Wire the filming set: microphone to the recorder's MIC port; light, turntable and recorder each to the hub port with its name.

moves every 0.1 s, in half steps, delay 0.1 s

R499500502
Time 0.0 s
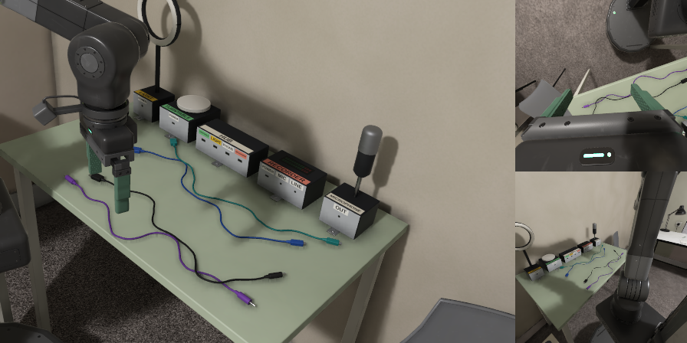C533 R454637428500600500444500583110e378543469

B500496500
B500485500
B500470500
B500457500
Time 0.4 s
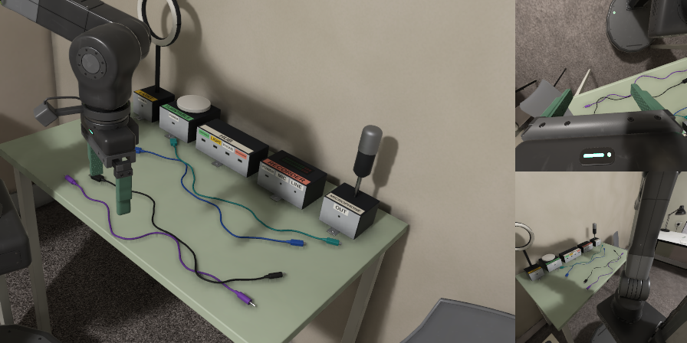C533 R457637424500600500444500583110e382543464

B500447500
B500441500
B499439501
B499442501
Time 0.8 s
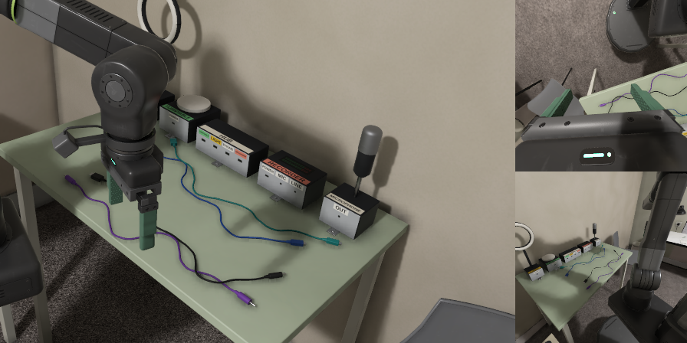C533 R469638406500600500444500583110e392543449

R497498501 B500449500
B500459500
B500472500
B500486500
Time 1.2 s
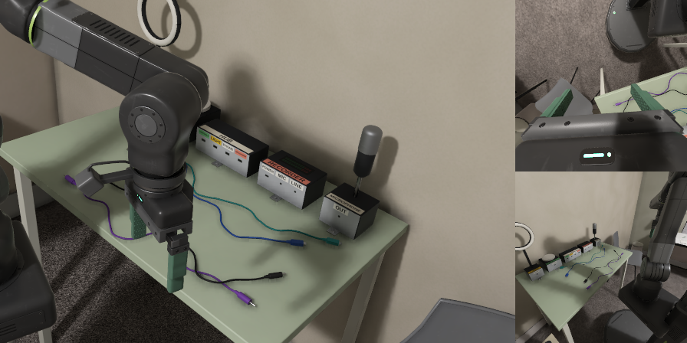C533 R480638388500600500444500583110e404543431

hold
hold
hold
hold
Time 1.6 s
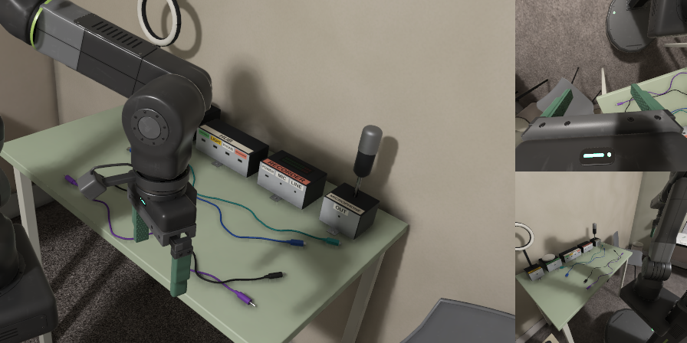C533 R481637388500600500444500583110e406543428

hold
hold
hold
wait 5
R496500507500500500460
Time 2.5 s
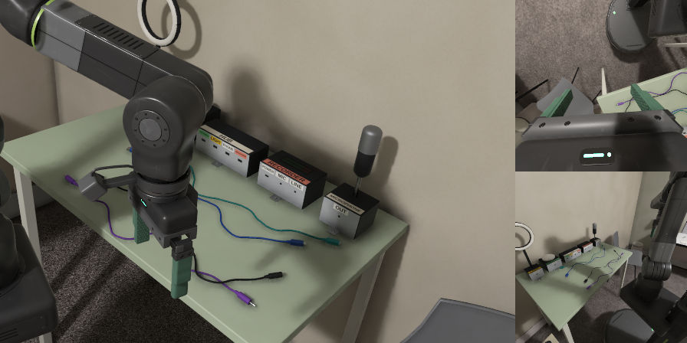C533 R481638387500600500444500583110e406543428

R497502516500500500460
R491504540500500500460
R485508566500498500460
R479512594500496500460
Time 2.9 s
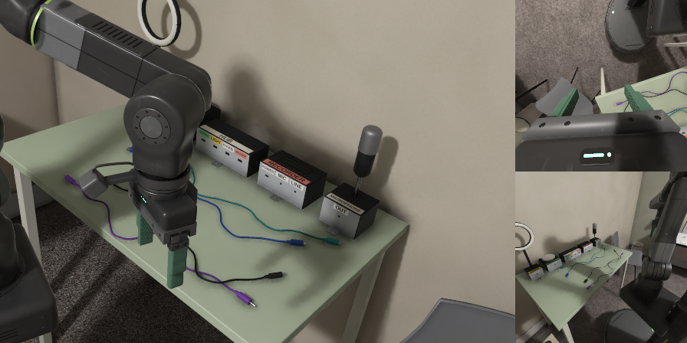C533 R481638391500600500444500583076e404543429

R475516615500494500470
R473516627500492500500
R472518631501490498500
R472518631503490499500
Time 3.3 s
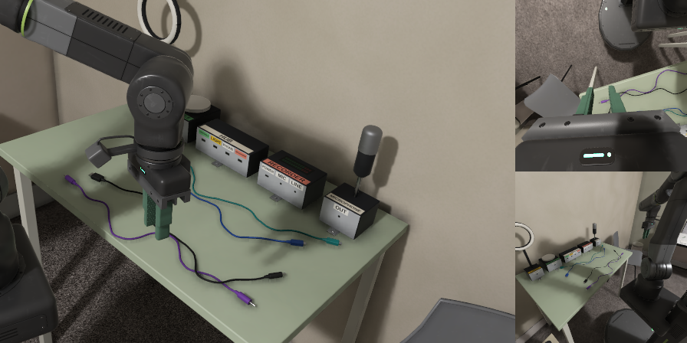C533 R475642417500600499440500580028e393542433

R472518631502490501500
R473518634502492501500
R473520634502492501500
R474520632503490499500
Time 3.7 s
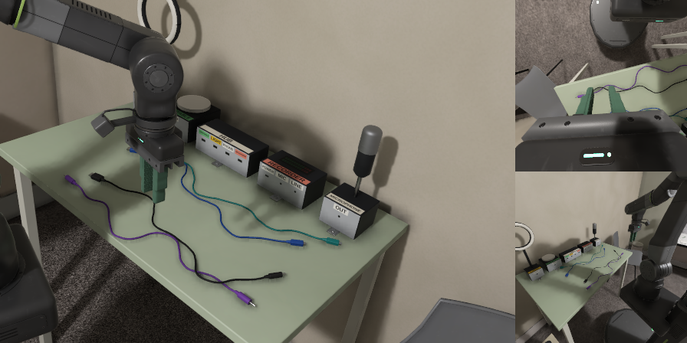C533 R470645442500600499435500576028e390542432

R474518632503490499500
R473518634502490501500
R473518634502492501500
R475520633502492501500
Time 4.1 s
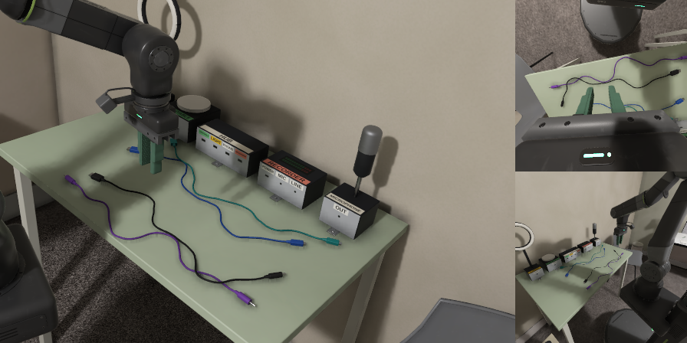C533 R464650470500600499430501572028e394542435

R474518632502490501500
R474518630502490501500
R475518624503492499500
R480516606
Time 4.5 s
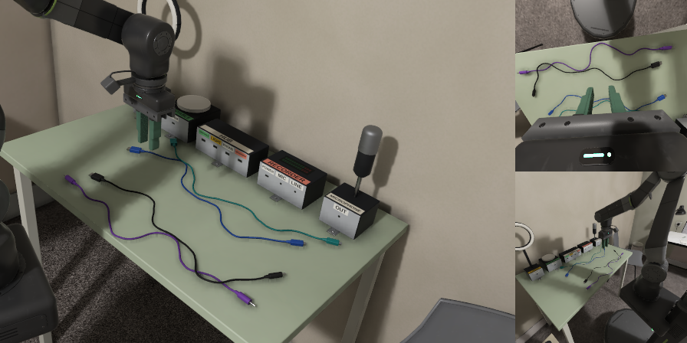C533 R458654498500600499426501567028e401543447

R485510582502498501500
R492506549
R496502522
R499500506
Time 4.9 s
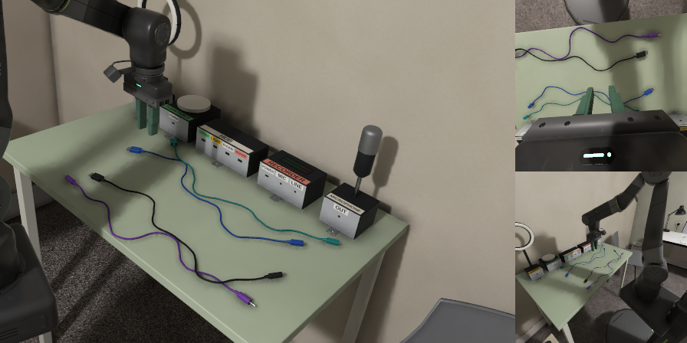C533 R455656516500600499424501565028e404546458

hold
hold
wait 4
R499498497
hold
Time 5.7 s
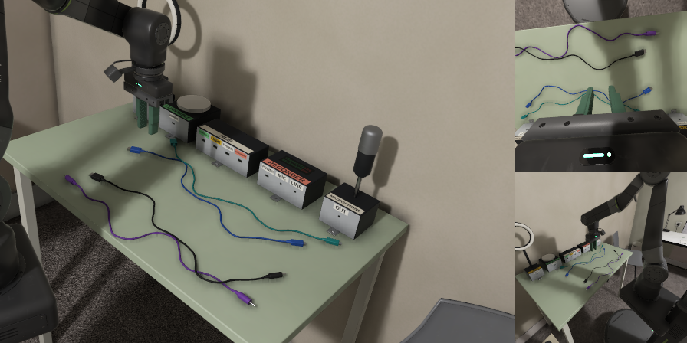C533 R455656517500600500424500565028e405546459

hold
hold
R500502504500500500497
R499506515500498500500
R502520541501488498500
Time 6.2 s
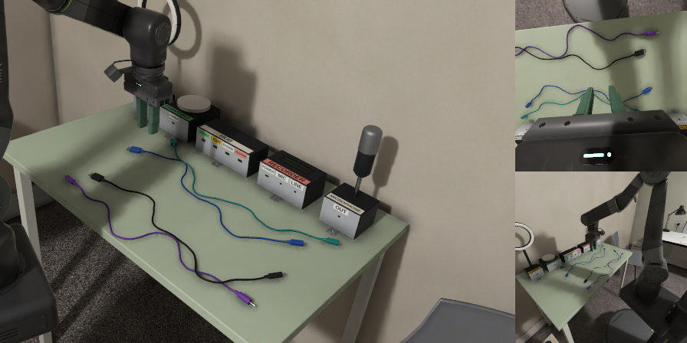C533 R455657517500600500424500565028e405546459

R507532568501478498500
R511544592503464499500
R512552608503452499500
R511554614503448499500
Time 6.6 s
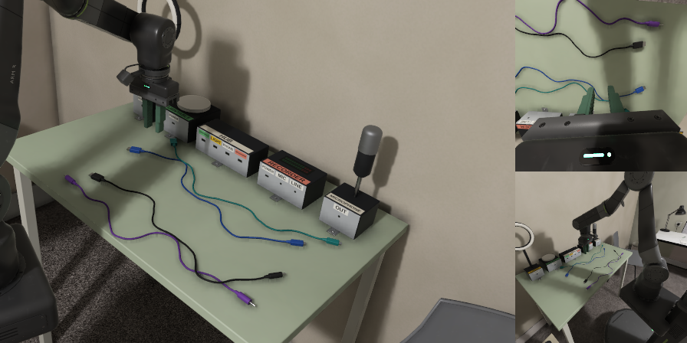C533 R456664533501600501412500548025e409551471

R510556616504446500500
R510556616504446500500
R510556616505446498500
R511556614505446498500
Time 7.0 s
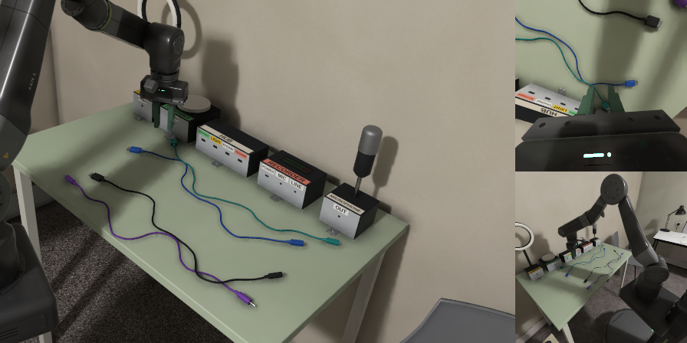C533 R459677559500600502401500510025e415563492

R511556610504448500500
R509552596504462500500
R507544577504478500500
R505528545
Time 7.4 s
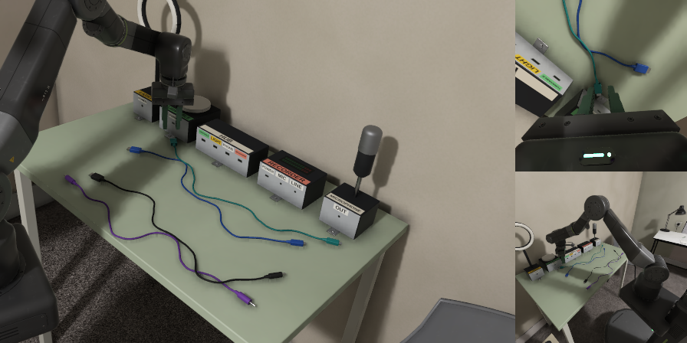C533 R461689581499600504402500478025e419580510

R502516519
hold
R500500500500500500500
hold
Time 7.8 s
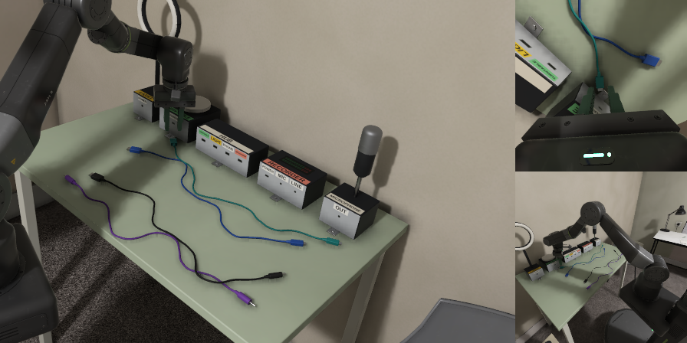C533 R461692586499600505403500476025e420586515

hold
R500498496
hold
hold
hold
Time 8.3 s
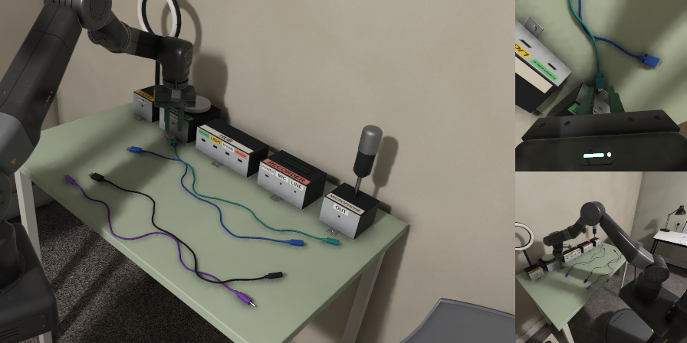C533 R461693586499600505403500476025e420586515

R501502498
R500510500
R502528501
R502542501500502500500
R501546498
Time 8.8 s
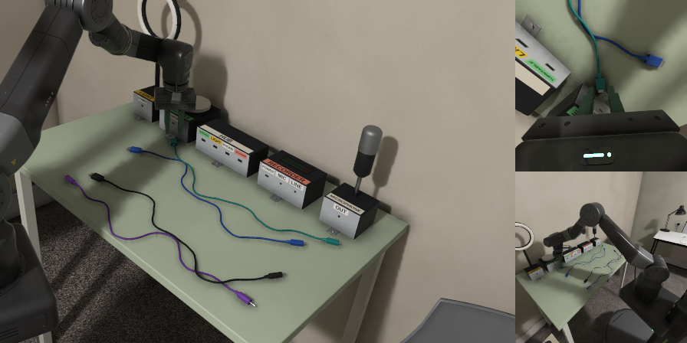C533 R462696586499600505403500476025e421588516

R499538497
R499522497
R499510497
hold
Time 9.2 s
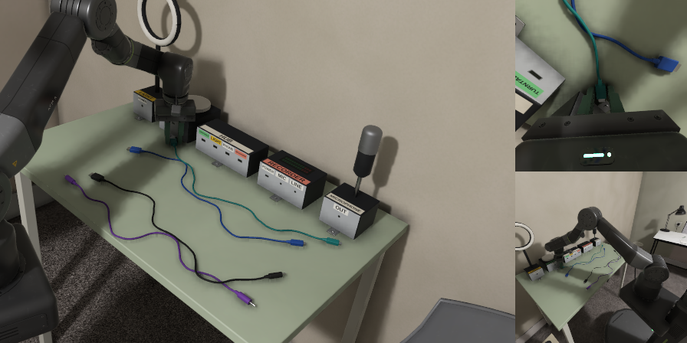C533 R462704586499600505403500477025e422593519

hold
R499498497502500501476
hold
hold
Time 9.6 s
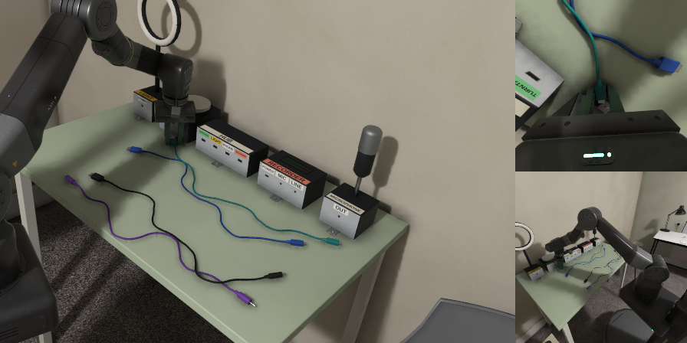C533 R462705586499600505403500477025e422593519

R501496498
hold
hold
R499498497
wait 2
R499494497
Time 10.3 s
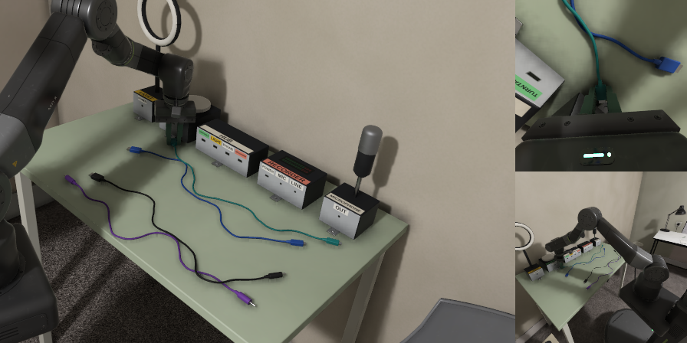C533 R462704586499600505403500477018e422593519

R500488496500502500500
R504474491500512500500
R511462483500524500500
R520460472500544500500
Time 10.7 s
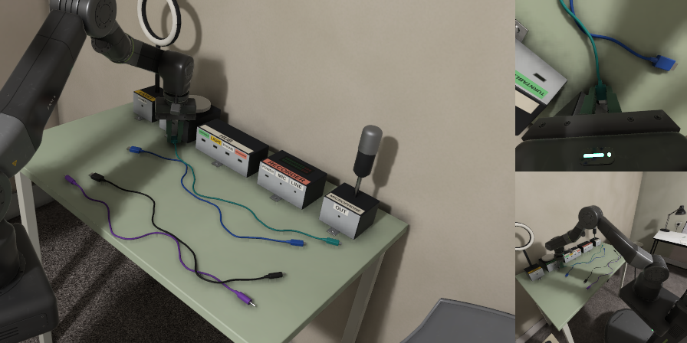C533 R463701585499600505401500483018e422591517

R529466463500564500500
R534476457500572500500
R535480455500574500500
R537486456500574500500
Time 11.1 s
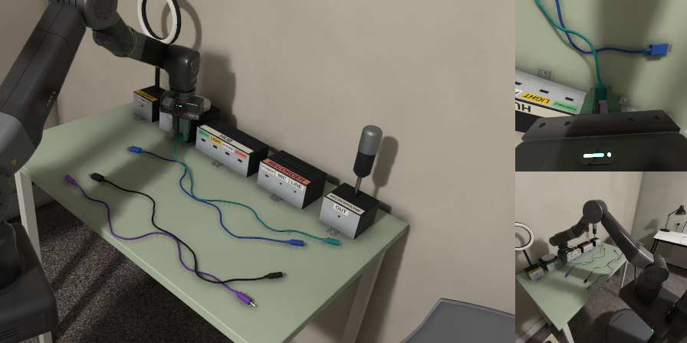C533 R469695578501600505404500529018e423585512

R540492459500568500500
R537502474500542500500
R529508490498516499500
R516506499
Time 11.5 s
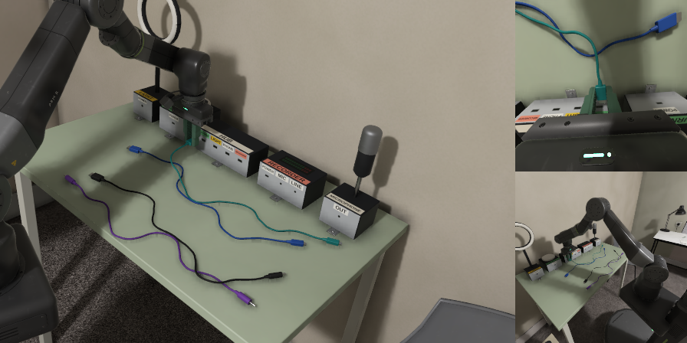C533 R477694571503600504423500564018e427582508

R504502500501500498500
R501498498
hold
hold
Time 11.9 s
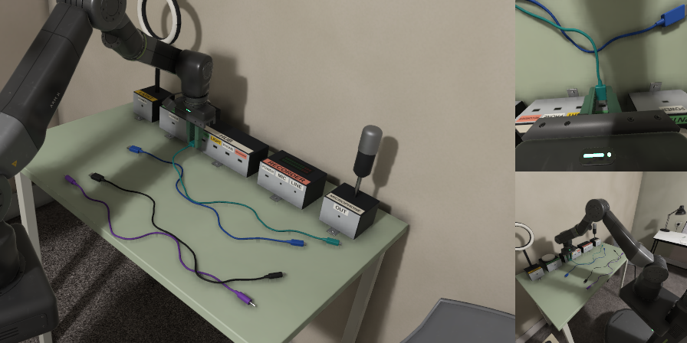C533 R478695572504600504423500564018e428584509

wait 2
R501498498
R504498500
R505498503
R506498505
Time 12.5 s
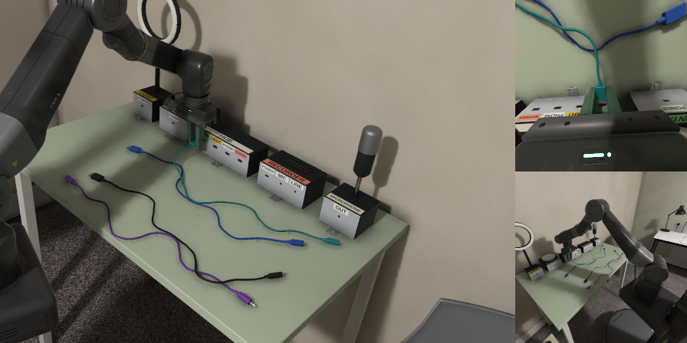C533 R479695572504600504423500564018e429584509

R506498505
R508498506
R507498508
R511494510
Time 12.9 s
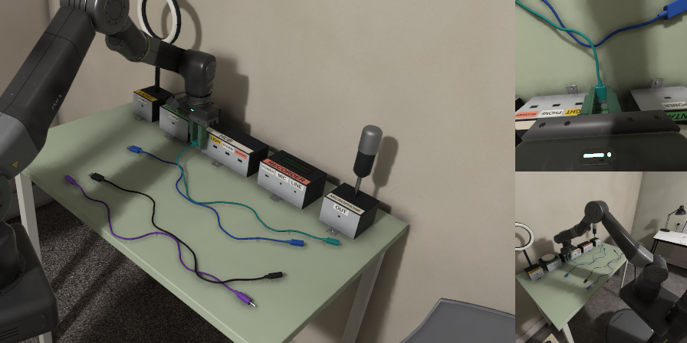C533 R480695573504600504423500564018e429586510

R514494513
R516494517
R515494519
R517494520
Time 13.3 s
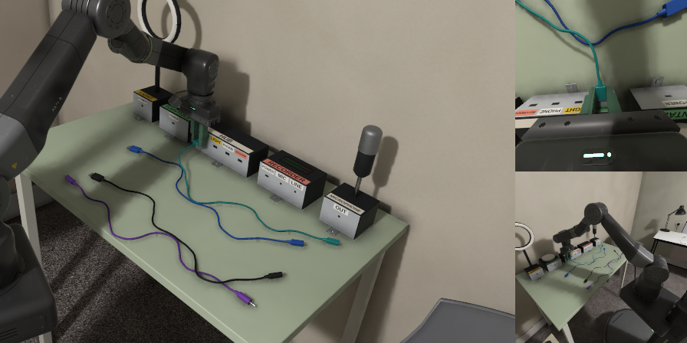C533 R481695574502600502423500564018e430588512

hold
hold
hold
R507496508
R504496502
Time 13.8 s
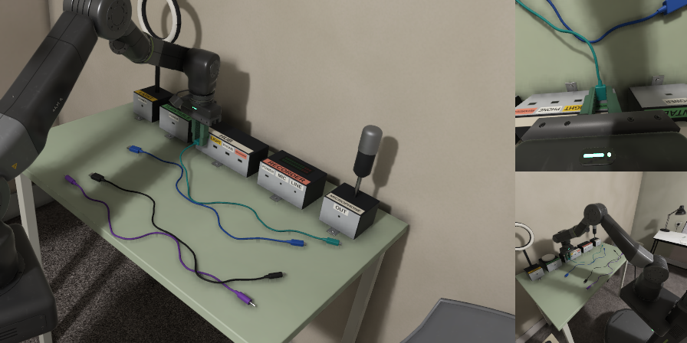C533 R481695575502600502423500564018e431589512

R501496498
R498496495
hold
hold
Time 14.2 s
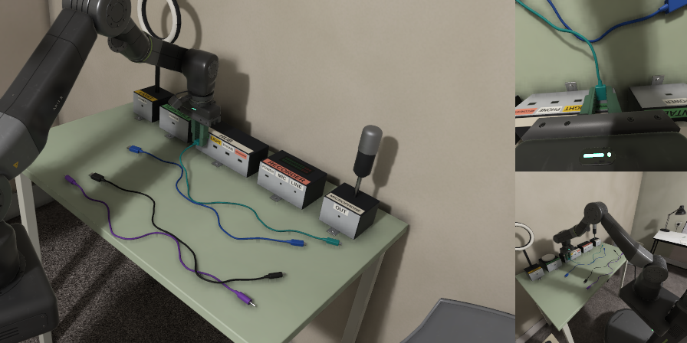C533 R481695575504600504423500564018e430587511

R499496497
R501496498500500500511
hold
hold
hold
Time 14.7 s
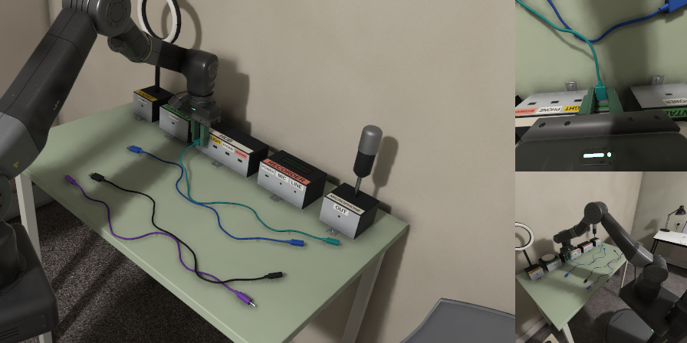C533 R481695575504600504423500564029e430587511

hold
R499496497
R500492496
R501478489
R509464478500502500497
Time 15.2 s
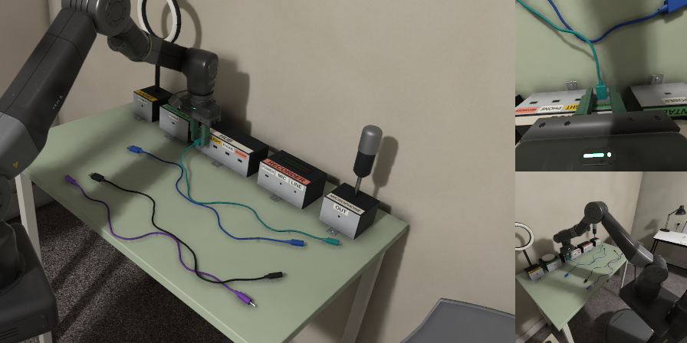C533 R482694574504600504423500564029e430587511

R535456450500510500500
R565456425500520500500
R584468410500532500500
R592482407500538500500
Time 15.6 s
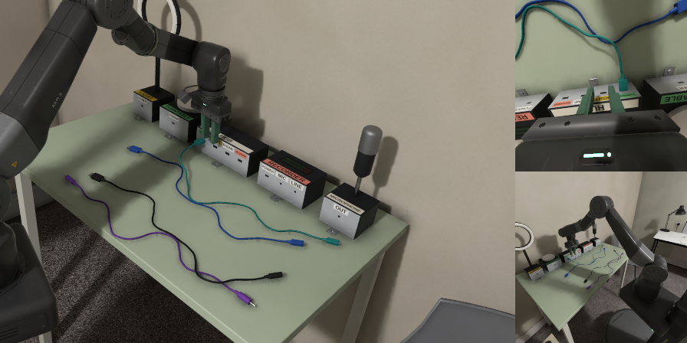C533 R494685560504600504433500574026e435579501

R595494406500540500500
R597498405500540500500
R597500405500542500500
R598502405500542500500
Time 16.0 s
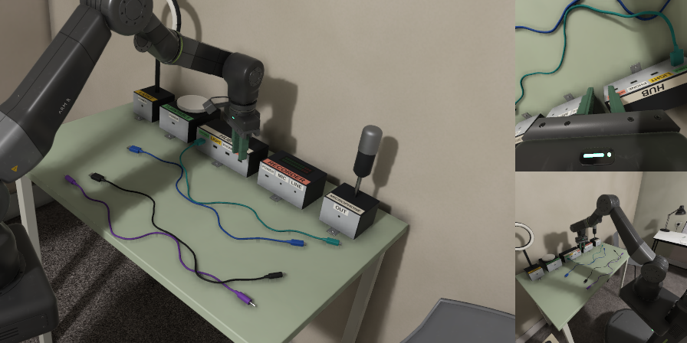C533 R512684543505600503455500589026e443579495

R597504407500540500500
R597508407500540500500
R596510409498540499500
R596510409498540499500
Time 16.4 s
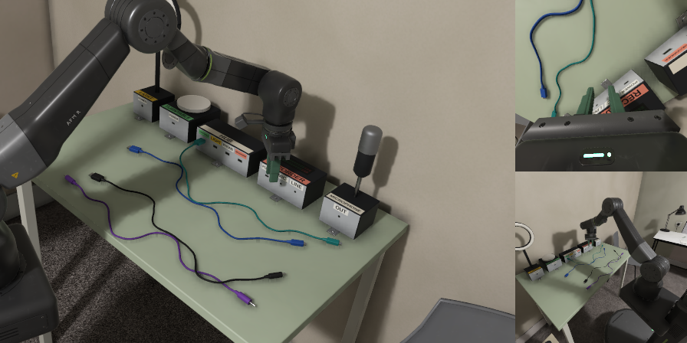C533 R533686523505600501484500599026e456583486

R596510409500540500500
R596512409501540498500
R592516411501536498500
R586518420498530499500
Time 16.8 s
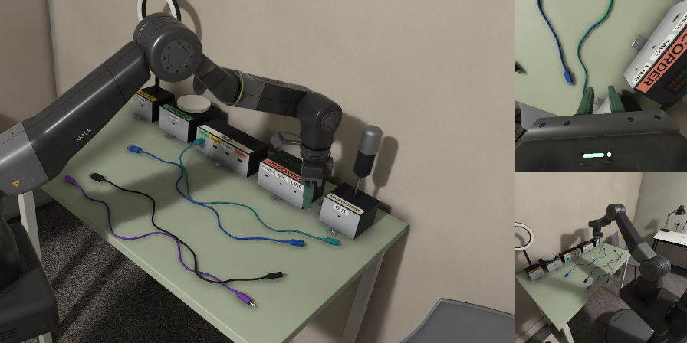C533 R557689501505600500517500599026e472594476

R570520434498520499500
R550522453
R524518474
R507510490
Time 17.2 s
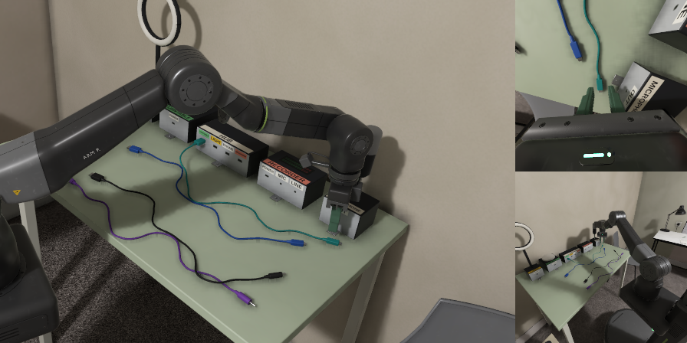C533 R568694491505600498526500597026e479603472

R501504498
hold
hold
hold
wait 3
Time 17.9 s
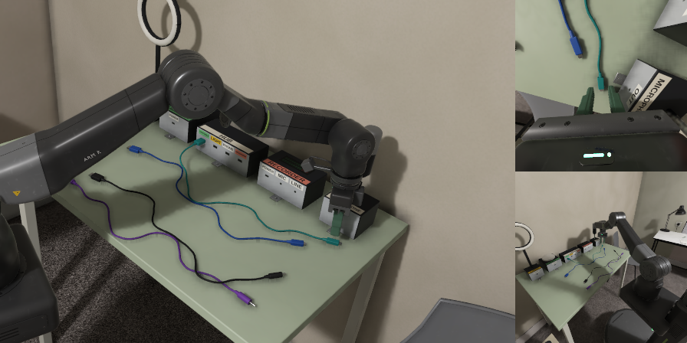C533 R569695490505600498525500597026e480605472

R495496502
hold
hold
hold
R498504499
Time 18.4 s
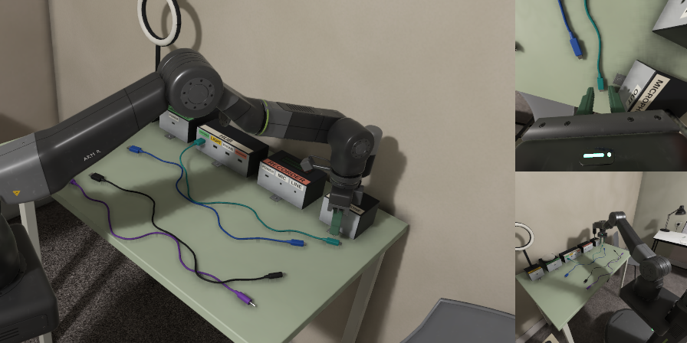C533 R568695491505600498525500597026e480604472

R498508499
R498522499
R496534498
R496538500
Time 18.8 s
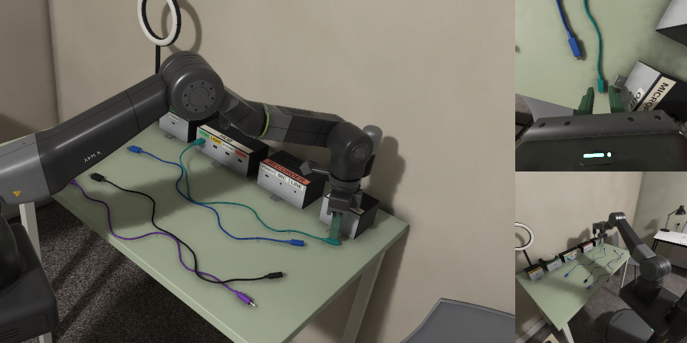C533 R568698491505600498525500597026e481606472

R497530501
R499518502
R498506499
hold
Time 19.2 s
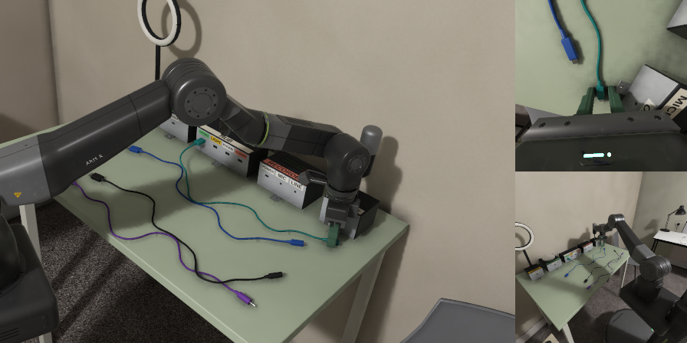C533 R568704491505600498525500597026e482609473

R498498499
R498498499500502500474
hold
hold
hold
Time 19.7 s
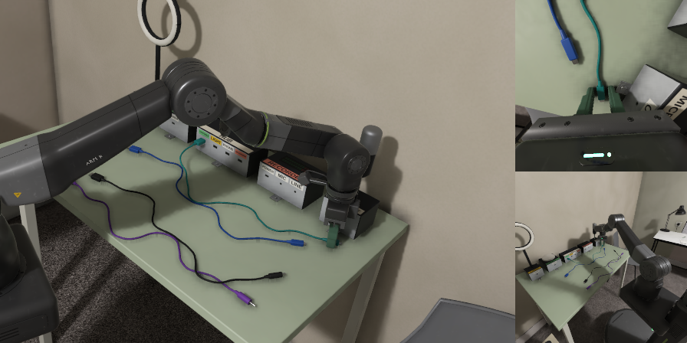C533 R568704490505600498526500596024e482609473

hold
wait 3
R497494501
R496488503
R490470506
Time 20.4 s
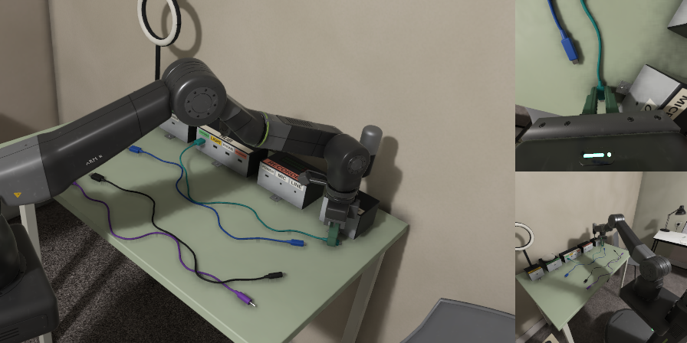C533 R568704490505600498526500596013e482609473

R480452515500498500500
R451440536500492500500
R423442558500484500500
R403452575500476500500
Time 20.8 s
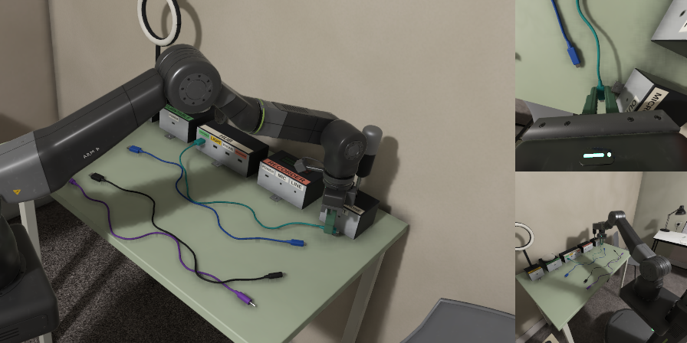C533 R564696494505600499524500597013e477601474

R396468581500470500500
R393480581500468500500
R393486581501468503500
R393488582501468503500
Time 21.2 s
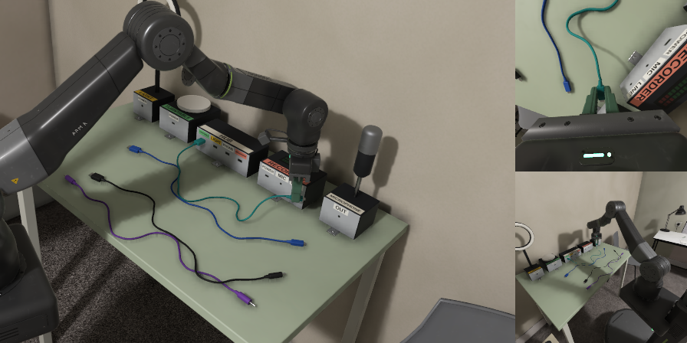C533 R539688513506600500500500600013e459583482

R394492584500470500500
R393494583500470500500
R393496583500468500500
R393498582502468501500
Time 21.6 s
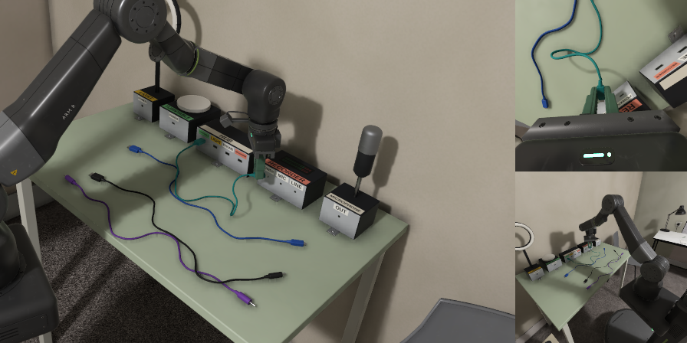C533 R519687529506600501480501598013e449578488

R395500582501468503500
R395500582501468503500
R394502584500470500500
R396502585500470500500
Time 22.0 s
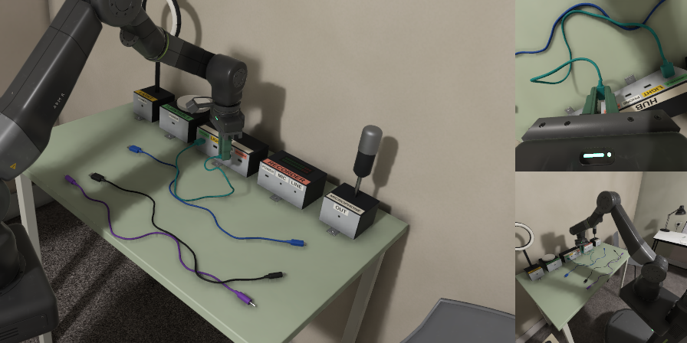C533 R497687547504600502457500590013e437576496

R396502585502468501500
R398506586502468501500
R400508587502468501500
R404510591500470500500
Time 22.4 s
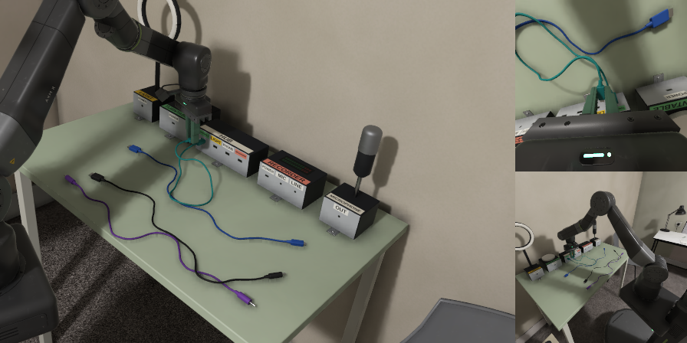C533 R475688566504600503437500578013e425577504

R411514590500474500500
R433522583502484501500
R460526569502494501500
R483520543
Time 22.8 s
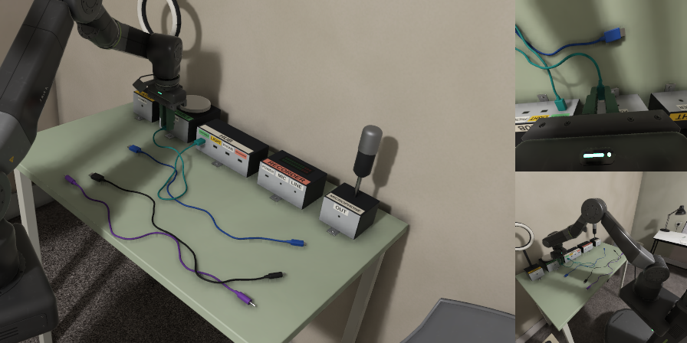C533 R455692588504600504424500565013e415587517

R497510521
R504502506
hold
hold
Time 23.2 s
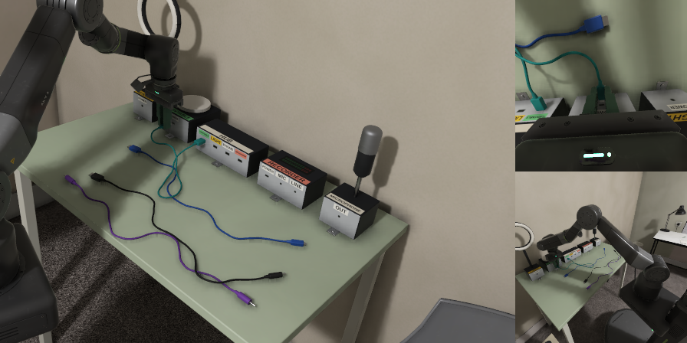C533 R454695592503600504424500565013e415590519

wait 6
R502498496
R503498495
hold
hold
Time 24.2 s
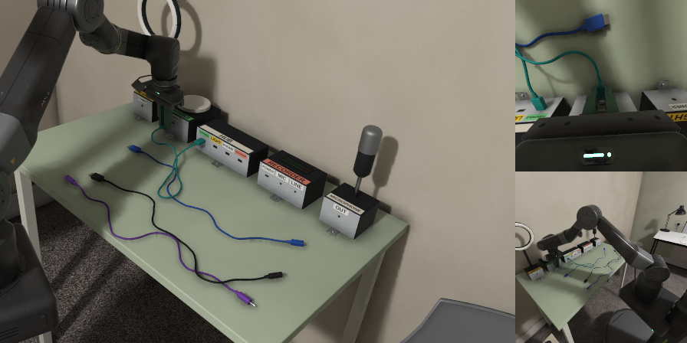C533 R455695592503600504424500565013e415590519

hold
R500498500
R502498501500498500500
R503498504
R505496504
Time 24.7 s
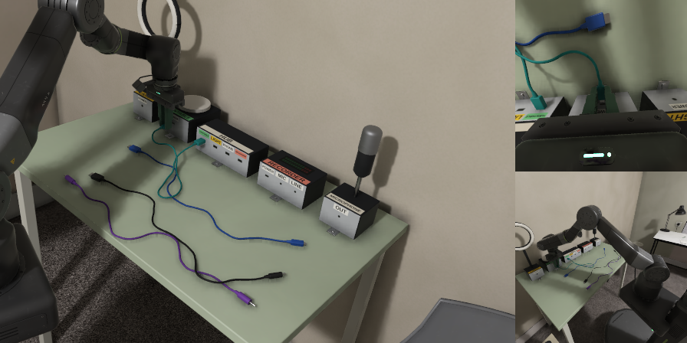C533 R455695593503600504423500564013e415590519

R506498505
R508498506
R508496506
R511496510
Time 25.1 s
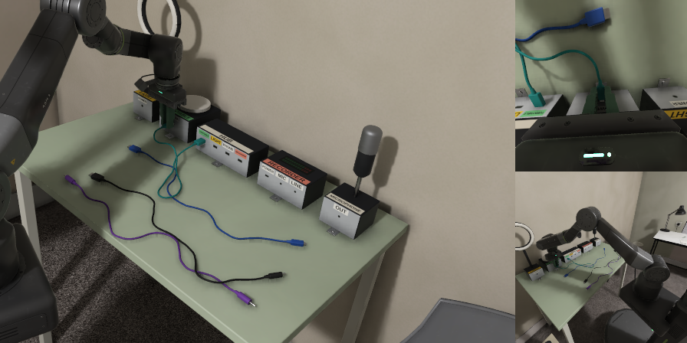C533 R456695594503600503423500564013e416592520

R514496513
R516496517
R515496519
R516496517
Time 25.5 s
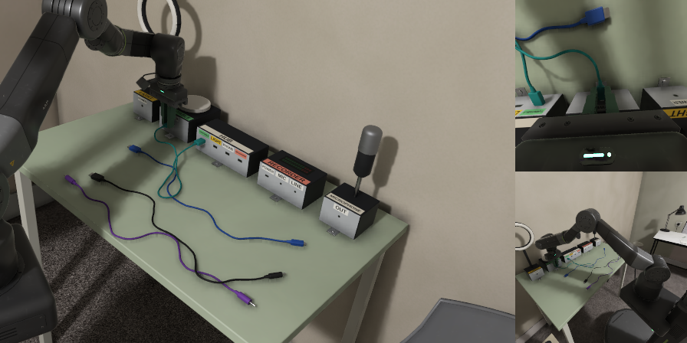C533 R457695595502600501423501564013e417595521

R511498510
R505498504
R501498498
R500498496
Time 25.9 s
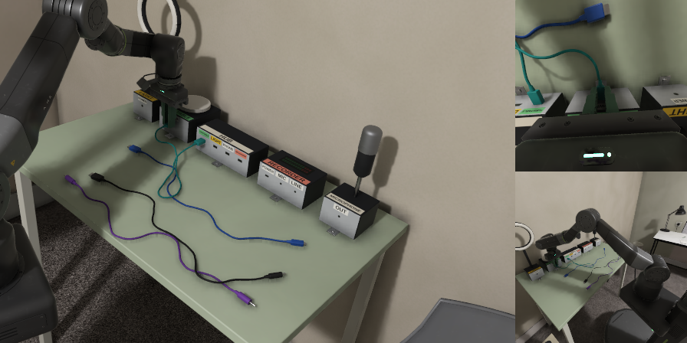C533 R457695595503600503423500564013e417594521

R500498496
hold
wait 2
R501498498500500500511
hold
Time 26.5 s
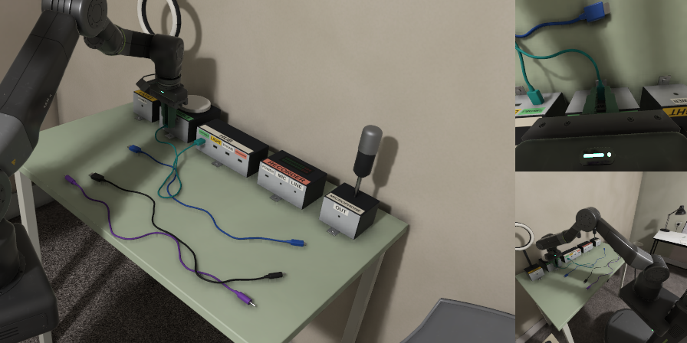C533 R457695595503600504423500564013e417593520

hold
hold
hold
hold
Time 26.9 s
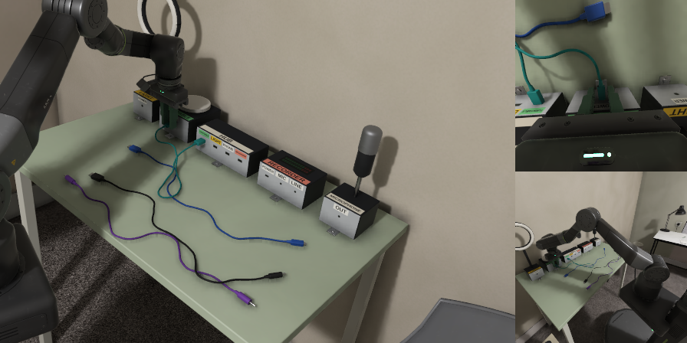C533 R457695595503600504423500564024e417593520

hold
R497494496
R496488494500498500500
R487476485500486500500
R479470474500468500508
R476476468500448500500
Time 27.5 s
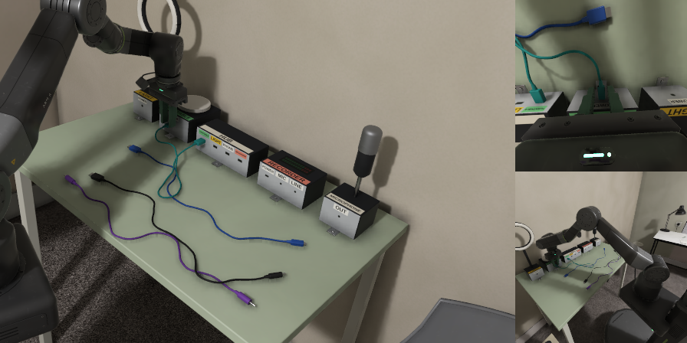C533 R455692593503600504419500558024e415588517

R477488469500434500500
R476496471500428500500
R475498470500426500500
R474498467500424500500
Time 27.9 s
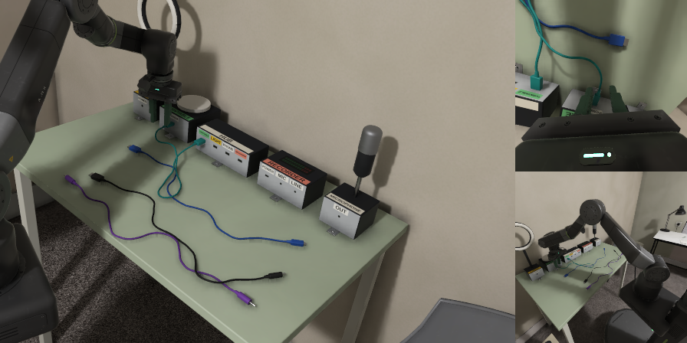C533 R450690587501600505401500513032e413582513

R476500468500424500500
R476502468500426500500
R476504468500426500500
R476504468500424500500
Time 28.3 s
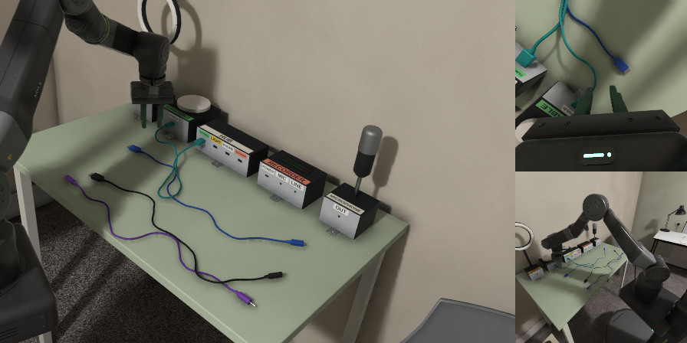C533 R445690581498600505409500459032e411578510

R476506468500426500500
R474508467500434500500
R474512467500446500500
R480514472500468500500
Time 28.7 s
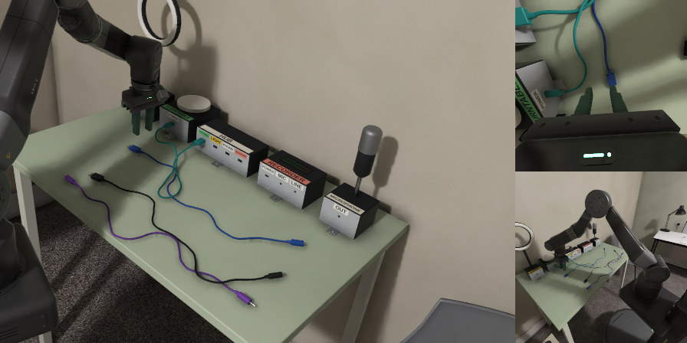C533 R440692574496600503441500419032e409575508

R487514480
R494508490
R497502496500500500500
hold
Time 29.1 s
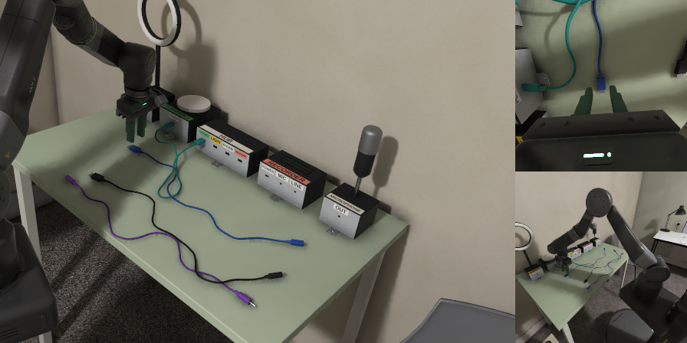C533 R437695571496600503449500414032e408574508

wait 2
R499502497
R499508497
R497522496
R497534496500498500500
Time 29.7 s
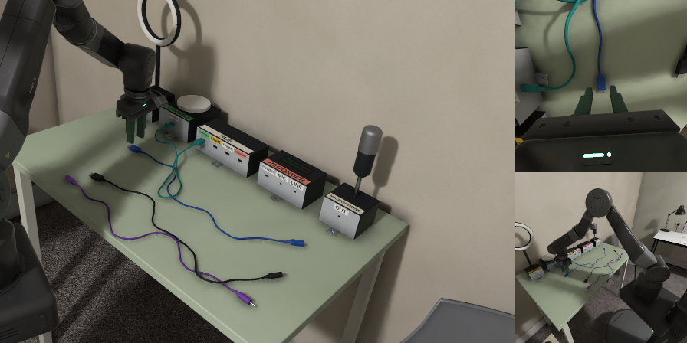C533 R437696571496600503449500414032e408575508

R499538497
R501530498
R499516497
R499506497
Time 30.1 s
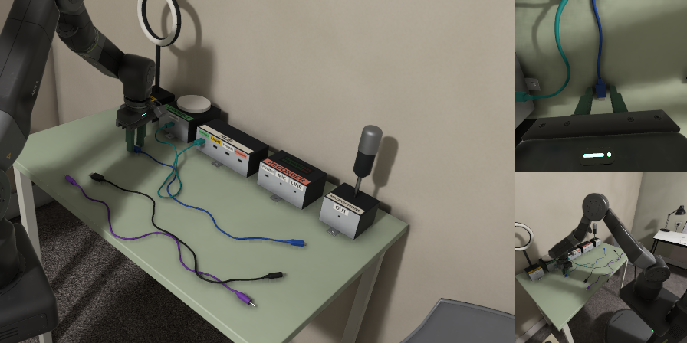C533 R437704571496600502450500413032e409579512

hold
hold
R499498497500500500468
hold
hold
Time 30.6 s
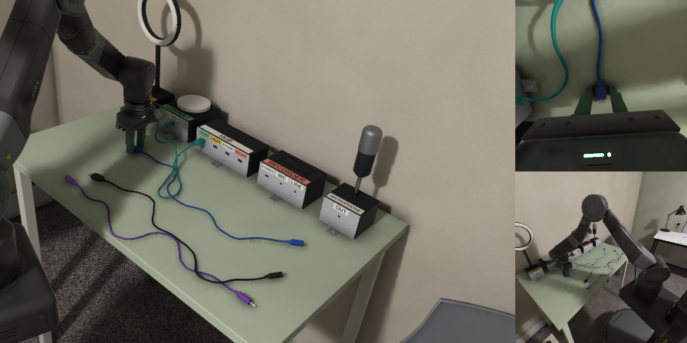C533 R437704571496600502450500413032e409579512

hold
hold
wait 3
R501496498
R501490498
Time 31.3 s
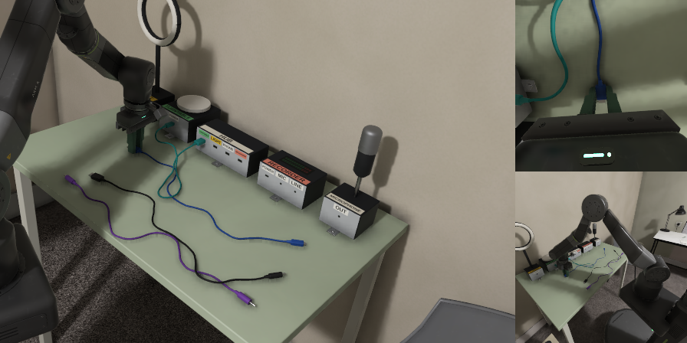C533 R437704571496600502450500413018e409579512

R507474495502502501500
R516456490502508501500
R542450478500528500500
R566452470498552499500
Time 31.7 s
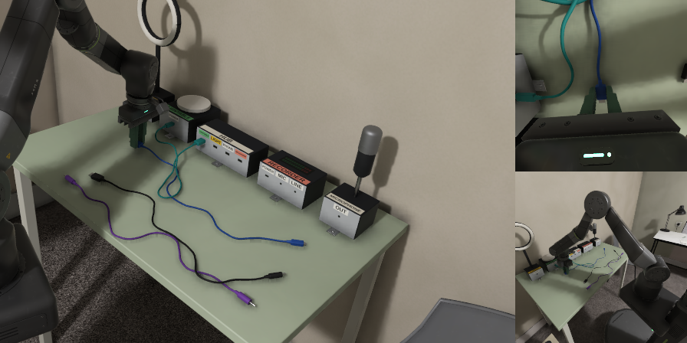C533 R440698570495600503446500416018e410576509

R580464463500566500500
R585476463500572500500
R586486462500574500500
R586488462500572500500
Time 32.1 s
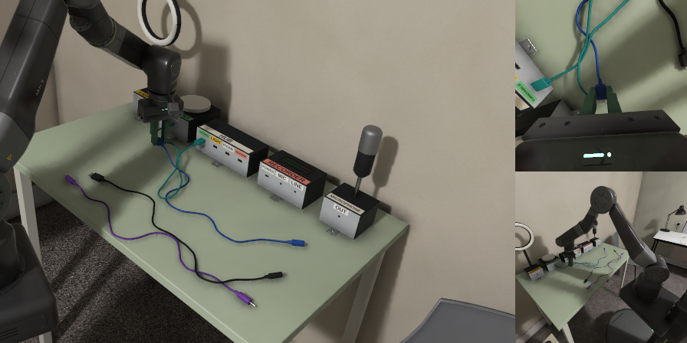C533 R459691562497600505409500458018e419572502

R588492461498572499500
R588494461498574499500
R587496463501574498500
R588498465501572498500
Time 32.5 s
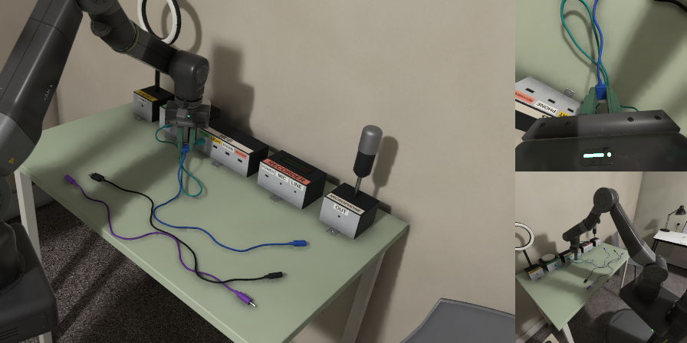C533 R476690555500600505400500505018e426573499

R590502466500572500500
R590506471500570500500
R586512480500556500500
R579518489500538500500
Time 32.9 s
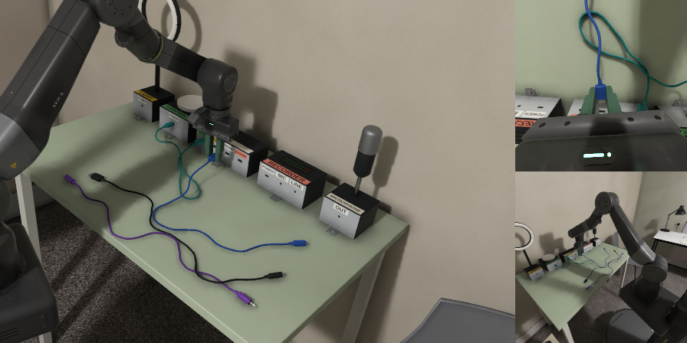C533 R495691549502600504416500554018e436576497

R555516498501520498500
R525510503
R506504505
hold
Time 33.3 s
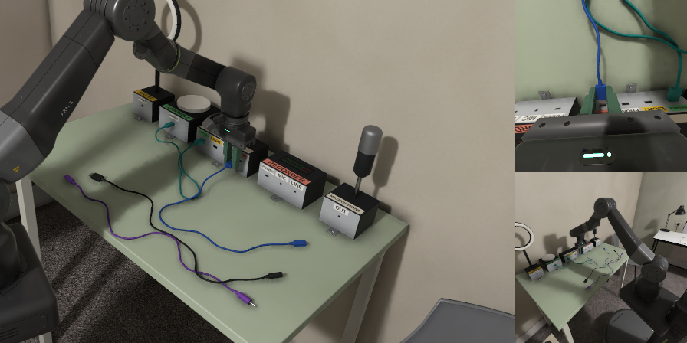C533 R505695549503600504424500565018e444583499

R500500500500500500500
hold
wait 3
R500498500
R504498502
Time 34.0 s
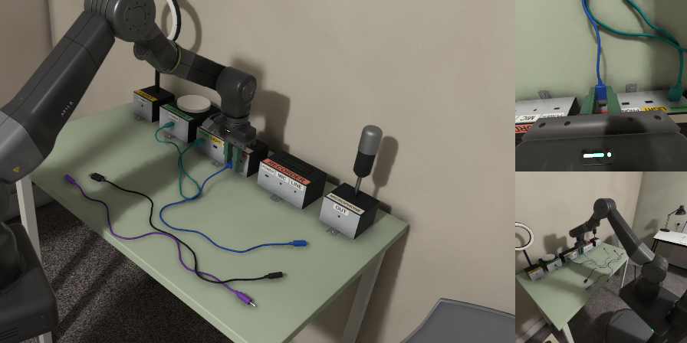C533 R505695549503600504424500565018e444583499

R505498504
R505498504
R505498507
R507498508
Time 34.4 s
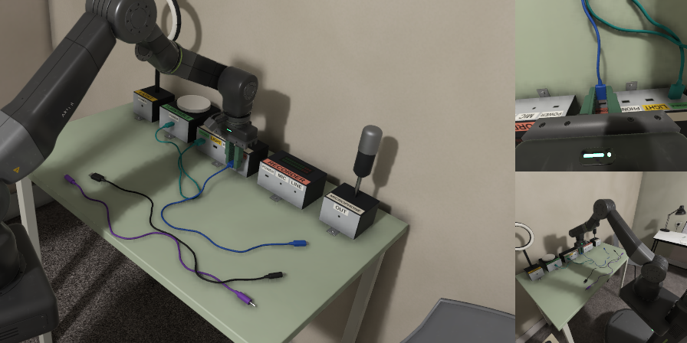C533 R507695550503600504424500565018e445585500

R509496509
R510496512
R513496515
R516496517
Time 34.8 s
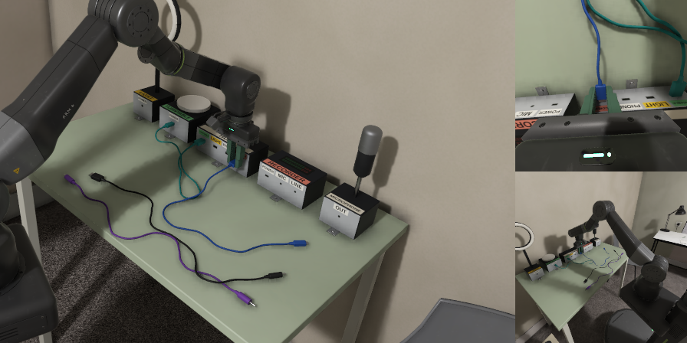C533 R507695551502600503424500565018e445587501

R517496520
R517496520
R510496512
R503498504
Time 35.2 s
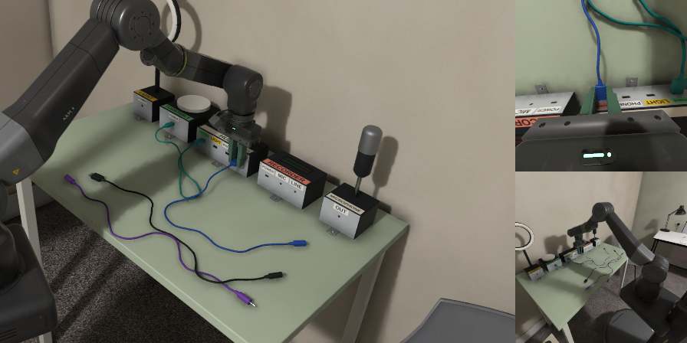C533 R508695552501600502424500565018e446588501

R500498500
R497498496
hold
hold
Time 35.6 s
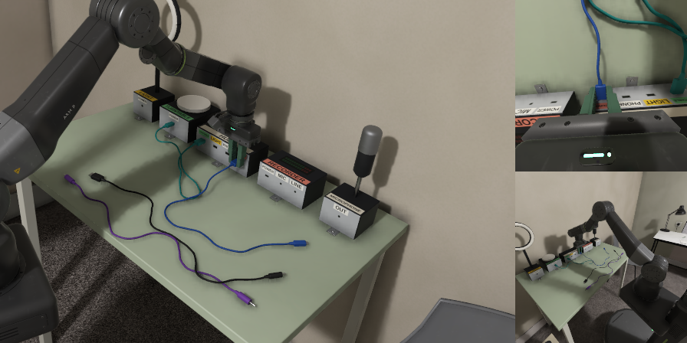C533 R508695552503600504424500565018e446587501

hold
hold
R497496496
R495496496
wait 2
R495496496
R497496496499500502511
hold
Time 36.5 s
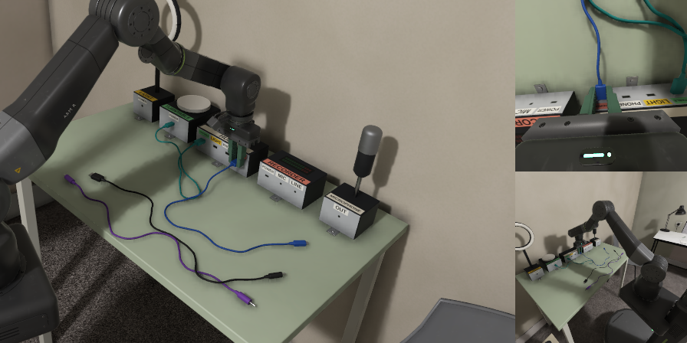C533 R508695552504600504424500565018e445586500

hold
hold
hold
hold
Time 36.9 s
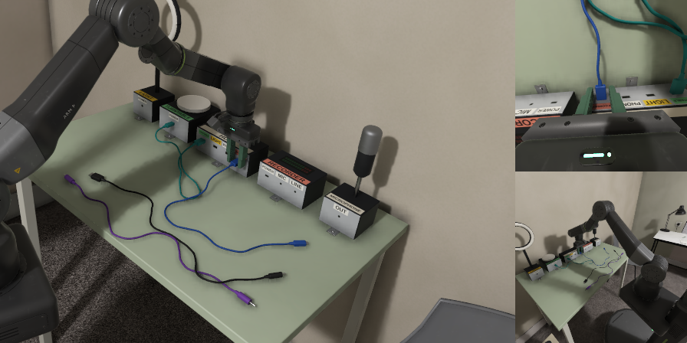C533 R508695552503600504424500565029e445586500

hold
R497496496
R491488496500498500503
R468472489500492500500
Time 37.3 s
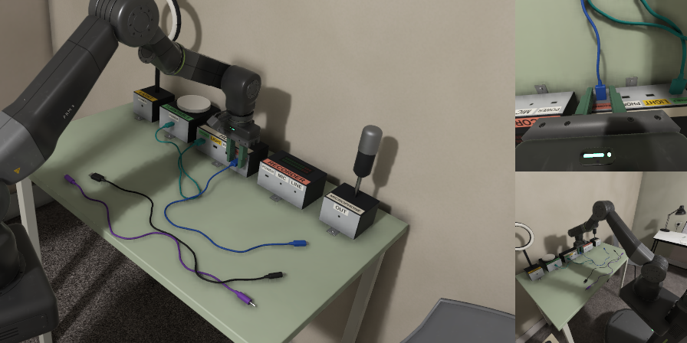C533 R508695552503600504424500565029e445586500

R440460482501482498500
R414464476501460498500
R400480473500440500500
R397492474499430502500
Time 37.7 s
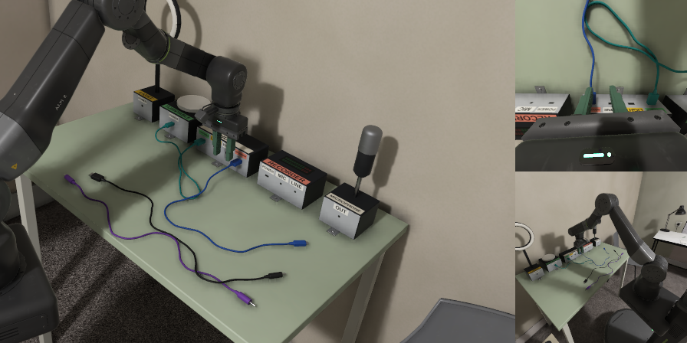C533 R494688548503600505411500547032e434573495

R397496474499428502500
R395498473500428500500
R394500475500430500500
R396504476500430500500
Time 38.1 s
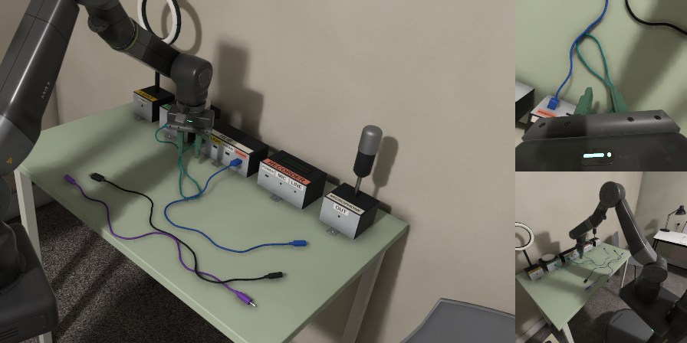C533 R474688544500600505400500501032e426567491

R396506476500428500500
R395506473499428502500
R395506473499430502500
R397508474500430500500
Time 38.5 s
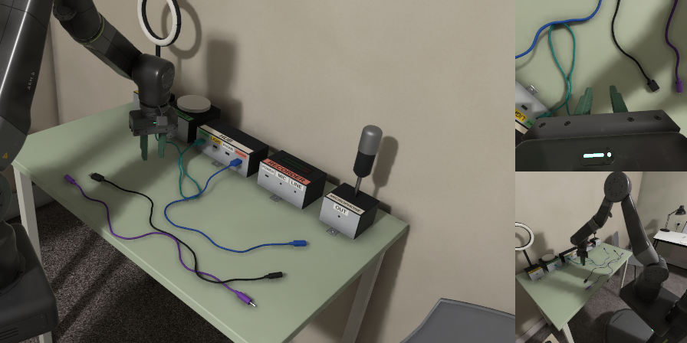C533 R451689539498600504413500450032e414561488

R397510474500432500500
R399514475499444502500
R407518477499460502500
R438516485502480501500
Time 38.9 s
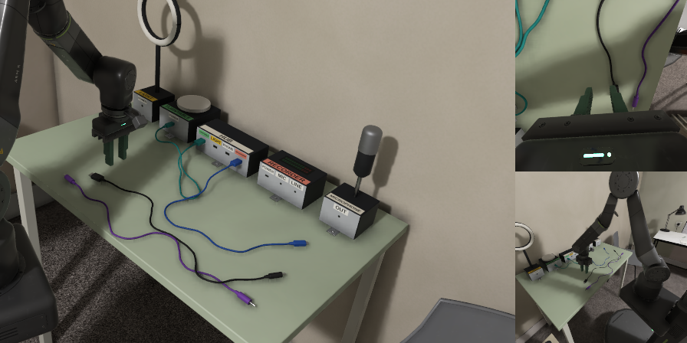C533 R429692533496600502446500416032e404557486

R471514490502494501500
R491508496
R496502498
hold
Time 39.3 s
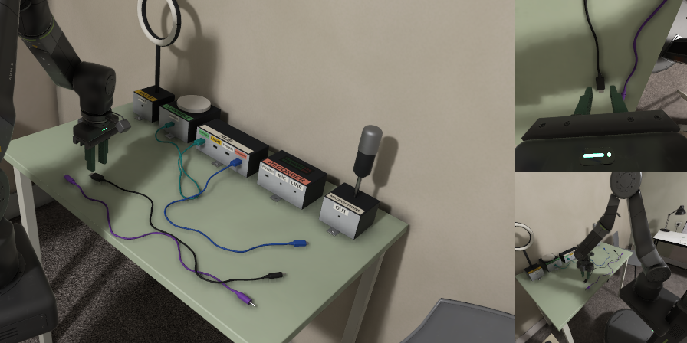C533 R421695531496600503454500411032e400557487

hold
R501500498
hold
hold
hold
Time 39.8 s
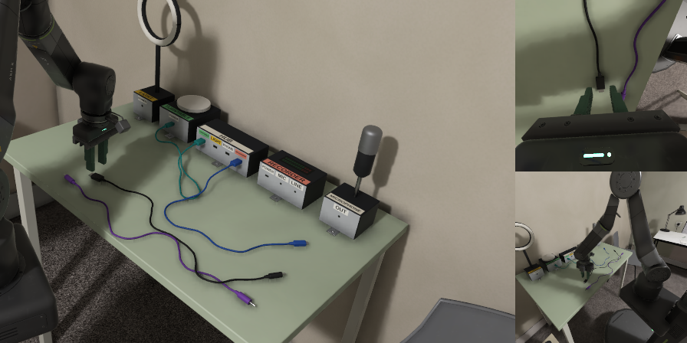C533 R420695532495600503454500411032e400557487

hold
R501498498
R503498499
R503500499
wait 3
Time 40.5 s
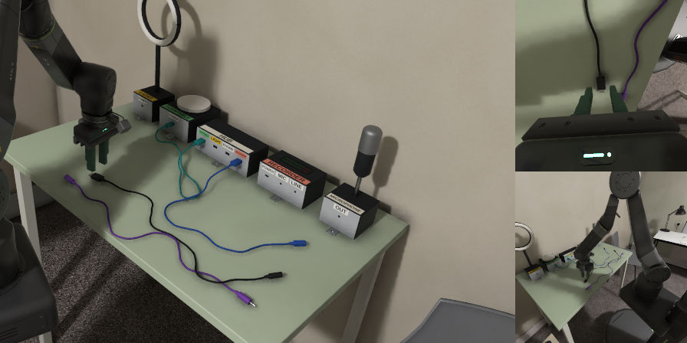C533 R421695532495600503454500411032e400557487

R501502498
R501508498
R501522498
R501536498
R501538498
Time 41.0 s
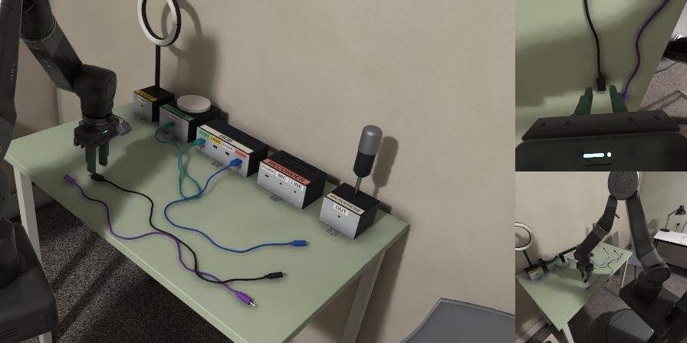C533 R421698532495600503454500411032e401560491

R501530498
R499518497
R499508497
hold
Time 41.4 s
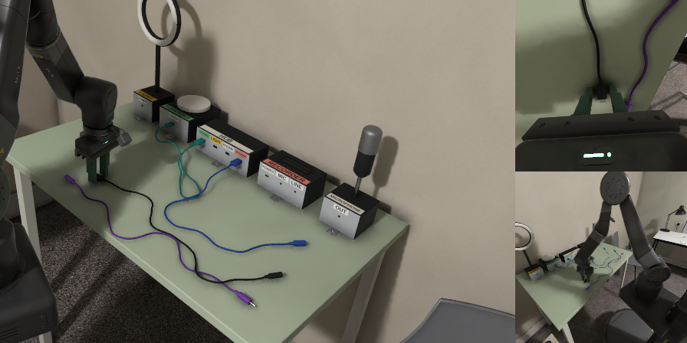C533 R421704532495600503454500411032e401563495

hold
R501498498500500500468
hold
hold
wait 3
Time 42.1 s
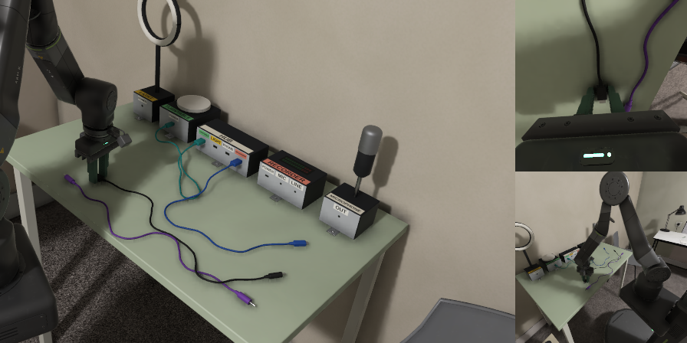C533 R421704532495600502454500411018e401563495

hold
hold
R499496497
R501490498
R508470502500502500500
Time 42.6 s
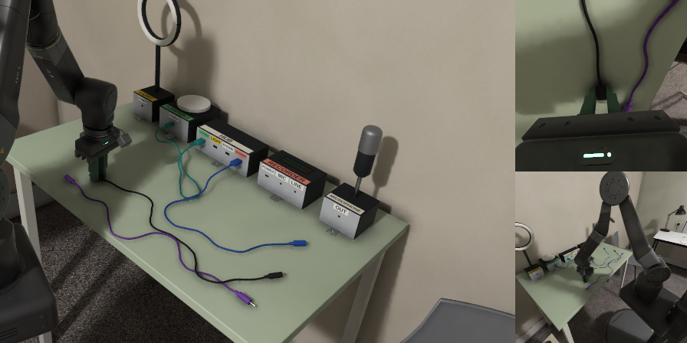C533 R421704532495600502454500411018e401562495

R522454506500508500500
R546448516500532500500
R569456527500556500500
R581468535500570500500
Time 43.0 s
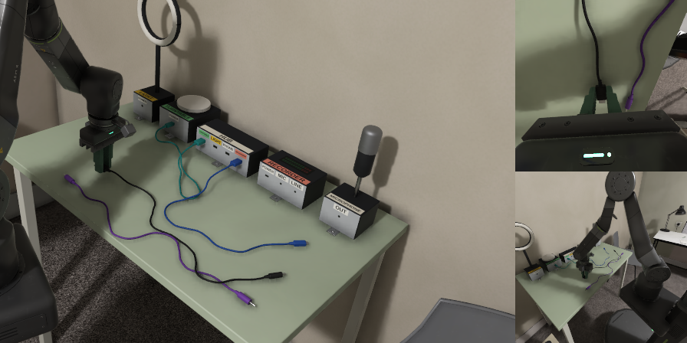C533 R426696534496600503445500416018e403559490

R584480537500572500500
R584486537500572500500
R585490535500574500500
R585494535501574498500
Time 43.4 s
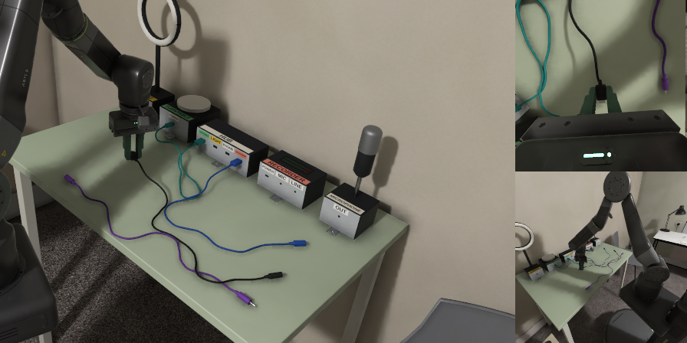C533 R446691543497600505408499462018e413562492

R585496535501572498500
R584498537501572498500
R584500537500574500500
R584502537500574500500
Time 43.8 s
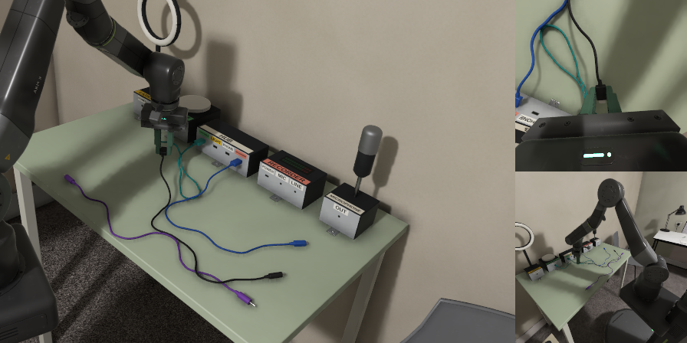C533 R465691551501600505401500516018e422569497

R584504539501570498500
R580510541501558498500
R571516541500544500500
R549516531500524500500
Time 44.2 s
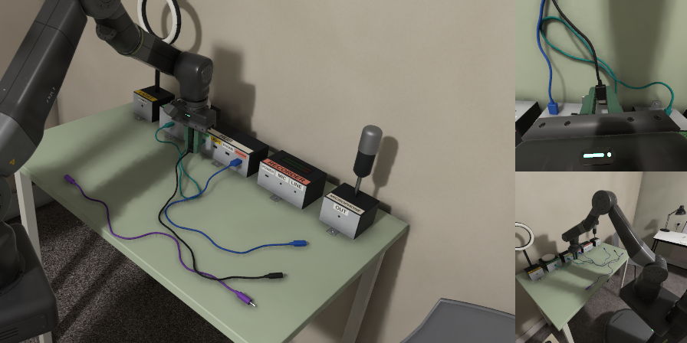C533 R480692559503600504417500556018e429577502

R525512517503508499500
R508504506
R502500501
hold
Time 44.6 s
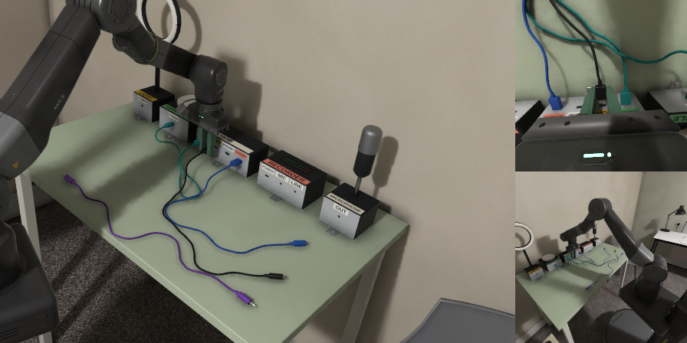C533 R488695564503600504424500565018e434583506

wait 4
R501500498
R504500502
R505498503
R505498504
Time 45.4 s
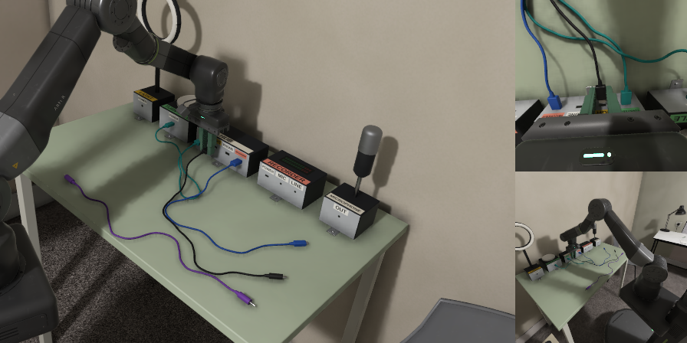C533 R488695565503600504424500564018e434584506

R506498505
R505498507
R507498508
R512496512
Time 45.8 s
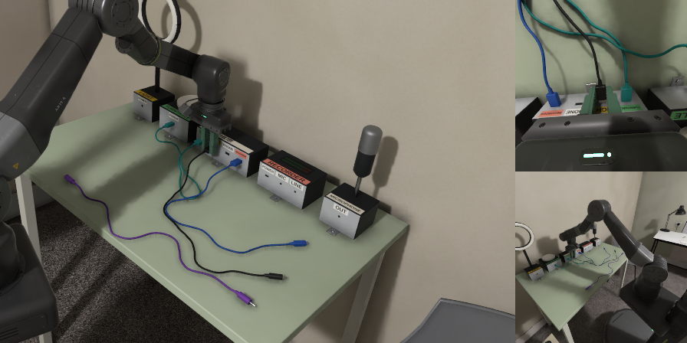C533 R489695566503600504424500565018e435585507

R514496516501500498500
R516496517
R517496520
hold
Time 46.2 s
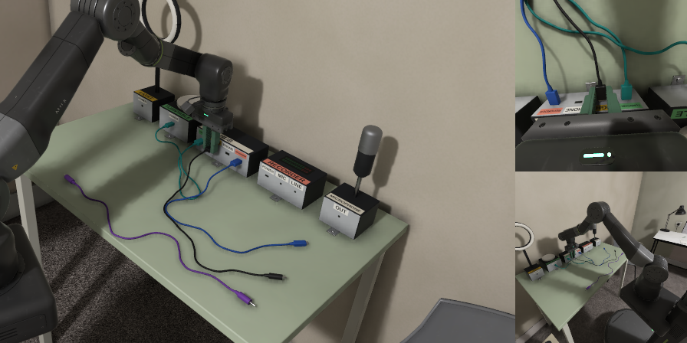C533 R490695567502600502424500565018e436588508

R509498509
R505498504
R500498500
R499498497
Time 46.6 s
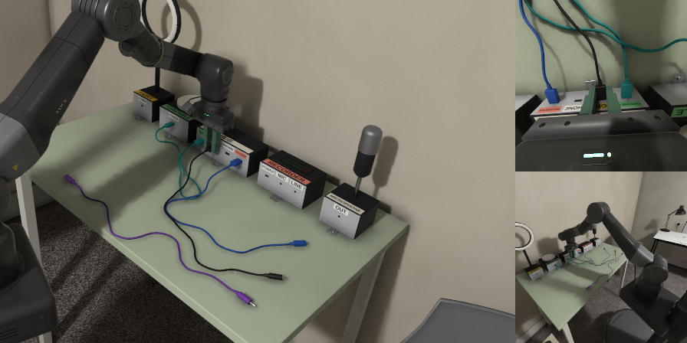C533 R490695567502600503424500565018e436588508

R499498497
R499498497
hold
hold
hold
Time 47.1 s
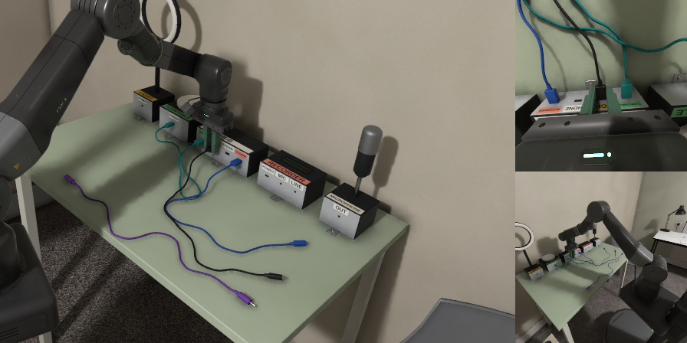C533 R490695567503600504424500565018e435586508

hold
R497498496
hold
hold
hold
R497498496500500500511
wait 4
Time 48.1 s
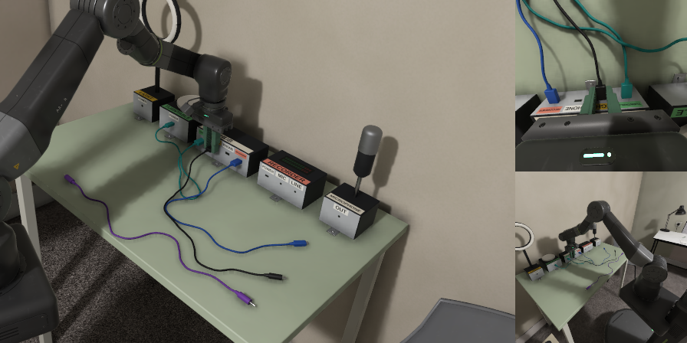C533 R490695567504600504424500565018e435586507

hold
R501498498
R501494498
R501488494
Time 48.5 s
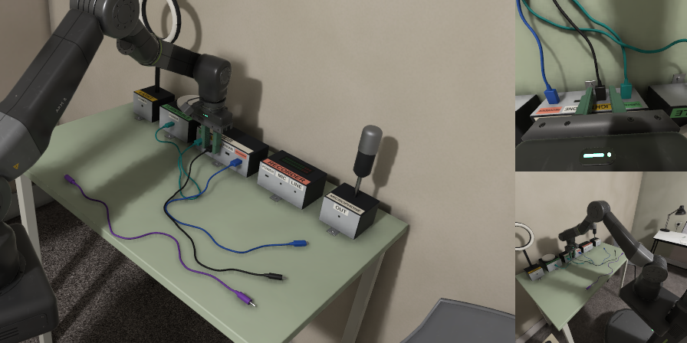C533 R490695567504600504424500565029e435586507

R505470480500500500497
R514452462500504500500
R536450431500512500500
R559462402500522500500
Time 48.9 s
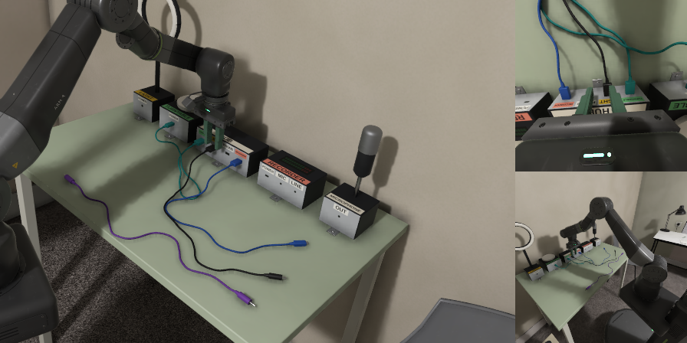C533 R492688562504600504425500566028e435582504

R574478389500526500500
R579490389500528500500
R579500389500530500500
R579504389500530500500
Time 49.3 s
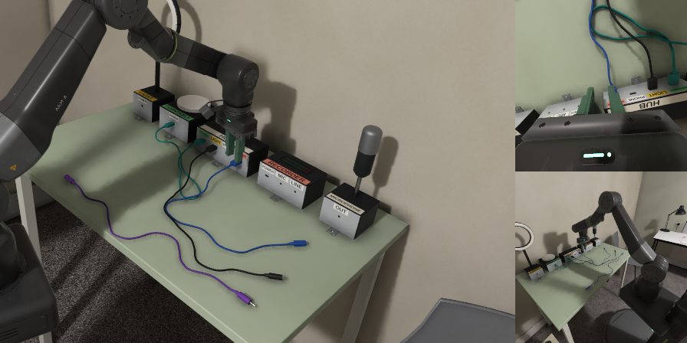C533 R511685536504600503442500581026e444575489

R578506391500528500500
R579508392500528500500
R579512392498528499500
R579514392498528499500
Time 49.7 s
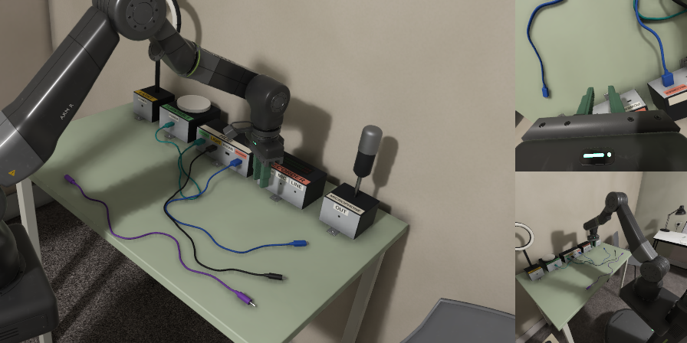C533 R526686516505600503458499591026e452576482

R579514394500528500500
R575518396500528500500
R566524410498520499500
R552526430498510499500
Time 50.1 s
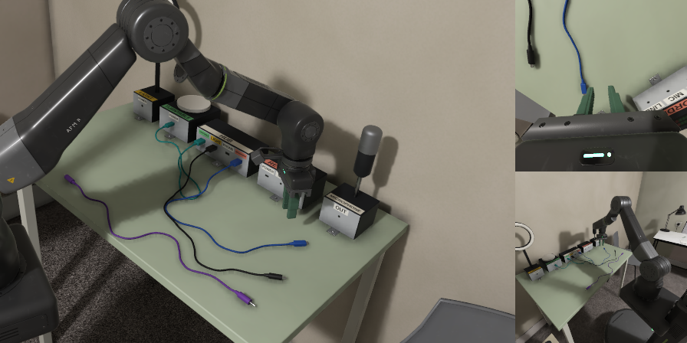C533 R542690493505600501477500597026e463581472

R530522457
R511514481
R501506498
R497502501
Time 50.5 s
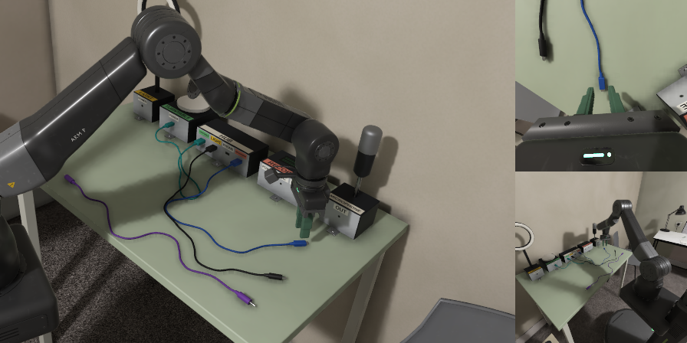C533 R549695485505600501480500598026e469585468

hold
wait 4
R497498501
R496498503
hold
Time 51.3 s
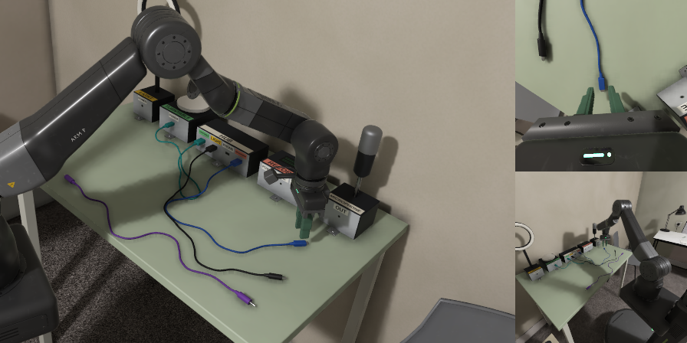C533 R548695485505600501480500598026e469586468

hold
hold
R500502500
R499508502
R497522501
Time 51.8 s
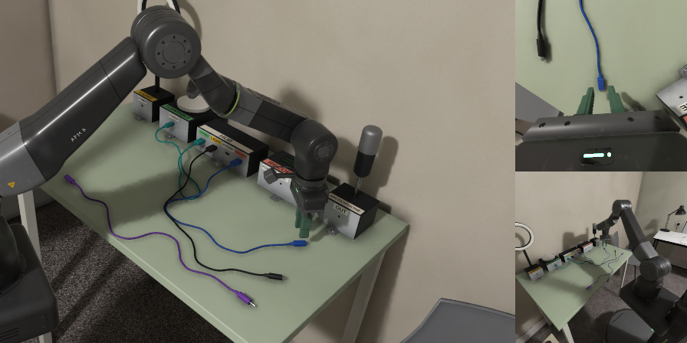C533 R548695486505600501480500598026e470586469

R497534501
R497538501
R499530502
R498518499
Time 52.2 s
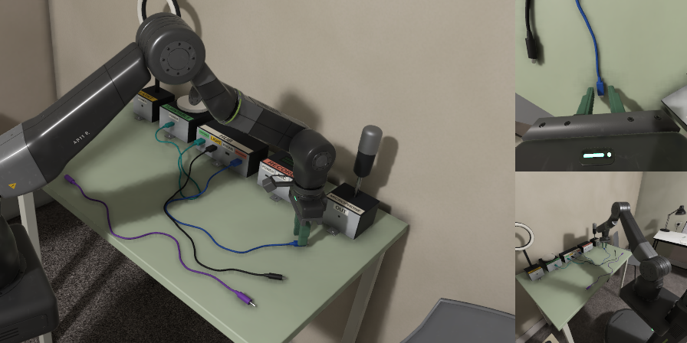C533 R548702486505600501480500598026e472589470

R498506499
hold
hold
R498498499501500498474
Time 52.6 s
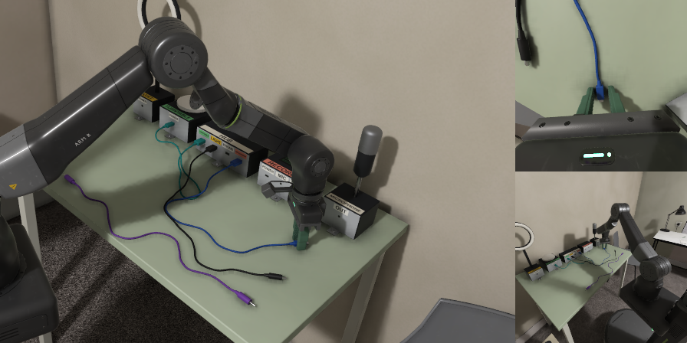C533 R548704486505600501480500598026e472590470

hold
R498498499500500500500
hold
hold
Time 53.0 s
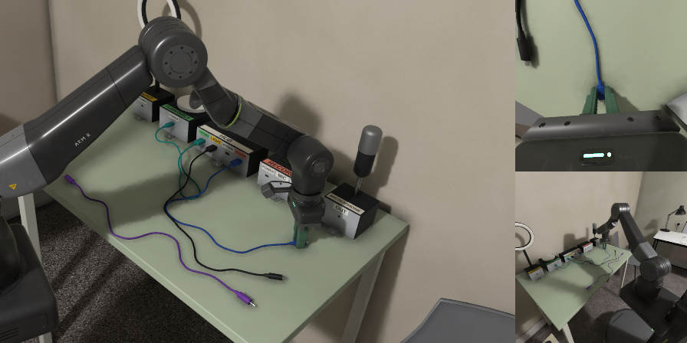C533 R548704486505600501480500598013e472590470

hold
R497496501
R497492501
R495478506
R487464518500496500500
R466454550500480500500
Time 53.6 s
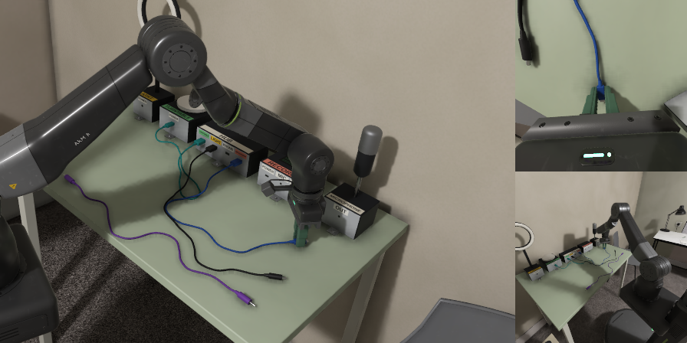C533 R548701487505600501479500598013e470588470

R447456581500464500500
R435466602500452500500
R431478609500448500500
R431486613500448500500
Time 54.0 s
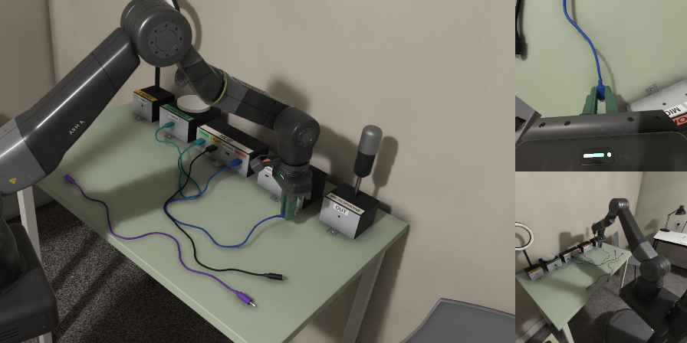C533 R538694502505600502457500590013e463583476

R436492613500450500500
R449502604502458501500
R464508587502472501500
R484510557502486501500
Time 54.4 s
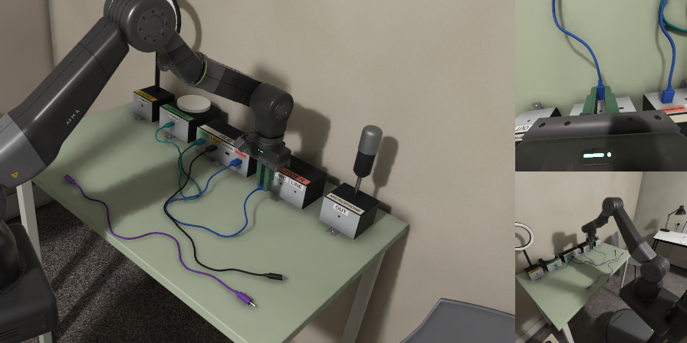C533 R525693526504600503428501569013e455583487

R496508527
R503504508
R502500501500500500500
hold
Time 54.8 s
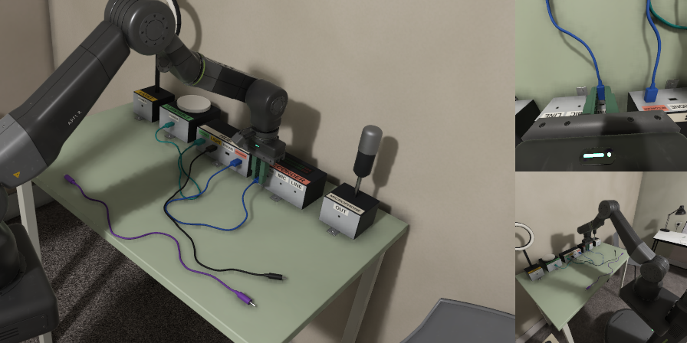C533 R524695534503600504424500565013e454586492

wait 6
R499500497
hold
hold
hold
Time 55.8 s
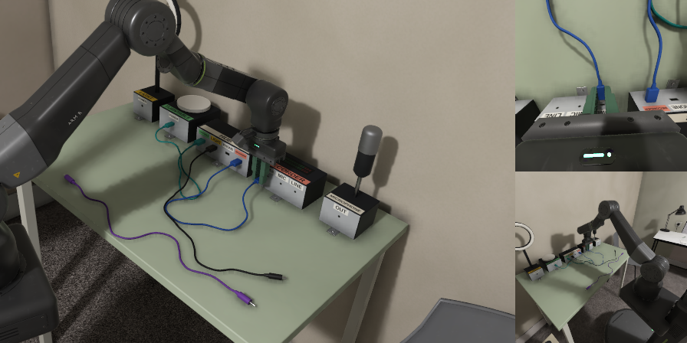C533 R524695534503600504424500565013e455586492

R502498501
R504498502
R505498504
R505498504
R504498506
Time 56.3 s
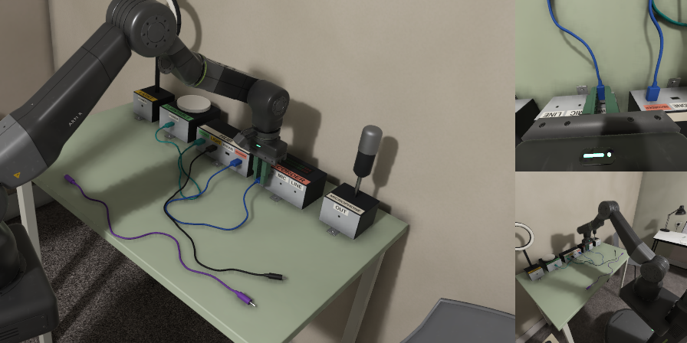C533 R525695535503600504424500565013e455587492

R505496507
R507498508
R510496512
R513496515
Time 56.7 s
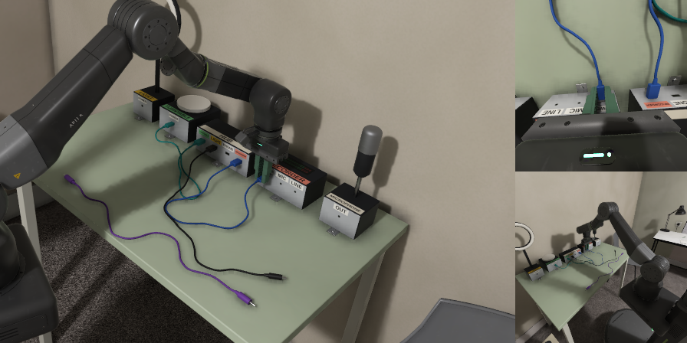C533 R526695536502600503424500565013e456589493

R515496519
R517496520
hold
R511498510
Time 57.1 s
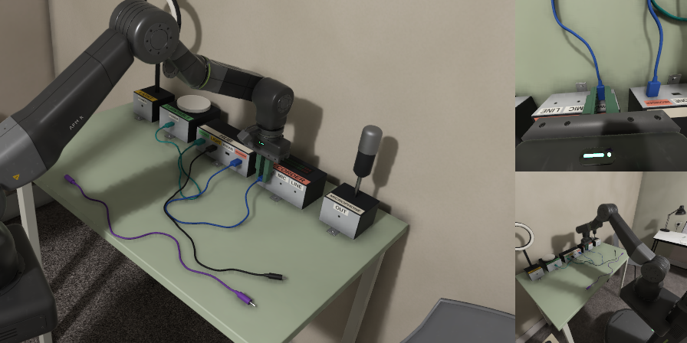C533 R526695536501600502424500565013e457591494

R503498504
R500498500
R497498496
hold
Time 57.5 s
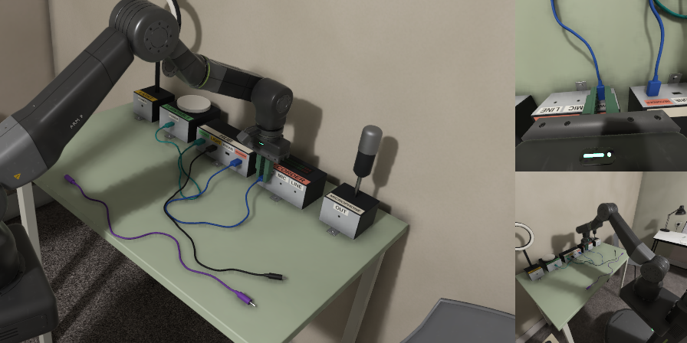C533 R526695537503600503424500565013e456589493

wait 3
R498498499
R498498499500500500511
hold
hold
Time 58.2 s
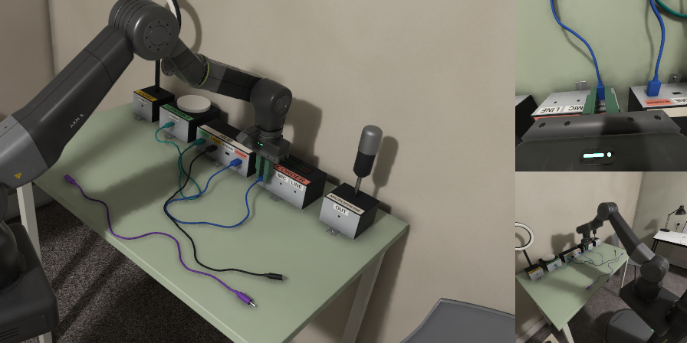C533 R526695537503600504424500565013e456589493

hold
hold
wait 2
R499496497
R498492495
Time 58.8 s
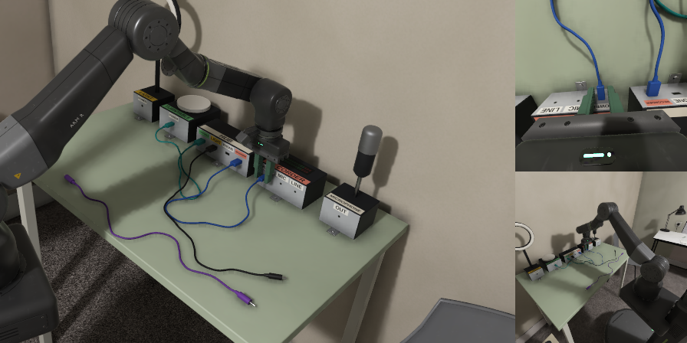C533 R526695537503600504424500565024e456589493

R496480485
R498468468501504498500
R500464431504518497500
R504470395504534495500
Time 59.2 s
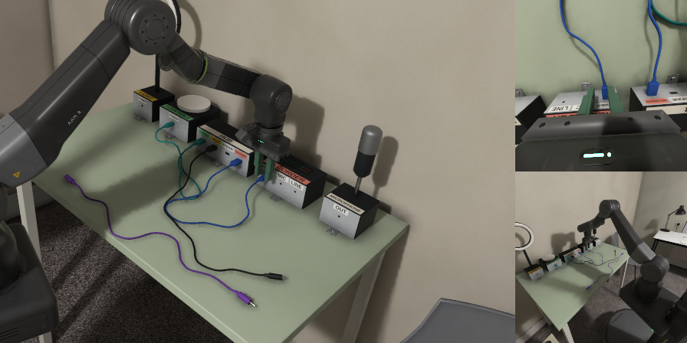C533 R526690532504600504425500567024e455585490

R510482374504546495500
R510494369505552494500
R511502368504552493500
R511504368502552492500
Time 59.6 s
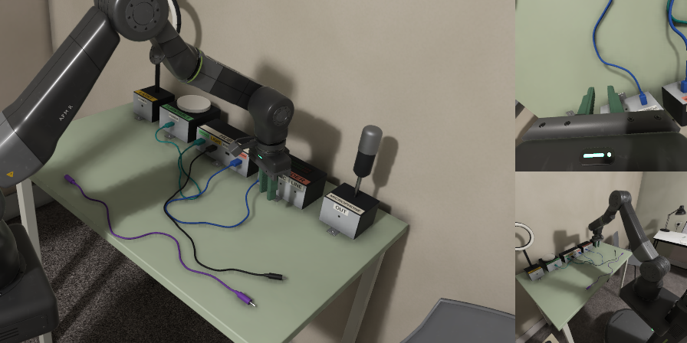C533 R528688505510599506452500588024e453574477

R513506368502552492500
R513508368502552492500
R512512370500552491500
R510514378499546493500
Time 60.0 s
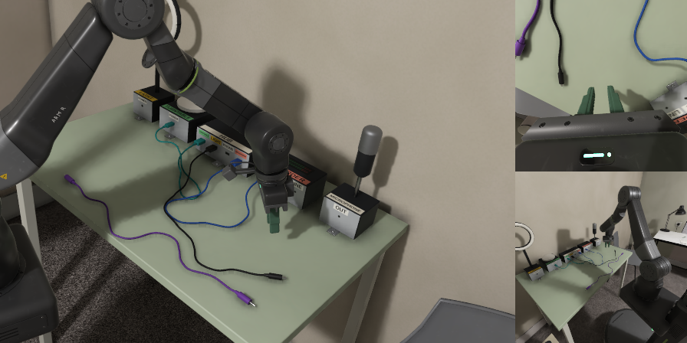C533 R531689477517598502490500599024e454569464

R509518400498530495500
R506518423499514497500
R501516456
R500510482
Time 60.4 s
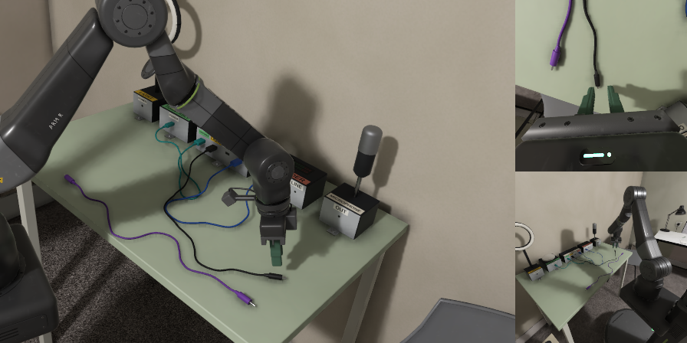C533 R533693457520598499509500600024e458568455

R497504496
R497500501
hold
hold
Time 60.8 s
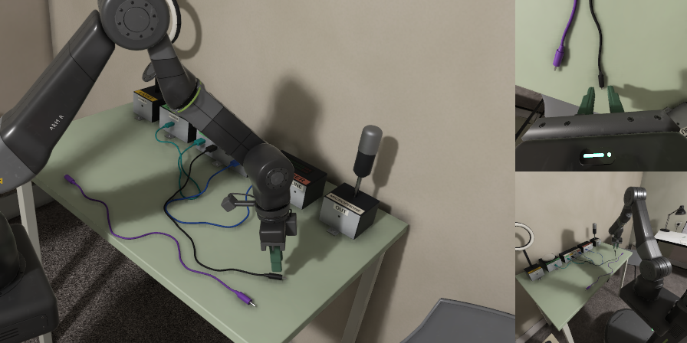C533 R533695456520598498509500600024e459569454

R497498501500502500500
hold
hold
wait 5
R497502501
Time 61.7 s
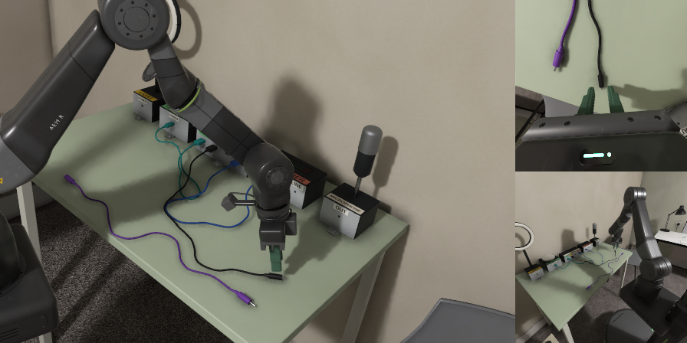C533 R533695456520598498510500600024e459569454

R497510501
R499524502
R500534500
R498536499
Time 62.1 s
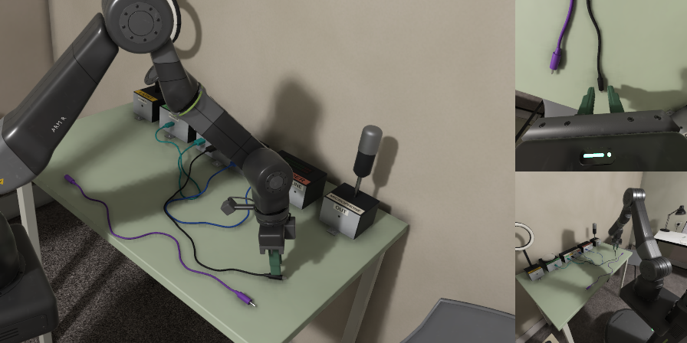C533 R533698456520598498510500600024e460570455

R498530499
R497518501
hold
hold
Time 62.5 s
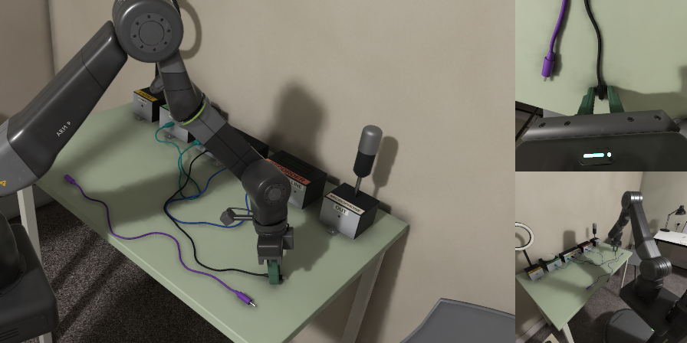C533 R533704456520598498510500600024e464574456

R498498499
R498498499500500500476
hold
hold
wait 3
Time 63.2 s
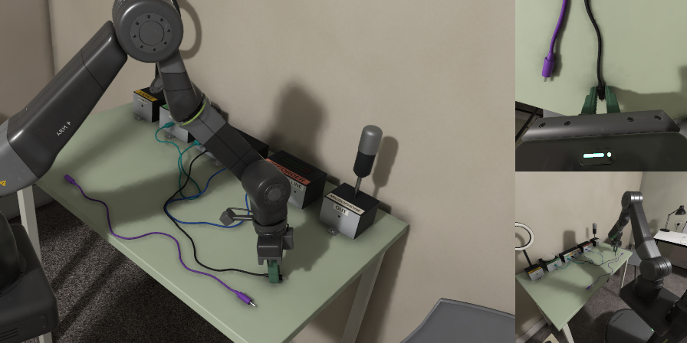C533 R533704456520598498510500600011e464574456

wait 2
R497494501
R496486505
R485464517
R471442537500498500500
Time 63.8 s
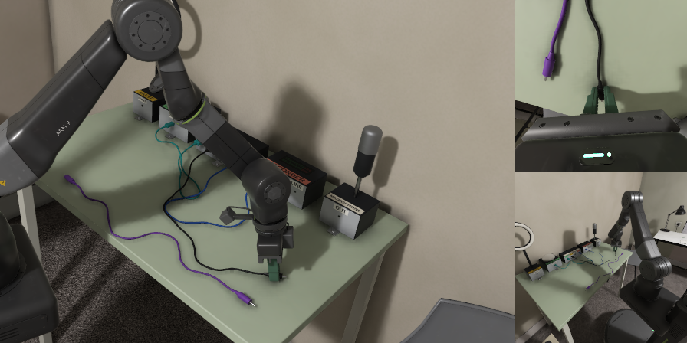C533 R533702457520598498510500600011e461572456

R448440566500492500500
R431450591500486500500
R422466604500482500500
R419476607500480500500
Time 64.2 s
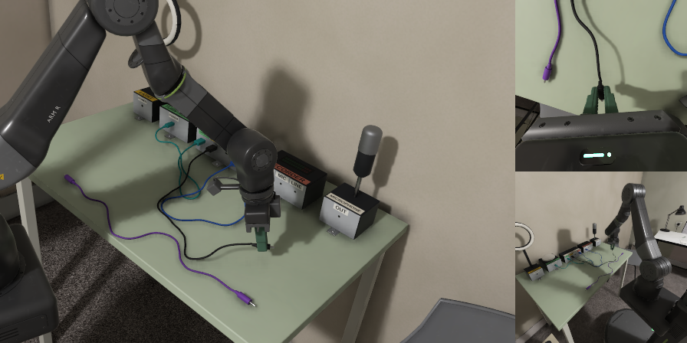C533 R523692470521598499504500600011e451565460

R419484607500478500500
R419486607502478501500
R418490609502478501500
R418494609502478501500
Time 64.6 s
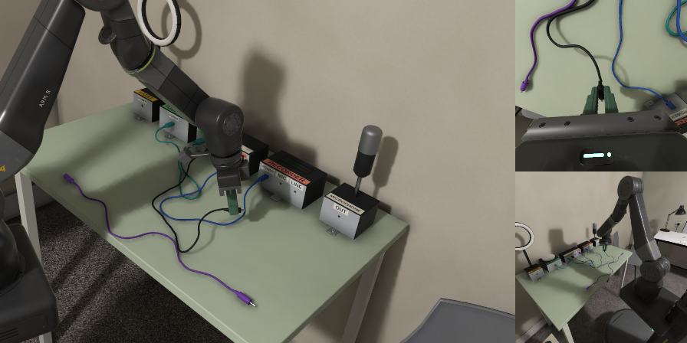C533 R506688493521598502488500599011e438560469

R418496609500478500500
R419494607500478500500
R421496608502478501500
R421498608501478503500
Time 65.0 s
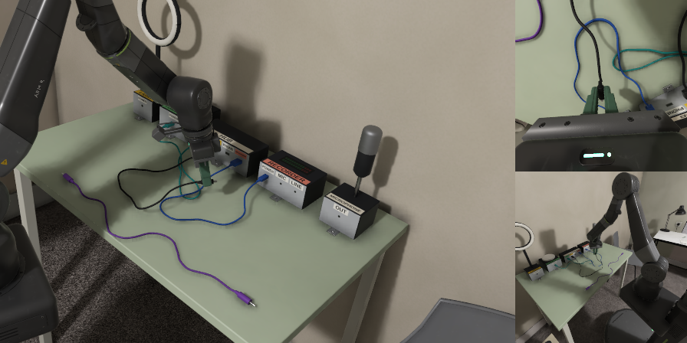C533 R489687516521598505472501596011e428559478

R420500610501478503500
R421500608502478501500
R421500608502478501500
R421500608502478501500
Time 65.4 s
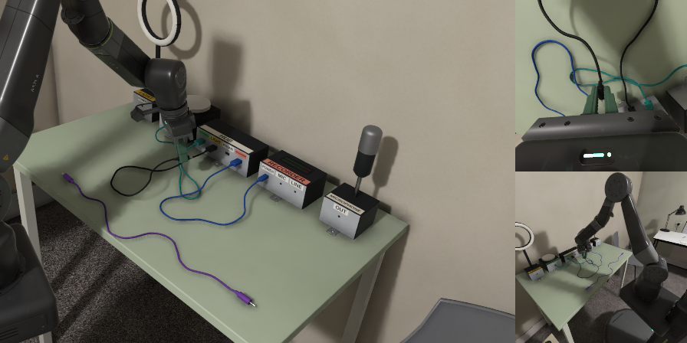C533 R472687540519598508457501590011e419562488

R421502608502478501500
R421502608500478500500
R422502609500478500500
R422504609502478501500
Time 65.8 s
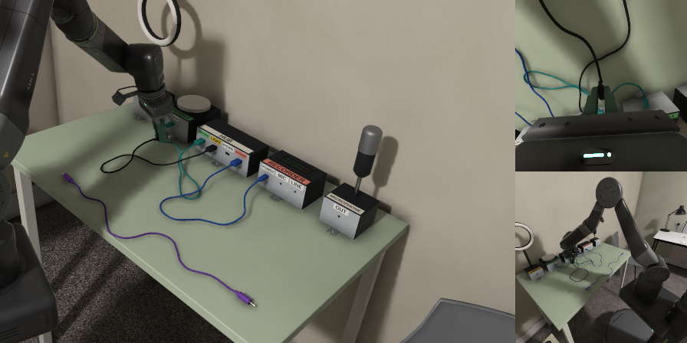C533 R455687564517598511443501582011e410567499

R425506608502478501500
R427506609502478501500
R430508612502480501500
R434512612502482501500
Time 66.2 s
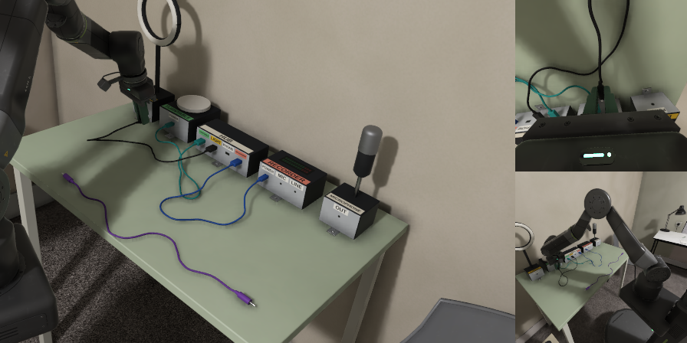C533 R438689588515598514430501572011e403576511

R446520605502488501500
R464522592502494501500
R486520560
R498512530
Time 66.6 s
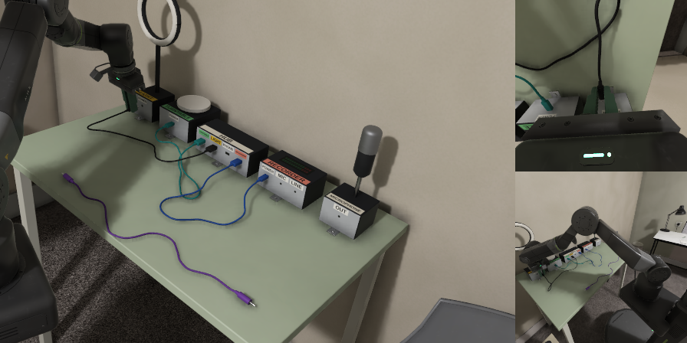C533 R427693611513598515424500565011e397592523

R504504511
hold
R501500498
hold
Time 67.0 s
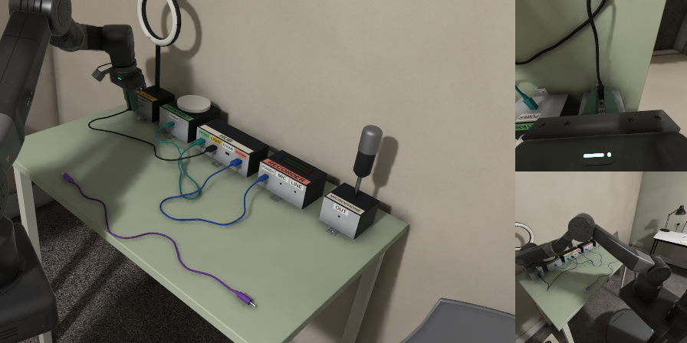C533 R427695616513598516424500565011e397597526

hold
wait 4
R500496496
R503496495
hold
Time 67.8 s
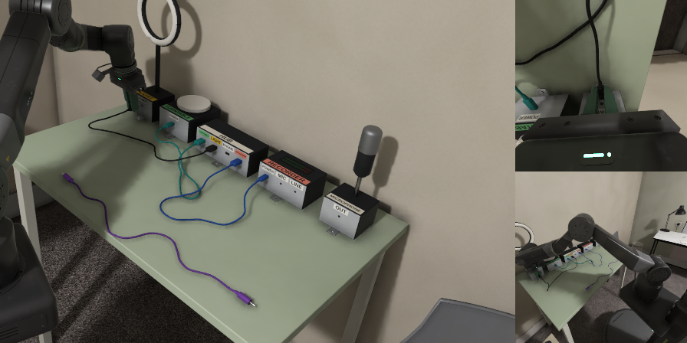C533 R427695616513598516424500565011e397597526

R499498497
hold
hold
R503498499
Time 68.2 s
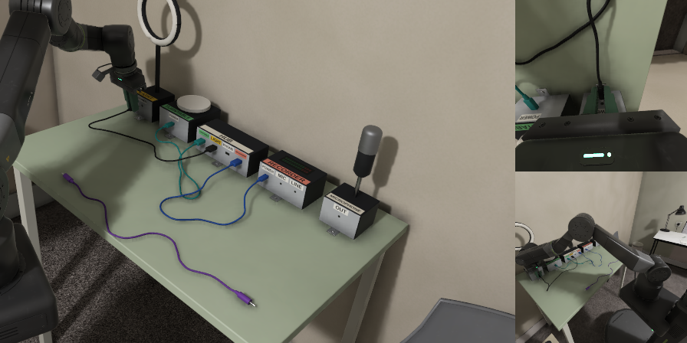C533 R427695616513598516424500565011e397597526

R504498502
R505498504
R506498505
R506498505
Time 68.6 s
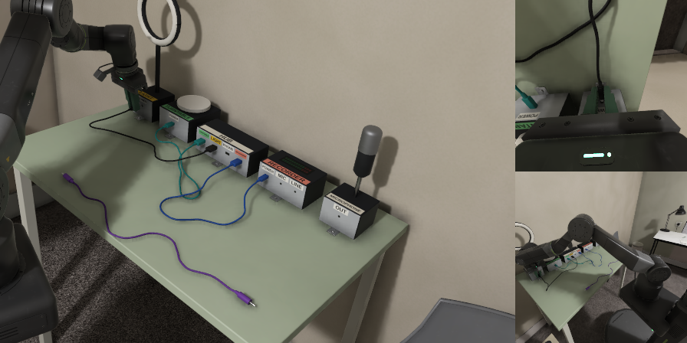C533 R428695617513598516424500565011e398597527

R508498506
R509496509
R513496511
R514496516
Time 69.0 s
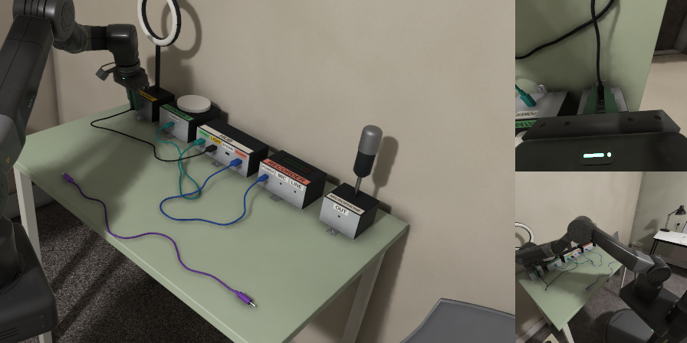C533 R429695618513598514424500565011e399600528

R515496519
R517496520
R515496519506498496500
R510496512
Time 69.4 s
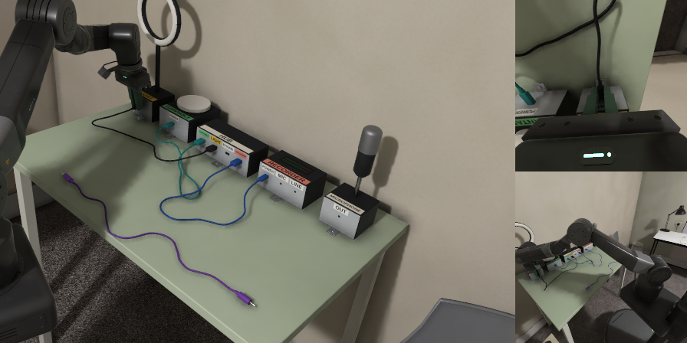C533 R430695619512598513424501565011e399603529

R503498504
R500498500
R499498497
R499498497
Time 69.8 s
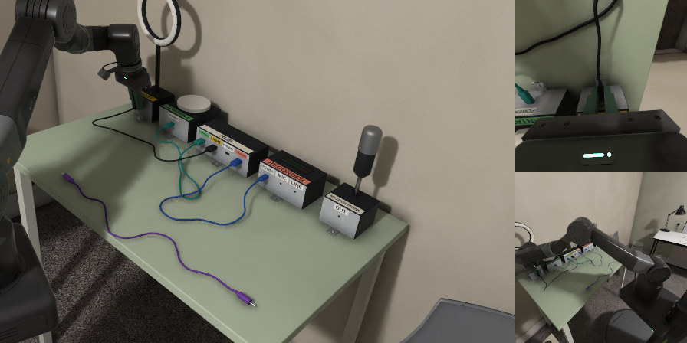C533 R430695619513598515424500565011e399601528

hold
hold
hold
R501498498500500500512
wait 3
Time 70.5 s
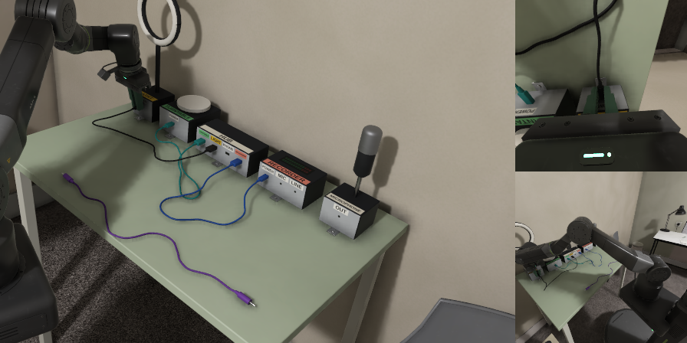C533 R430695619513598515424500565011e399600528

hold
hold
R499496497
R499494497
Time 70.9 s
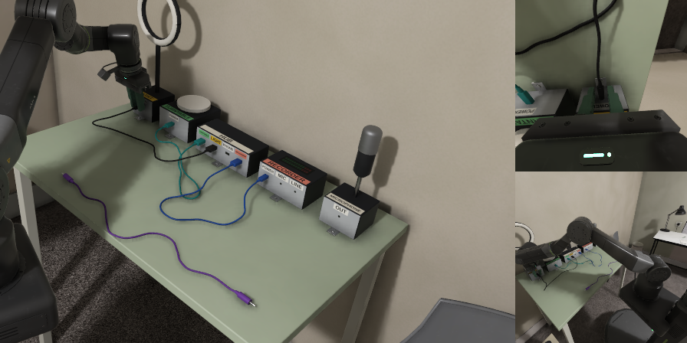C533 R430695619513598515424500565023e399600528

R497488492500500500503
R490474475500498500500
R483462452500492500500
R475464419499472502500
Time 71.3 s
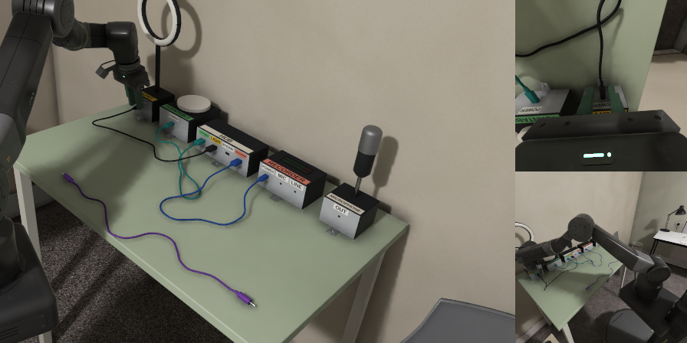C533 R429692616513598515423500564026e398597526

R468476393496450503500
R467486381494438504500
R465494380492436503500
R466498379493434501500
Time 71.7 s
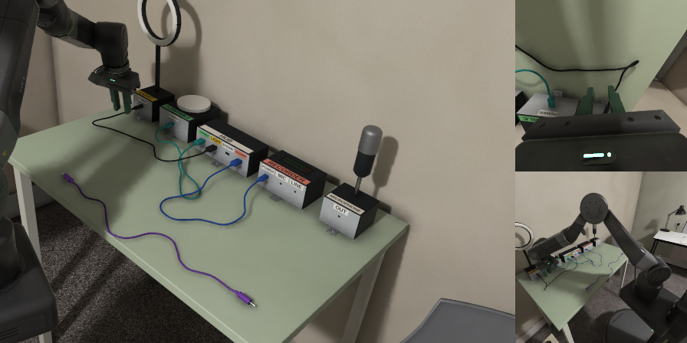C533 R422688593505599516405500531026e397578513

R466500379493434501500
R468504380493434501500
R468506380491434500500
R468506378492434498500
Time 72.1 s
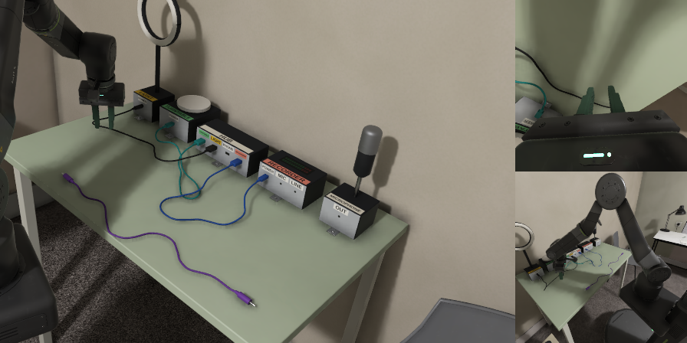C533 R415688568498599512401500483026e396566500

R470508379493436496500
R469510380493436496500
R470512383495438497500
R474516394496456498500
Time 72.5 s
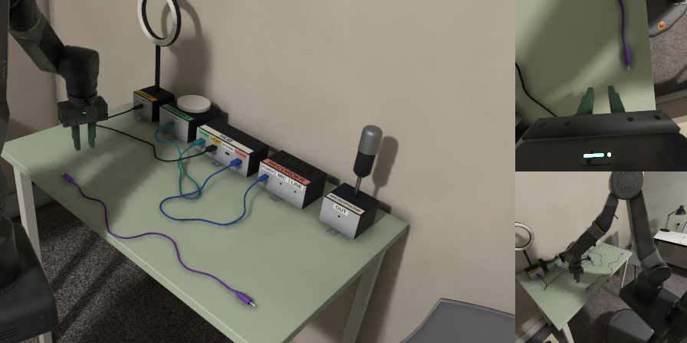C533 R409691542496600506421501439026e393558489

R479518412496476498500
R487516445498490499500
R495512473
R500506491
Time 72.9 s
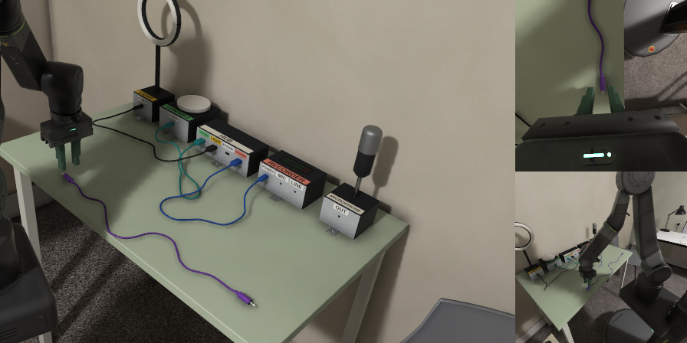C533 R405694526496600504432501427026e391554483

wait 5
R501500498
hold
R501500498
hold
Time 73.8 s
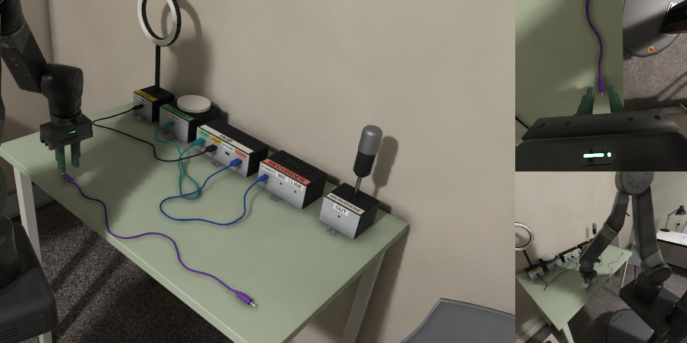C533 R405695526496600504432500427026e391555483

hold
R499502502
R496508503
R494522504500502500500
R495536502
R497538501500502500500
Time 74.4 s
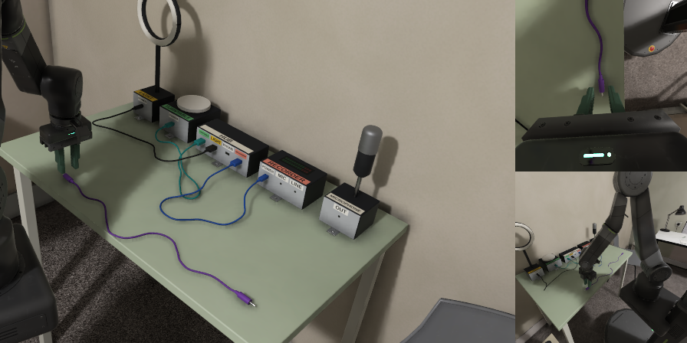C533 R404698527496600504431500427026e390557488

R501532498
R501520498
R501508498
hold
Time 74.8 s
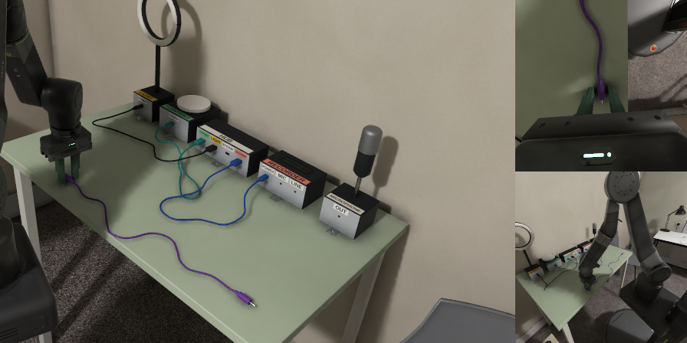C533 R404704527496600504431500428026e390560493

hold
R501500498500500500474
hold
hold
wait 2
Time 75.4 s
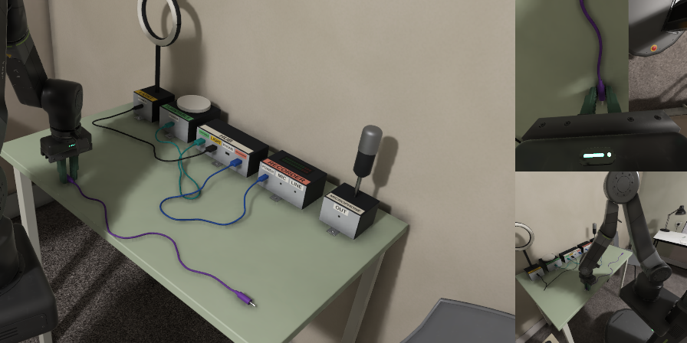C533 R404705527496600504431500428011e390560493

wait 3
R501494498
R502486496
R512466497500502500500
R529444496500506500500
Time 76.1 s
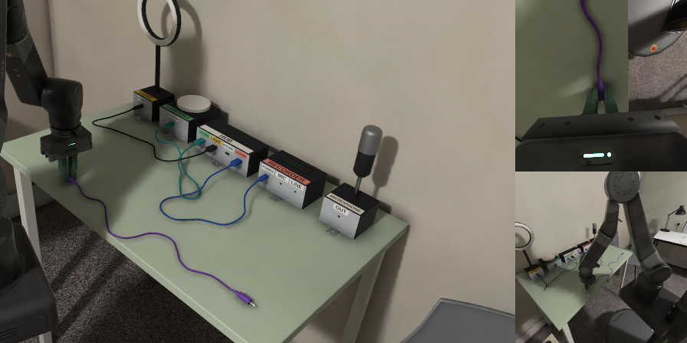C533 R404703527496600504431500428011e390560492

R565436494500518500500
R600442491500532500500
R623458489500542500500
R630474488500548500500
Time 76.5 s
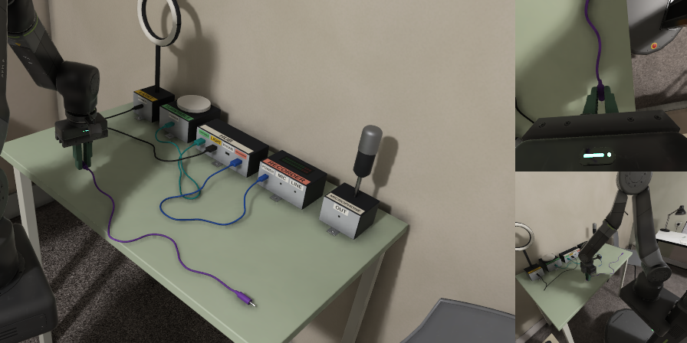C533 R417691526496600504422500438011e397554481

R634484490498550499500
R634490490499550497500
R634494490499550497500
R634498490501550498500
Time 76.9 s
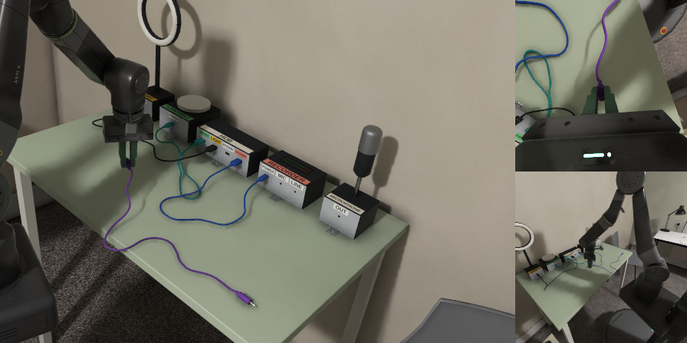C533 R449687524498600505404500473011e414555479

R635500488501550498500
R634502490501552498500
R633504492500550500500
R633506492498550499500
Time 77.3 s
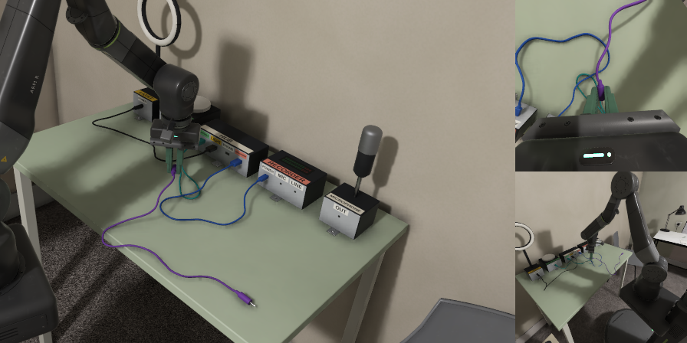C533 R477687522500600506401500511011e429561481

R633506492499550497500
R630508494501550498500
R630512499501550498500
R630516503501546498500
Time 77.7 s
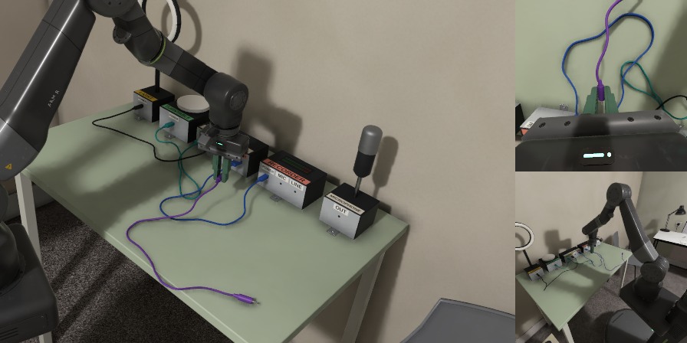C533 R506689521502600505411500546011e446572483

R617522511501534498500
R599526517500520500500
R563522517
R530516512
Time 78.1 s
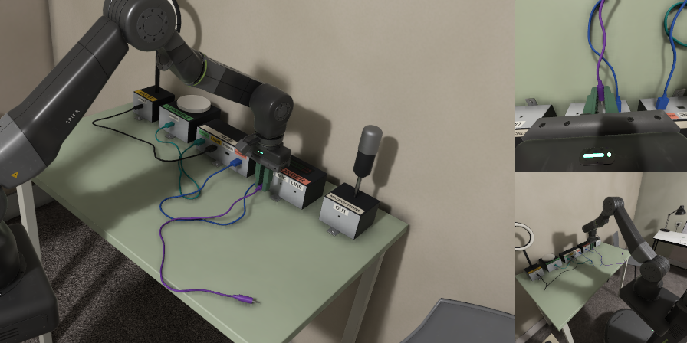C533 R528693523503600504423500564011e457583486

R508506506
R501500503501500498500
hold
hold
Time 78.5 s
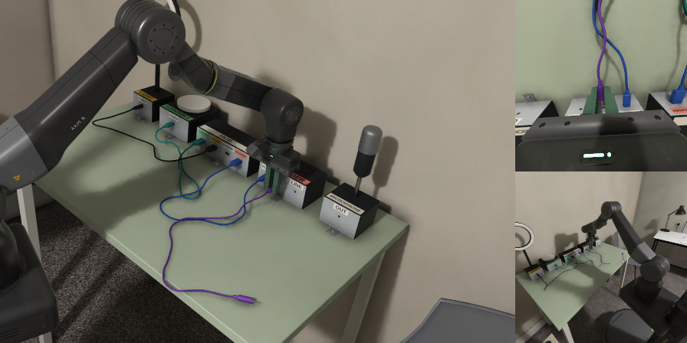C533 R532696525503600504424500565011e460588487

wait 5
R496498498
hold
hold
hold
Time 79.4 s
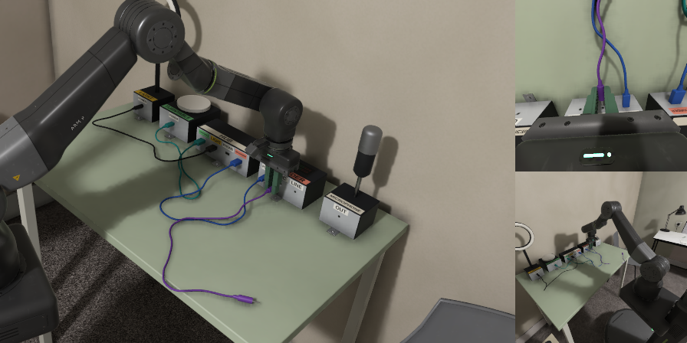C533 R532695525503600504424500564011e459587487

R501498503
R502500505
R502500505
R505498504
R505498507
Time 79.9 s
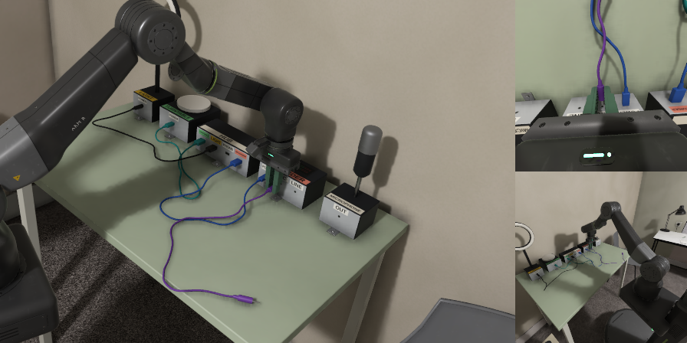C533 R532696526503600504424500564011e460588488

R505500507
R507498508
R508496511
R509496513
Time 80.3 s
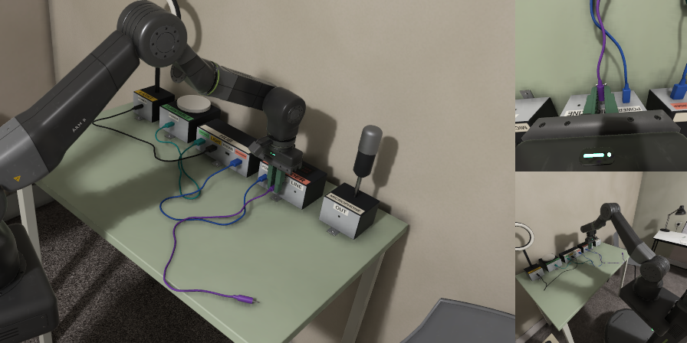C533 R534696527503600504424500565011e461590489

R511496514
R512496517
R515496519
R516496521
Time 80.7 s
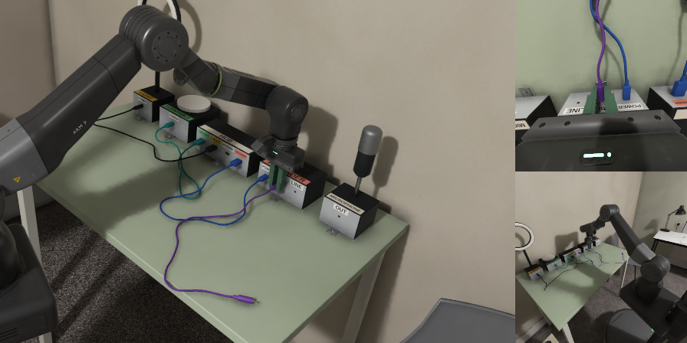C533 R535695529502600503424500565011e462593490

hold
R508498511
R503498504
R500498500
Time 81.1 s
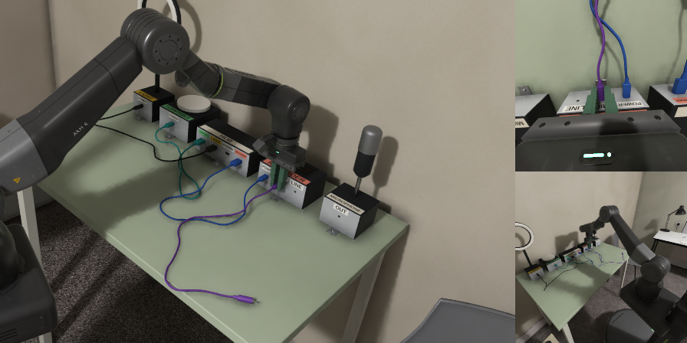C533 R535696529502600502424500565011e462594490

R496498498
hold
hold
R497498501
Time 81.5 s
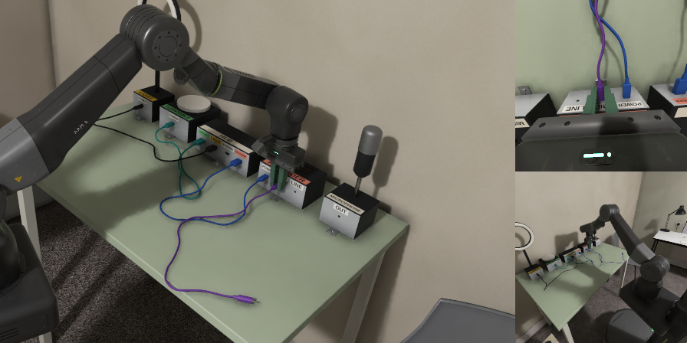C533 R536696529503600504424500565011e461592490

R499498502500500500512
hold
hold
hold
hold
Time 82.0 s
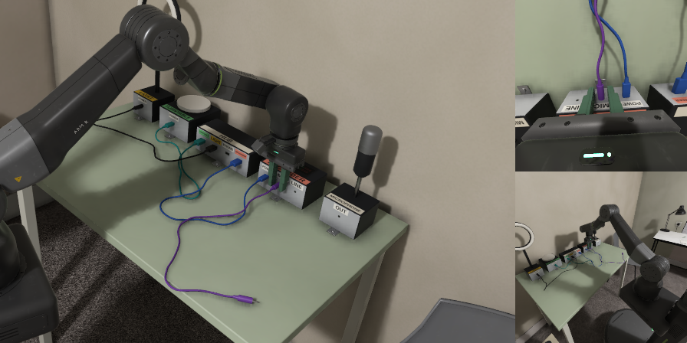C533 R536696530503600504424500565023e461592490

R497494496
R495486491
R490472466501504498503
R482460436501512498500
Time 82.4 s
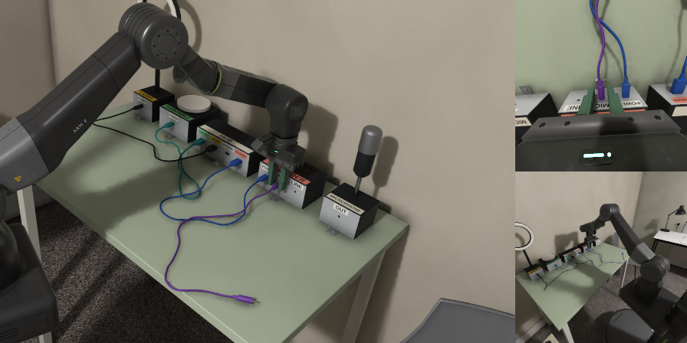C533 R535694528503600504424500565023e461591489

R477464402504526497500
R476478381504540495500
R474490371504548495500
R473496369503550495500
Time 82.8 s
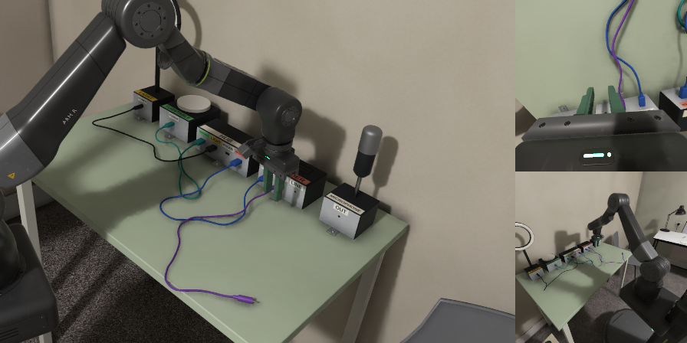C533 R530688503508600506444500583026e455574474

R473500369503550495500
R475502370502550492500
R475506370502550492500
R475506370501550494500
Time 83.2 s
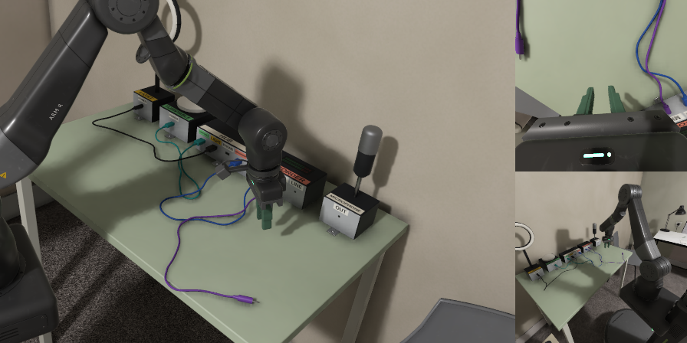C533 R525688479514599504474500597026e452567464

R475508368499550493500
R475512370499548493500
R476514381498538495500
R478518398497524496500
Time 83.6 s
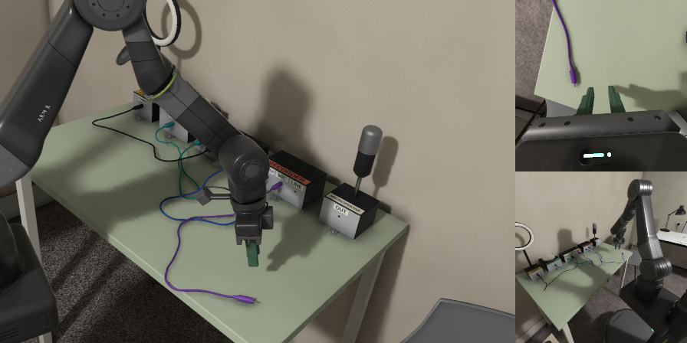C533 R520691451519598498510500600026e450562452

R484516432499512497500
R492514467
R496508489
hold
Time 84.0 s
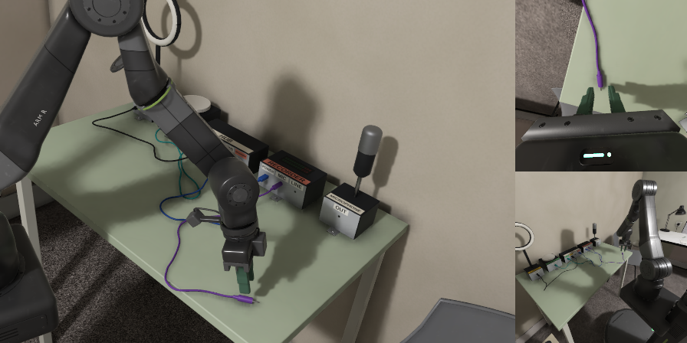C533 R518695438521598497518500598026e452562445

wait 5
R497498501
hold
hold
R497502501
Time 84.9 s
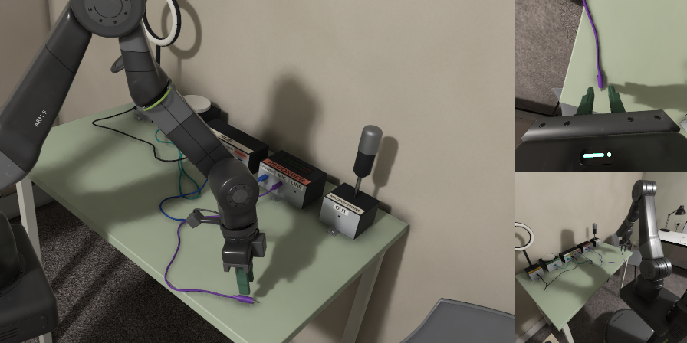C533 R517695438521598496518500598026e452562445

R499508502
R500524500
R498536499
R498536499
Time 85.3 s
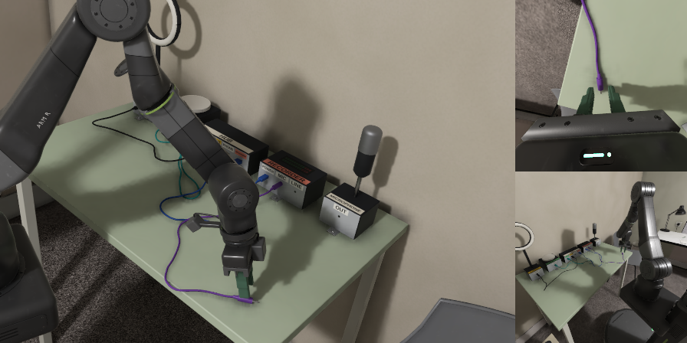C533 R518699438521598496518500598026e455565446

R498530499
R498518499
R497506501500502500500
R497498501
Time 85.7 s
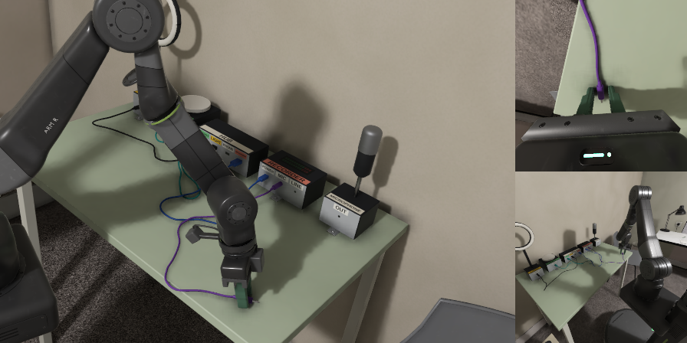C533 R518704438520598496518500598026e459567447

hold
hold
R498498499500500500474
hold
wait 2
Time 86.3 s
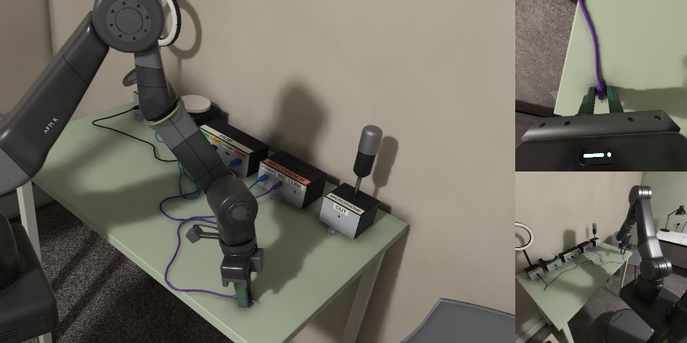C533 R518704438520598496519500598012e459567447

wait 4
R497496501
R500490504
R510472516500496500500
R526456533500490500500
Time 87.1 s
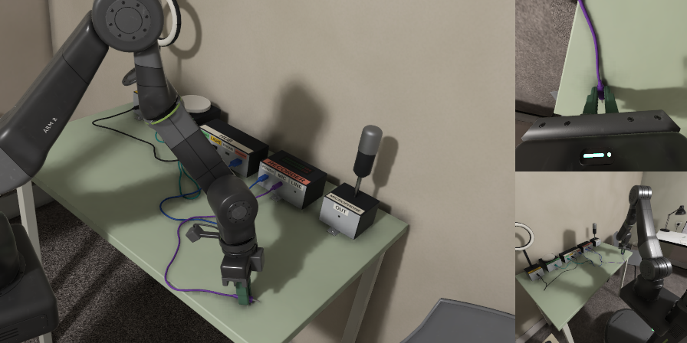C533 R518703439520598496519500598011e458567447

R549456559500472500500
R569466583500452500500
R580476597500442500500
R581484599500440500500
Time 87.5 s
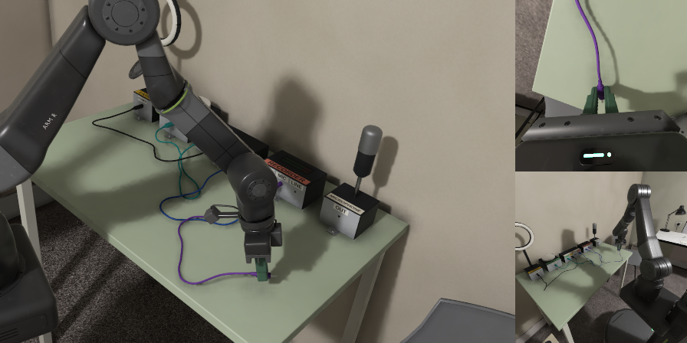C533 R530695453520598501493500600011e458568453

R581488599501440498500
R581490598501440498500
R581492598500440500500
R579496599500442500500
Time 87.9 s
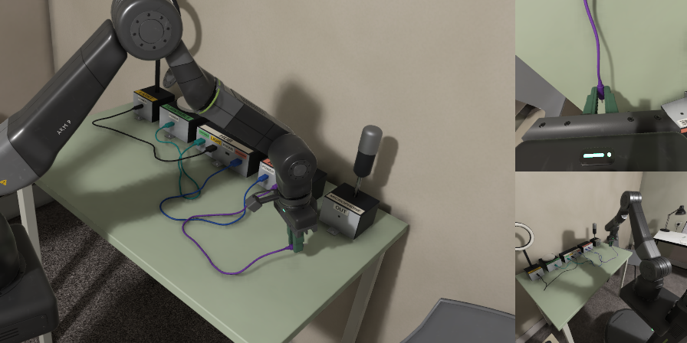C533 R548692474518598510450501587011e467579461

R577502593503450499500
R570508585503462499500
R548510557501478498500
R524508532
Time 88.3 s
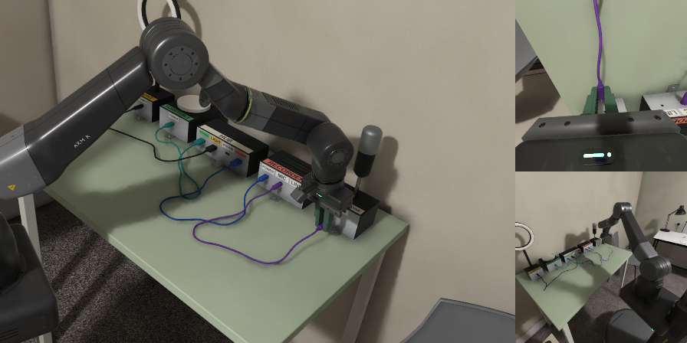C533 R563693492513598515426500567011e474591467

R510502512
R503500504
hold
hold
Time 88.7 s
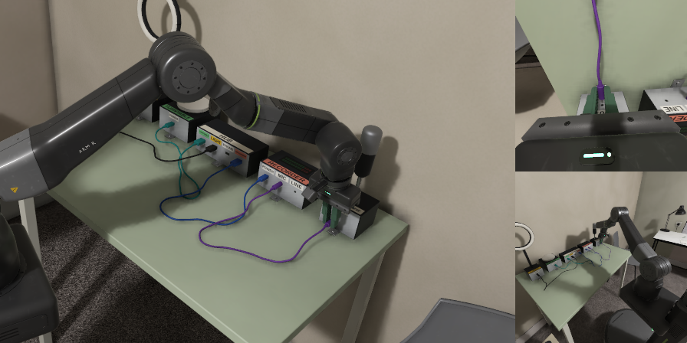C533 R566695496513598516423500564011e477596469

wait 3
R499498502
R503498504
R504498506
R504500506
R503500508
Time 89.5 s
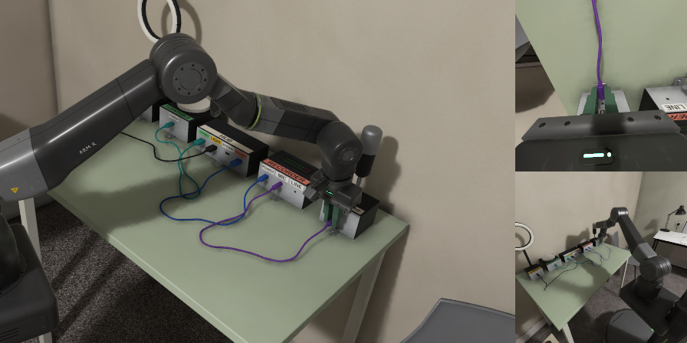C533 R567695497513598516424500565011e477598470

R505498509
R506496510
R508496511
R511496514
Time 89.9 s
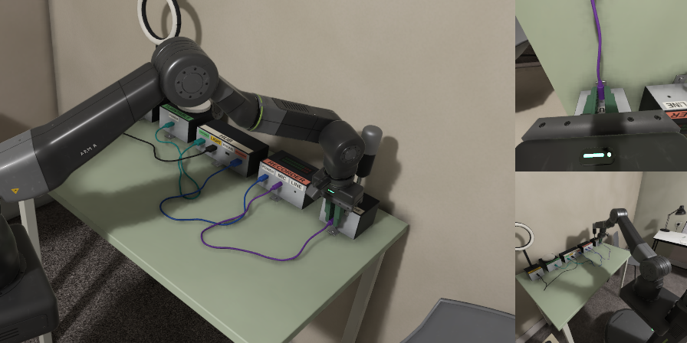C533 R568695498513598515424500565011e478599471

R512496517
R512496517
R515496520
R516496521
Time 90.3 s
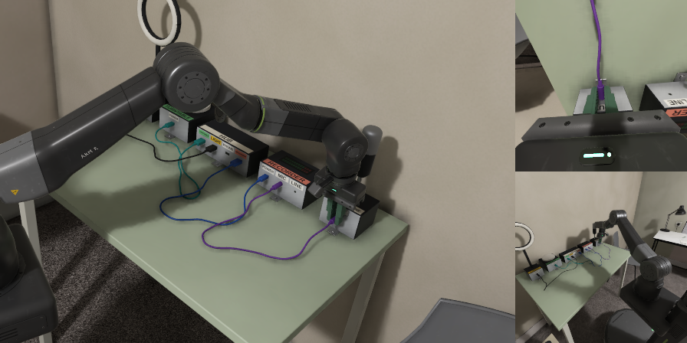C533 R569695499511598514424500564011e479602472

R516496521
R509496513
R504498506
R499498502
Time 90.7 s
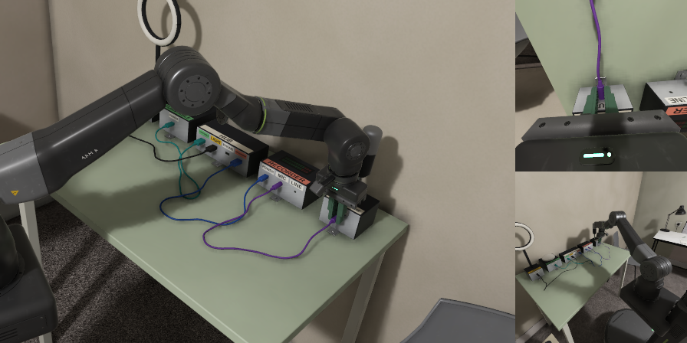C533 R570695500511598514424500565011e479603472

R497498501
R497498501
R497498501
hold
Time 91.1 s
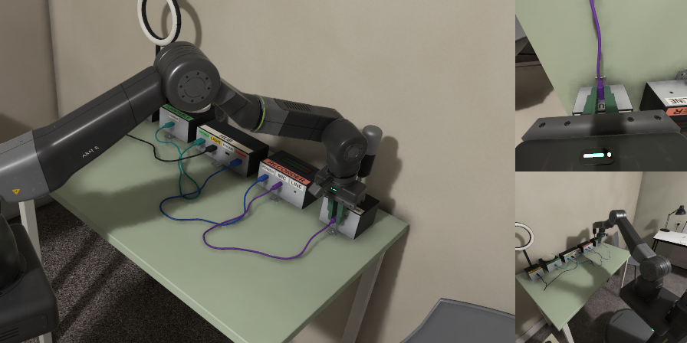C533 R570695500513598515424500565011e479601472

hold
hold
R499498502500500500512
hold
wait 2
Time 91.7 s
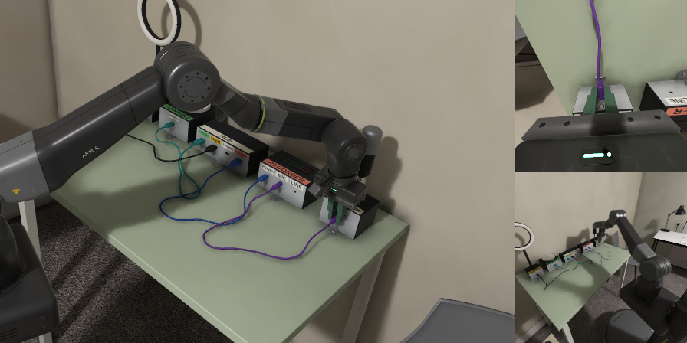C533 R570695500513598515424500565011e479601472

hold
hold
hold
R498494499
R495488497
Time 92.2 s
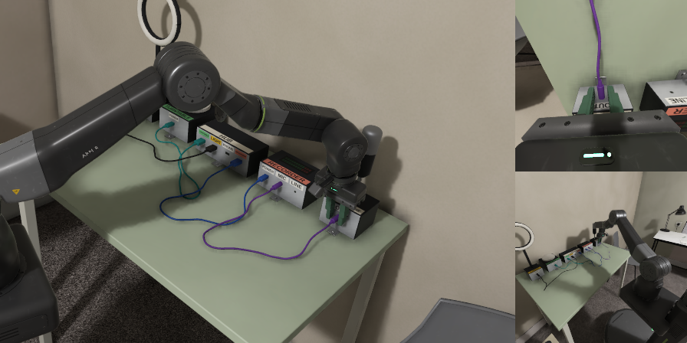C533 R570695500513598515424500565023e479601472

R489468486
R481446471500500500540
R465428443500500500540
R455424420500500500540
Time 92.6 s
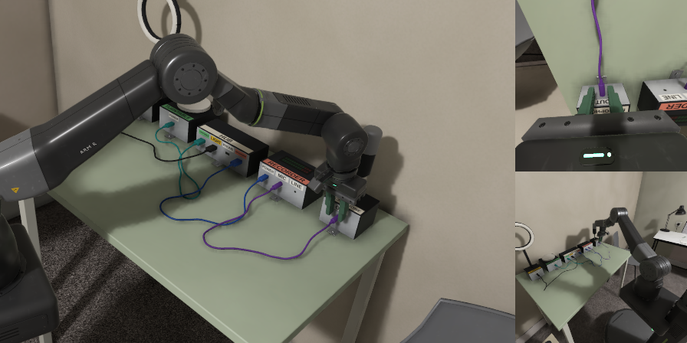C533 R568689497513598515424500565023e476596470

R454430417500500500540
R461444430500500500540
R473466456500500500540
R485484477499500502540
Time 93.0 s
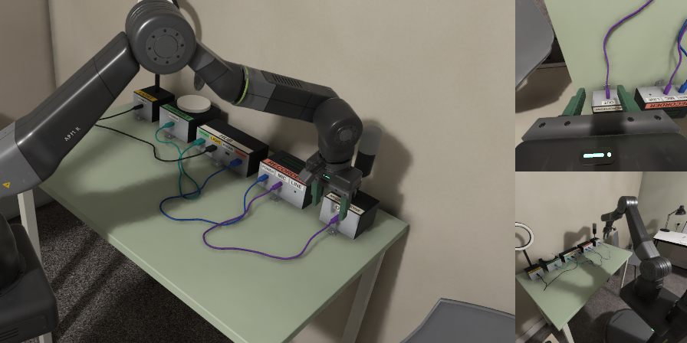C533 R560674481514598516424500565063e467579460

R493494492499500502540
R496496498500500500540
R498496499500500500528
hold
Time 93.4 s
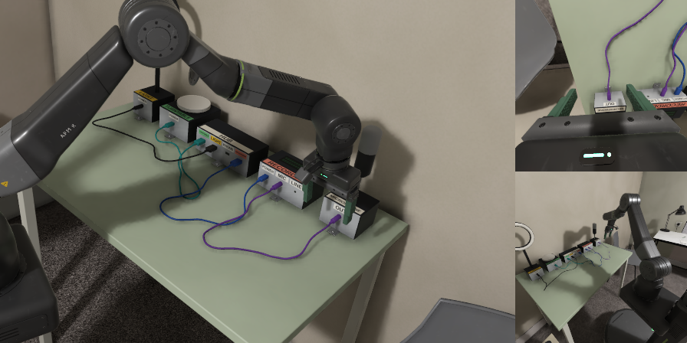C533 R558673478513598516424500565103e466577458

hold
hold
hold
hold
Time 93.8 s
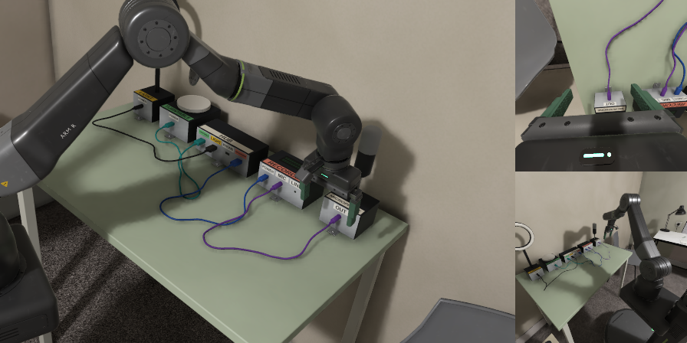C533 R558672478513598516424500565110e466577458

hold
hold
hold
hold
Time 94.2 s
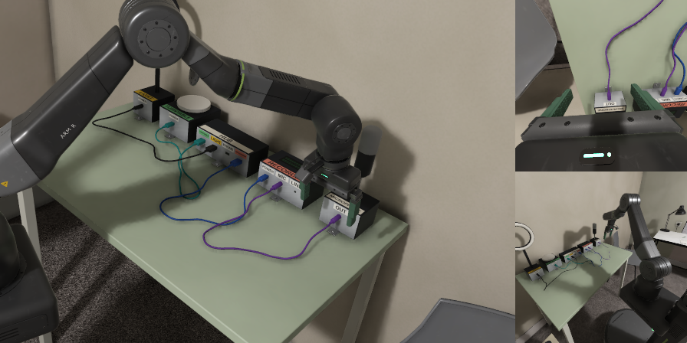C533 R558672478513598516424500565110e466577458

hold
hold
hold
hold
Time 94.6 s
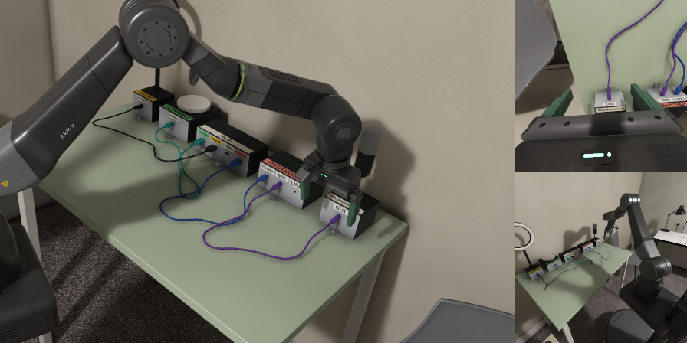C533 R558672478513598516424500565110e466577458

done
